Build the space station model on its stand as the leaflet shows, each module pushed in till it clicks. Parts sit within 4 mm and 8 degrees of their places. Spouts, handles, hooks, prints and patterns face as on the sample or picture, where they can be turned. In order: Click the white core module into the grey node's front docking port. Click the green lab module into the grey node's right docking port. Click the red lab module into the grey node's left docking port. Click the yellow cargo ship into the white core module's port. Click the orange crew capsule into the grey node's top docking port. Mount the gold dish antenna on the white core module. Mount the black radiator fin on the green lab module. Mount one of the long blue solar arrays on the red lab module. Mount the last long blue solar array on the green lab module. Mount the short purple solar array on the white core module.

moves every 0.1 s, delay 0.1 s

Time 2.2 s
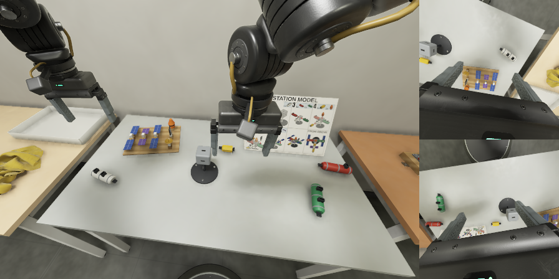C544 R515572312500600500400500502110e567472283 L412569340500600500400500501110e380491286

hold
R504501500500501500500 L500500500500508500500
R510504501500503500500 L500500500500520500500
R521508502500507500500e520507508 L500500500500534500500
R533513502500511500500e533512512 L501500500500546500500
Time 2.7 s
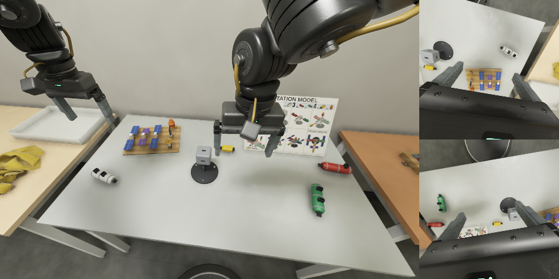C544 R519574312500600500400500506110e571473284 L412569340500600500403500526110e381491286

R543516503500515500500e540515511 L501499500500552500500
R548518503500518500500e545519511 L501499500500555500500
R547518503500520500500e544520509 L501499500500555500500e500499500
R543517503500520500500e543522508 L500500499500554500500
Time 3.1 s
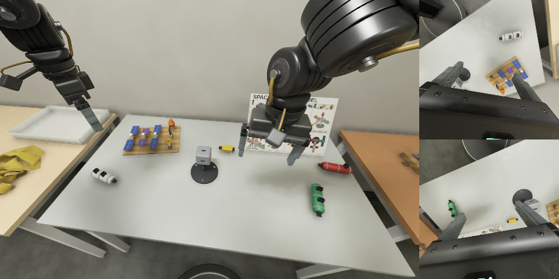C544 R536580313499600500404499530110e588480288 L412569340500600500447500585110e381489285

R540516503500520499500e540522505 L499501500500554500500
R539516503500520499500e538522502 L499500500501554500500e499501500
R539515502500520499500e538524501 L501499500501554500500
R539515502500519500500 L501500499500554500500
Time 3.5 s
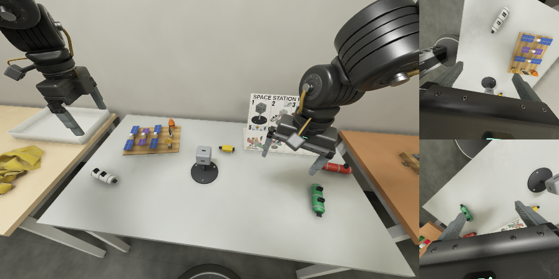C544 R552587314500600500417500555110e604490290 L412569340501600500519500598110e381489285

R538515503500519500500e536525496 L500500499500555501500
R539515503500520499500e536527495 L500500500500555500500e498503502
R540515503500520499500e534526492 L500499500500554500500
R540515503500520499500e531522489 L499500500500554500500
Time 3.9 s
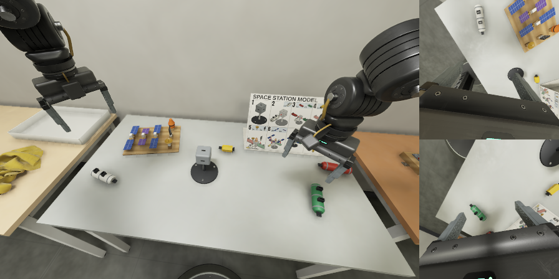C544 R568593315500600500435500576110e619500287 L412569340500600500582500558110e381489285

R542516503500520500500e530520485 L499500500500554500500e498501501
R545517503501520500500e530521482 L501500500500555500500
R546518503501519500500e528523481 L501500500500555500500
R546518503500517499500e526522481 L500500500500555500500e500501499
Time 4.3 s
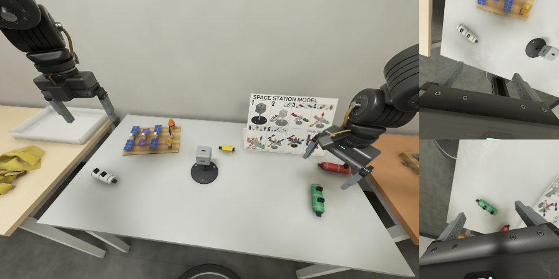C544 R586600317499600500458500591110e631509280 L412569340500600500599500486110e382489285

R538515503500513499500 L500499499500550500500e496505501
R526510502500508499500 L499500500500541500462
R513504501500504499500 L497504501500528500500
L494510501500516500500
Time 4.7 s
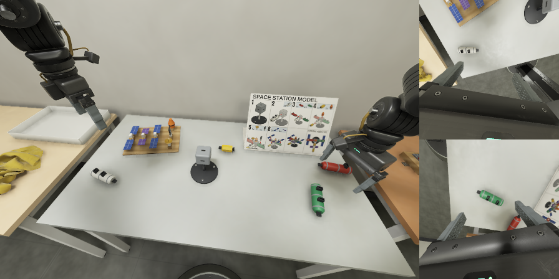C544 R597604317500600500471500596110e637515276 L412569340500600500575500434094e381490285

L489519502500511500500
L483529503500512500500e483520507
L480536504500516500500e479526509
L478539505500519499500e479528508
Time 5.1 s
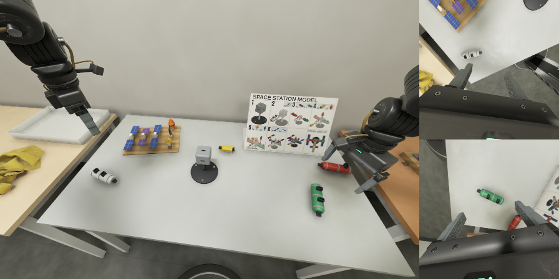C544 R598605318500600500471500596110e637515276 L406580341500600500561500421072e376497288

L479537505500520500500e481529507
L480535504500520500500
L482533503501520500500e485526505
R500500500 L483531503501520500500e485526504
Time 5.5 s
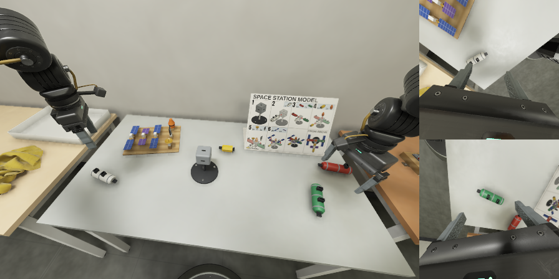C544 R598604317500600500471500596110e637515276 L398594343500600500537499407072e369508291

L482531503500520500500e487524504
L482532504500521500500e488526505
L482532504500520500500e489526504
L482532504501520500500e490525503
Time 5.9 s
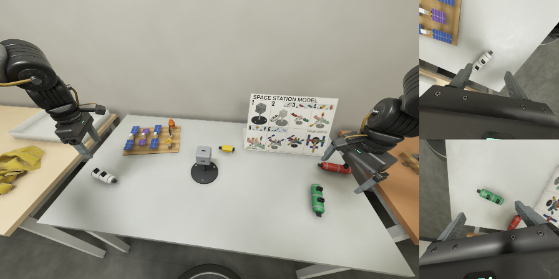C544 R598605318500600500471500596110e637515276 L391607344501600499509499400072e364518293

L482533504501520500500e491526503
L481534504501520500500e492523502
L479537504500521500500e492528503
L478539504500521501500e493529503
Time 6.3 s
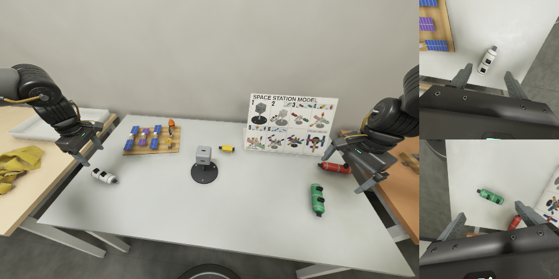C544 R598605318500600500471500596110e637515276 L383621346501600500481500402072e361528294

L479543504500518501500e494533504
L483544504501513500500e496531504
L488539502500508500500e498525504
L495527501
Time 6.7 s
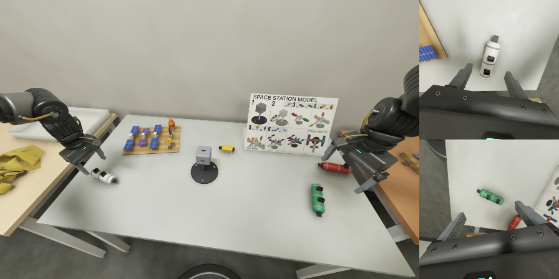C544 R598604318500600500471500596110e637515276 L376638347500600500462500407072e359540296

L499515501
L500505500501500500500
hold
hold
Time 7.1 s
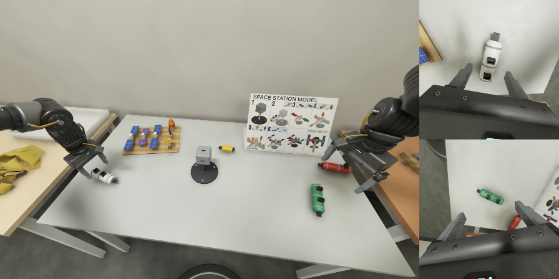C544 R598605318500600500471500596110e637515276 L376642347500600500461500408072e359542296

hold
hold
L501501500
L500505500
L500511500
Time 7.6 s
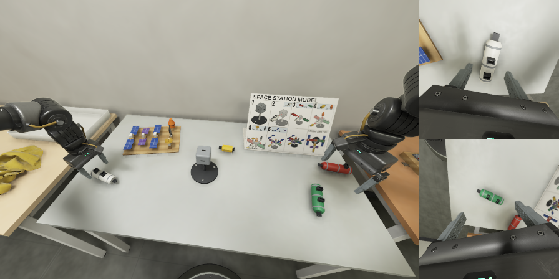C544 R598605318500600500471500596110e637515276 L376642347500600500461500408072e359543296

L500520500
L501528499
L500529499
L500525500
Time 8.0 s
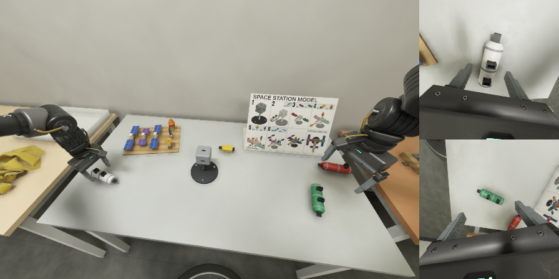C544 R598604318500600500471500596110e637515276 L376651347500600500461500408072e361548298

L500518500500500500500
L500513500
hold
L500502500
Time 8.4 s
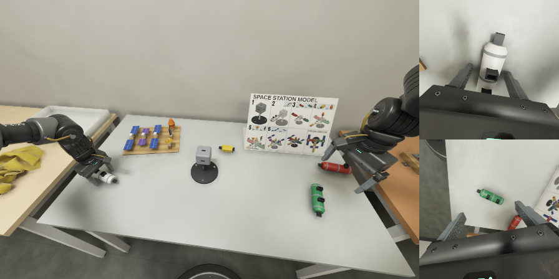C544 R598604318500600500471500596110e637515276 L376658347500600500461500408072e362552300

L500500500
L500500500500500500460
L500500499500500500460
L500500500500500500460
L500499500500500500460
L500499500500500500460
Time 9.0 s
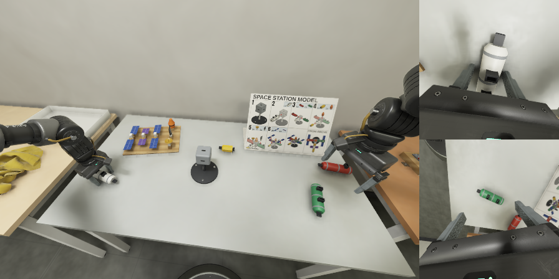C544 R598605318500600500471500596110e637515276 L376658347500600500461500408049e362552300

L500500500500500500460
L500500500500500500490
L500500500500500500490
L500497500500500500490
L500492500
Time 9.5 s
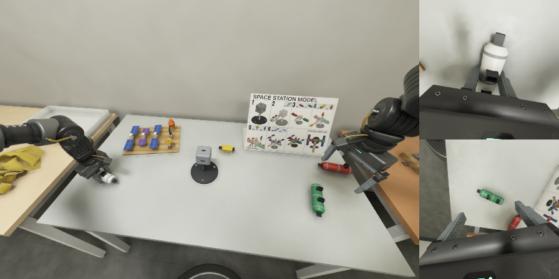C544 R598604318500600500471500596110e637515276 L376658347500600500461500408038e362552300

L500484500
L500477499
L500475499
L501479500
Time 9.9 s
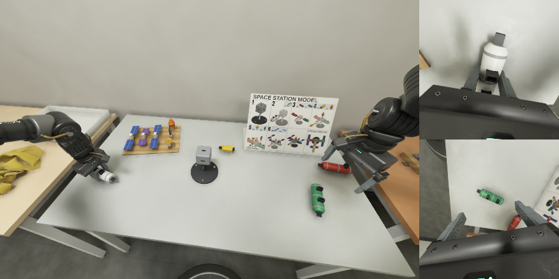C544 R598604318500600500471500596110e637515276 L376651347500600500461500408040e360547298

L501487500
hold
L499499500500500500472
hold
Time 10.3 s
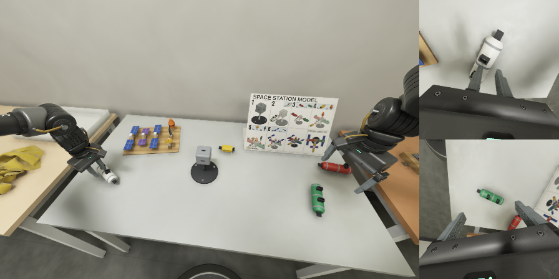C544 R598605318500600500471500596110e637515276 L376647347500600500461500408028e360546297

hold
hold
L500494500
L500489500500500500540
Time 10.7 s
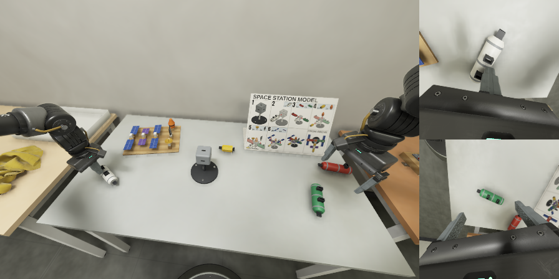C544 R598604318500600500471500596110e637515276 L376647347500600500461500408000e360545297

L500486500500500500540
L500487499500500500540
L500492500500500500540
L500497500500500500540
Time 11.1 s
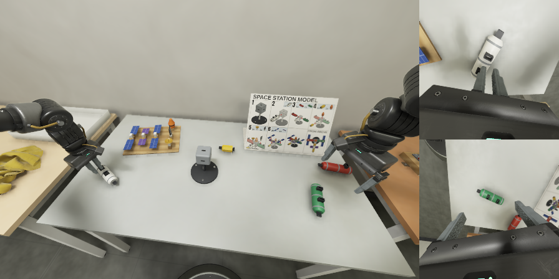C544 R598604318500600500471500596110e637515276 L376642347500600500461500408029e359543296

L500499500500500500535
hold
hold
hold
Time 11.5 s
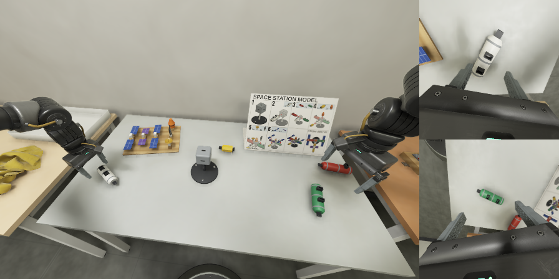C544 R598604318500600500471500596110e637515276 L376641347500600500461500408071e359543296

L502502501500502500500
L505505503500504500500
L508510504500506500500
L509514504500508500500e509502510
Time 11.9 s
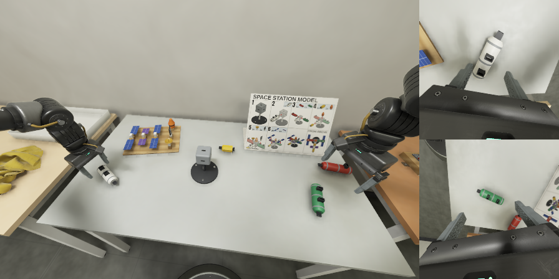C544 R598604318500600500471500596110e637515276 L377643348500600500457500410071e360544297

L506522503499506500500
L504527502
L501527500
L500522500
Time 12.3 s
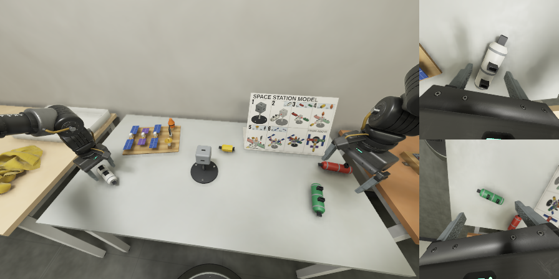C544 R598604317500600500471500596110e637515276 L379652349500600499452499412071e364547301

L499517500
L500512500501500500500e503504503
hold
L501501500
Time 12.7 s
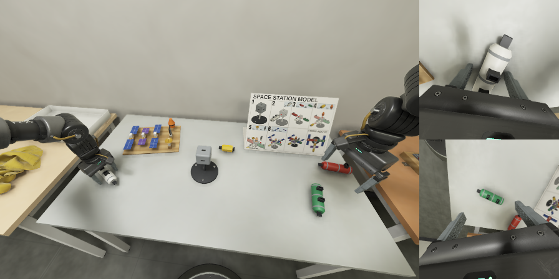C544 R598604318500600500471500596110e637515276 L379658349500600500452500412071e365550303

hold
L500500500500500500460
L500500500500500500460
L500500500500500500460
L500500500500500500460
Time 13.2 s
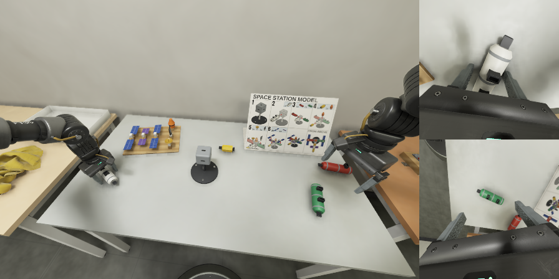C544 R598604318500600500471500596110e637515276 L379658349500600500452500412053e365550303

L500500500500500500460
L500500500500500500490
L500499500500500500490
L500495500500500500490
L500489500
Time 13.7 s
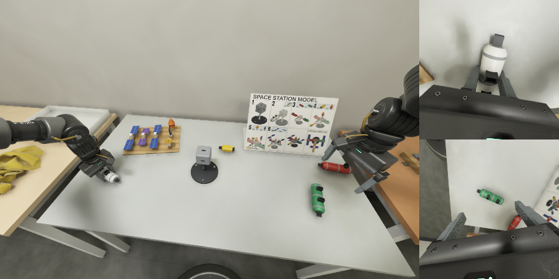C544 R598604318500600500471500596110e637515276 L379658349500600500452500412038e365550303

L500480499
L500474499
L500476500
L500483500
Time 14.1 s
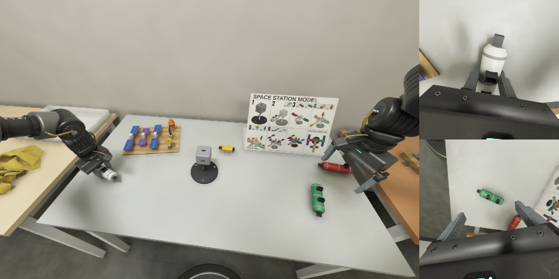C544 R598604318500600500471500596110e637515276 L379650349500600500452500412038e363545301

L500491500
hold
L500500500
hold
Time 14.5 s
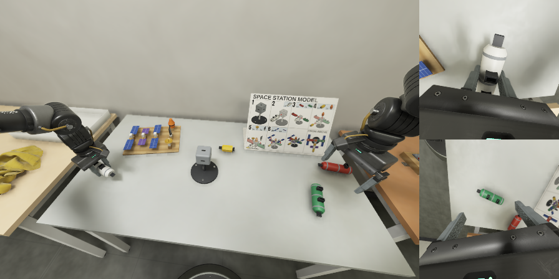C544 R598604318500600500471500596110e637515276 L379647349500600500452500412038e363543300

hold
L506499498500498500500
L514498496500496500500
L525496493500491500500
L535494491500486500500
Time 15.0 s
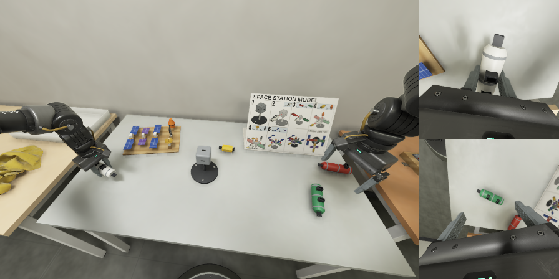C544 R598604318500600500471500596110e637515276 L383646348500600500456500410038e363543301

L540494489500483500500
L542494488500481500500
L540495489500480500500
L538495490500480500500
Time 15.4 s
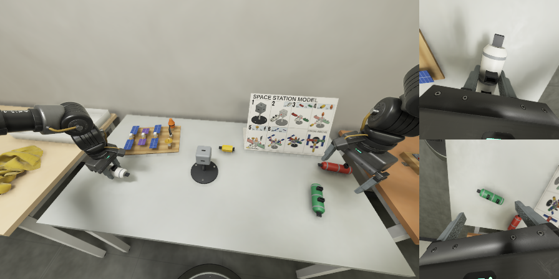C544 R598604318500600500471500596110e637515276 L398644344500600500479500402038e366543304

L536495490499480499500
L536495490499480499500e514497512
L534495490500480500500
L533495491500480500500
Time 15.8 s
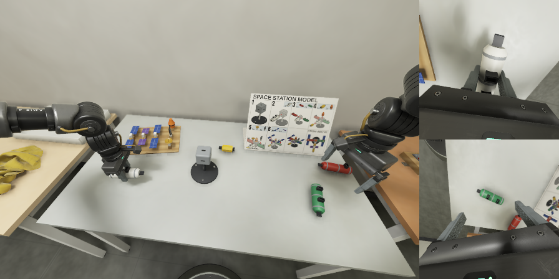C544 R598604318501600500471500596110e637515276 L413642340500600500506500400038e372543309

L532495491500480500500
L532495491500480500500
L531496491500480500500
L532496492500480499500
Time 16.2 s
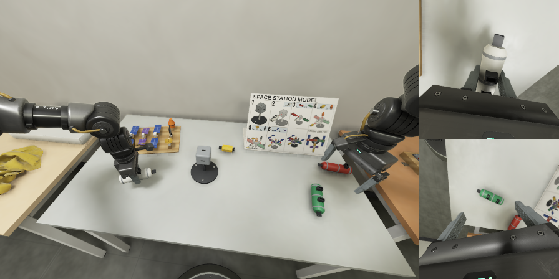C544 R598604318500600500471500596110e637515276 L426641336500600500533500406038e379543314

L532496492500480500500
L532495491500480500500
L531495491500480500500
L531495491500480500500e524497512
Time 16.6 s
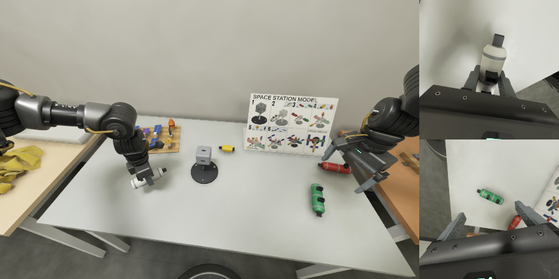C544 R598604318500600500471500596110e637515276 L439639333500600500558500419038e388543319

L532495491500480500500e528495513
L533495491500480500500
L534495491500480500500
L535496490500480500500
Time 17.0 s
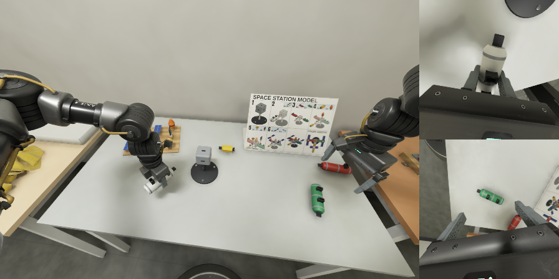C544 R598605318500600500471500596110e637515276 L452638329500600500578500438038e399543324

L536495490500480499500
L537495489500480499500
L539494489500481500500e543489507
L542494489499481500500e546485506
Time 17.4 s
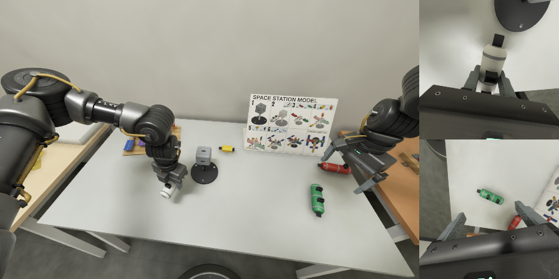C544 R598605318500600500471500596110e637515276 L466636325500600500592500462038e413542328

L543494491500482500500e547489504
L540494495500484500500
L531496505500490500500
L519497513500495500500
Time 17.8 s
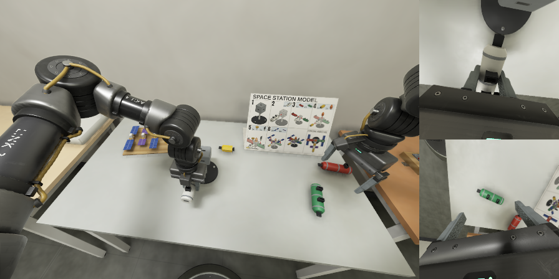C544 R597605318500600500471500596110e637515276 L483633323500600500599500484038e429538329

L510498517
L504499514
L501500509
hold
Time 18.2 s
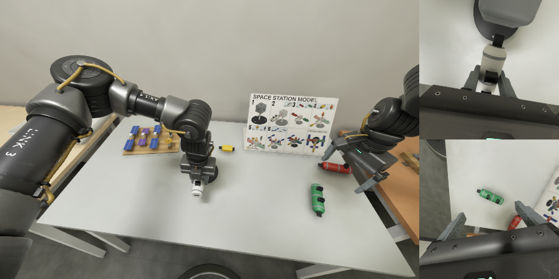C544 R598604318500600500471500596110e637515276 L487633328500600500599500487038e432539329

hold
L500499500
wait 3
L499500503
L499500506
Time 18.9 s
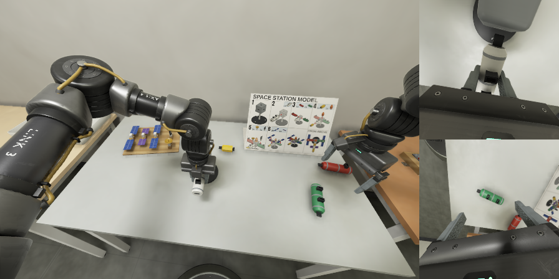C544 R598604318500600500471500596110e637515276 L487633329500600500599500487038e432539329

L499500509
L500499509
L501499509
L501500510
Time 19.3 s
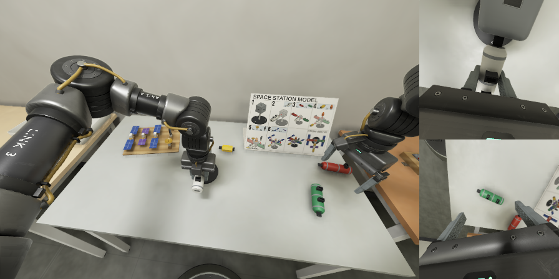C544 R598604318500600500471500596110e637515276 L487633332500600500599500487038e432539329

L501500511
L501500512
L501500513
L502500516
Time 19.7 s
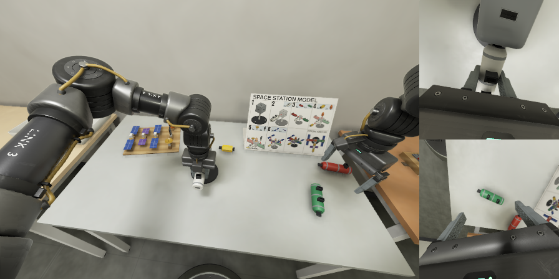C544 R598604318500600500471500596110e637515277 L487633335500600499599500486038e433539330

L502500518
L502500517
L502500518
L502500517
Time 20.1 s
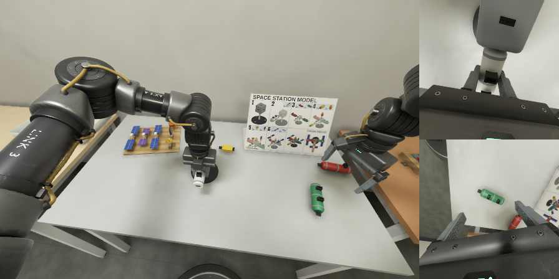C544 R598604318501600500471500596110e637515278 L488633337499600498599500487038e433540331

L501500513
L501500508
L500500504
L500500500
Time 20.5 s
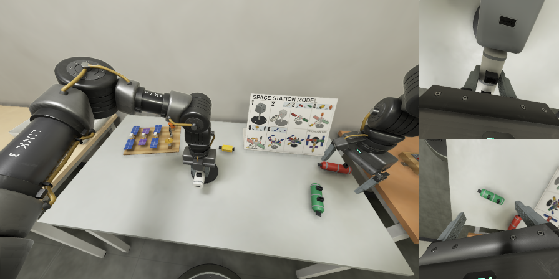C544 R598604318500600500471500596110e637515277 L487633336499600499599501487038e433539330

L500499499
hold
hold
hold
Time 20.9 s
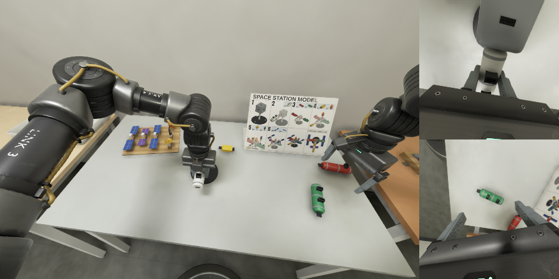C544 R598605317500600500471500596110e637515276 L487633335499600499599500487038e432539329

L500499499501500500514
hold
hold
L500500500
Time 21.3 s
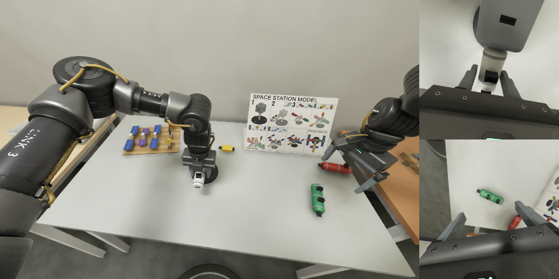C544 R598604318500600500471500596110e637515276 L487633335499600500599501487052e432539329

R500501500500501500462 L500497501
R501502500500503500500 L500492500
R501505500500508500500 L500481500e498482497
R502508501500513500500 L500469500e498469494
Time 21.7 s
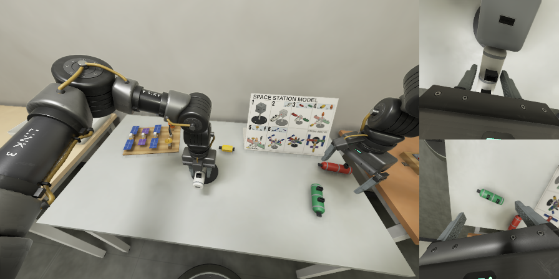C544 R598605317500600500474500596102e637515276 L487631335499600500599501487052e432536328

R503510501500516500500 L497462500e496460491
R503510501500519500500e504513503 L491460499e490463490
R503510501500520500500e506516502 L480467497e478472491
R502510501500521500500 L467477495
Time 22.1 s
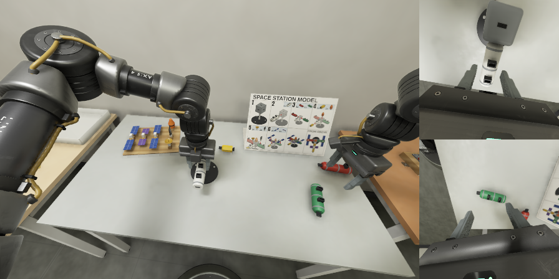C544 R599609318500600499497501600072e638520277 L485616335500600500599500487052e428522325

R502509501500520500500 L455487493
R501508501500520500500 L448492492
R501508501500520500500 L445494491
R502508501501520500500 L445495491
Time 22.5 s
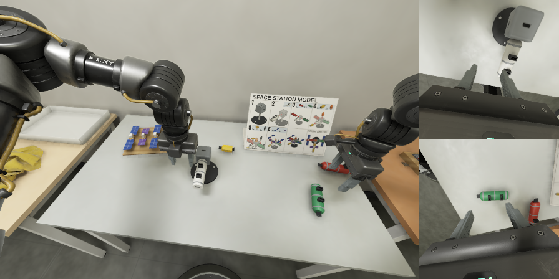C544 R600613318500600499525501597072e640523278 L467611332500600500599500487052e408519321

R503508501501520500500 L446495492e448496480
R503508500500521500500 L445495492500500500500e449496476
R502507501500521500500 L446495491e450499474
R501507501500520499500 L445495491e451499471
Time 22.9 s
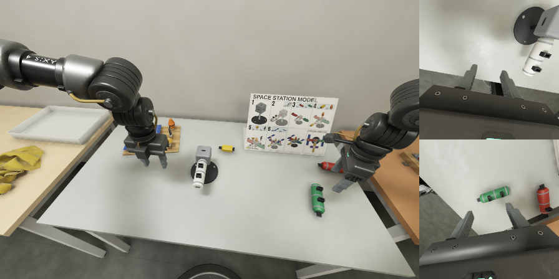C544 R601616319500600499552501586072e640525278 L445608329500600501599500487052e387518312

R501508501500520499500 L445495492e456494467
R502508500500520500500 L445495492e457493463
R503508500500520500500 L446495491e460499463
R503508500500520500500 L446494491e459506462
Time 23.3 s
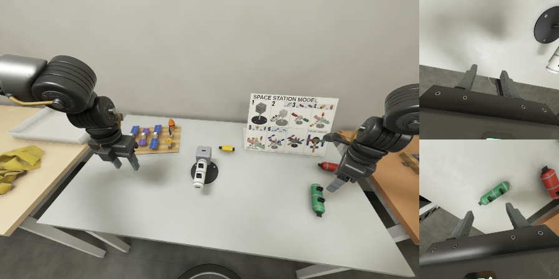C544 R602619319500600499574500568072e641527279 L423607325501600500599500487052e369517297

R502507501500520500500 L447495491e463509463
R502507501500520500500 L451496493e469510466
R502508501500521500500 L461497494e477507472
R502509501500521500500e504513500 L474497496
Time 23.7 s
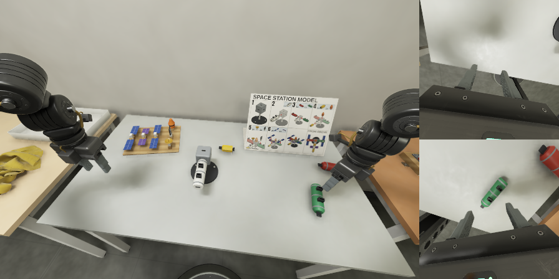C544 R603622320500600499590500544072e641529279 L403605322501600500599499487052e356521283

R503508501500520500500e503512500 L486498498
R503509501500520500500 L495499500
R503509501500520500500
R502508501500520500500
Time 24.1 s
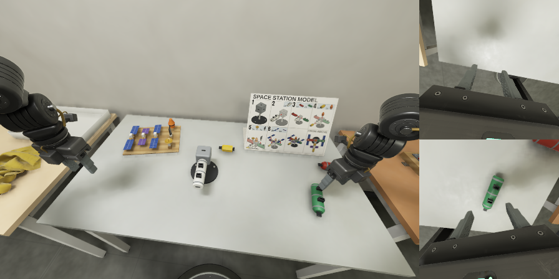C544 R603626320500600499599501517072e642533280 L397604321500600500599500487052e354521281

R503508501500520500500
R503510501500520500500
R503511501501520500500
R502511501501520500500
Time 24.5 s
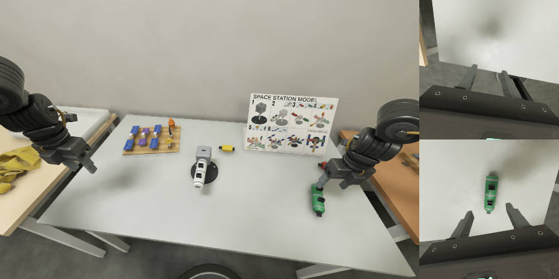C544 R605629320499600499599501489072e642536280 L398604321500600500599500487052e354521281

R502514501500518500500
R503521501500515500500
R502524501500509500500e500517504
R501521500
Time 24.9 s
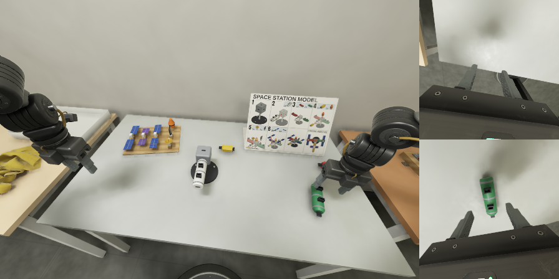C544 R606636321499600500594501466072e643541281 L398604321500600500599500487052e354521281

R501514500
R500506500
hold
hold
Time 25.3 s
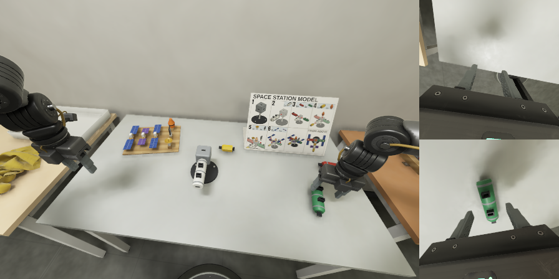C544 R606641321499600500593501464072e642543282 L398604321500600500599500487052e354521281

hold
hold
R500505500
R500512500e500510502
R500521500500501499500e499519504
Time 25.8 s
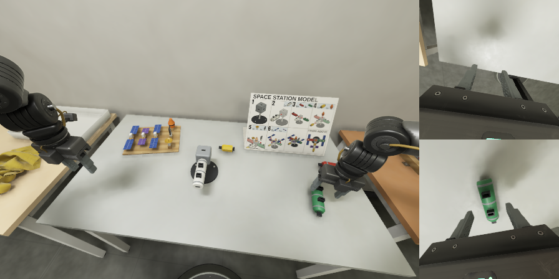C544 R606642321499600500594501465072e642545282 L398604321500600500599500487052e354521281

R500528499e497521506
R500529499e496517507
R500524500
R500518500
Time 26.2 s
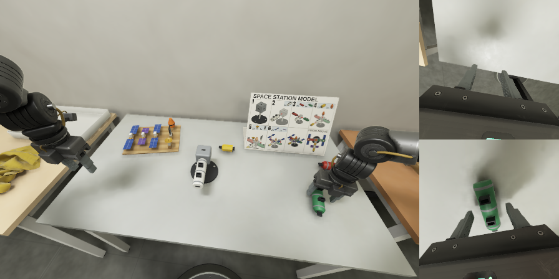C544 R606653321500600500593500464072e641552284 L398604321500600500599500487052e354521281

R500514500
R500507500
hold
hold
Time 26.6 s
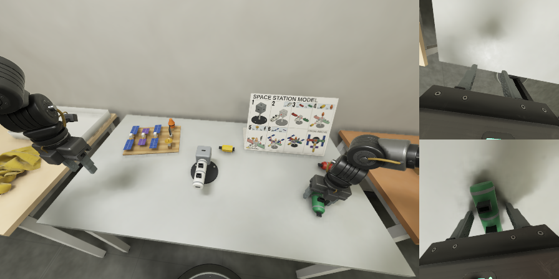C544 R606658321500600500593500464072e641554285 L398604321500600500599500487052e354521281

R500499500500500500460
R500500500500500500460
R500500500500500500460
R500500500500500500460
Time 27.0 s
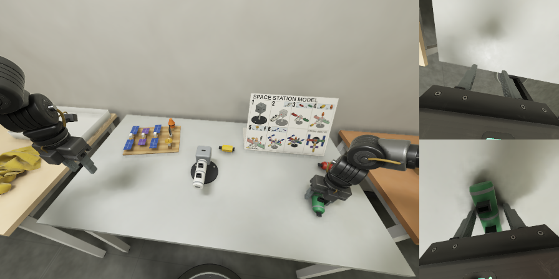C544 R606658321500600500593500464048e641554285 L398604321500600500599500487052e354521281

R500499500500500500460
hold
hold
R500495500
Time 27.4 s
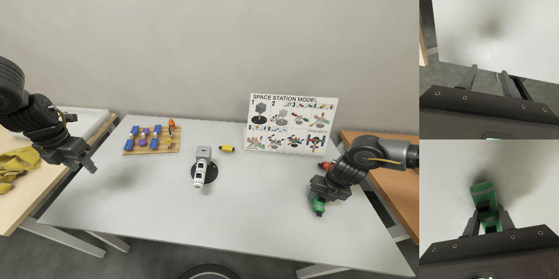C544 R606658321500600500593500464038e641554285 L398604321500600500599500487052e354521281

R500489500
R500480500
R500475500
R500476500
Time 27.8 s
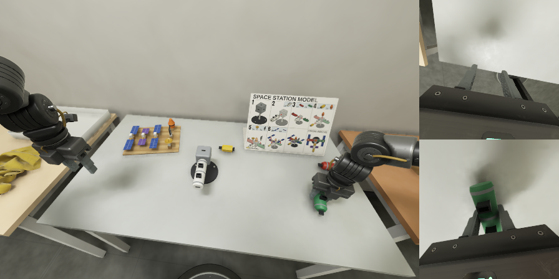C544 R606651321500600500593500464038e642551283 L398604321500600500599500487052e354521281

R500483500
R499491499
hold
hold
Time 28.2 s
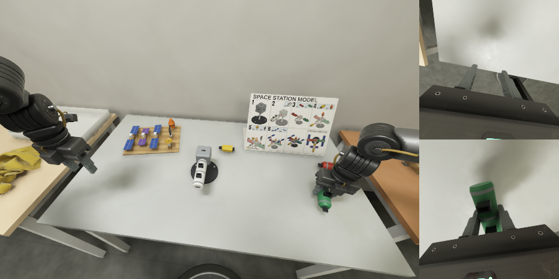C544 R606646321500600500593500464038e642549282 L398604321500600500599500487052e354521281

hold
R495499503500502500500
R487497506500504500500
R475495510500509500500
R464493513500513500500e479493529
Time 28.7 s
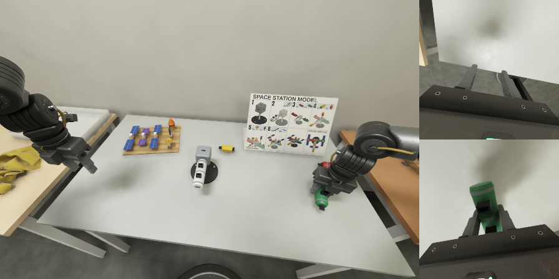C544 R601646323500600500591500458038e640548286 L397604321500600500599500487052e354521281

R458492516500517500500
R457492517500519500500
R460493516500520500500
R461493515500520500500
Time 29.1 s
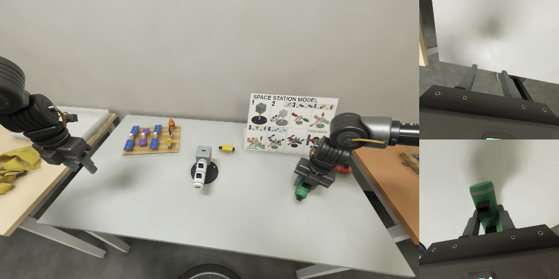C544 R585643329500600500577500437038e629547299 L398604321500600500599500487052e354521281

R463493515500520500500
R464493514500520500500
R465493514500520500500
R465493514500520501500e472496520
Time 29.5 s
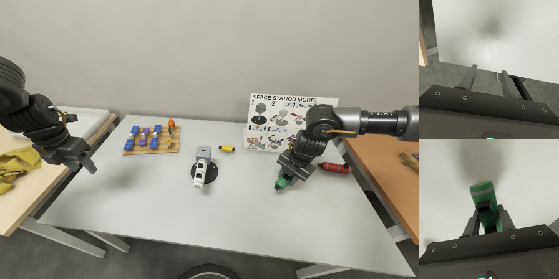C544 R570640335500600500557500418038e618546309 L398604321500600500599500487052e354521281

R466494514500520501500
R466493514500520500500
R464493513500520500500e466490518
R464493514500520500500e464487517
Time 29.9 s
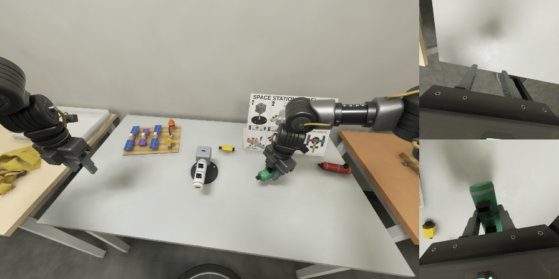C544 R556638341500600500532500405038e605544317 L397604321500600500599500487052e354521281

R462493515500520500500
R461492516500520500500
R458492516500519500500
R456492517501519500500e456489512
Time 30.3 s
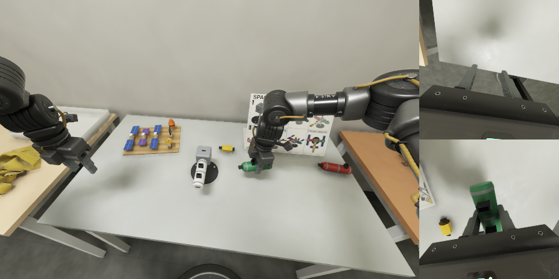C544 R540635347500600499505499400038e590542323 L398604321500600500599500487052e354521281

R459493515501516500500e455489510
R464494512501511500500e463494507
R470496507500506501500e472502505
R476498505e477500503
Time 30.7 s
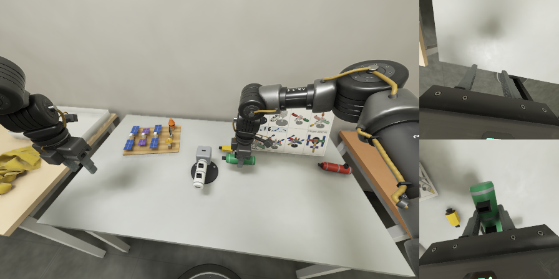C544 R525633352500600500488500401038e575540326 L398604321500600500599500487052e355521281

R481499504e482499502
R485499502e483502502
R491499501e491501501
hold
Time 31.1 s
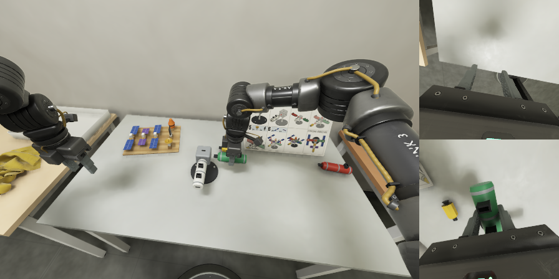C544 R518632353499600500488500401038e569540327 L398604321500600500599500487052e355521281

hold
hold
hold
R496500500500499499500
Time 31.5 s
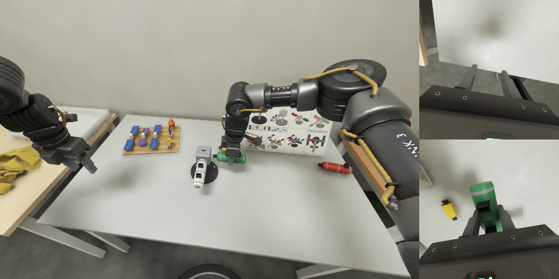C544 R519632353499600500488500401038e569540327 L398604321500600500599500487052e354521281

R493500500
R491500501
R491499501
R491499501
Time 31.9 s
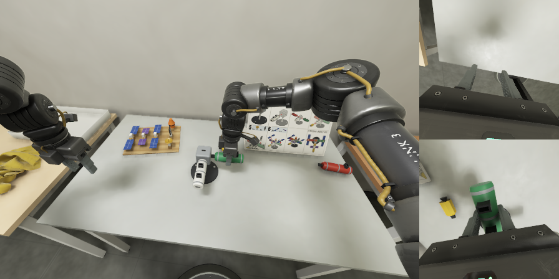C544 R516632354500600500488500401038e565540327 L398604321500600500599500487052e354521281

R490500501
R488500501
R485500501
R486500501 L498501500
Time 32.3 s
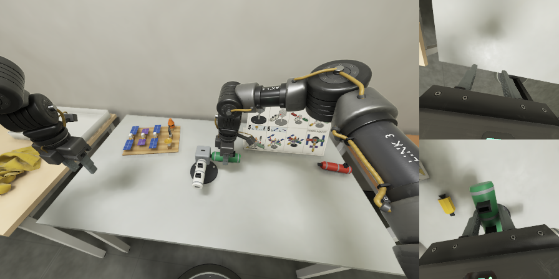C544 R513632354501600500488500401038e561540327 L397604321500600500599500487052e354521281

R484500501
R480501502 L498501500
R478501502 L496502500
R480501502
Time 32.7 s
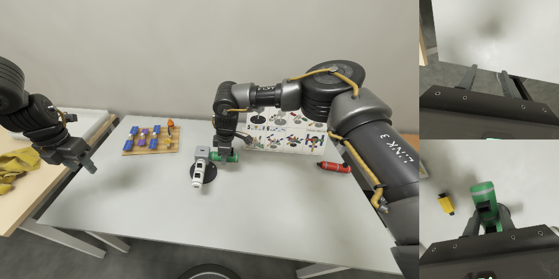C544 R510632355502600500488500401038e557541328 L397604321500600500599501487052e353521281

hold
R487500501
R491500501
R496500500
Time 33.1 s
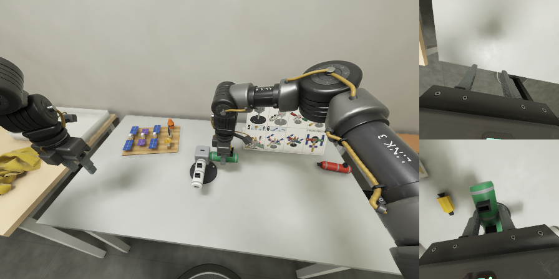C544 R511632354502600500488500401038e558541327 L397604321500600500599500487052e353521281

R500500500
R501500500 L500500501
hold
R501499499 L502500501
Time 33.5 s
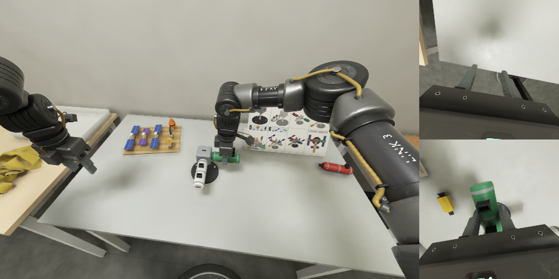C544 R513633354501600500488500401038e562541327 L398604321500600500599500487052e354521281

L501500501
hold
R502499499500500501514
R502499499
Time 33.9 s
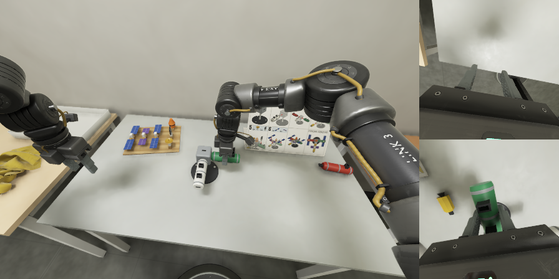C544 R513633354501600500488500401038e562541327 L398604321500600500599500487052e355521281

R502499499
hold
R499500500 L499500499
L499500499
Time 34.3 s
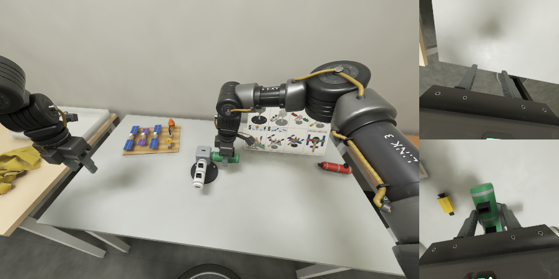C544 R513632354500600500488500401052e562541327 L398604321500600500599500487052e354521281

R499497500
R500490500
R501479500
R501467500e499470495
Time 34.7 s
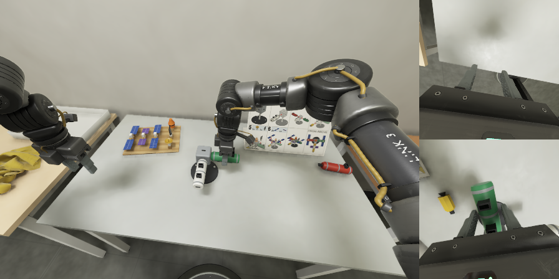C544 R512629354500600500488500401052e563538327 L398604321500600500599500487052e354521281

R504461500500499500520e501461492
R510462500
R522474500500500500500
R537488502500501500500
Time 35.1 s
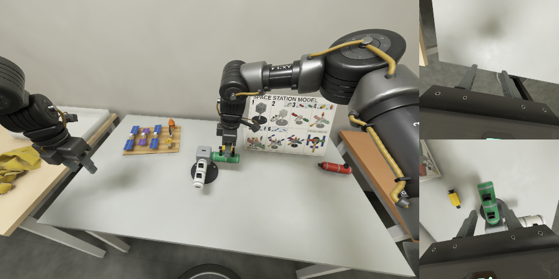C544 R517615354500600500489500401069e567526324 L398604321500600500599500487052e355521281

R548501502499501500500
R555507502499502500500
R556509502e545502491
R557509501500502500500
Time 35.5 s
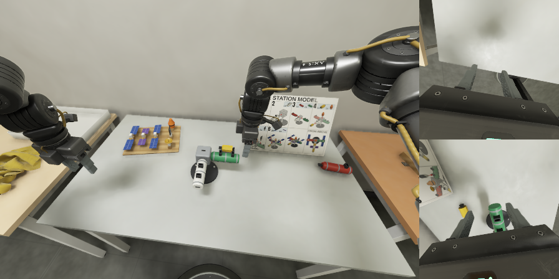C544 R537616355500600500486500401072e584526321 L398604321500600500599500487052e354521281

R556508502
R557509502500502499500
R557510502500502499500
R557509501500502500500e536504484
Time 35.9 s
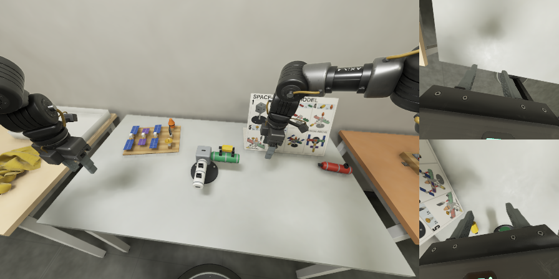C544 R560620356500600500484500401072e600528316 L398604321500600500599500487052e354521281

R556508502500502500500e534503483
R557508502500502500500e531504483
R557509502500502500500
R556509502500502499500
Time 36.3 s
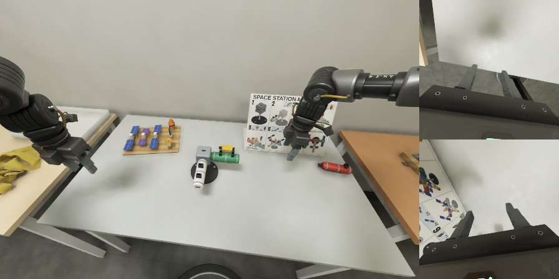C544 R583624356500600499481499402072e614530309 L398604321500600500599500487052e354521281

R556509502500502499500
R556509502501502499500
R556509502501502500500e521513486
R557509502500502500500
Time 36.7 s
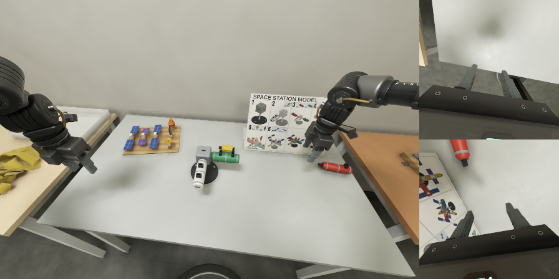C544 R605627357500600500479500402072e623534303 L398604321500600500599500487052e354521281

R557509501500502500500 L500500500
R557509502
R557509502500502499500e507517497
R557509502e502516501
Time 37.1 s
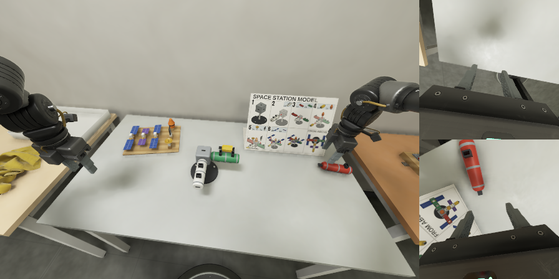C544 R628631358500600500477500403072e627540301 L398604321500600500599500487052e354521281

R550513502e498519505
R539519502e494523508
R525522501
R512520501
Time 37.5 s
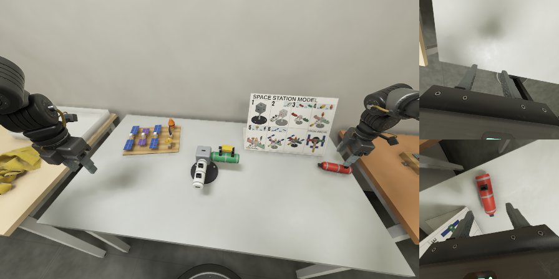C544 R645638358500600499476499403072e625549303 L397604321500600500599500487052e354521281

R503513500
R500506500501501500500
hold
R500500500
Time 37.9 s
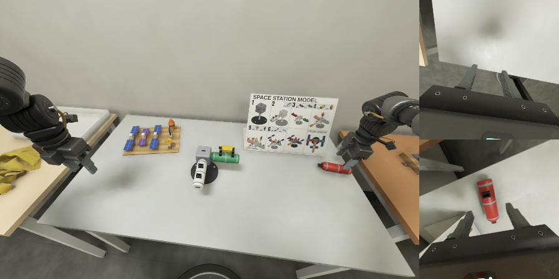C544 R646642358500600500475500403072e625551303 L398605321500600500599500487052e354521281

hold
hold
R499505500
R499511500
R500522500e496519504
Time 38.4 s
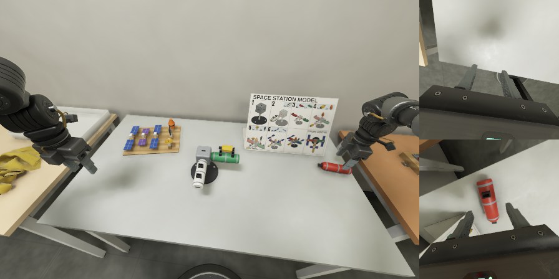C544 R646644359500600500475500403072e625553304 L398604321500600500599500487052e354521281

R500529500
R500530499
R500524500
R500518500
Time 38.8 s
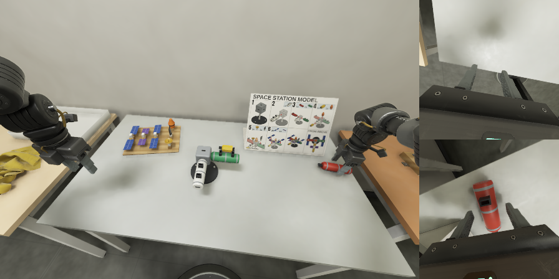C544 R646654358500600500475500403072e622561305 L397604321500600500599500487052e354521281

R499513500
R500508499
hold
hold
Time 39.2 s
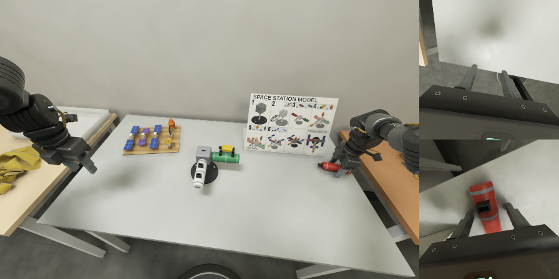C544 R646658358500600500475500403072e621564306 L398604321500600500599500487052e354521281

R500499500500500500460
R500499500500500500460
R500500500500500499460
R500500500500500499460
R500500500500500500460
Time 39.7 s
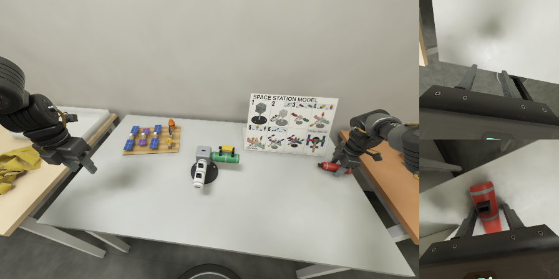C544 R646658358501600500475500403045e621564306 L398604321500600500599500487052e354521281

R500499500500500501461
hold
R500495500
R500489500
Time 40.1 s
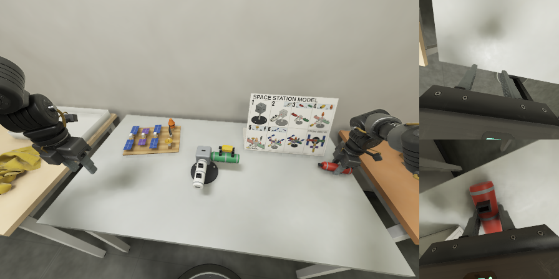C544 R646658358500600500475500403038e621563306 L398604321500600500599500487052e354521281

R500480500
R500474499
R499476499
R499483500499500500500
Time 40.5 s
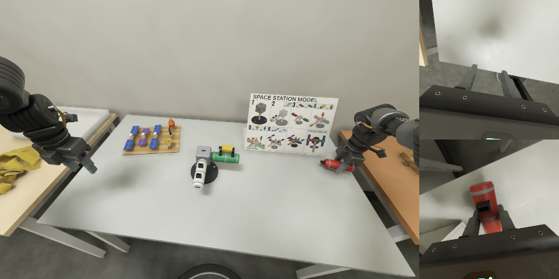C544 R646650358500600500475500403038e624557304 L397604321500600500599500487052e354521281

R500491500
hold
hold
R500499500
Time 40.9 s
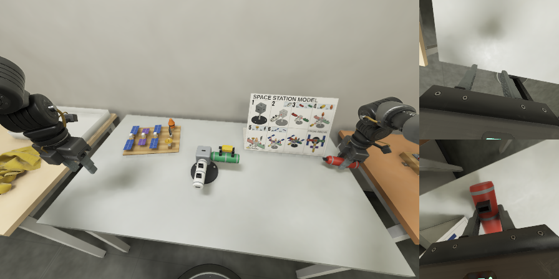C544 R646647358500600499475499403038e624556304 L398604321500600500599500487052e354521281

hold
hold
R497497499
R493493497
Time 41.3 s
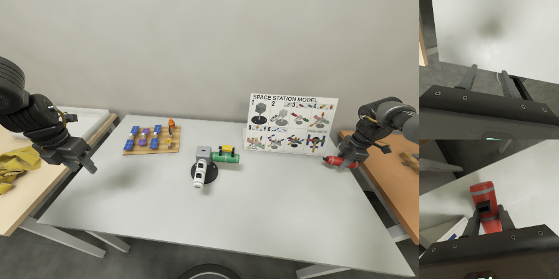C544 R646647358500600499475499403038e624556304 L398604321500600500599500487052e354521281

R487485493
R480478489
R475471486
R471468484
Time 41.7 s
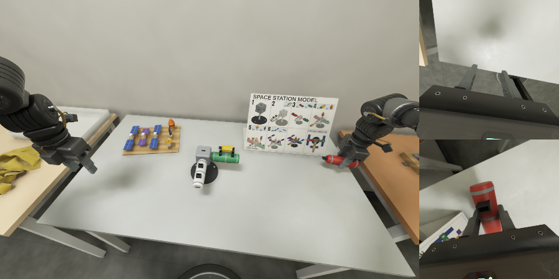C544 R639640355501600500475500403038e631549298 L397604321500600500599500487052e354521281

R473469485e512478484
R477474487e507476488
R483481491
R489489494
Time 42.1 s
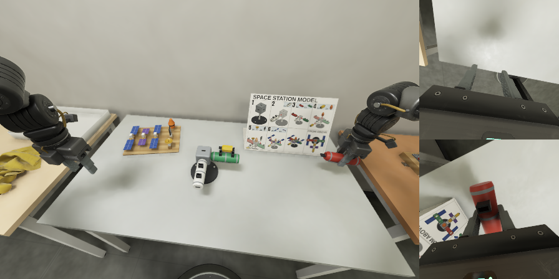C544 R629629350501600500475500403038e634540292 L398604321500600500599500487052e354521281

R495495497
R498498499500500500500
hold
hold
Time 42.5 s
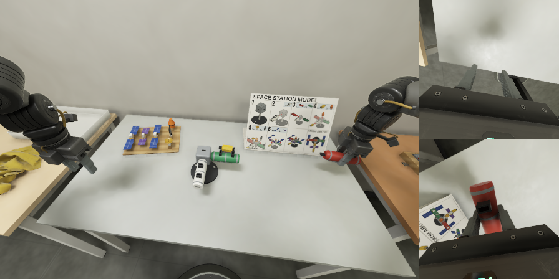C544 R627627349500600500475500403038e635540292 L397604321500600500599500487052e354521281

hold
B500500504
B500500515
B500500531
R498499501 L498500499 B500500548
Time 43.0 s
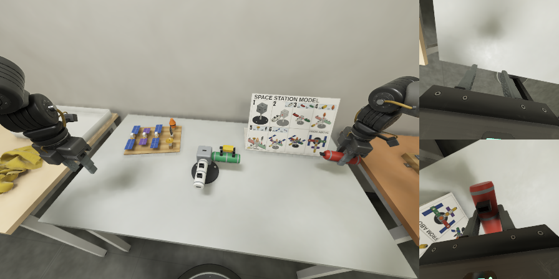C544 R627627349500600500475500403038e633540294 L397604321500600500599500487052e353521279

B500500560
L497501499 B500500568
R498499500 B500500571
B500500570
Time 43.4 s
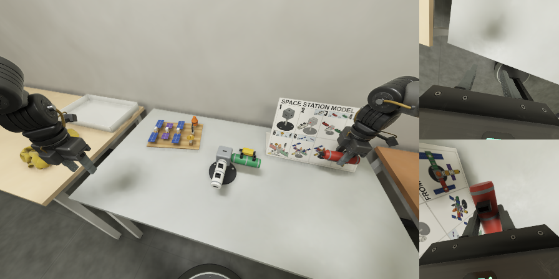C544 R627627349500600499475500403038e632540296 L397604321500600500599500487052e352521276

L501499499 B500500564
B500500556
B500500544
R502500499 B500500528
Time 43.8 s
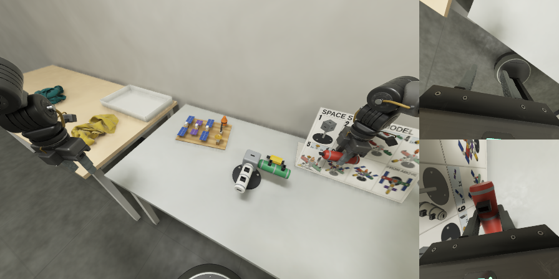C544 R627627349501600499475500403038e633540294 L397604321500600500599500487052e353521278

B500500512
R503500498 L502499501
hold
hold
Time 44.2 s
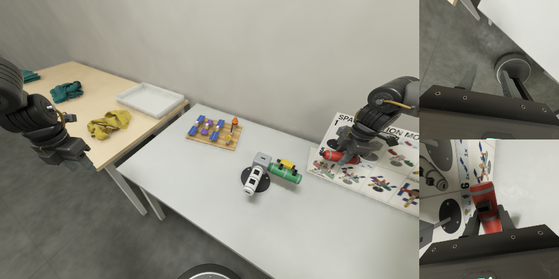C544 R627627349500600500475500403038e635540292 L397604321500600500599500487052e354521281

hold
L499501500
hold
hold
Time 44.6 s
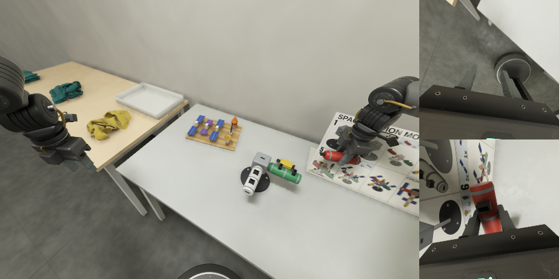C544 R627626349501600500475500403038e635540292 L398604321500600500599500487052e354521281

hold
R495499501500498500500
R488498503500495500500
R479498507500490500500
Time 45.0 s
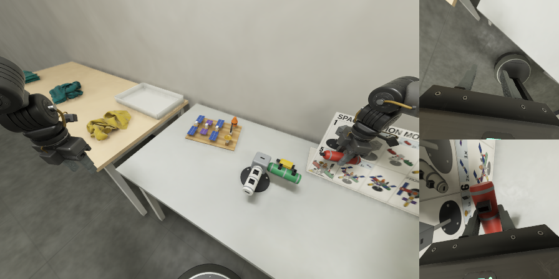C544 R626627349500600500477500403038e634539292 L397604321500600500599500487052e354521281

R472498509500486500500
R468497510500482500500
R467496510500480500500
R468496510500480500500
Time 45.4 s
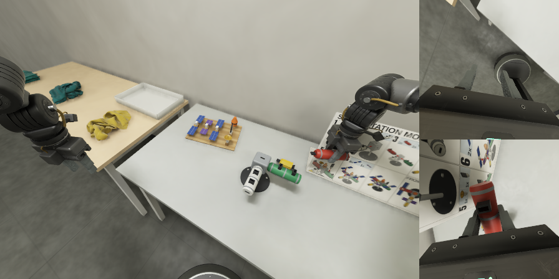C544 R615626353501600500497500400038e629538298 L397604321500600500599500487052e354521281

R469497509500480500500
R471498509500480501500
R472498509500480501500
R473497508500480500500e483493513
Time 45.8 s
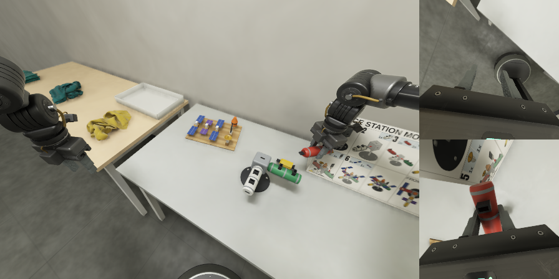C544 R603625357500600500525500403038e623537304 L397604321500600500599500487052e354521281

R473497508500480500500e483492512
R474497508500479500500e483494512
R475498508500480500500e483494511
R475498508500480500500e483496511
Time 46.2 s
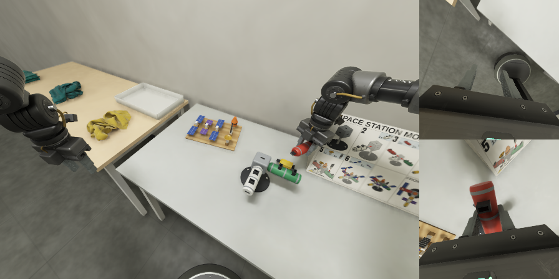C544 R592624360501600500552499414038e616534309 L397604321500600500599500487052e354521281

R476497507500480500500e483495510
R476497507500480501500
R476497507500480501500
R477498507501480500500
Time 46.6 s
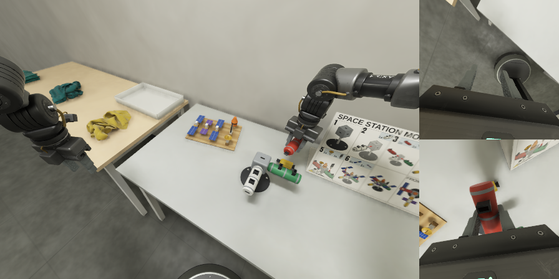C544 R583623363500600500573500432038e609532313 L397604321500600500599500487052e354521281

R477498508501479500500
R476498508500480500500
R477497507500480500500
R476497507500480500500
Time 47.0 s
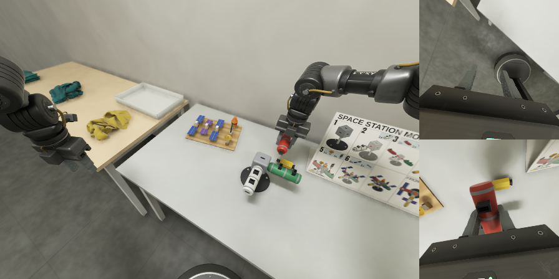C544 R573622366500600500589500455038e601531317 L397604321500600500599500487052e354521281

R477497507500480500500
R476498507500480500500
R476498507501480500500
R477498508501480500500
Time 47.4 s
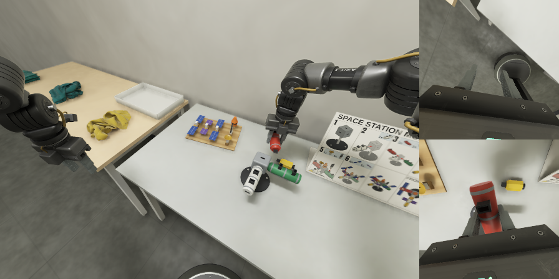C544 R564621369500600500598500482038e593530320 L397604321500600500599500487052e354521281

R477497508500479501500
R476497507500480501500
R476497507500480500500
R476498507500480500500
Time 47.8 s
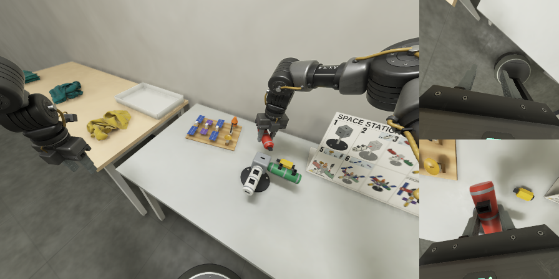C544 R554620372499600500599501510038e583529322 L397604321500600500599500487052e354521281

R475498508500480500500
R474499507501480500500
R473500505501480500500
R472502502501480500500
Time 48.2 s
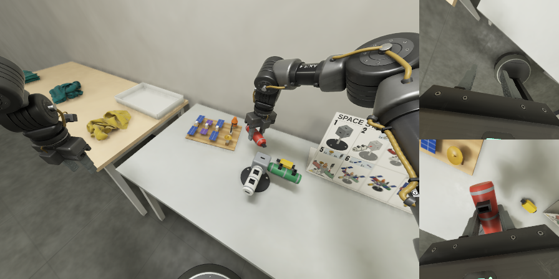C544 R544620375500600501593500538038e573529324 L397604321500600500599500487052e354521281

R471504500500480500500
R471507496500480500500
R472510493500480500500
R473513489500480501500
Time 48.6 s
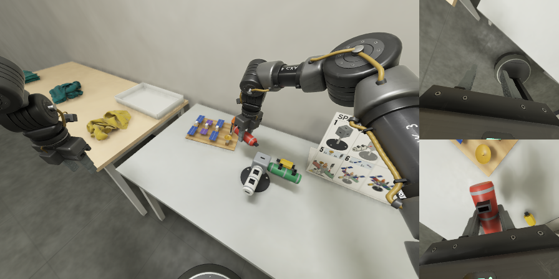C544 R532622375500600501578500562038e564529325 L397604321500600500599500487052e354521281

R474516486500480501500
R475517483500481500500
R478518481500483500500
R489514480500488500500
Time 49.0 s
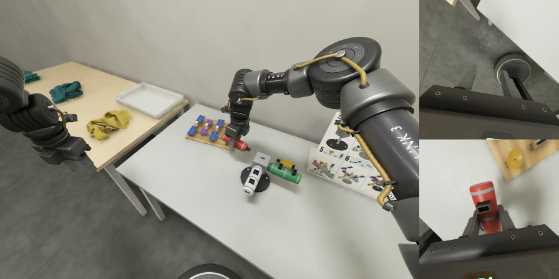C544 R522629369499600500558500581038e559532326 L397604321500600500599500487052e354521281

R502509481
R511504485500498501500
R512501489
R508500495500500500500
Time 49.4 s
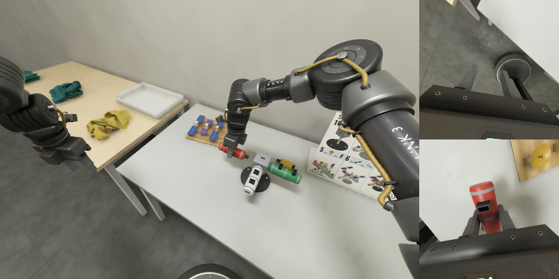C544 R522632362499600501551500586038e565531325 L397604321500600500599500487052e354521281

R503500498
hold
hold
hold
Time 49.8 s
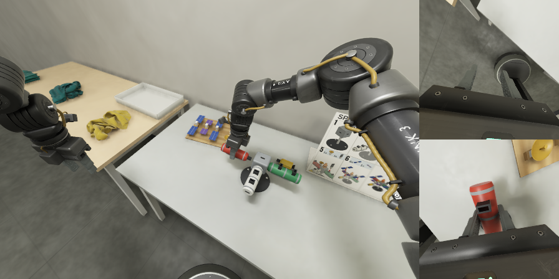C544 R524632361499600501552500586038e566531325 L398604321500600500599500487052e355521281

hold
hold
R503499500
R506499499
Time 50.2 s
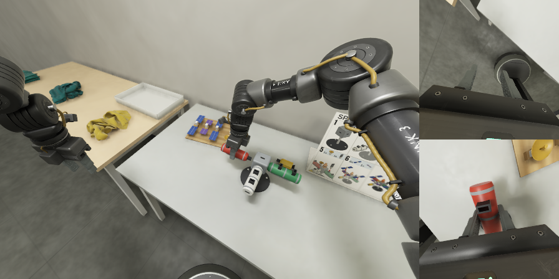C544 R524632361499600501552500586038e566531325 L397604321500600500599500487052e354521281

R508500498
R508500496499500500500
R508500495
R509499494
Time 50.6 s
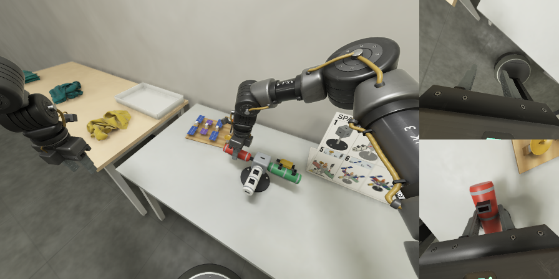C544 R527632360499600500552501585038e569531325 L397604321500600500599500487052e354521281

R510500494
R512500493
R515500492
R514500492
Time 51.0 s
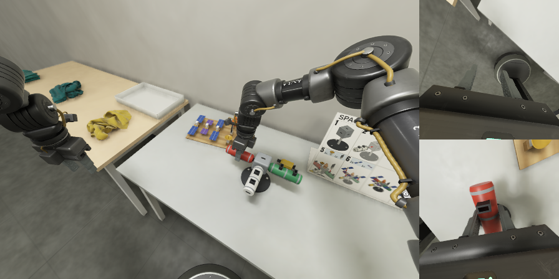C544 R529632358498600501551501586038e573530324 L398604321500600500599500487052e355521280

R517501491
R520501489 L503498499
hold
hold
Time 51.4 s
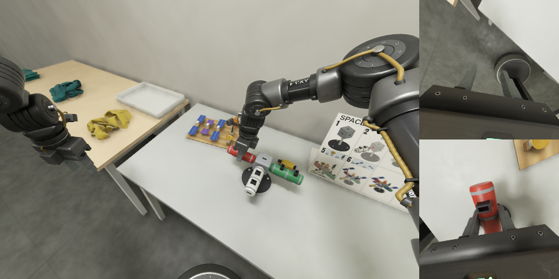C544 R532632357497600501551500586038e577529323 L398605321501600500599499487052e356521280

R512501494
R508501496
R504501499
R501500501
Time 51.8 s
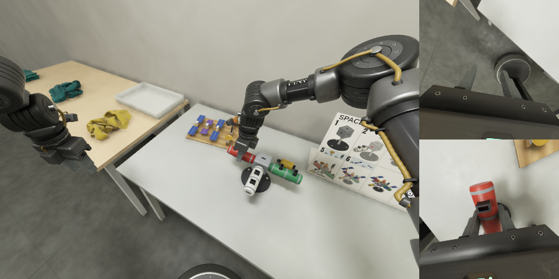C544 R530632358498600500551501586038e574530324 L398604321500600500599500487052e355521281

R500500501 L501499498
hold
R500500500 L499500499
R499499500 L499500499
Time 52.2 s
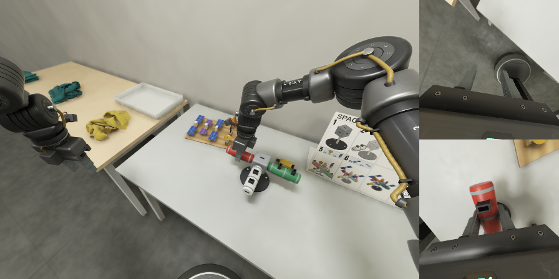C544 R530633358499600500552501585038e572530325 L397604321500600500599500487052e354521281

hold
R499499501500499500514
hold
hold
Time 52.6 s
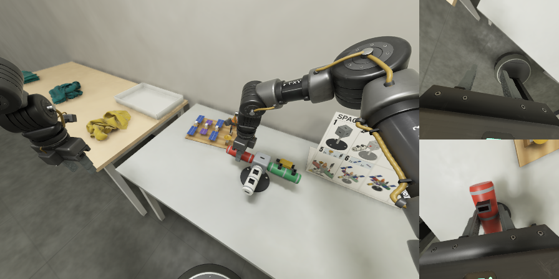C544 R530633358499600500552501586038e571530325 L397604321500600500599500487052e354522281

R499499501501500500500 L500500501
L501500501
R500500500 L501500501
hold
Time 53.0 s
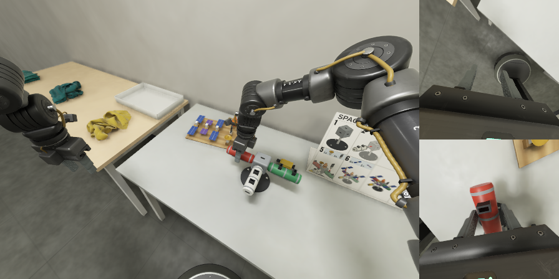C544 R530632358499600500552500586052e572530325 L397604321500600500599500487052e354521281

hold
R500496500
R500490500
R500479500
R501466500
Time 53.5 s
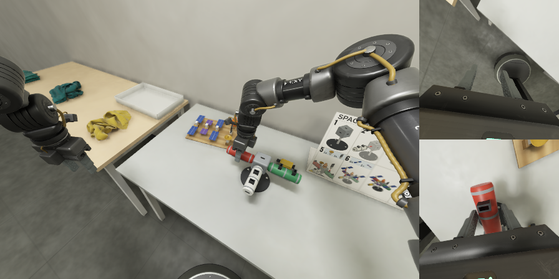C544 R530630358499600500552500586052e572528324 L397604321500600500599500487052e354521281

R505459500500500500513
R514461501
R527471503
R542484505
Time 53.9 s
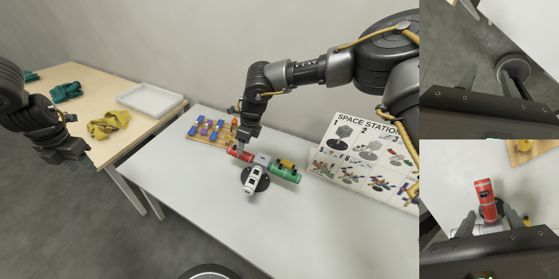C544 R533615359499600501552500586065e577518320 L398604321500600500599500487052e354521281

R552496505499501500500e538502492
R557504505e540510493
R557511505500501500500e542518493
R555519505500501499500e537522494
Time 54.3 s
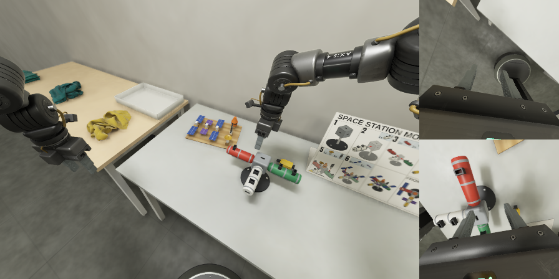C544 R553614361499600500552501585065e593521316 L397604321500600500599500487052e354521281

R551526505e532525495
R548532505500501499500e529531496
R547536505
R546538505e523532495
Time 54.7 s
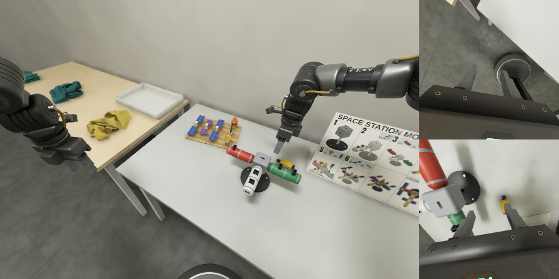C544 R574625363500600500553500585065e605532315 L397604321500600500599500487052e354522281

R540538504500501500500e518532496
R532540503
R521535502
R510526501
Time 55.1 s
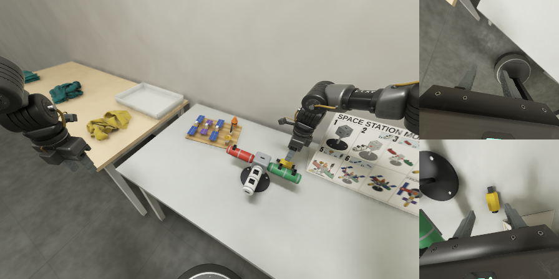C544 R589640364499600499554501584065e610544314 L397604321500600500599500487052e354521281

R502515501
hold
R500501500
hold
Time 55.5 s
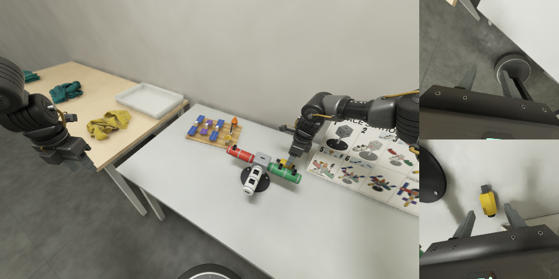C544 R591646365500600500554501584065e610547314 L397604321500600500599500487052e354521281

hold
R499507500
R499514500
R499521499
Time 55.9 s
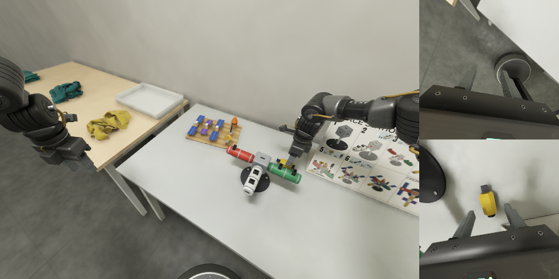C544 R590648365500600500554500584065e610549315 L397604321500600500599500487052e354521281

R500524500501500500500
R500522500
R500516500
R500508500
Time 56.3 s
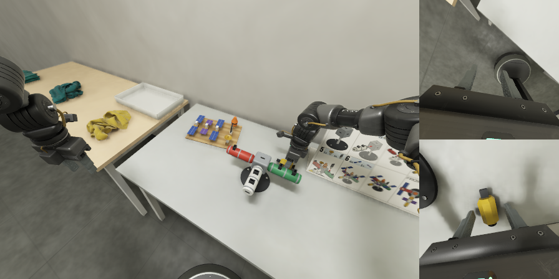C544 R590656364500600500554500584065e608554315 L397604321500600500599500487052e354521281

hold
hold
R500500499500500499460
R500500500500500500460
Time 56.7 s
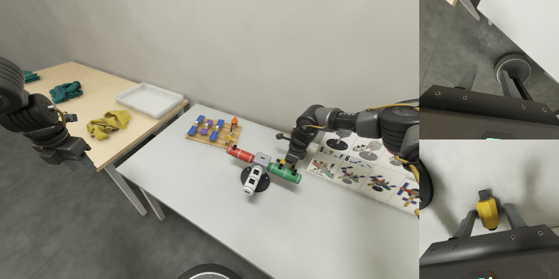C544 R590658364500600500554500584065e608555315 L397604321500600500599500487052e354521281

R500500500500500500460
R500500500500500500460
R500500500500500500460
R500500500500500500465
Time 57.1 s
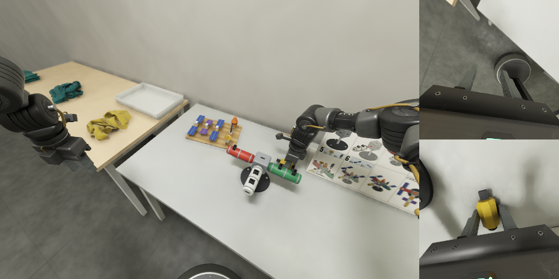C544 R590658364500600500554500584034e608555315 L397604321500600500599500487052e354521281

R500499500
R500494499
R500488500
R500480500
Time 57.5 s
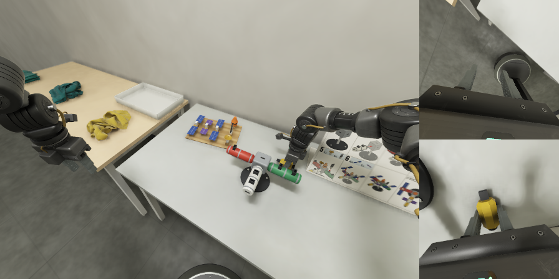C544 R590657364500600500554500584033e609553315 L397604321500600500599500487052e354521281

R500475500
R500477500
R500483500
R500492500
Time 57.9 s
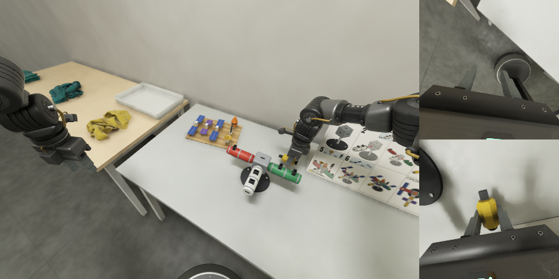C544 R590648365500600501554499584033e610548314 L397604321500600500599500487052e354521281

R500497500
hold
hold
R498495498500501500500
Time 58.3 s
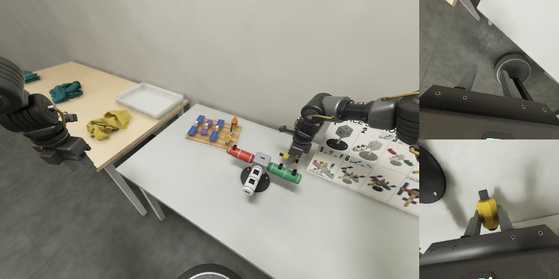C544 R590647364500600500554500584033e610547314 L397604321500600500599500487052e354521281

R494488495500503500500
R489476490500507500500
R485466484500511500500
R481458481500514500500
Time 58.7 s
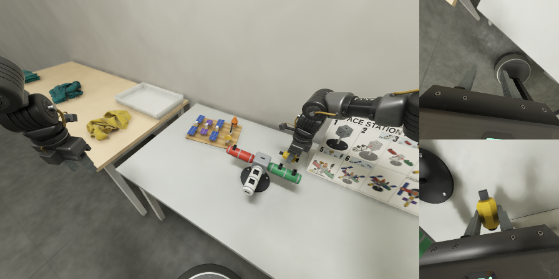C544 R586638361500600501562499579033e613542312 L397604321500600500599500487052e354521281

R478455479500517500500
R476456478499519500500e502472493
R475459477499519500500e497467494
R473463474499520500500e494469495
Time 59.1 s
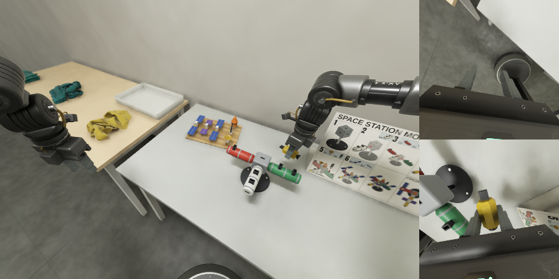C544 R577621352500600501579499561033e615531308 L397604321500600500599500487052e354521281

R472469472499520500500e493471495
R470476471499520500500e491474496
R469480470500520500500e489479499
R468486469500520500500e490487501
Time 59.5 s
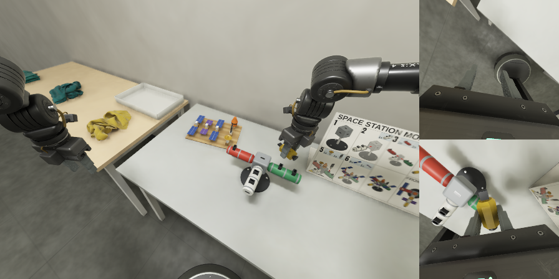C544 R565610341501600501593499537033e612521307 L397604321500600500599500487052e354521281

R468490470500520500500e488491504
R467495469499520500500e483490506
R466497468499520500500e476485507
R466500468500519501500e475486507
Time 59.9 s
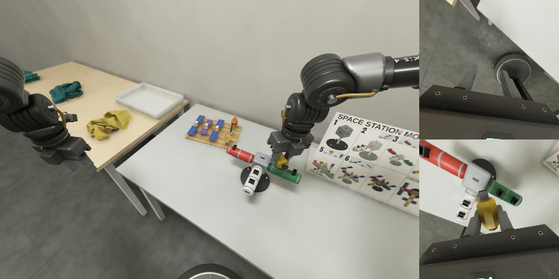C544 R552607328502600501599498510033e605516309 L397604321500600500599500487052e354521281

R465502468500520501500
R465507467500520501500
R466512467499520500500
R466518467500520500500
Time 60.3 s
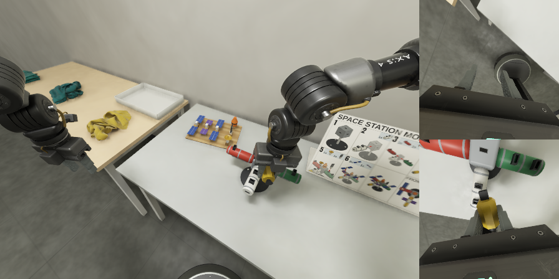C544 R538610315501600501599499483033e593514314 L397604321500600500599500487052e354521281

R466524467500520500500
R467531469500519500500e450519520
R470535471500518500500e449525519
R474534476500515500500e455527516
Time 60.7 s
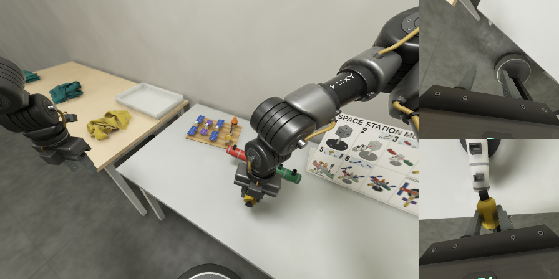C544 R525622303502600501591498458033e573522322 L397604321500600500599500487052e354521281

R480530481500512501500e464527511
R490523493500507501500
R499516505500504500500
R505508512
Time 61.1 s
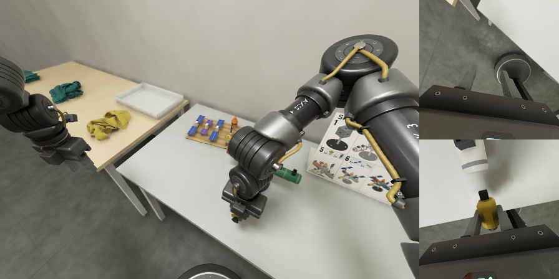C544 R520632299502600500585499448033e564531325 L398604321500600500599500487052e355521281

R507503512
R505500508
hold
hold
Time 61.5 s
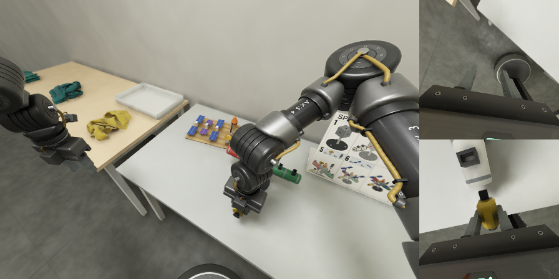C544 R522633303502600500585499447033e567532325 L397604321500600500599500487052e354521281

hold
hold
R502499503500499500500
R504499505
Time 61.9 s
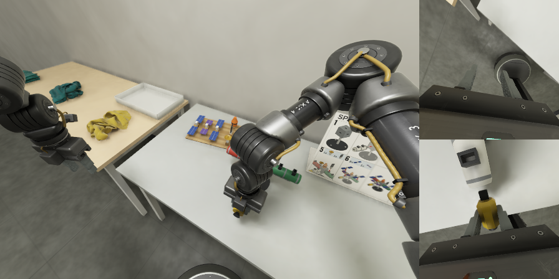C544 R522632303502600500585499448033e567531325 L397604321500600500599500487052e354521281

R505499507
R505499508
R505499509
R505500509
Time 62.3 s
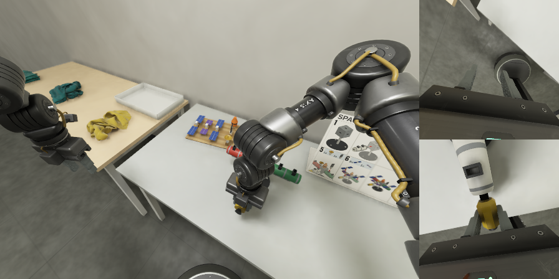C544 R524632306502600500585499448033e571531325 L397604321500600500599500487052e354521281

R505500509
R506500509
R506500509501500500500
R507500510
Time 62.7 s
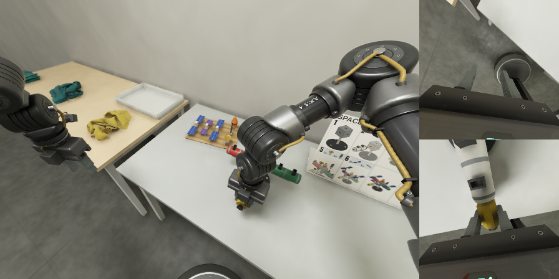C544 R525632309501600500585499448033e574532325 L398604321500600500599500487052e354521281

R508500512
R509500514
R509501515
R509501514
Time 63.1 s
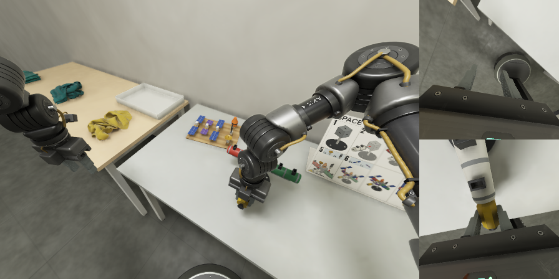C544 R526632310501600499585499448033e577532326 L398604322500600501599500487052e355522282

R507501511
R504501507
R502501503
R500501499
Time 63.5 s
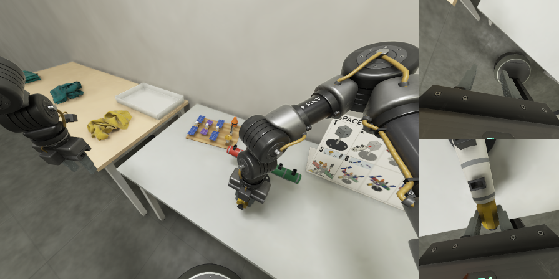C544 R526632309501600500585499448033e575532325 L398604321500600500599500487052e354521281

R499500499
R499500499
hold
hold
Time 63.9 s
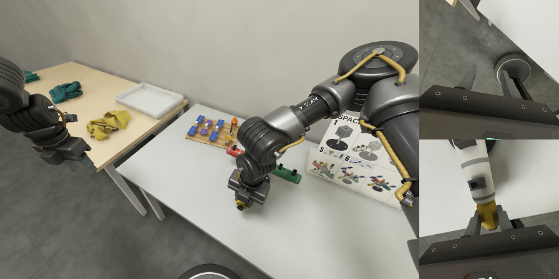C544 R525632308502600501585499448033e573532325 L397604321500600500599500487052e354521281

hold
R499500499500500500514
hold
hold
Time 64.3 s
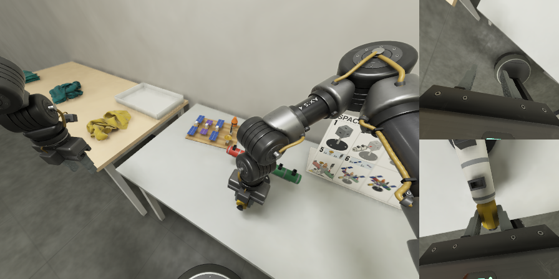C544 R525632308502600501585499448042e573532325 L397604321500600500599500487052e354521281

R500500499
R500497499
R500492500
R500483500
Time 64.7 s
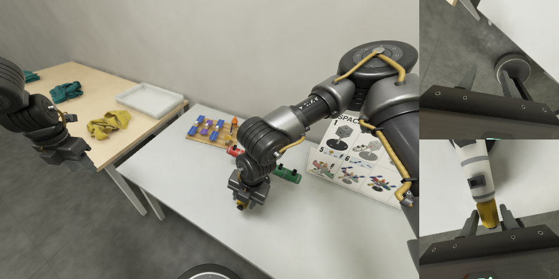C544 R525631308502600501585499448047e573531324 L397604321500600500599500487052e354521281

R500473500e504473492
R500466499
R499463499
R500468499
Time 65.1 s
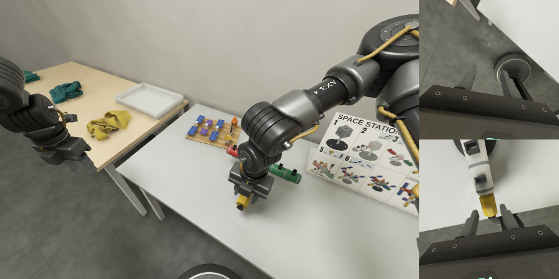C544 R525618308502600501585499448047e575519321 L397604321500600500599500487052e354521281

R500477500
R501487500
R500495500
hold
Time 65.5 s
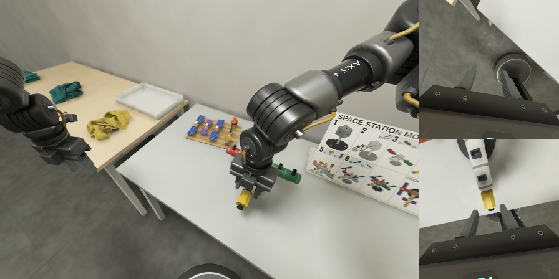C544 R525612308502600501585499448047e577514318 L397604321500600500599500487052e354521281

hold
B503500504
B513500516
B527501533
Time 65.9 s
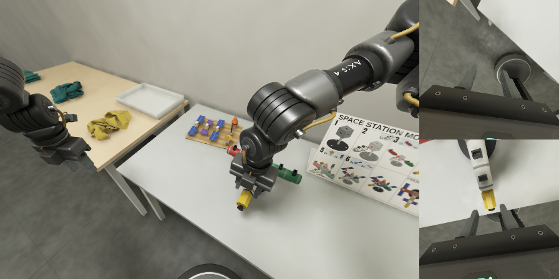C544 R525612308501600501585499448047e576514320 L397604322500600501599500487052e354521282

R498501504 L498502503 B540502549
B551503560
L497502502 B556503566
B557503568
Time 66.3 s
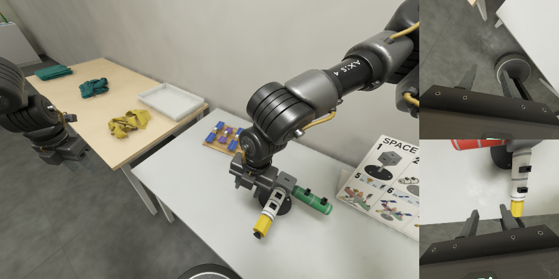C544 R525612308502600501585499448047e577514318 L397604321500600500599500487052e354521280

R500499498500499500500 B556503567
B549503559
R500500499500500500500 B539502548
L501500499 B526501532
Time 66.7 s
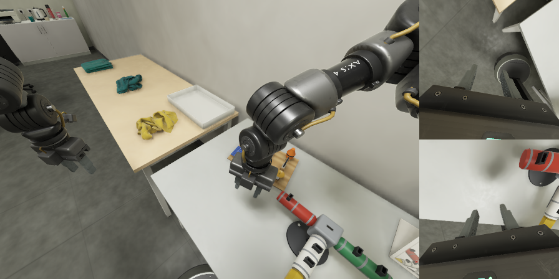C544 R525612308502600500586499449047e577514317 L397604320500600500599500487052e354521279

B512501512
R503498495 L503497497 B502501498
B499501487
B499501478
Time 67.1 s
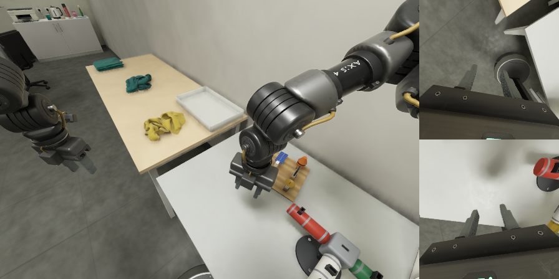C544 R525612308502600501586499448047e577514319 L397604321500600500599500487052e354522281

L501501502 B500501469
R500501503 B500501460
L501500501 B500501452
R502500499 B500501444
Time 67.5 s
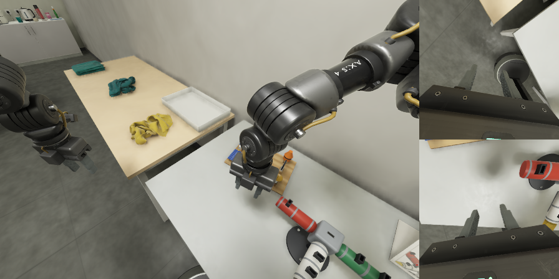C544 R525612308502600500586499448047e577514318 L398605321500600500599500487052e355521281

B500501438
R501500499500501500500 L501499500 B500501432
B500501427
L501500501 B501501422
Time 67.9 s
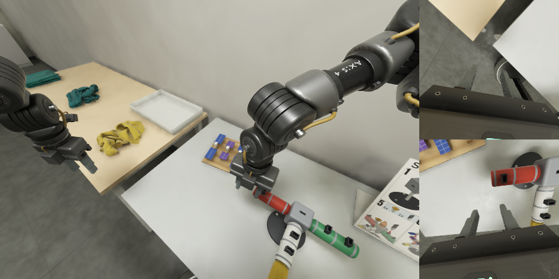C544 R525612308502600500585499448047e577514318 L398604321500600500599500487052e355521281

B501501418
B500501418
R501500500 B500501417
B500501417
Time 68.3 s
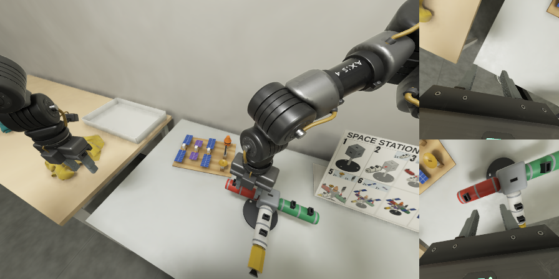C544 R525612308502600500585499448047e577514318 L398604322500600500599500487052e355521281

B501501419
B501501422
B501501424
B500501430
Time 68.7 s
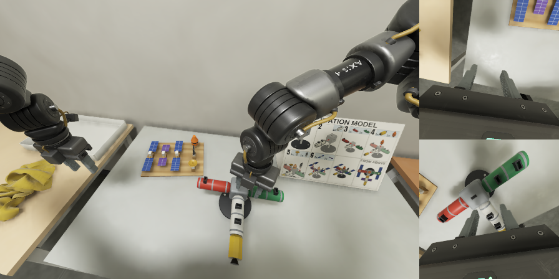C544 R525612308502600500585499448047e577514318 L398604321500600500599500487052e355521281

B501501437
B501501442
L499500499 B501501450
B501501458
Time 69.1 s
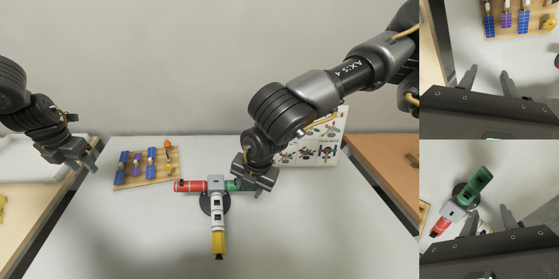C544 R525612308502600500585499448047e577514318 L398604321500600500599500487052e355521281

R499500500 L499500499 B501501467
B500501475
L499500499 B500501486
R499499499500499500500 B501501495
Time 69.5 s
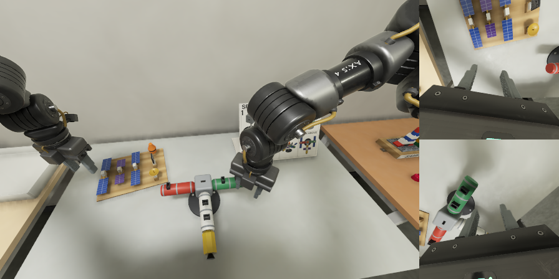C544 R525612308502600500585499448047e577514318 L398604321500600500599500487052e354521281

L498500499
hold
L500500500
R501500500
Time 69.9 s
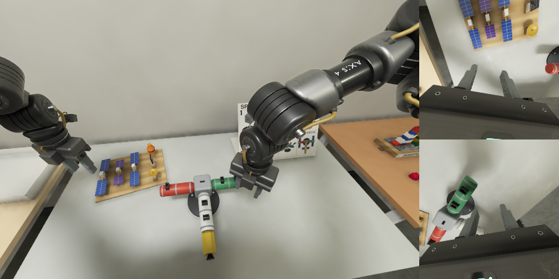C544 R525612308502600500586499448047e577514318 L397604321500600500599500487052e354522281

hold
hold
hold
R504497500 L502502506500499500511 B500500500
R511493501 L506505514500498500500
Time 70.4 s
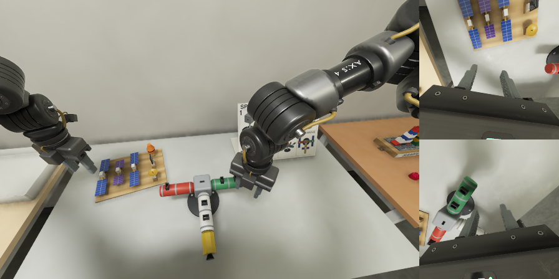C544 R525612308502600500586499448047e578514318 L398604321500600500599500487052e355521281

R522486503 L512509527500495500500
R532481505 L517513538500493500500
R541479506 L520517547500490500500
R547480506 L522519551501488500500
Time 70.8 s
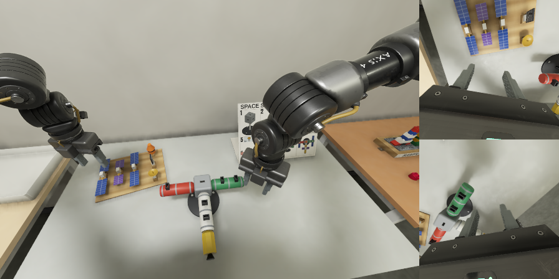C544 R534606309501600501586499448047e591510312 L402609333500600500600500494063e363522294

R551484506e556494469 L522519553501487500500e537506542
R552488506500500500500e554499468 L522518553501487500500
R552492507e552504468 L522518552501486500500
R553497507500500500500e548509468 L522519552501486500500
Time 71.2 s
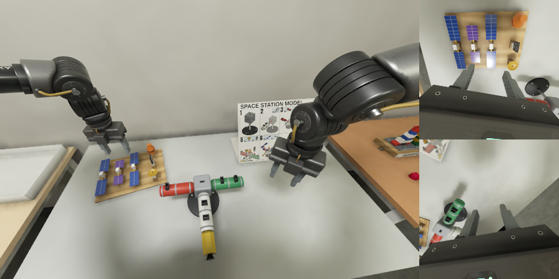C544 R554600312501600501586500448047e613509300 L411616354500600500599500512063e379526310

R553502507e541506467 L521519553501487500500
R553505507500500500500e538508466 L521521552501489500500
R552506507e535513468 L518524543501492500500
R551507507e533518471 L513527532501495500500
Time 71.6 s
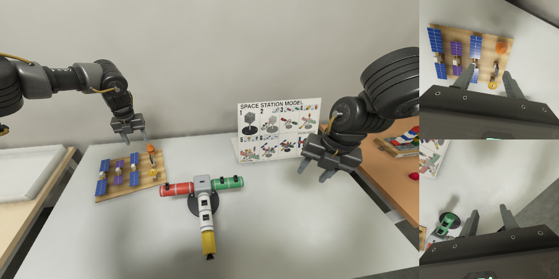C544 R576601314500600500586500448047e630514286 L419624375500600500596500529063e398535322

R548507506500500500500e527517474 L507524519501497500500
R542506505 L502519509
R531504504 L499511502
R519502503 L499504500
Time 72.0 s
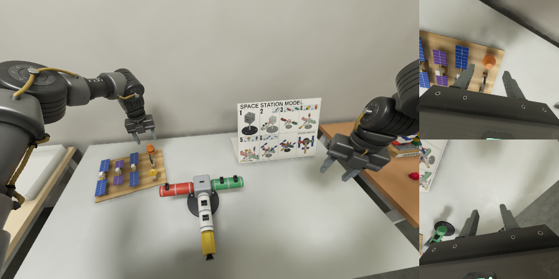C544 R594604317499600500586501448047e639520276 L422634381500600500595500533063e405542325

R508501502
hold
R500500500
L500500500
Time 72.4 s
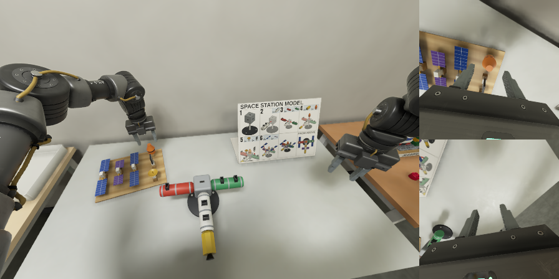C544 R598604317500600500586500449047e640521276 L422634381500600501595500532063e404541325

hold
L500503500
L500507500
L500515500
L500525500
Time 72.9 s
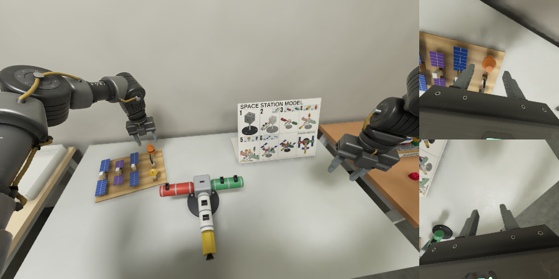C544 R598604317500600500586500449047e640521276 L422637382500600501595500532063e405543326

L500529499
L501526500
L500519500
L501515500e502514501
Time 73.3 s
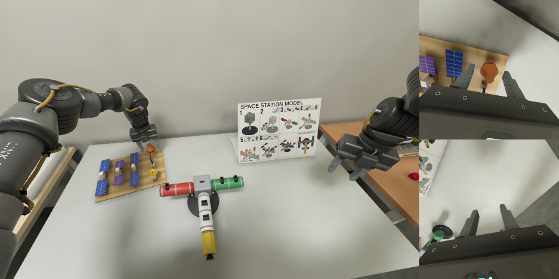C544 R598604317500600500586500449047e640521276 L422647381500600501595500532063e406551326

L500510500e501512501
Le500506500
hold
hold
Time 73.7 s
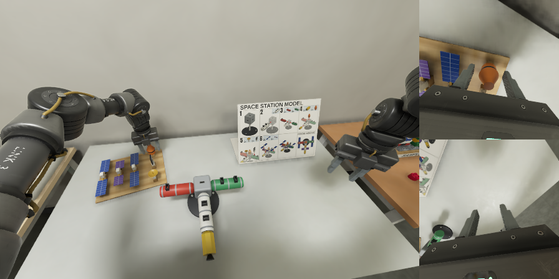C544 R598604317500600500586500449047e640521276 L422650381500600501595500532063e407554327

L500499500500500500460
L500500499500500500460
L500500499500500500460
L500500500500500500460
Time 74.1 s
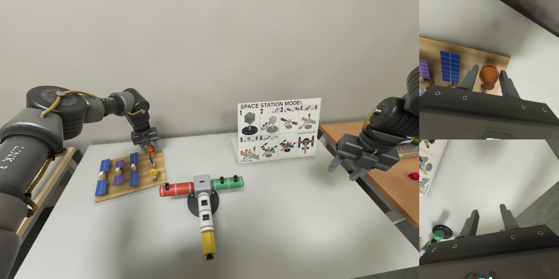C544 R598604317500600500586500449047e640521276 L422650381500600501595500532038e406553327

L500500500500500500490
L500500500500500500490
L500497500500500500490
L500491500500500500490
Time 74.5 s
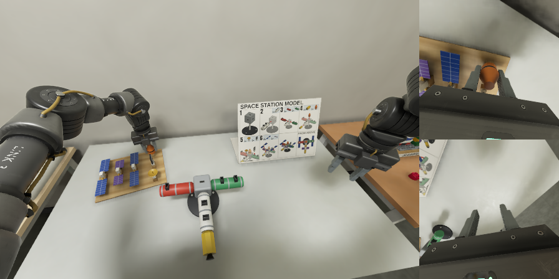C544 R598604317500600500586500449047e640521276 L422649381500600501595500532036e406553327

L500483500
L500474499
L500472499
L500477499
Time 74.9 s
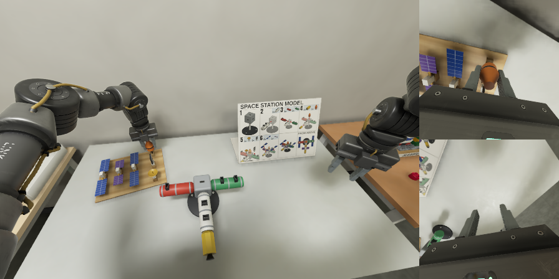C544 R598604317500600500586500449047e640521276 L422641381500600501595500532036e404547326

L500486500
hold
hold
hold
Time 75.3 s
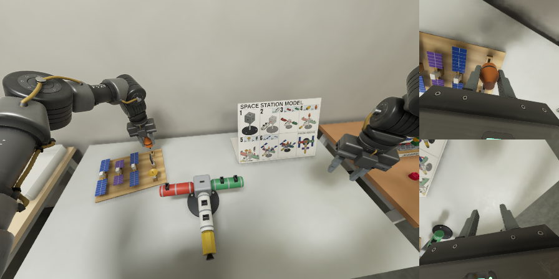C544 R598604317500600500586500449047e640521276 L422637381500600501595500532036e404545326

L504497496500499500500
L510494491500496500500
L519489482500492500500
L528486475499487500500
L533482470499483500500
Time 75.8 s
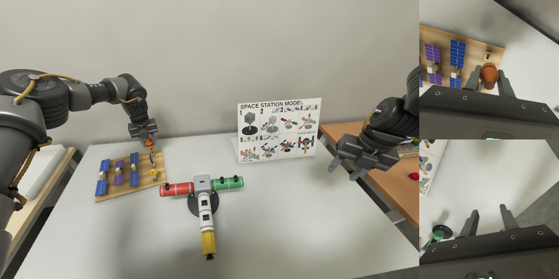C544 R598604317500600500586500449047e640521276 L428634376500600501592500540036e401542324

L535482469499481500500e497487497
L533483470500481499500e501484498
L532484471500480499500e504481498
L530485473499480499500e507482499
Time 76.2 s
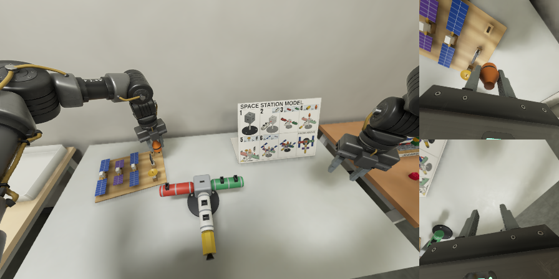C544 R598604317500600500586500449047e640521276 L441627365500600501579499562036e401536323

L529485473499480500500e509485500
L529485474499480500500e512483500
L528486474499479500500e512485500
L527486475499479499500e512487500
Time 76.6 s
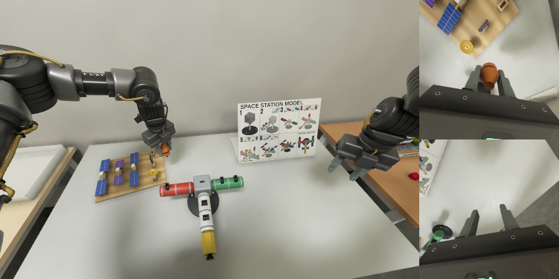C544 R598604317500600500586500449047e640521276 L453621354500600501558500581036e405530323

L528485475500480499500e515486500
L528485474500480500500e517482499
L529485474500480500500e518483499
L530485473499480499500
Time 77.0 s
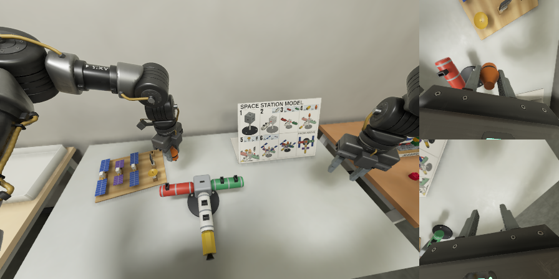C544 R598604317500600500586500449047e640521276 L464616344500600501533499594036e412523323

L531484472499480499500
L533483470499480500500e527480497
L534483469500480500500e532476495
L535484469500482500500
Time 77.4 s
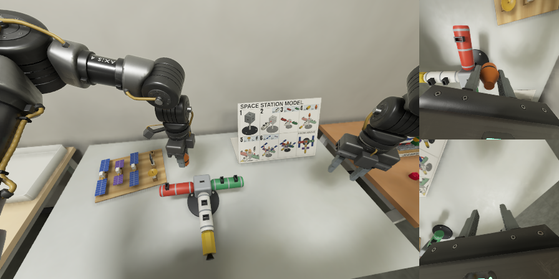C544 R598604317500600500586500449047e640521276 L477609332500600501506499600036e422516322

L533488470499485499500
L524499479499490499500
L514511487499495500500
L507517494500498500500
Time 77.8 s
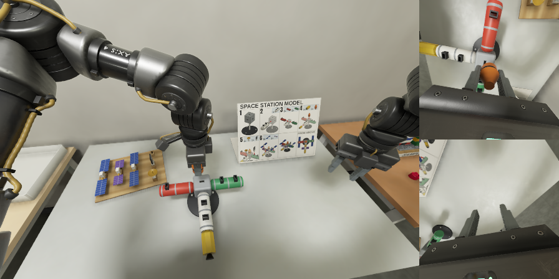C544 R598604317500600500586500449047e640521276 L488606322501600500488500599036e431516323

L503515497
L500509499
hold
hold
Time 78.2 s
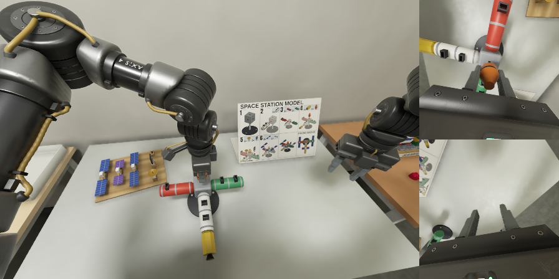C544 R598604317500600500586500449047e640521276 L490611321501600500487500599036e432519324

hold
hold
L500504500
L500507500
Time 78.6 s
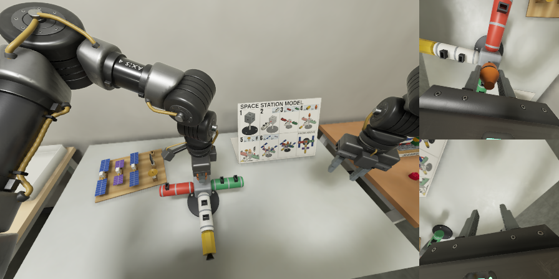C544 R598604317500600500586500449047e640521276 L489612321501600500487500599036e432519324

L499510499
L499511500
L500511500
L500511500
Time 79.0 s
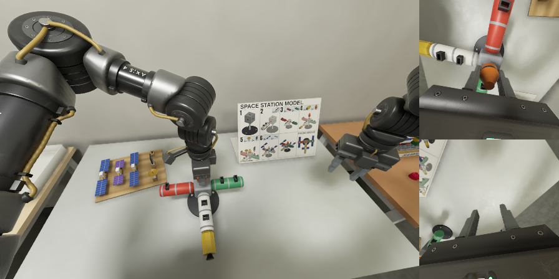C544 R598604317500600500586500449047e640521276 L489615321501600500487500599036e433522325

R500500500 L500514500
L499516500
L499517500
L499519500
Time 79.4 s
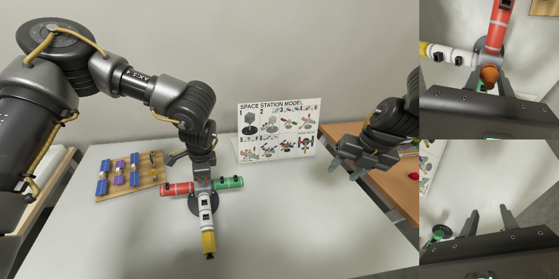C544 R598604318500600501586501449047e640521277 L490617322501600501487499599036e433524326

L499519500
hold
L499511500
L499507500
L499503500
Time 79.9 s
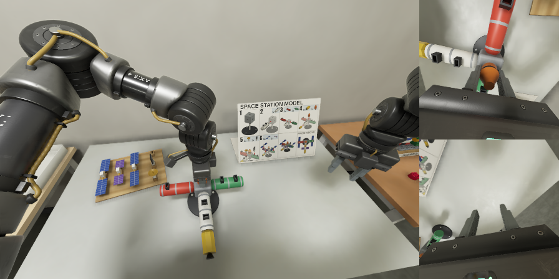C544 R598604318500600501586501449047e640521276 L490618321501600501487499599036e433524326

L499499500e499496499
L499498500e500495499
hold
hold
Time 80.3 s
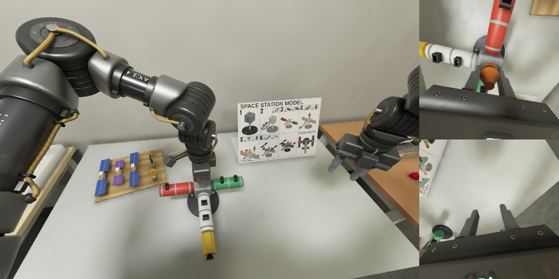C544 R598604317500600500586500449047e640521276 L489618321501600500487500599036e433523325

hold
L499498500500500500514
hold
hold
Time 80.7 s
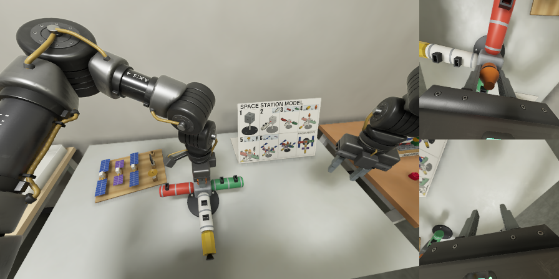C544 R598604317500600500586500449047e640521276 L489618321501600500487500599050e433523325

hold
L500499500
L500494500
L500486500
L499473499
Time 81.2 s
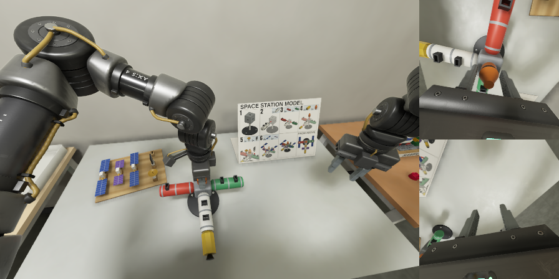C544 R598604317500600500586500449047e640521276 L489616321501600500487500599050e433522325

L498463500500500500516
L493465502500501500500
L486476506
L474494512500503500500
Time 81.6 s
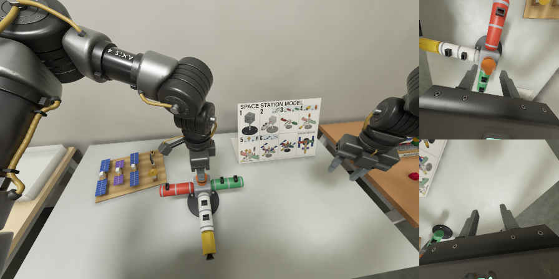C544 R598604317500600500586500449047e640521276 L488603322501600501488500599058e428513321

L464511516500505500500e469505499
L456523520500507500500
L454526521500508500500
L453527521500509501500
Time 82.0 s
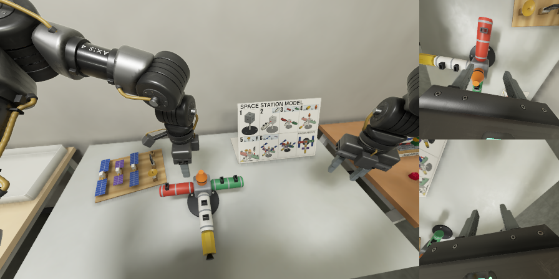C544 R598604317500600500586500449047e640521276 L473608328501600500495500600066e413517321

L453527521500509501500
L453528521500510501500
L453528521500510500500e467517494
L452527522500509500500
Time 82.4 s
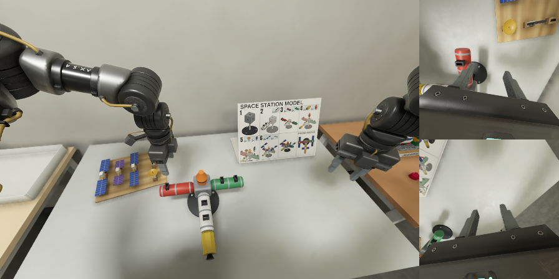C544 R598604317500600500586500449047e640521276 L454619337500600500509500600066e399525320

L453527521500508501500
L461530517501506501500
L471533513501504501500
L484528508
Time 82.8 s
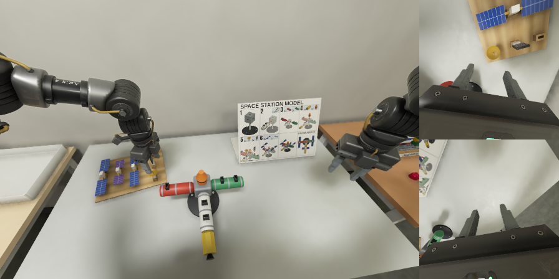C544 R598604317500600500586500449047e640521276 L437630344500600500519500598066e390533318

L494521503500501500500
L499510501
hold
hold
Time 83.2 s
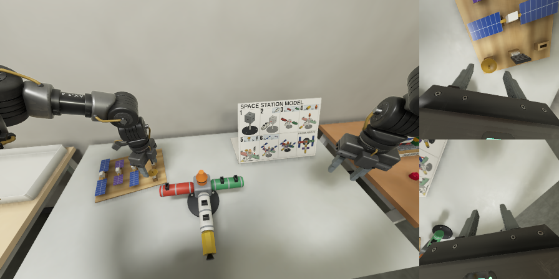C544 R598604317500600500586500449047e640521276 L434638346500600500520500598066e389537319

L500500499
hold
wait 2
L500505500
L501511500501500500500
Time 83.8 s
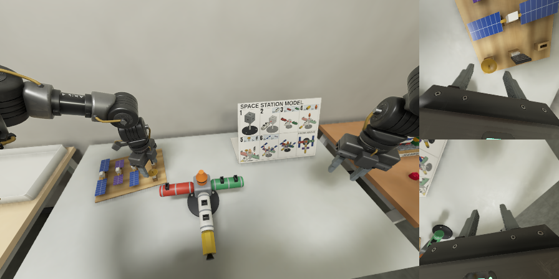C544 R598604317500600500586500449047e640521276 L434638346500600500520500598066e389538319

L501517499
L500520499e503510503
L500518500
L500513500
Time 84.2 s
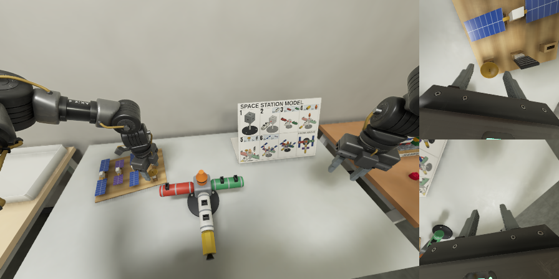C544 R598604317500600500586500449047e640521276 L435645346500600501520500598066e390542320

L500507500
hold
hold
L500499500500500500460
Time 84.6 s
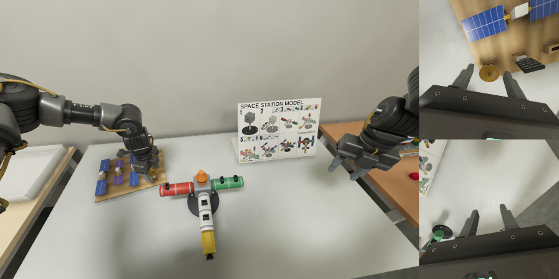C544 R598604317500600500586500449047e640521276 L434647346500600501520499598066e391543320

L500499500500500500460
L500500500500500500460
L500500499500500500460
L500500500500500500490
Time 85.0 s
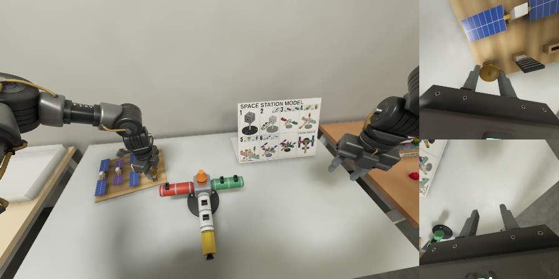C544 R598604317500600500586500449047e640521276 L434647346500600501520499598039e391543320

L500500500500500500490
L500499500500500500490
L500495499
L500489500
L500481500
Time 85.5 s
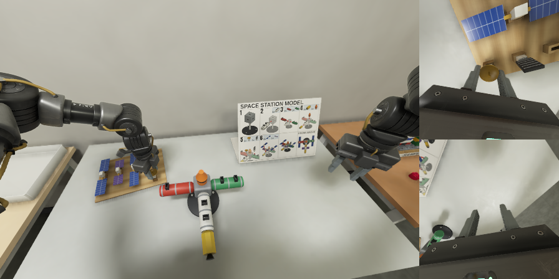C544 R598604317500600500586500449047e640521276 L435646345500600501520499598038e390542320

L500476500
L500477500
L500483499
L500492499
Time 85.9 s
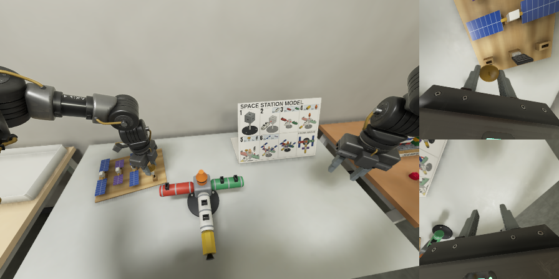C544 R598604317500600500586500449047e640521276 L435637346500600501520499598038e389536319

L500497500
hold
hold
hold
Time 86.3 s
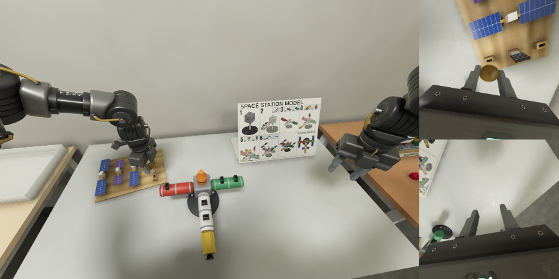C544 R598604317500600500586500449047e640521276 L435636345500600501520499598038e389536318

L503496498500502500500
L506492495500504500500
L512485491500509500500
L517480487500514500500
L520476485500517500500e511478500
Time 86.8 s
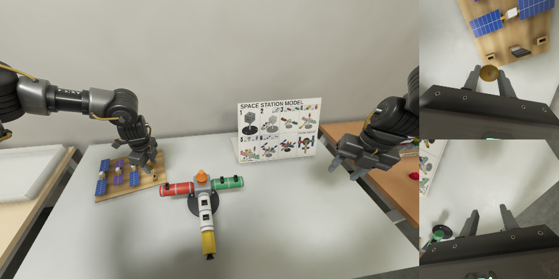C544 R598604317500600500586500449047e640521275 L438632343500600501528499596038e391532318

L520475484500519500500
L519476485500520500500
L518478486499520500500
L517479487499519500500
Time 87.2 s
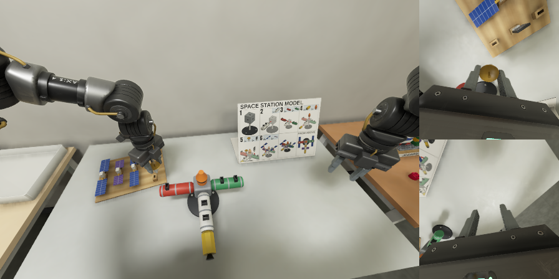C544 R598604317500600500586500449047e640521276 L446623337500600501552499585038e395524318

L517479488500519500500
L516480488500520500500
L516481488500520500500
L516482488500519500500
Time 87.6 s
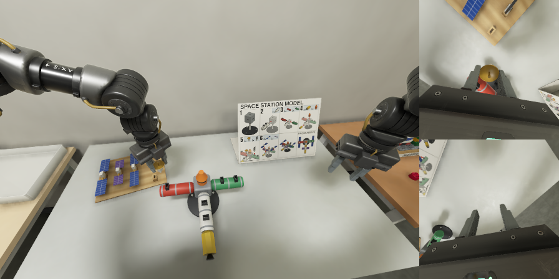C544 R598604317500600500586500449047e640521276 L452614332500600501574499568038e399518317

L517483488500519500500
L517484487499520500500e513484497
L518485486499520500500e514484497
L518487486500519500500e514486498
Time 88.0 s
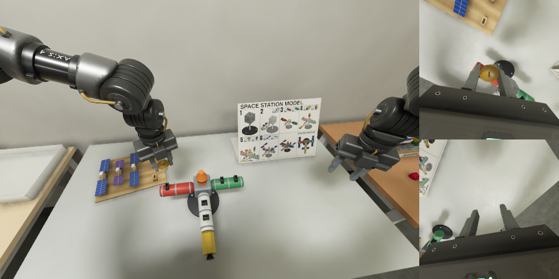C544 R598604317500600500586500449047e640521276 L459607327500600500589500545038e405511316

L519488485500519499500e515488498
L520490485500520499500
L521492484500520500500
L522494483500520500500
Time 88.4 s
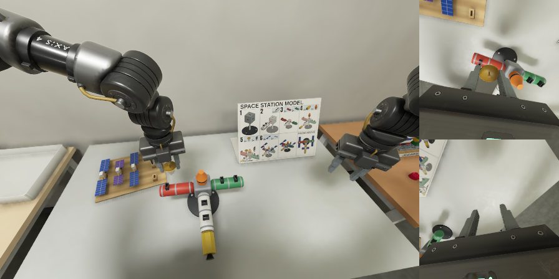C544 R598604317500600500586500449047e640521276 L467603321501600501598499519038e412507316

L523495483500519500500
L524497482500519500500
L525498481500519500500
L526499480500519499500
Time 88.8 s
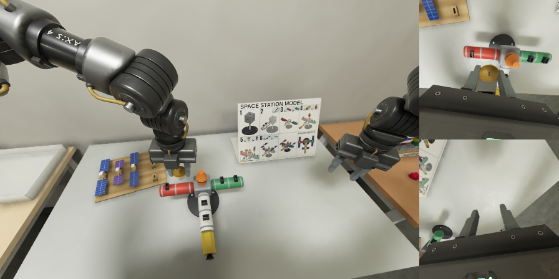C544 R598604317500600500586500449047e640521276 L476601314501600501600499492038e421505316

L528500479500519499500
L528504479500518500500
L525507481500515500500e532500500
L519513486499509500500
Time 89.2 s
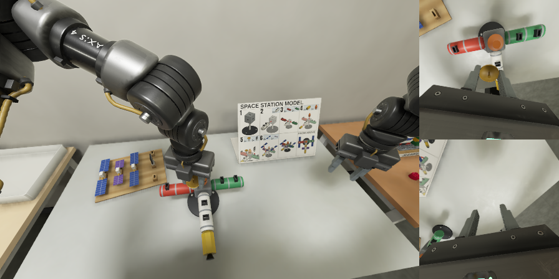C544 R598604317500600500586500449047e640521276 L487602306501600501594499467038e434505317

L512517491
L505518496500501499500
L501515499
L500509500
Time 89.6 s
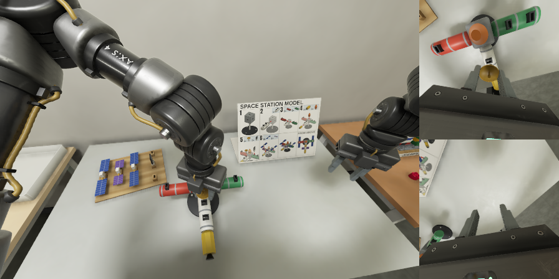C544 R598604317500600500586500449047e640521276 L492608303502600500592499461038e439509319

L500503499
hold
hold
hold
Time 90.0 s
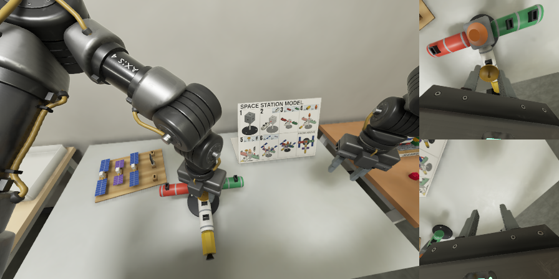C544 R598604317500600500586500449047e640521276 L492610302502600500592498461038e440510319

L499503501500500501500
L499507501500500502500
L500510500
L500510500
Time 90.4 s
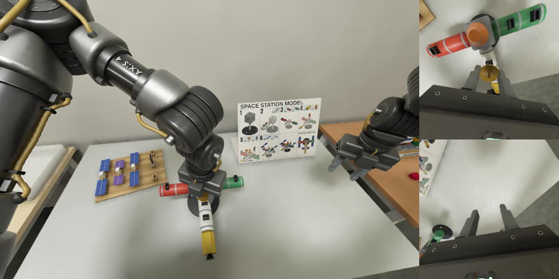C544 R598604317500600500586500449047e640521276 L492612303500600500592500461038e441511320

L500510500
L499511500
L499511500
L499510500
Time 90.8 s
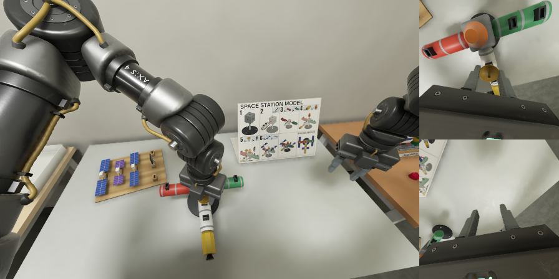C544 R598604317500600500586500449047e640521276 L492615303500600500592500461038e442514321

L499510501
hold
L499508501
L499505501
L500502501499500501500
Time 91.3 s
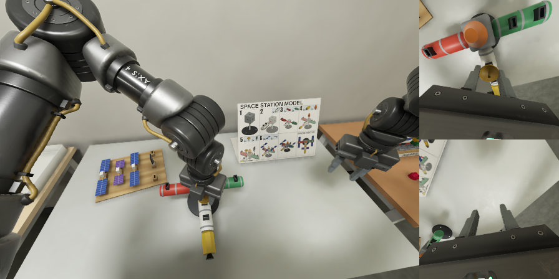C544 R598604317500600501586500449047e640521276 L492615303500600501592500461038e442514321

L500500501
hold
hold
L499500500500500500514
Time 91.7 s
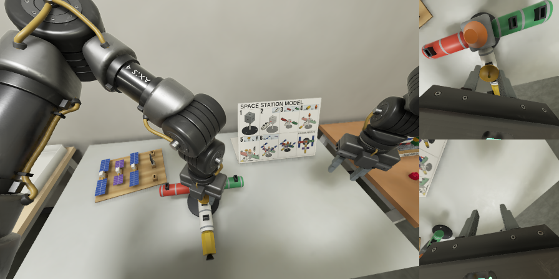C544 R598604317500600500586500449047e640521276 L492615303500600500592500461038e443514321

hold
hold
L500500500
L500498500
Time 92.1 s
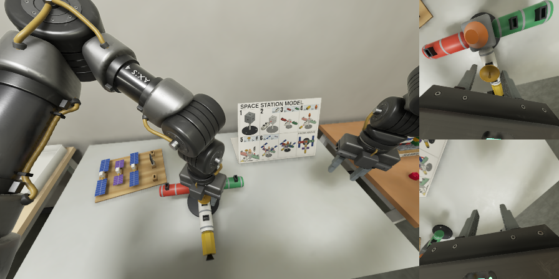C544 R598604317500600500586500449047e640521276 L492615303500600500592500461052e442514321

L500494500
L500487500
L498477502
L494469506500499500478e484475488
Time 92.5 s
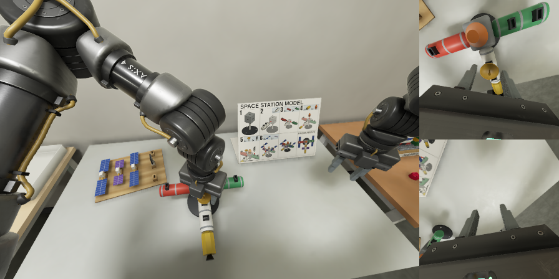C544 R598604317500600500586500449047e640521276 L492610303499600500592500461052e440510319

L485473514500497500500e475479490
L476482522500495500500e467487494
L468493530500492500500
L463500535500490500500
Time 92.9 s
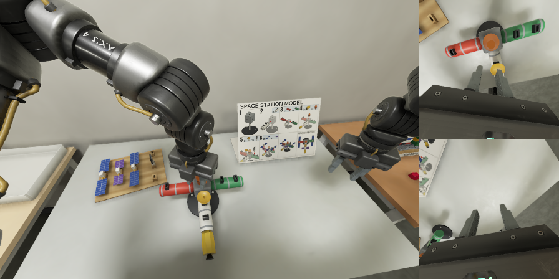C544 R598604317500600500586501449047e640521276 L483602311500600500595500468030e428504317

L461505538500488500500
L460509538500487501500
L462513537500486501500
L463517536501485500500
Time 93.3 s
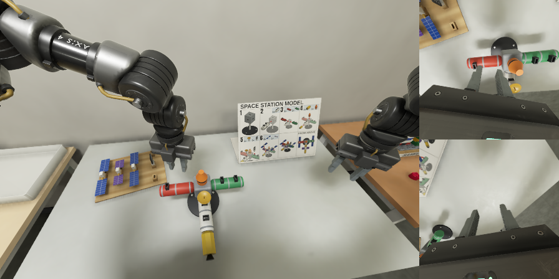C544 R598604317500600500586500449047e640521276 L468605326499600499599501485030e413509318

L462519536501484500500e472516501
L462521536501484500500
L462520536501485500500
L463521535500485500500
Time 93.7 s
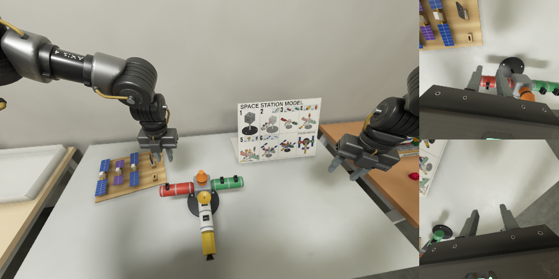C544 R598604317500600500586500449047e640521276 L453613341500600500600500507030e402517318

L463520535500486501500
L463521535501487501500
L463521535501488500500
L465521534501489500500
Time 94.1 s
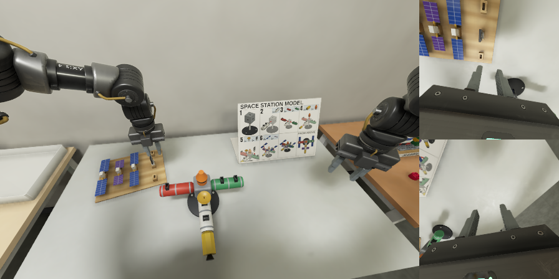C544 R598604317500600500586500449047e640521276 L438622355499600499597501525030e396525319

L471525528501492500500
L480528520501495500500e496526505
L490525511e498524505
L497517504
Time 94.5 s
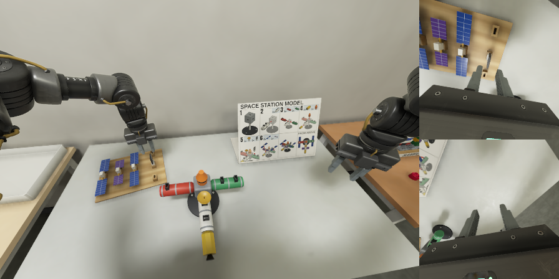C544 R598604317500600500586500449047e640521275 L428632363500600499594501533030e395534320

L500508501
hold
hold
hold
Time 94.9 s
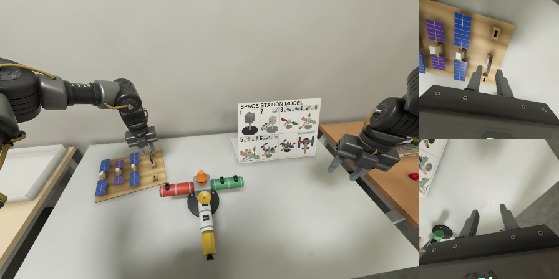C544 R598604317500600500586500449047e640521276 L428634364499600500595500533030e394536321

hold
L500504500
L500509499
L500517499
L500523500
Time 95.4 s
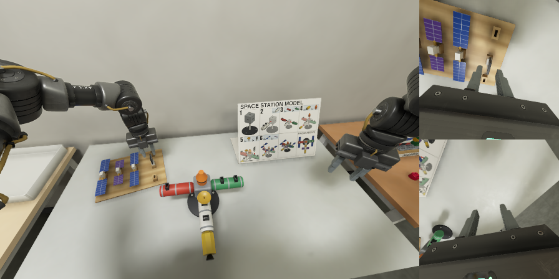C544 R598604317500600500586500449047e640521276 L428638364500600500595500533030e395538322

L500524500
L500519500
L500514500
L500511499
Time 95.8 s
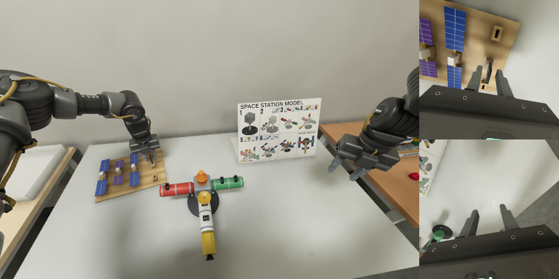C544 R598604317500600500586500449047e640521276 L428646364499600500595501533030e396544323

hold
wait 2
L500500500500500500470
hold
hold
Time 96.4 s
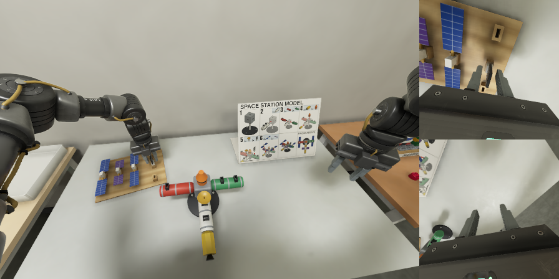C544 R598604317500600500586500449047e640521276 L428647364499600500595501533030e396545323

hold
hold
hold
L500497500
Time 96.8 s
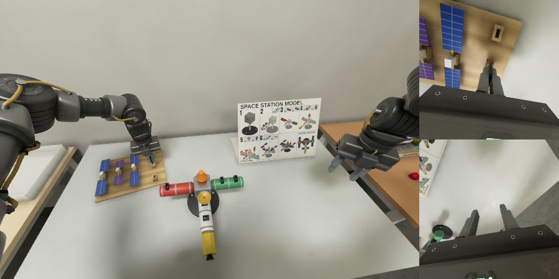C544 R598604317500600500586500449047e640521276 L428647364499600500595501533005e396545323

L500492500
L500485500
L500477499
L500476499
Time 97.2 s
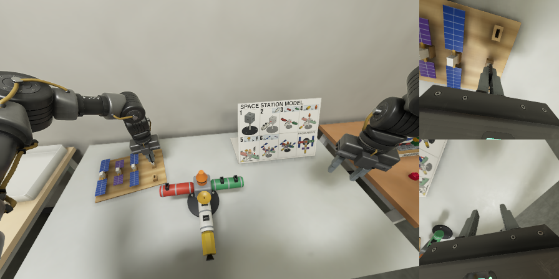C544 R598604317500600500586500449047e640521276 L428643363499600500595500533005e395542322

L500480500
L499488500
hold
hold
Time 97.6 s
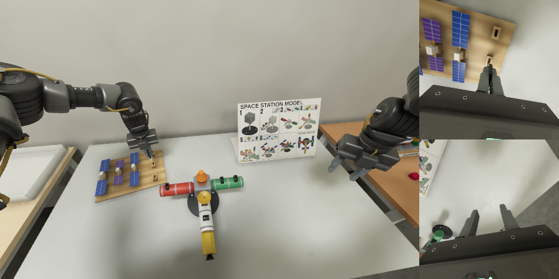C544 R598604317500600500586500449047e640521276 L428636363499600500595501533005e394538321

L500500500
hold
L501499499
L506497497
L512493494500501500500
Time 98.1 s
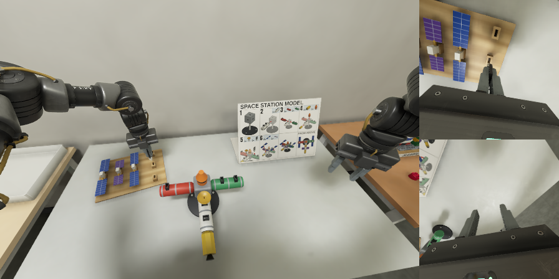C544 R598604317500600500586500449047e640521276 L429636363499600500595500533005e394538321

L524487488500502500500e508488501
L535481482500502500500e513484502
L544477477500503500500e519482503
L547475475499504500500
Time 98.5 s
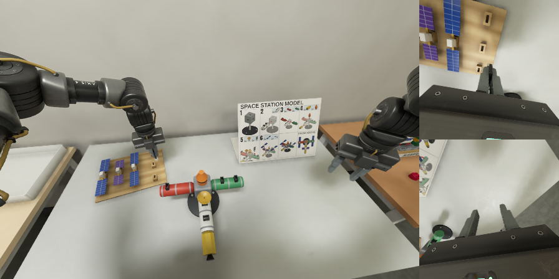C544 R598604317500600500586500449047e640521276 L442629357499600501595500530005e399532322

L549475475499504500500
L548475475499504500500
L548475475500504500500
L548475475500504501500
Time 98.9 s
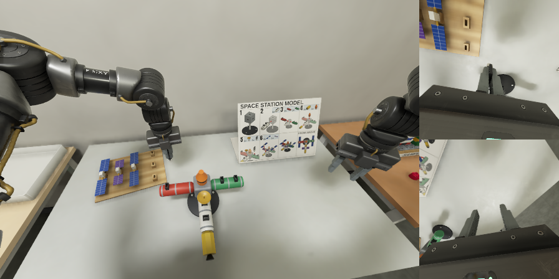C544 R598604317500600500586500449047e640521276 L461619347499600500597501524005e410525323

L549475475500505501500e538480501
L548475475499505500500e539478498
L548475475499504500500e538481497
L547476475500504500500e540484495
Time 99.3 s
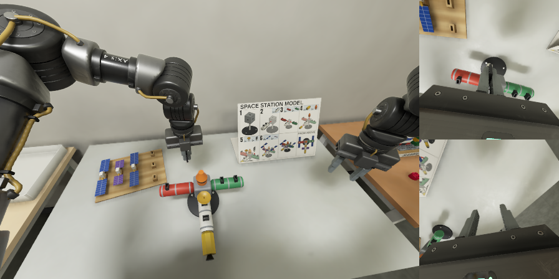C544 R598604317500600500586500449047e640521276 L480609337498600500598502518005e426518323

L547478476500504500500e541484493
L545481477500504500500e542478488
L537487481e535482489
L527494486500502500500e527491492
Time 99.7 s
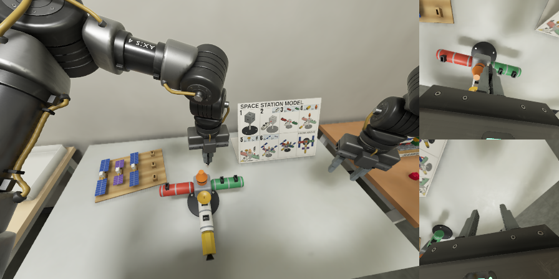C544 R598604317500600500586500449047e640521276 L498601328498600501599502513005e442510319

L521501489e520500497
L518506491
L514512493
L511517494
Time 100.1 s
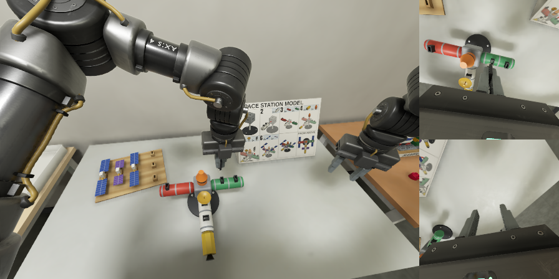C544 R598604317500600500586500449047e640521276 L506603324498600500599502512005e450511318

L506519496
L502517499
L500510500
hold
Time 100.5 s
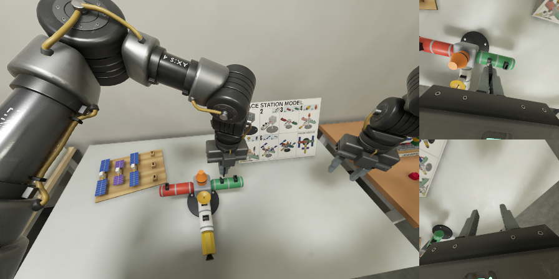C544 R598604317500600500586500449047e640521276 L507610323498600500599502513005e452516320

hold
hold
hold
L499503500
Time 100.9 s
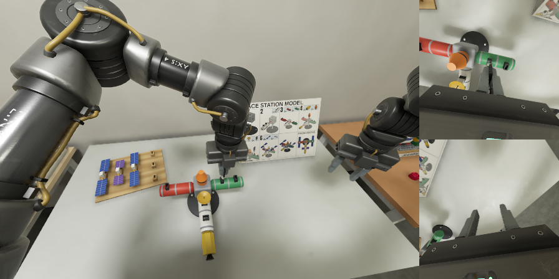C544 R598604317500600500586500449047e640521276 L507610323498600500599502512005e452516320

L498507500
L499510500
L499510500
L500511500
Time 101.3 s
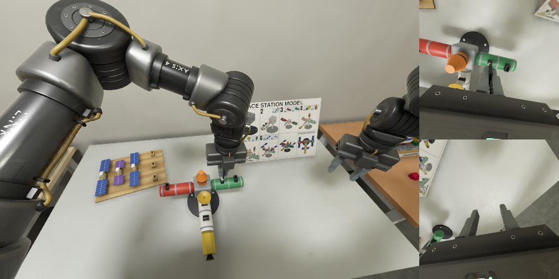C544 R598604317500600500586500449047e640521276 L507613323498600500599502512005e452518321

L499511500
L499511500500501500500
L499510500
hold
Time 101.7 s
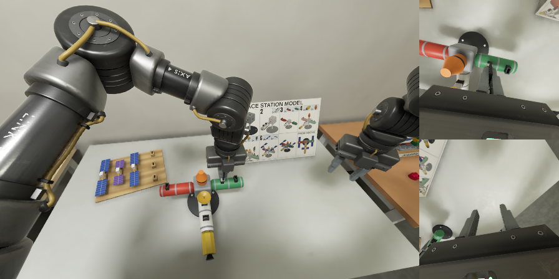C544 R598604318500600501586500449047e640521276 L507615324498600501599502512005e452520322

hold
L499508500499500499500
L498505500
L498502500500500499500
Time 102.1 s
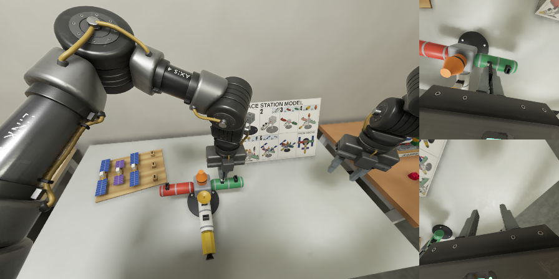C544 R598604317500600500586500449047e640521276 L507615323499600500599501512005e452520322

L498500500
L498499500
L499499500500500500500
hold
hold
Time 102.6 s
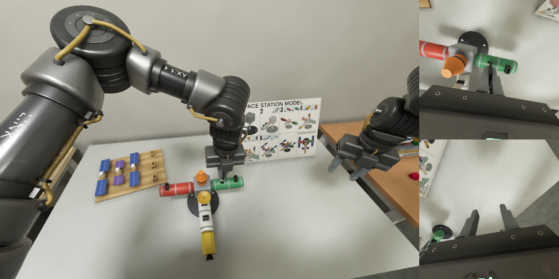C544 R598604317500600500586500449047e640521276 L507615323500600500599500512005e451520322

L499500500500500500514
hold
hold
hold
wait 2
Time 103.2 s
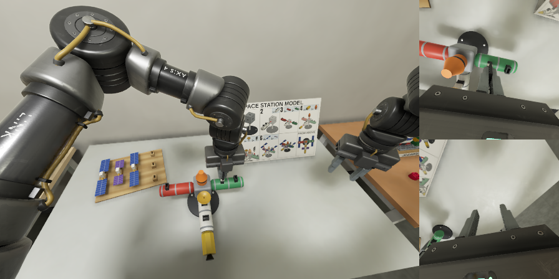C544 R598604317500600500586500449047e640521276 L507615323500600500599500512018e450520322

hold
hold
L500496499
L500490499
L499479500
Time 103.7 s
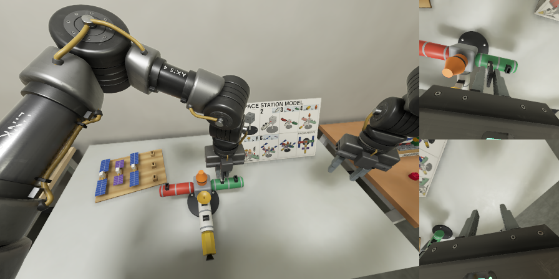C544 R598604317500600500586500449047e640521276 L507613323500600500599500512019e450519322

L497467501
L490464502500500500513e486473490
L480471503500499500500
L471482504
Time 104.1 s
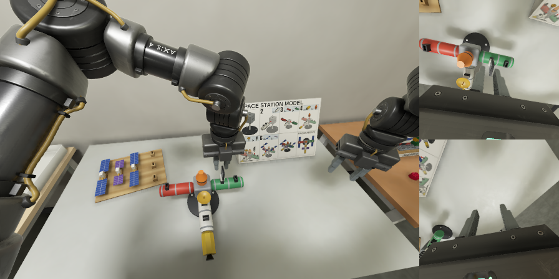C544 R598604317500600500586500449047e640521276 L503601324500600501599500512032e445510319

L466492506
L460500507499499500500
L453506509499498500500
L447510509500497500500
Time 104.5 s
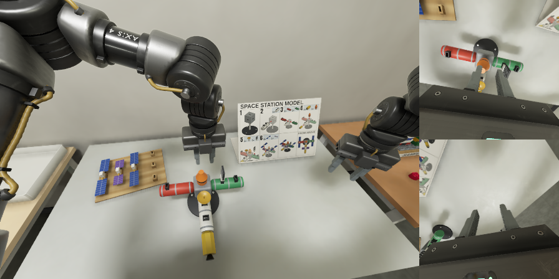C544 R598604317500600500586500449047e640521276 L487599327500600500599500514032e429509319

L445514509e451507499
L444516509500498500500e452507496
L445517510500497500500e452511495
L446518510500497500500e453514494
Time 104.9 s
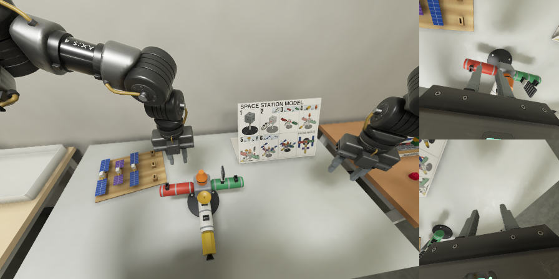C544 R598604317500600500586500449047e640521276 L465606331501600500598499517032e409513318

L446518509500497501500
L445518509500497500500
L445517510500497500500
L446517510500497500500
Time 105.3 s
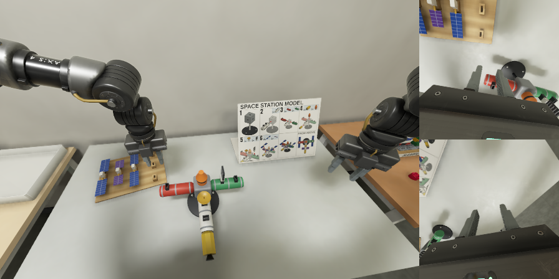C544 R598604317500600500586500449047e640521276 L443613334501600500598499521032e390519314

L445518510500497500500e461514482
L446518509501497500500
L446517509501497501500
L445517509500497501500
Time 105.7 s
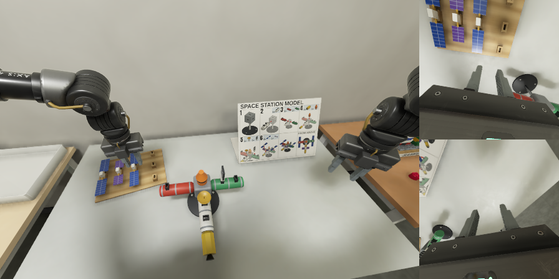C544 R598604317500600500586500449047e640521276 L421620338501600500597499525032e375525306

L446517510500497500500
L445518510500497500500
L445518510
L445517510501498500500e479518483
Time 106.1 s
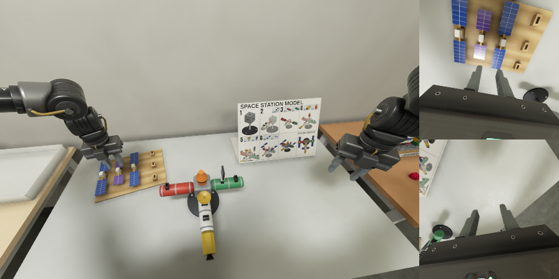C544 R598604317500600500586500449047e640521276 L399627342501600500596499529032e364532299

L446517510501498500500e482518485
L451521508500498500500e486519489
L462525507e491524495
L475526505500499501500
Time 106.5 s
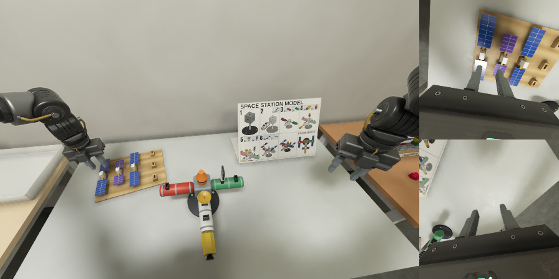C544 R598604317500600500586500449047e640521276 L380636346502600500595498531032e358540295

L488521503501499501500
L497514501
hold
hold
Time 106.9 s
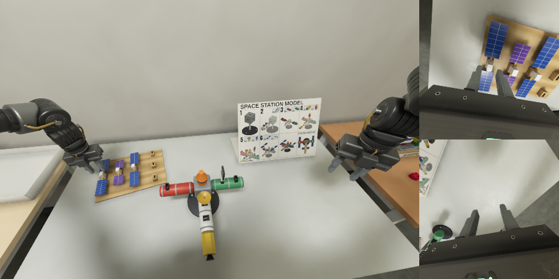C544 R598604317500600500586500449047e640521276 L377642346501600500595499532032e358545295

hold
hold
L501504500
L501509500
L501515500
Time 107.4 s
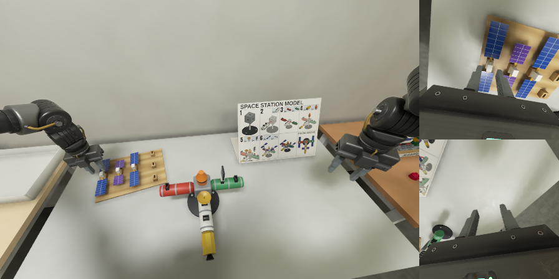C544 R598604317500600500586500449047e640521276 L377644346501600501595499532032e358546295

L501517500
L501515500
L501511500
L500506499
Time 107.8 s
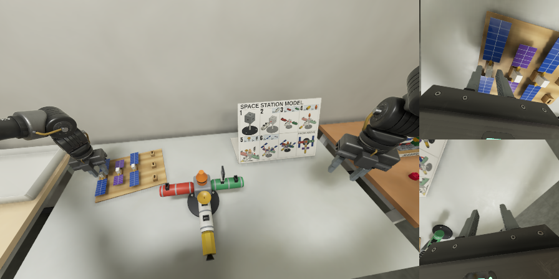C544 R598604317500600500586500449047e640521276 L377650346501600500595499532032e359549296

hold
hold
L500500500500500499469
hold
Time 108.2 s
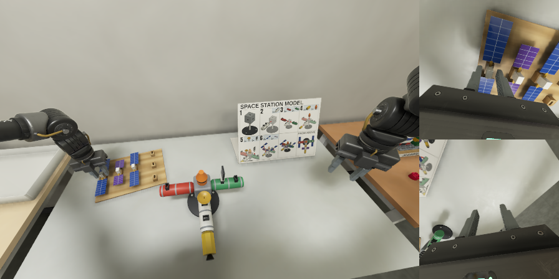C544 R598604317500600500586500449047e640521276 L377650346501600501595499532032e359549296

hold
hold
hold
hold
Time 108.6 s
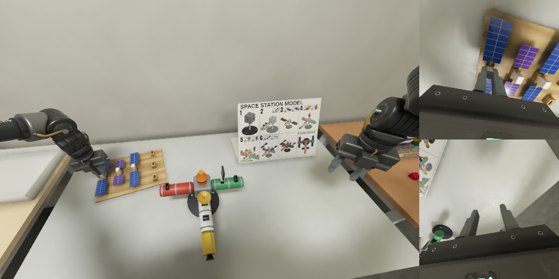C544 R598604317500600500586500449047e640521276 L377650346502600500595498532012e359549296

L500499500
L500495500
L500489500
L500481500
L500475500
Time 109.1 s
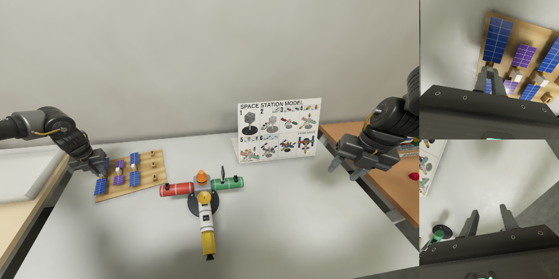C544 R598604317500600500586500449047e640521276 L377646346502600501595498532012e358547295

L500477500
L500483499
L500492499
hold
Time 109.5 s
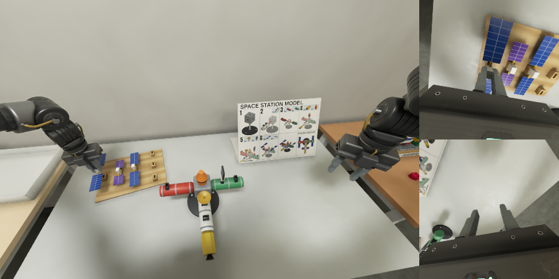C544 R598604317500600500586500449047e640521276 L377639346502600501595498532012e357544294

hold
L505498499
L512494496
L525489492500501501500e503490502
L536485487500502500500e505489504
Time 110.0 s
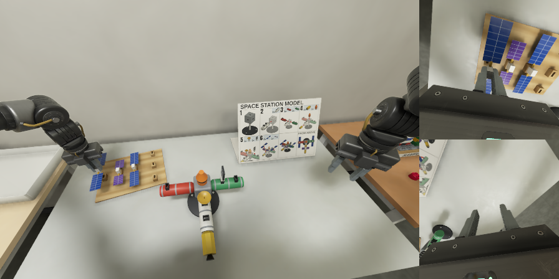C544 R598604317500600500586500449047e640521276 L380638345502600501595498532012e358542294

L545481484499503500500e507487506
L548479483499503500500e510487509
L550478482499504500500e512486511
L550478482500504499500e516484513
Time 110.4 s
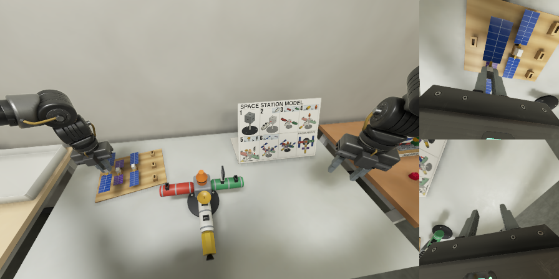C544 R598604317500600500586500449047e640521276 L398630339501600500596499528012e361537297

L551479482499504499500e517486515
L551479482499504499500e523485518
L551478482499504500500e525482519
L550479482500504500500
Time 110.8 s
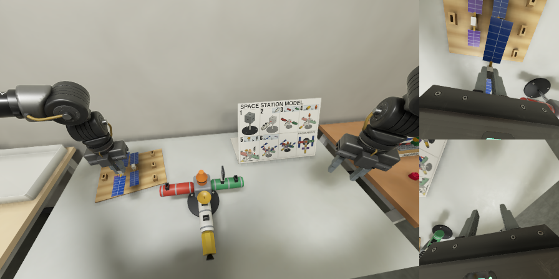C544 R598604317500600500586500449047e640521276 L418622332502600500597498522012e370530304

L550479482499504499500e533476518
L550479482499504499500e539470517
L551478482499504499500e542469515
L549480482500504500500
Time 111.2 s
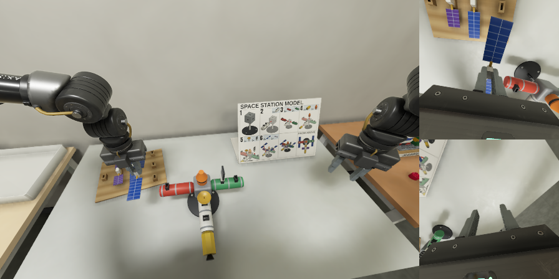C544 R598604317500600500586500449047e640521276 L439613324502600500599498517012e385520311

L547482483
L541487486500502500500
L531499489
L519510494499501499500
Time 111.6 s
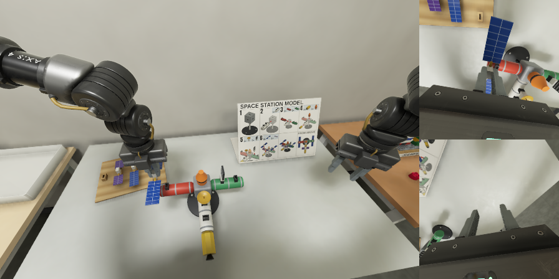C544 R598604317500600500586500449047e640521276 L456607318501600500599499513012e400514316

L509516497
L503515499
L500510499
hold
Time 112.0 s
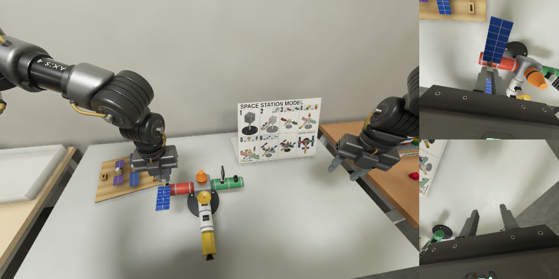C544 R598604317500600500586500449047e640521275 L460612317502600499599498513012e403518319

hold
hold
hold
L500503500
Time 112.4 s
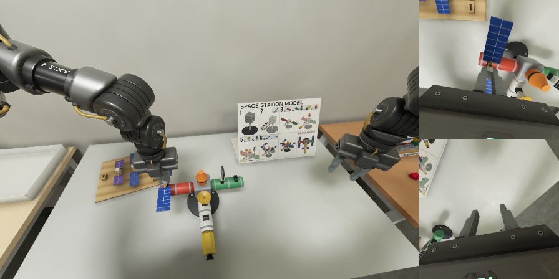C544 R598604317500600500586500449047e640521276 L460613317502600499599498513012e403519319

L500506500501500499500
L500508500
L499509500
L499509500
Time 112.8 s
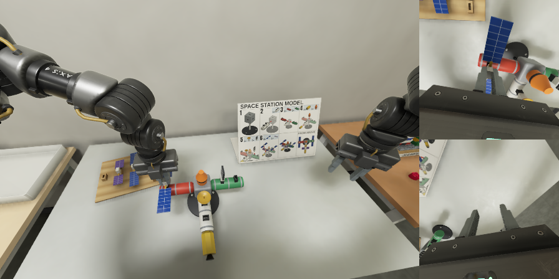C544 R598604317500600500586500449047e640521276 L460616317503600500599497513012e402521320

L500509500
L500509500
L500510500
L501510500
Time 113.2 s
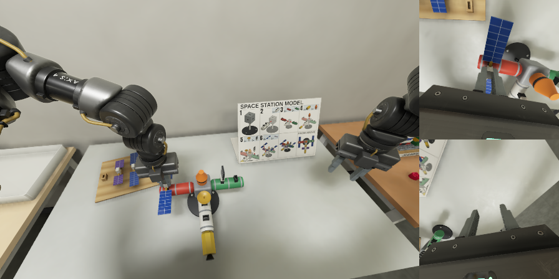C544 R598604317500600500586500449047e640521276 L460618317503600500599497513012e403523321

L501512500
hold
hold
L504511501
L507509501e512504504
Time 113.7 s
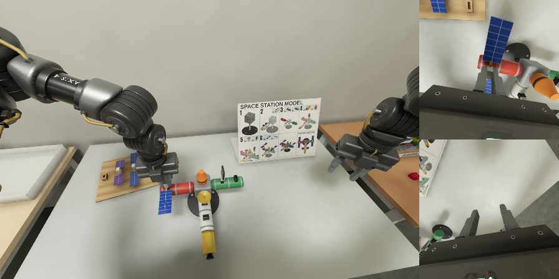C544 R598604318500600501586500449047e640521276 L460619318503600500599497513012e403524322

L512507502500500501500e516502506
L517505502e518500505
L521503503
L524502503
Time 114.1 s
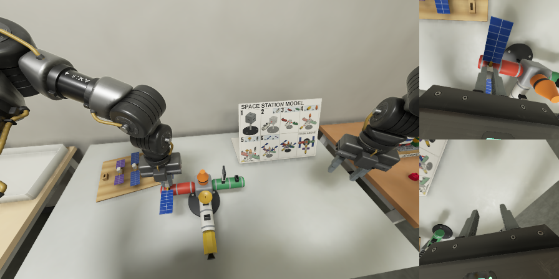C544 R598603317500600501586500449047e641521276 L462618317497600499599503513012e411521322

R505502501 L524502503
hold
R506503501 L518504502
L513503502
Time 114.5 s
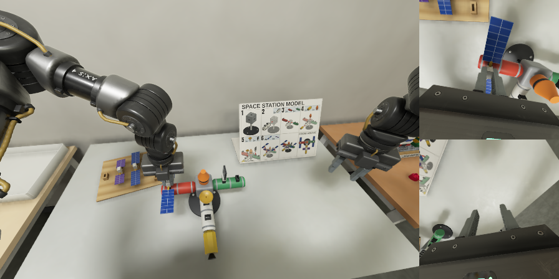C544 R599603317500600501586500449047e642521276 L462618318495600500599505513012e413520323

L508502501
L504501500
R501501502 L503501500
hold
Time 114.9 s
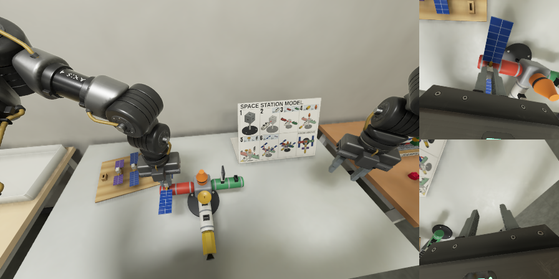C544 R598604317500600500586500449047e640521276 L460618317500600500599500513012e406521321

hold
hold
R501501501 L503501500
L503501500500500499514
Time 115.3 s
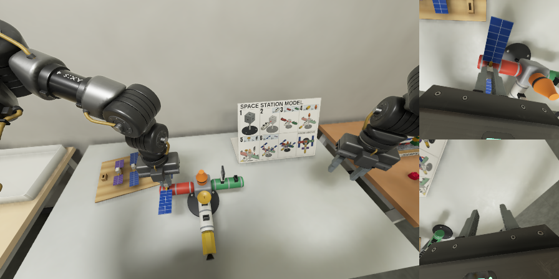C544 R598604318500600500586500449047e640521276 L460618317501600500599499513012e405522321

hold
L503501500
R501500499
L500497500
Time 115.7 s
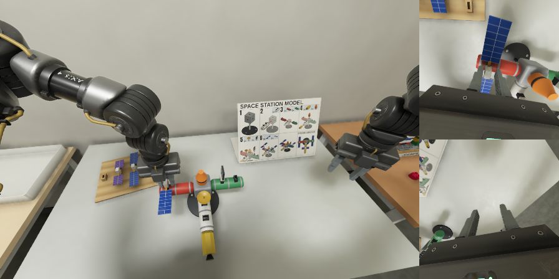C544 R598604318500600500586500449047e640521276 L461618317501600500599499513026e405522321

L500491500
L498484502500500500505
L494478504
L487481510
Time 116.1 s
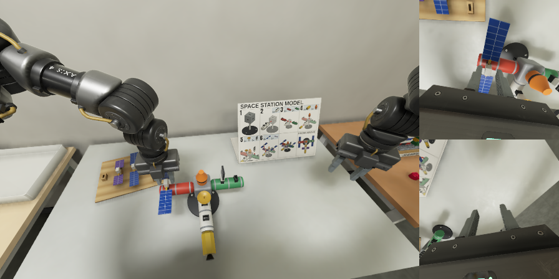C544 R598604317500600500586500449047e640521276 L460612318501600500599499513031e403518319

L479493516500499500500
L470507522500497500500
L464516527500496501500e473513494
L460520531500495501500e472516493
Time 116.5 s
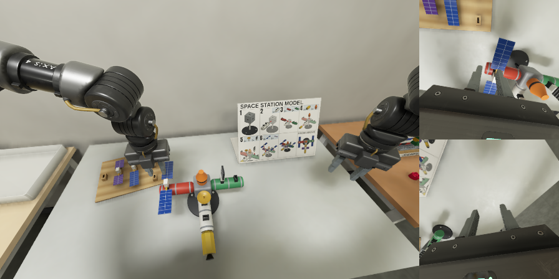C544 R598604317500600500586500449047e640521276 L449613326501600500599499516031e393520316

L459521531501495501500e474517493
L459522530501495501500e475518493
L459521530501494501500e479517494
L460522530500494501500e483516495
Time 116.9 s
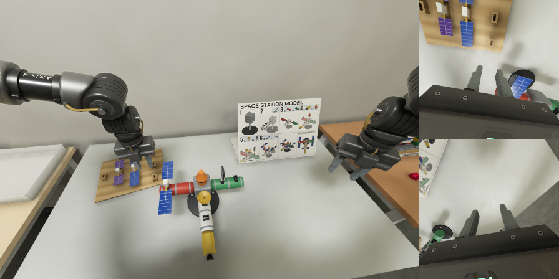C544 R598604317500600500586500449047e640521276 L433622338500600500597500524031e383527313

L460521531500494501500
L459522531501495501500
L460521531501495501500
L465524526501496501500
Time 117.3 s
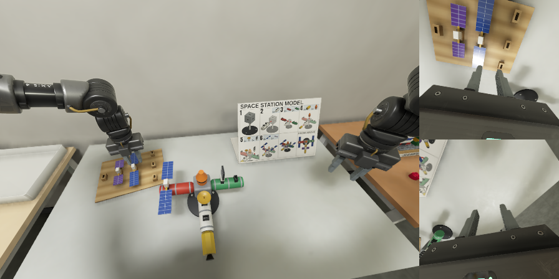C544 R598604317500600500586500449047e640521276 L416630351499600500595501531031e378534312

L473527521
L483528513
L492522507
L498513502
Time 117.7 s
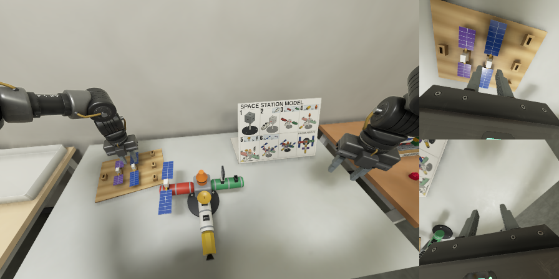C544 R598604317500600500586500449047e640521275 L408641357499600500595501533031e378541313

R500500499
hold
hold
hold
L500505500
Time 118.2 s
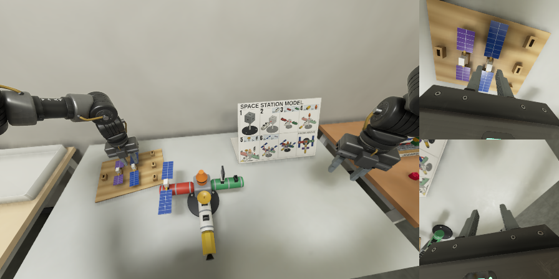C544 R598604317500600500586500449047e640521276 L408642357498600501595501533031e378542313

L500510499500500499500
L500515499
L500516500500500498500
L500515500
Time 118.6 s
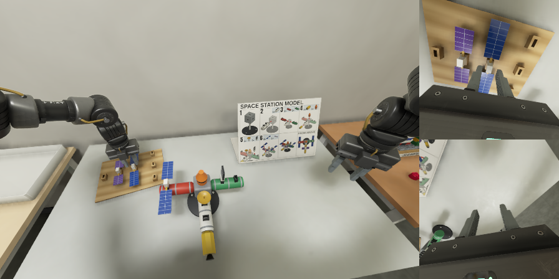C544 R598604317500600500586500449047e640521276 L408646357499600501595500533031e378545314

L500512500
hold
L500502500
hold
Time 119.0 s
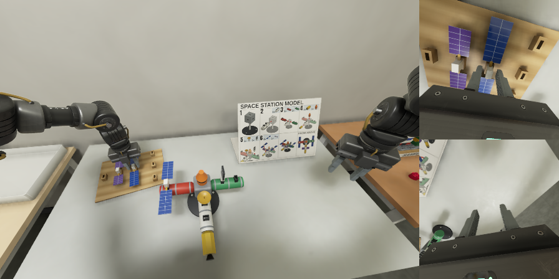C544 R598604317500600500586500449047e640521276 L408650357501600501595499533031e379547314

L500500499500500500469
hold
hold
hold
hold
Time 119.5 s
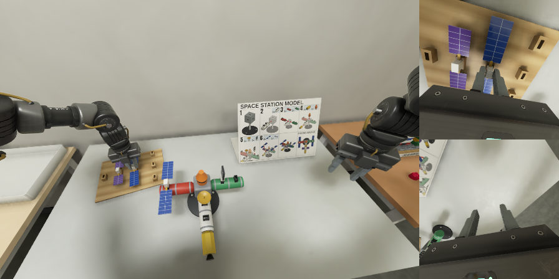C544 R598604317500600500586500449047e640521276 L408650356501600501595499533012e378547314

hold
L500497500
L500492500
L500485500e502487500
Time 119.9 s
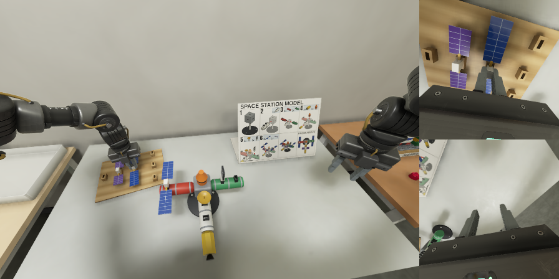C544 R598604317500600500586500449047e640521276 L408649356500600501595499533012e378547313

L500478500e500482498
L500475500e499483497
L500480500
L500487500
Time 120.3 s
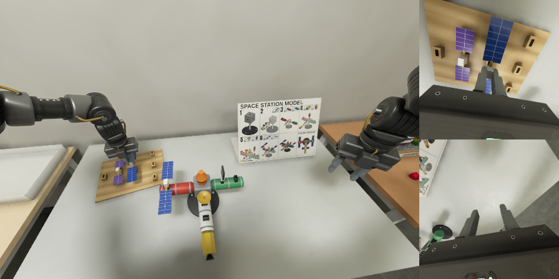C544 R598604317500600500586500449047e640521276 L408640357500600501595499533012e377540312

hold
hold
hold
L505496498
L511491496
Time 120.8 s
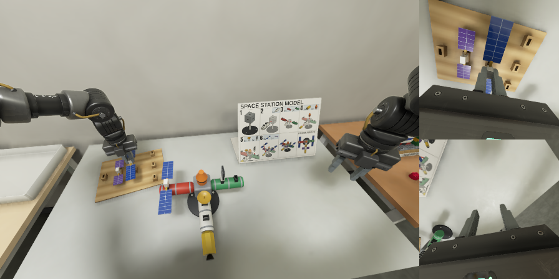C544 R598604317500600500586500449047e640521276 L408639357501600501595499533012e378539312

L523482493500501501500
L532475491
L541468489499502500500
L544467487499502500500
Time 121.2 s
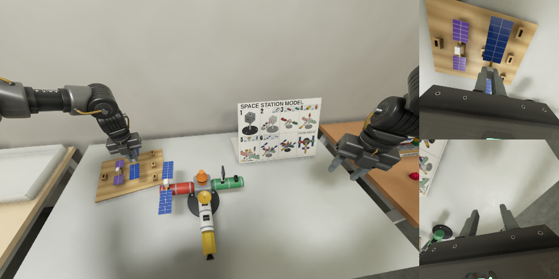C544 R598604317500600500586500449047e640521276 L418631354500600501595500532012e382534314

L545466486499503500500
L545465487e526475507
L545465487500502500500e528474506
L545465487500503500500e529474505
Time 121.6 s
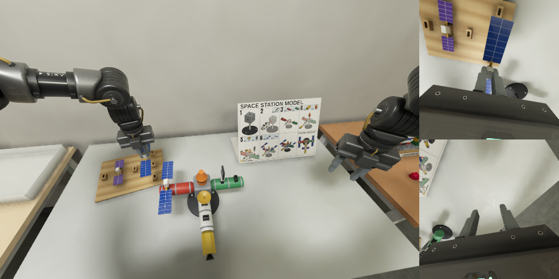C544 R598604317500600500586500449047e640521276 L437618349500600500596500529012e392524316

L545466487500503500500
L546465487499503500500e535470501
L545466486499503500500e538466498
L545465487499503500500e538468496
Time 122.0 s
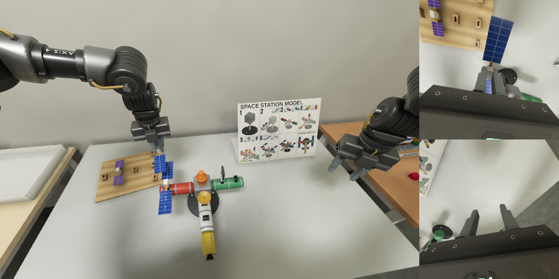C544 R598604317500600500586500449047e640521276 L455604343499600500597501525012e405512317

L546465487500503500500
L546467487500503500500
L548472486500503500500
L551479485500503500500
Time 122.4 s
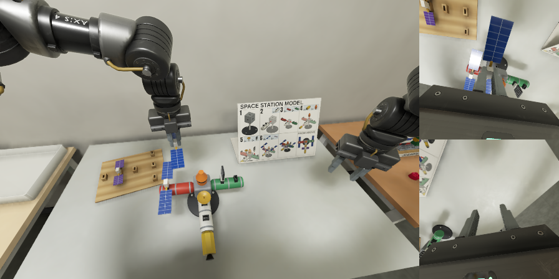C544 R598604317500600500586500449047e640521276 L473590338499600500598501520012e420503315

L552491484500503500500
L554501484500503500500
L552514485499503500500e549507502
L550523486
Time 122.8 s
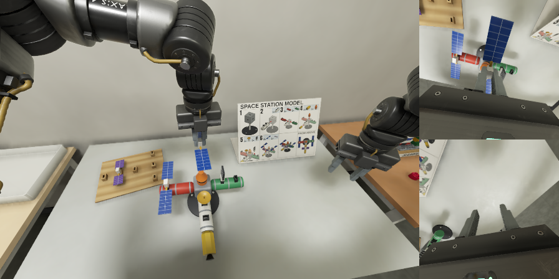C544 R598604317500600500586500449047e640521276 L494588332498600500599502516012e440503315

L547530487500502500500
L544532487
L537532489500502500500
L529530492
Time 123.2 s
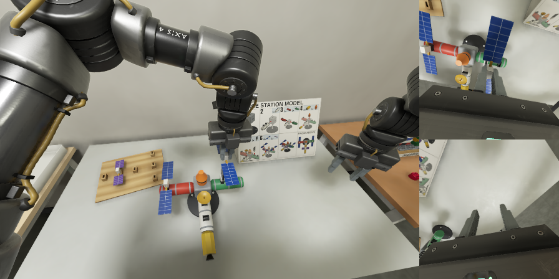C544 R598604317500600500586500449047e640521276 L513600326498600499599502514012e458512316

L518527495
L509523497
L503520498
L501516499
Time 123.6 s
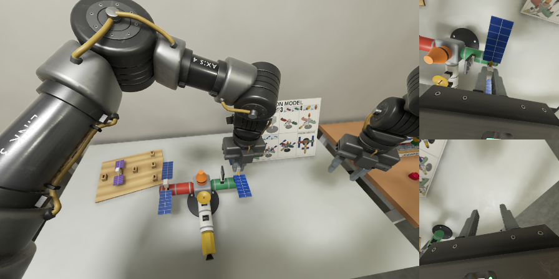C544 R598604317500600500586500449047e640521276 L520610324498600499599502513012e464519317

L500509500
L500503500
hold
hold
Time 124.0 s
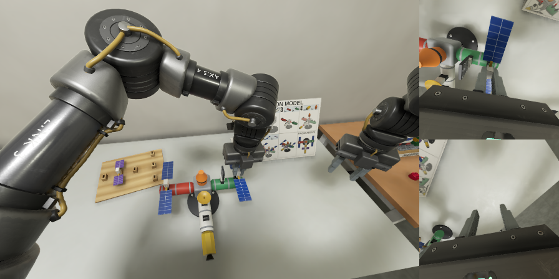C544 R598604317500600500586500449047e640521276 L520614324498600499599502513012e464521318

hold
L499503500501501499500
L498506500
L498509500501500499500
L499509500
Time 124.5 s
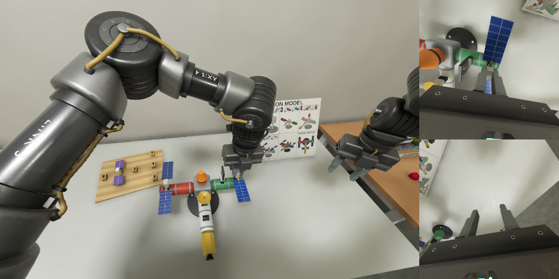C544 R598604317500600500586500449047e640521276 L519616324499600501599501512012e463522319

L500509500
L500509500
L500509500
L499509500
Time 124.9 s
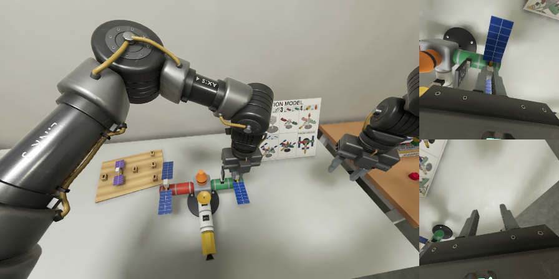C544 R598604317500600500586500449047e640521276 L520619325499600501599501513012e464524320

L499511500
L499514500
hold
hold
L496512499
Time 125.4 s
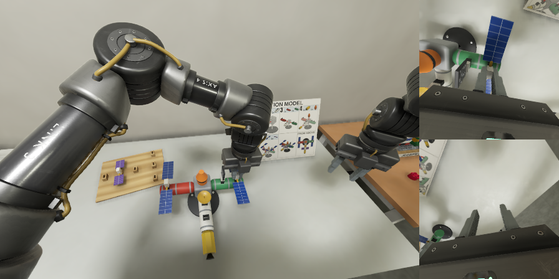C544 R598604318500600501586500449047e640521277 L520619325499600501599501513012e464525320

L492511499
L487508498500500499500
L482506498
L479504498
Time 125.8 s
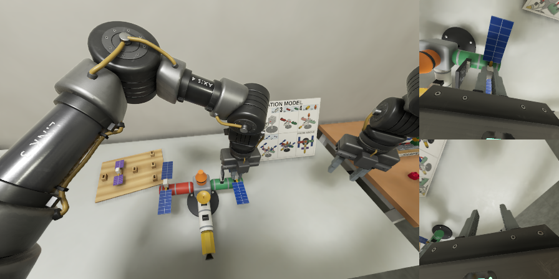C544 R597604317499600500586501449047e639521276 L518619325503600502599497512012e458524321

L476503498
R495497500 L476504498499499504500
hold
L482505498
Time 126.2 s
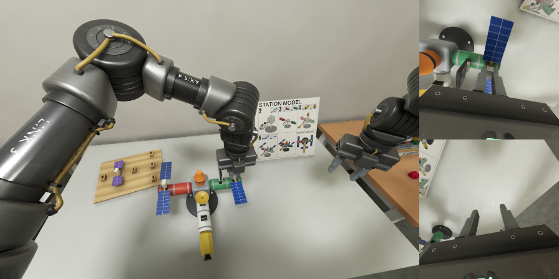C544 R597605317499600500586501448047e637521276 L516618324506600502599493513012e453524322

R492497500 L486504499
L491504500
R494498499 L495503500
R498499499 L496503500
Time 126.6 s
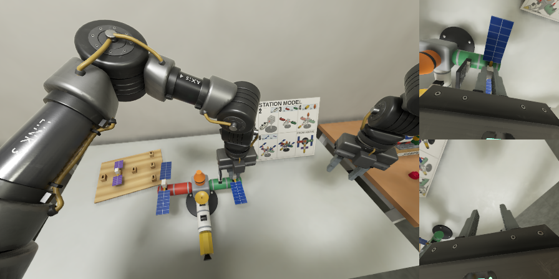C544 R597604318500600500586500449047e638521276 L518618324505600501599495513012e457524321

R502500499
L496502499
R500500499 L496502499
hold
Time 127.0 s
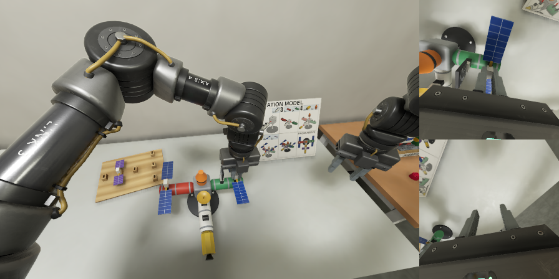C544 R598604317499600500586501448047e639521276 L519618324502600501599498513012e460524321

L496502499500500501500
L496502499500500502514
hold
R498499501
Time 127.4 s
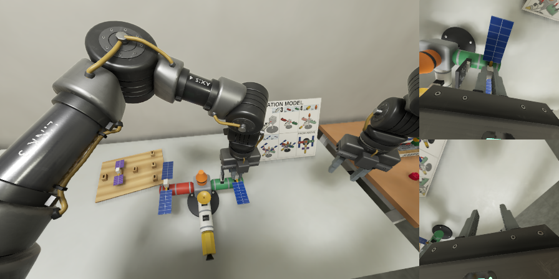C544 R598604317500600500586501448047e640521275 L519618324502600502599498513012e461524321

hold
hold
hold
L500496500
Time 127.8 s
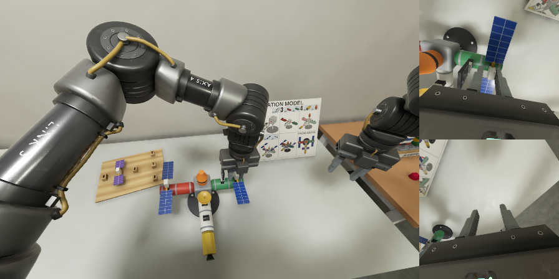C544 R598604317500600500586500449047e640521276 L518619324501600501599499513026e461525320

L500489500
L499479500500500500511
L498468500
L499465500500499500500
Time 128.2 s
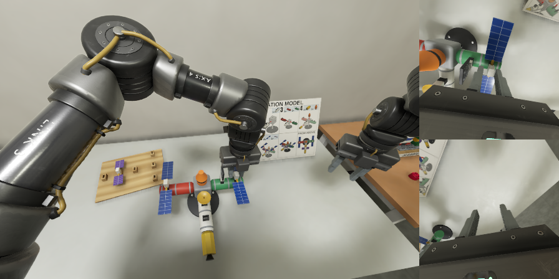C544 R598604317500600500586500449047e640521276 L518613324501600501599499513026e460519319

L500472499500497500500
L497480500500496500500
L491484502500495500500
L479487505499493500500
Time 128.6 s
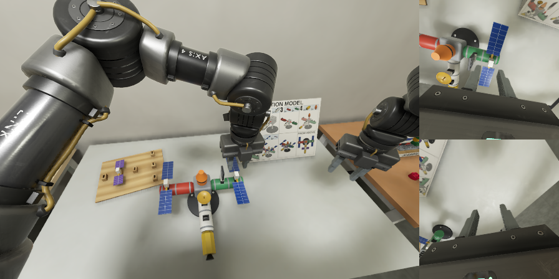C544 R598604317500600500586500449047e640521276 L517602324501600502599499517037e457513318

L465493508499489500500
L452498511500486500500e454497508
L445501512500483500500e450490503
L442500512500481500500e447490500
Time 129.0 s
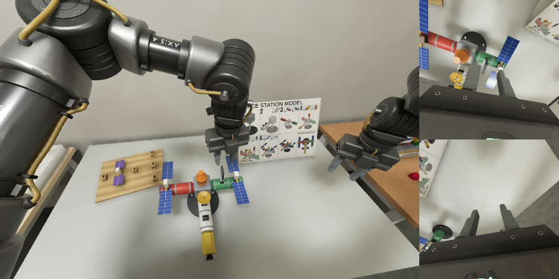C544 R598604317500600500586500449047e640521276 L502600328501600501595499532037e441511320

L444499511500480500500e448495499
L444500511500479500500e448501499
L446500512499479500500e451502497
L447500512499479500500e453503495
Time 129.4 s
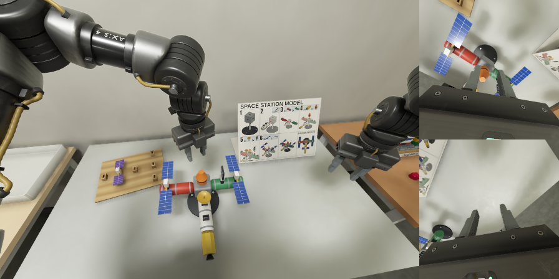C544 R598604317500600500586500449047e640521276 L480599333501600502582498558037e419510319

L449500511500480500500e456503492
L450500511500479501500
L450500510500479501500e461499487
L450500510500479500500e466495484
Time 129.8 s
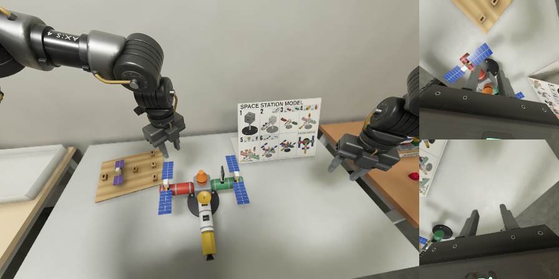C544 R598604317500600500586500449047e640521276 L459600337501600501561499579037e402511315

L451500510500480500500e465497483
L451502511500480500500e466503485
L451506511499479500500
L451511511500479500500
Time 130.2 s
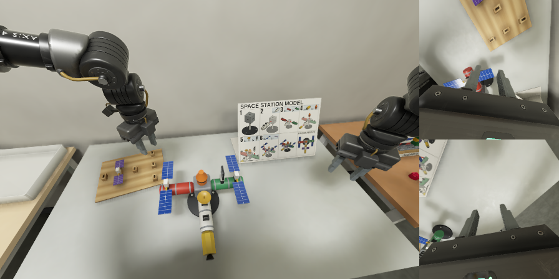C544 R598604317500600500586500449047e640521276 L439600341501600501537499593037e388512309

L451516511500480500500
L452522510500480501500
L454527510500479501500
L456533509500479501500
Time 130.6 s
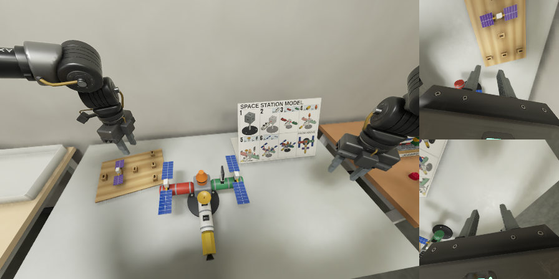C544 R598604317500600500586500449047e640521276 L420607346500600500509500600037e376520305

L457539509500480500500
L459542509500482500500
L460543509500483500500
L465543508500486500500
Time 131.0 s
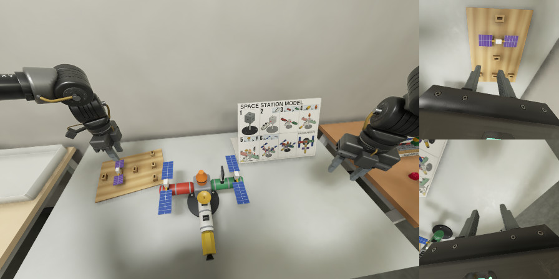C544 R598604317500600500586500449047e640521276 L403623349500600500481500598037e369532304

L472544506501489500500
L482538504501493501500
L491529502e498522502
L498516501e500515502
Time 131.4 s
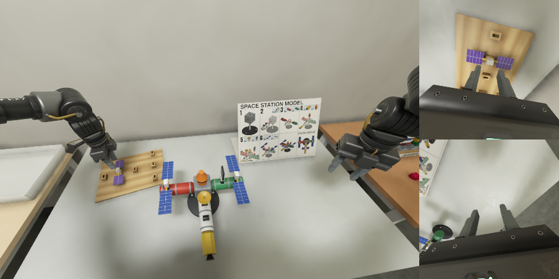C544 R598604317500600500586500449047e640521276 L393639351500600500468500595037e367542304

L500507500
hold
hold
hold
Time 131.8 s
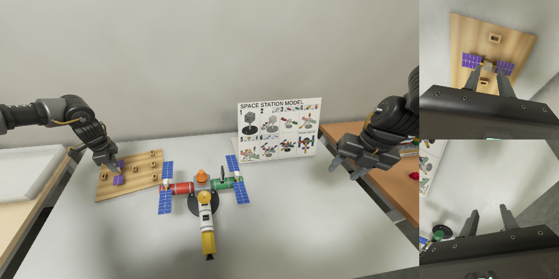C544 R598603317500600500586500449047e640521276 L392642352499600500468499595037e367544304

hold
L501504499500500499500
L501508499
L501514499
L501516500500501499500
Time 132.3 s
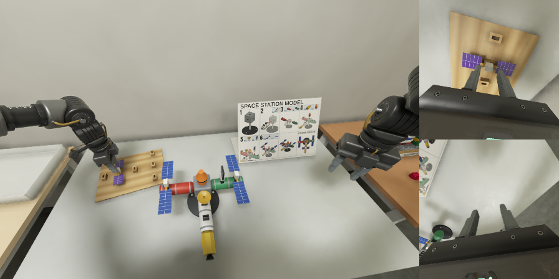C544 R598603317500600500586500449047e640521276 L393644351500600500468500595037e367546304

L501515499
L500511500
L500506500
hold
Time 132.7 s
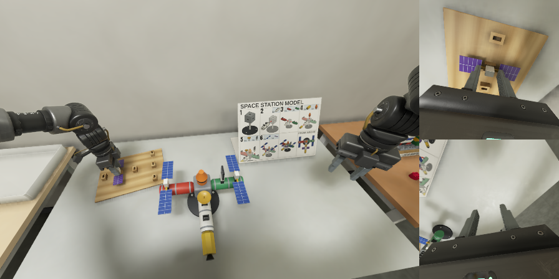C544 R598603317500600500586500449047e640521276 L393650351501600500468500595037e367549305

hold
L500499500500500500463
hold
hold
hold
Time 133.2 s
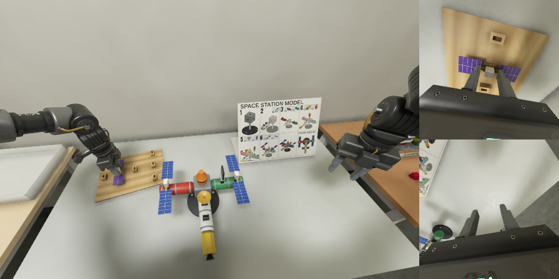C544 R598603317500600500586500449047e640521276 L393650351501600500469500595024e367549305

hold
hold
hold
L500495500
L500489500
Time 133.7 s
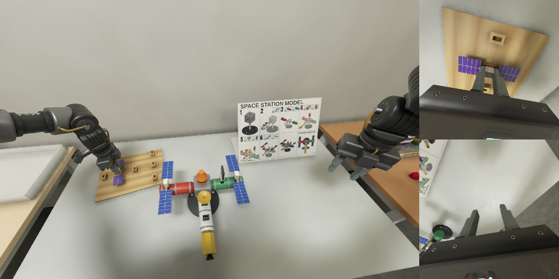C544 R598603317500600500586500449047e640521276 L393649351501600500469500595017e367548305

L500480500
L500476499
L500477500
L500484499
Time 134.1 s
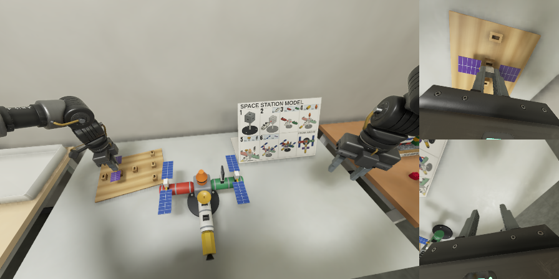C544 R598603317500600500586500449047e640521276 L393641351501600501468500595017e366544303

L500492500
hold
hold
hold
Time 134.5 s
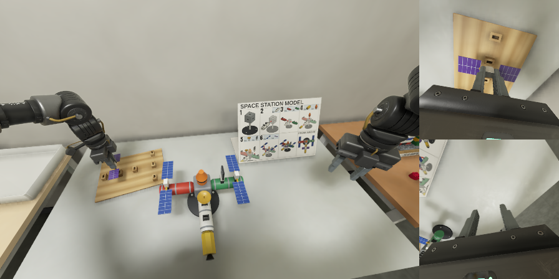C544 R598603317500600500586500449047e640521276 L393639351501600500468500595017e366543303

hold
L505496497500501500500
L511493493500504500500
L522486487500508500500
L532481480500512500500e504484501
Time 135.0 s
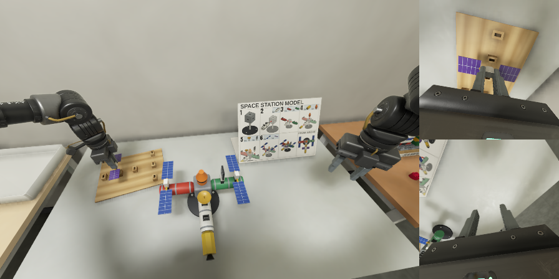C544 R598603317500600500586500449047e640521275 L397636349501600500474500596017e366541302

L539477476500516500500
L541475475500519500500
L540476476500520500500
L537477477499521500500
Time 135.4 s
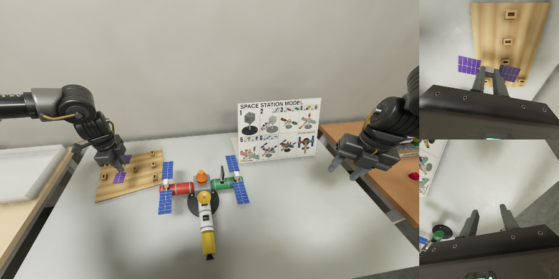C544 R598604317500600500586500449047e640521276 L413627339501600501498499600017e368534304

L536478478499521500500
L535479478499521500500
L535480479500520500500e519481509
L534480480500520500500e521480509
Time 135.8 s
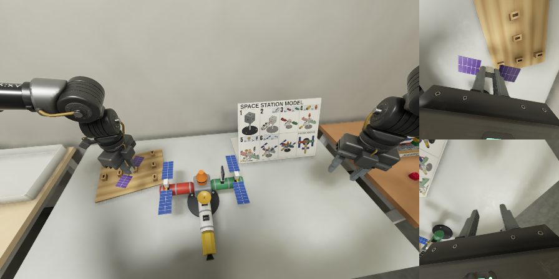C544 R598604317500600500586500449047e640521276 L427618330500600500527499596017e375528307

L532480481500520500500e523482509
L532481481500520500500e523482508
L532481481500520500500
L532481481500520500500
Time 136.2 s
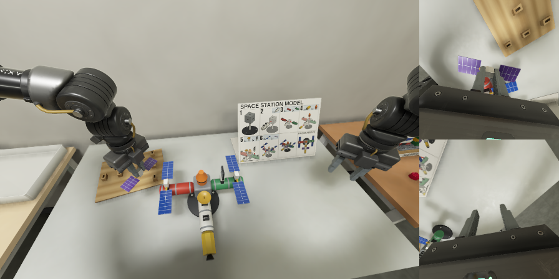C544 R598604317500600500586500449047e640521276 L440610323500600501552499585017e384520311

L532481480499521500500
L532481480499520500500
L534483480500520500500
L535485479500520500500
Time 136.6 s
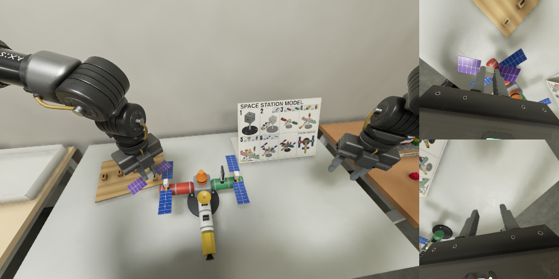C544 R598604317500600500586500449047e640521276 L453603315500600501574500568017e396512313

L537488478500521500500e539482506
L539491477500521500500e542484506
L541496476500520500500e547489507
L543501474499520500500e552494507
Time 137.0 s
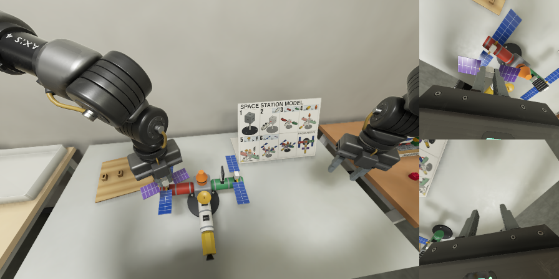C544 R598604317500600500586500449047e640521276 L469600306500600501590500544017e413506316

L545506473499520500500
L545510472500519500500
L542513474500516500500
L535515479500513500500
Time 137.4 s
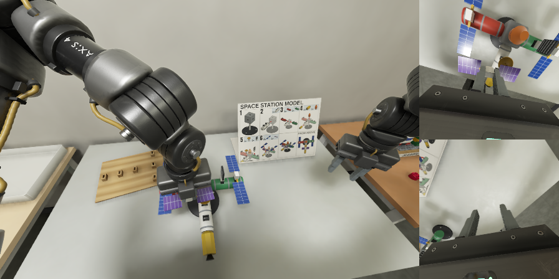C544 R598604317500600500586500449047e640521276 L486603295499600501598501519017e437507318

L524518486500508499500
L513520492
L505519497
L501516499
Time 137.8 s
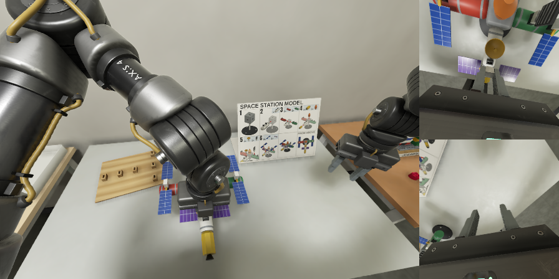C544 R598604317500600500586500449047e640521276 L493611291500600501599500512017e448513320

L500509500
L500503500
hold
hold
hold
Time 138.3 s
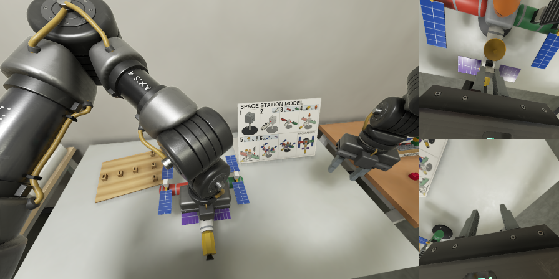C544 R598604317500600500586500449047e640521276 L493613291500600501599500512017e449515321

hold
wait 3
L500503501
L500506502
L500509501
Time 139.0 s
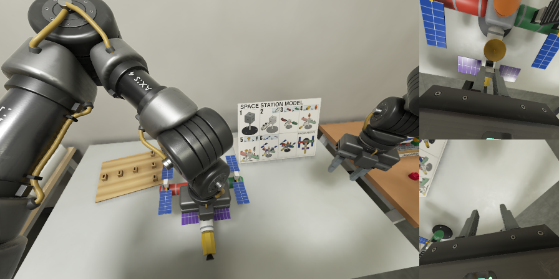C544 R598604317500600500586500449047e640521276 L493614291500600501599500512017e449516321

L500509501
L500509500
L500509500
L500510500
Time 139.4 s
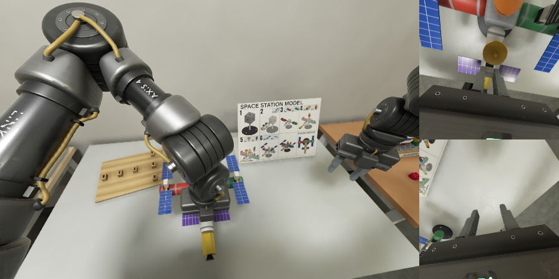C544 R598604317500600500586500449047e640521276 L494618292500600501599500512017e450520322

L500510501
L500509501
L500511501
hold
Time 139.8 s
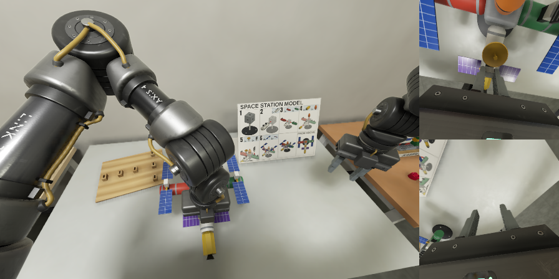C544 R598604318500600501586500449047e640521276 L494620292500600502599500512017e451521323

L499509503
L499507506e496504502
L498505510498500500500e492502502
L498503514
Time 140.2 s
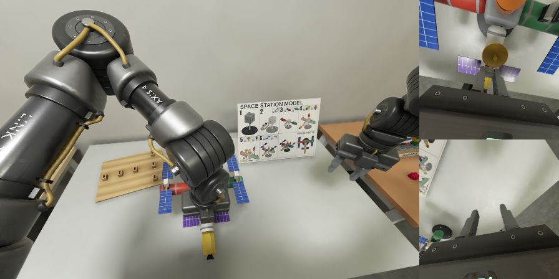C544 R598604318500600501586501449047e640521277 L494619292500600500599500513017e450521323

L497501519499500500500
L497501522
L497501524
L497503523
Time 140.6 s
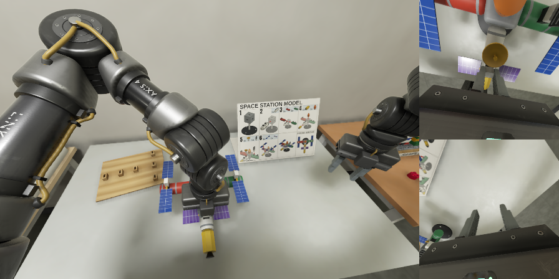C544 R598603318500600501586501449047e640521278 L493618294500600494599501512017e445521325

L497505521
L497505517
L498505513
L498504509
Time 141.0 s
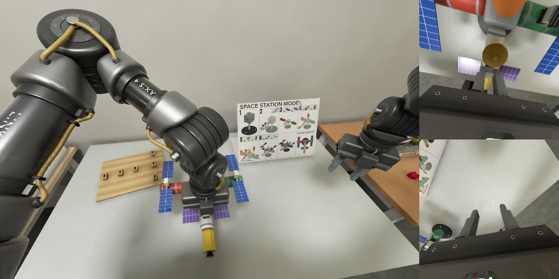C544 R598604318500600501586501449047e640521277 L493618294500600495599501512017e445521325

L499504505
L499503505
hold
hold
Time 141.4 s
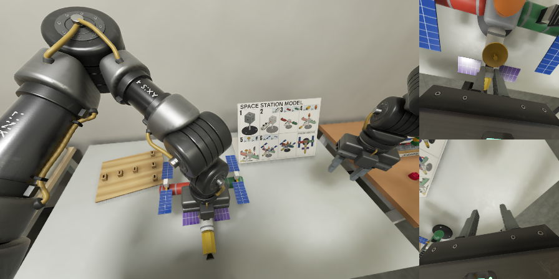C544 R598604318500600501586500449047e640521276 L494618292500600497599501512017e447520323

L499502506502500500514
hold
hold
hold
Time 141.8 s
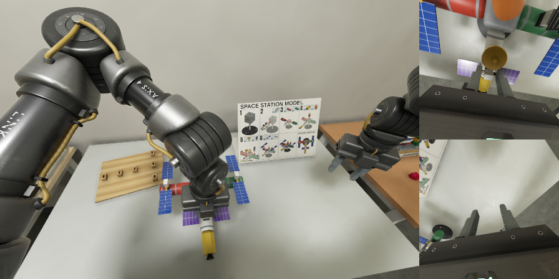C544 R598604317500600500586500449047e640521275 L493619293500600498599500512031e448520322

hold
L500494499
L499488500500500500540
L495478502500500500540
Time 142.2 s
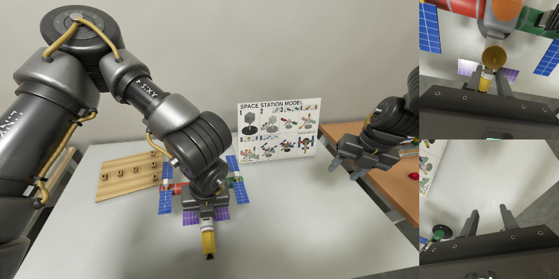C544 R598604317500600500586500449047e640521276 L493616293500600499599500512031e447518322

L490470503500500500540
L478469506500500500540
L466473509500500500540
L456479512500500500540
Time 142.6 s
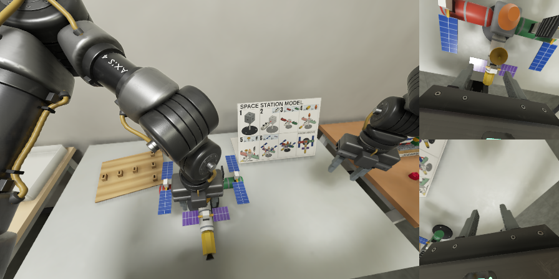C544 R598604317500600500586501449047e640521276 L485605296500600499599500512082e434510320

R499500500 L453482513499500500528e443486489
L456486512
L462487510
L472491506
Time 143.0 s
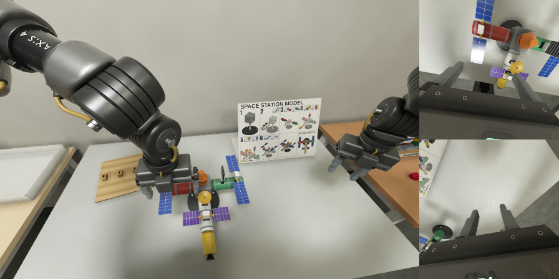C544 R598604317500600500586500449047e640521276 L468599300500600498599500512110e413505315

L482494504
hold
L498499501
hold
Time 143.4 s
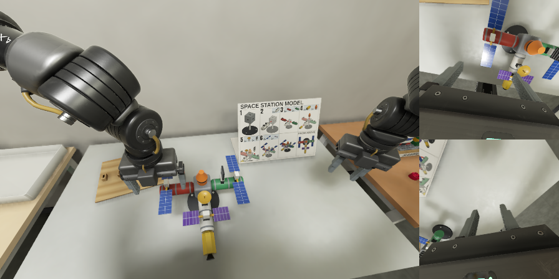C544 R598604317500600500586500449047e640521276 L464597302500600498599500512110e407505313

hold
hold
hold
hold
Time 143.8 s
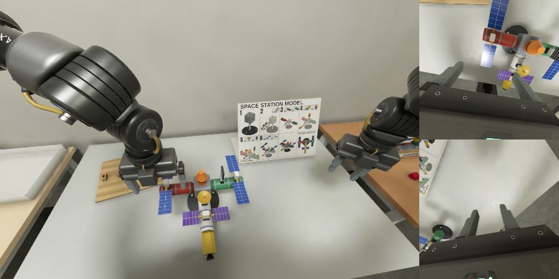C544 R598604317500600500586500449047e640521276 L463597302500600498599500512110e407505313

hold
hold
hold
hold
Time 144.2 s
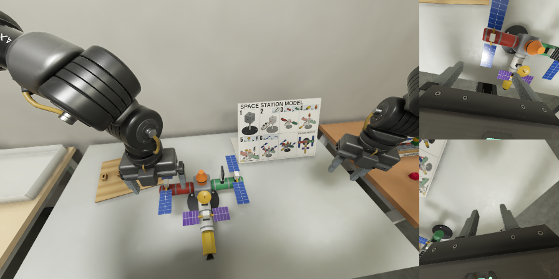C544 R598604317500600500586500449047e640521276 L463597302500600498599500512110e407505313

done
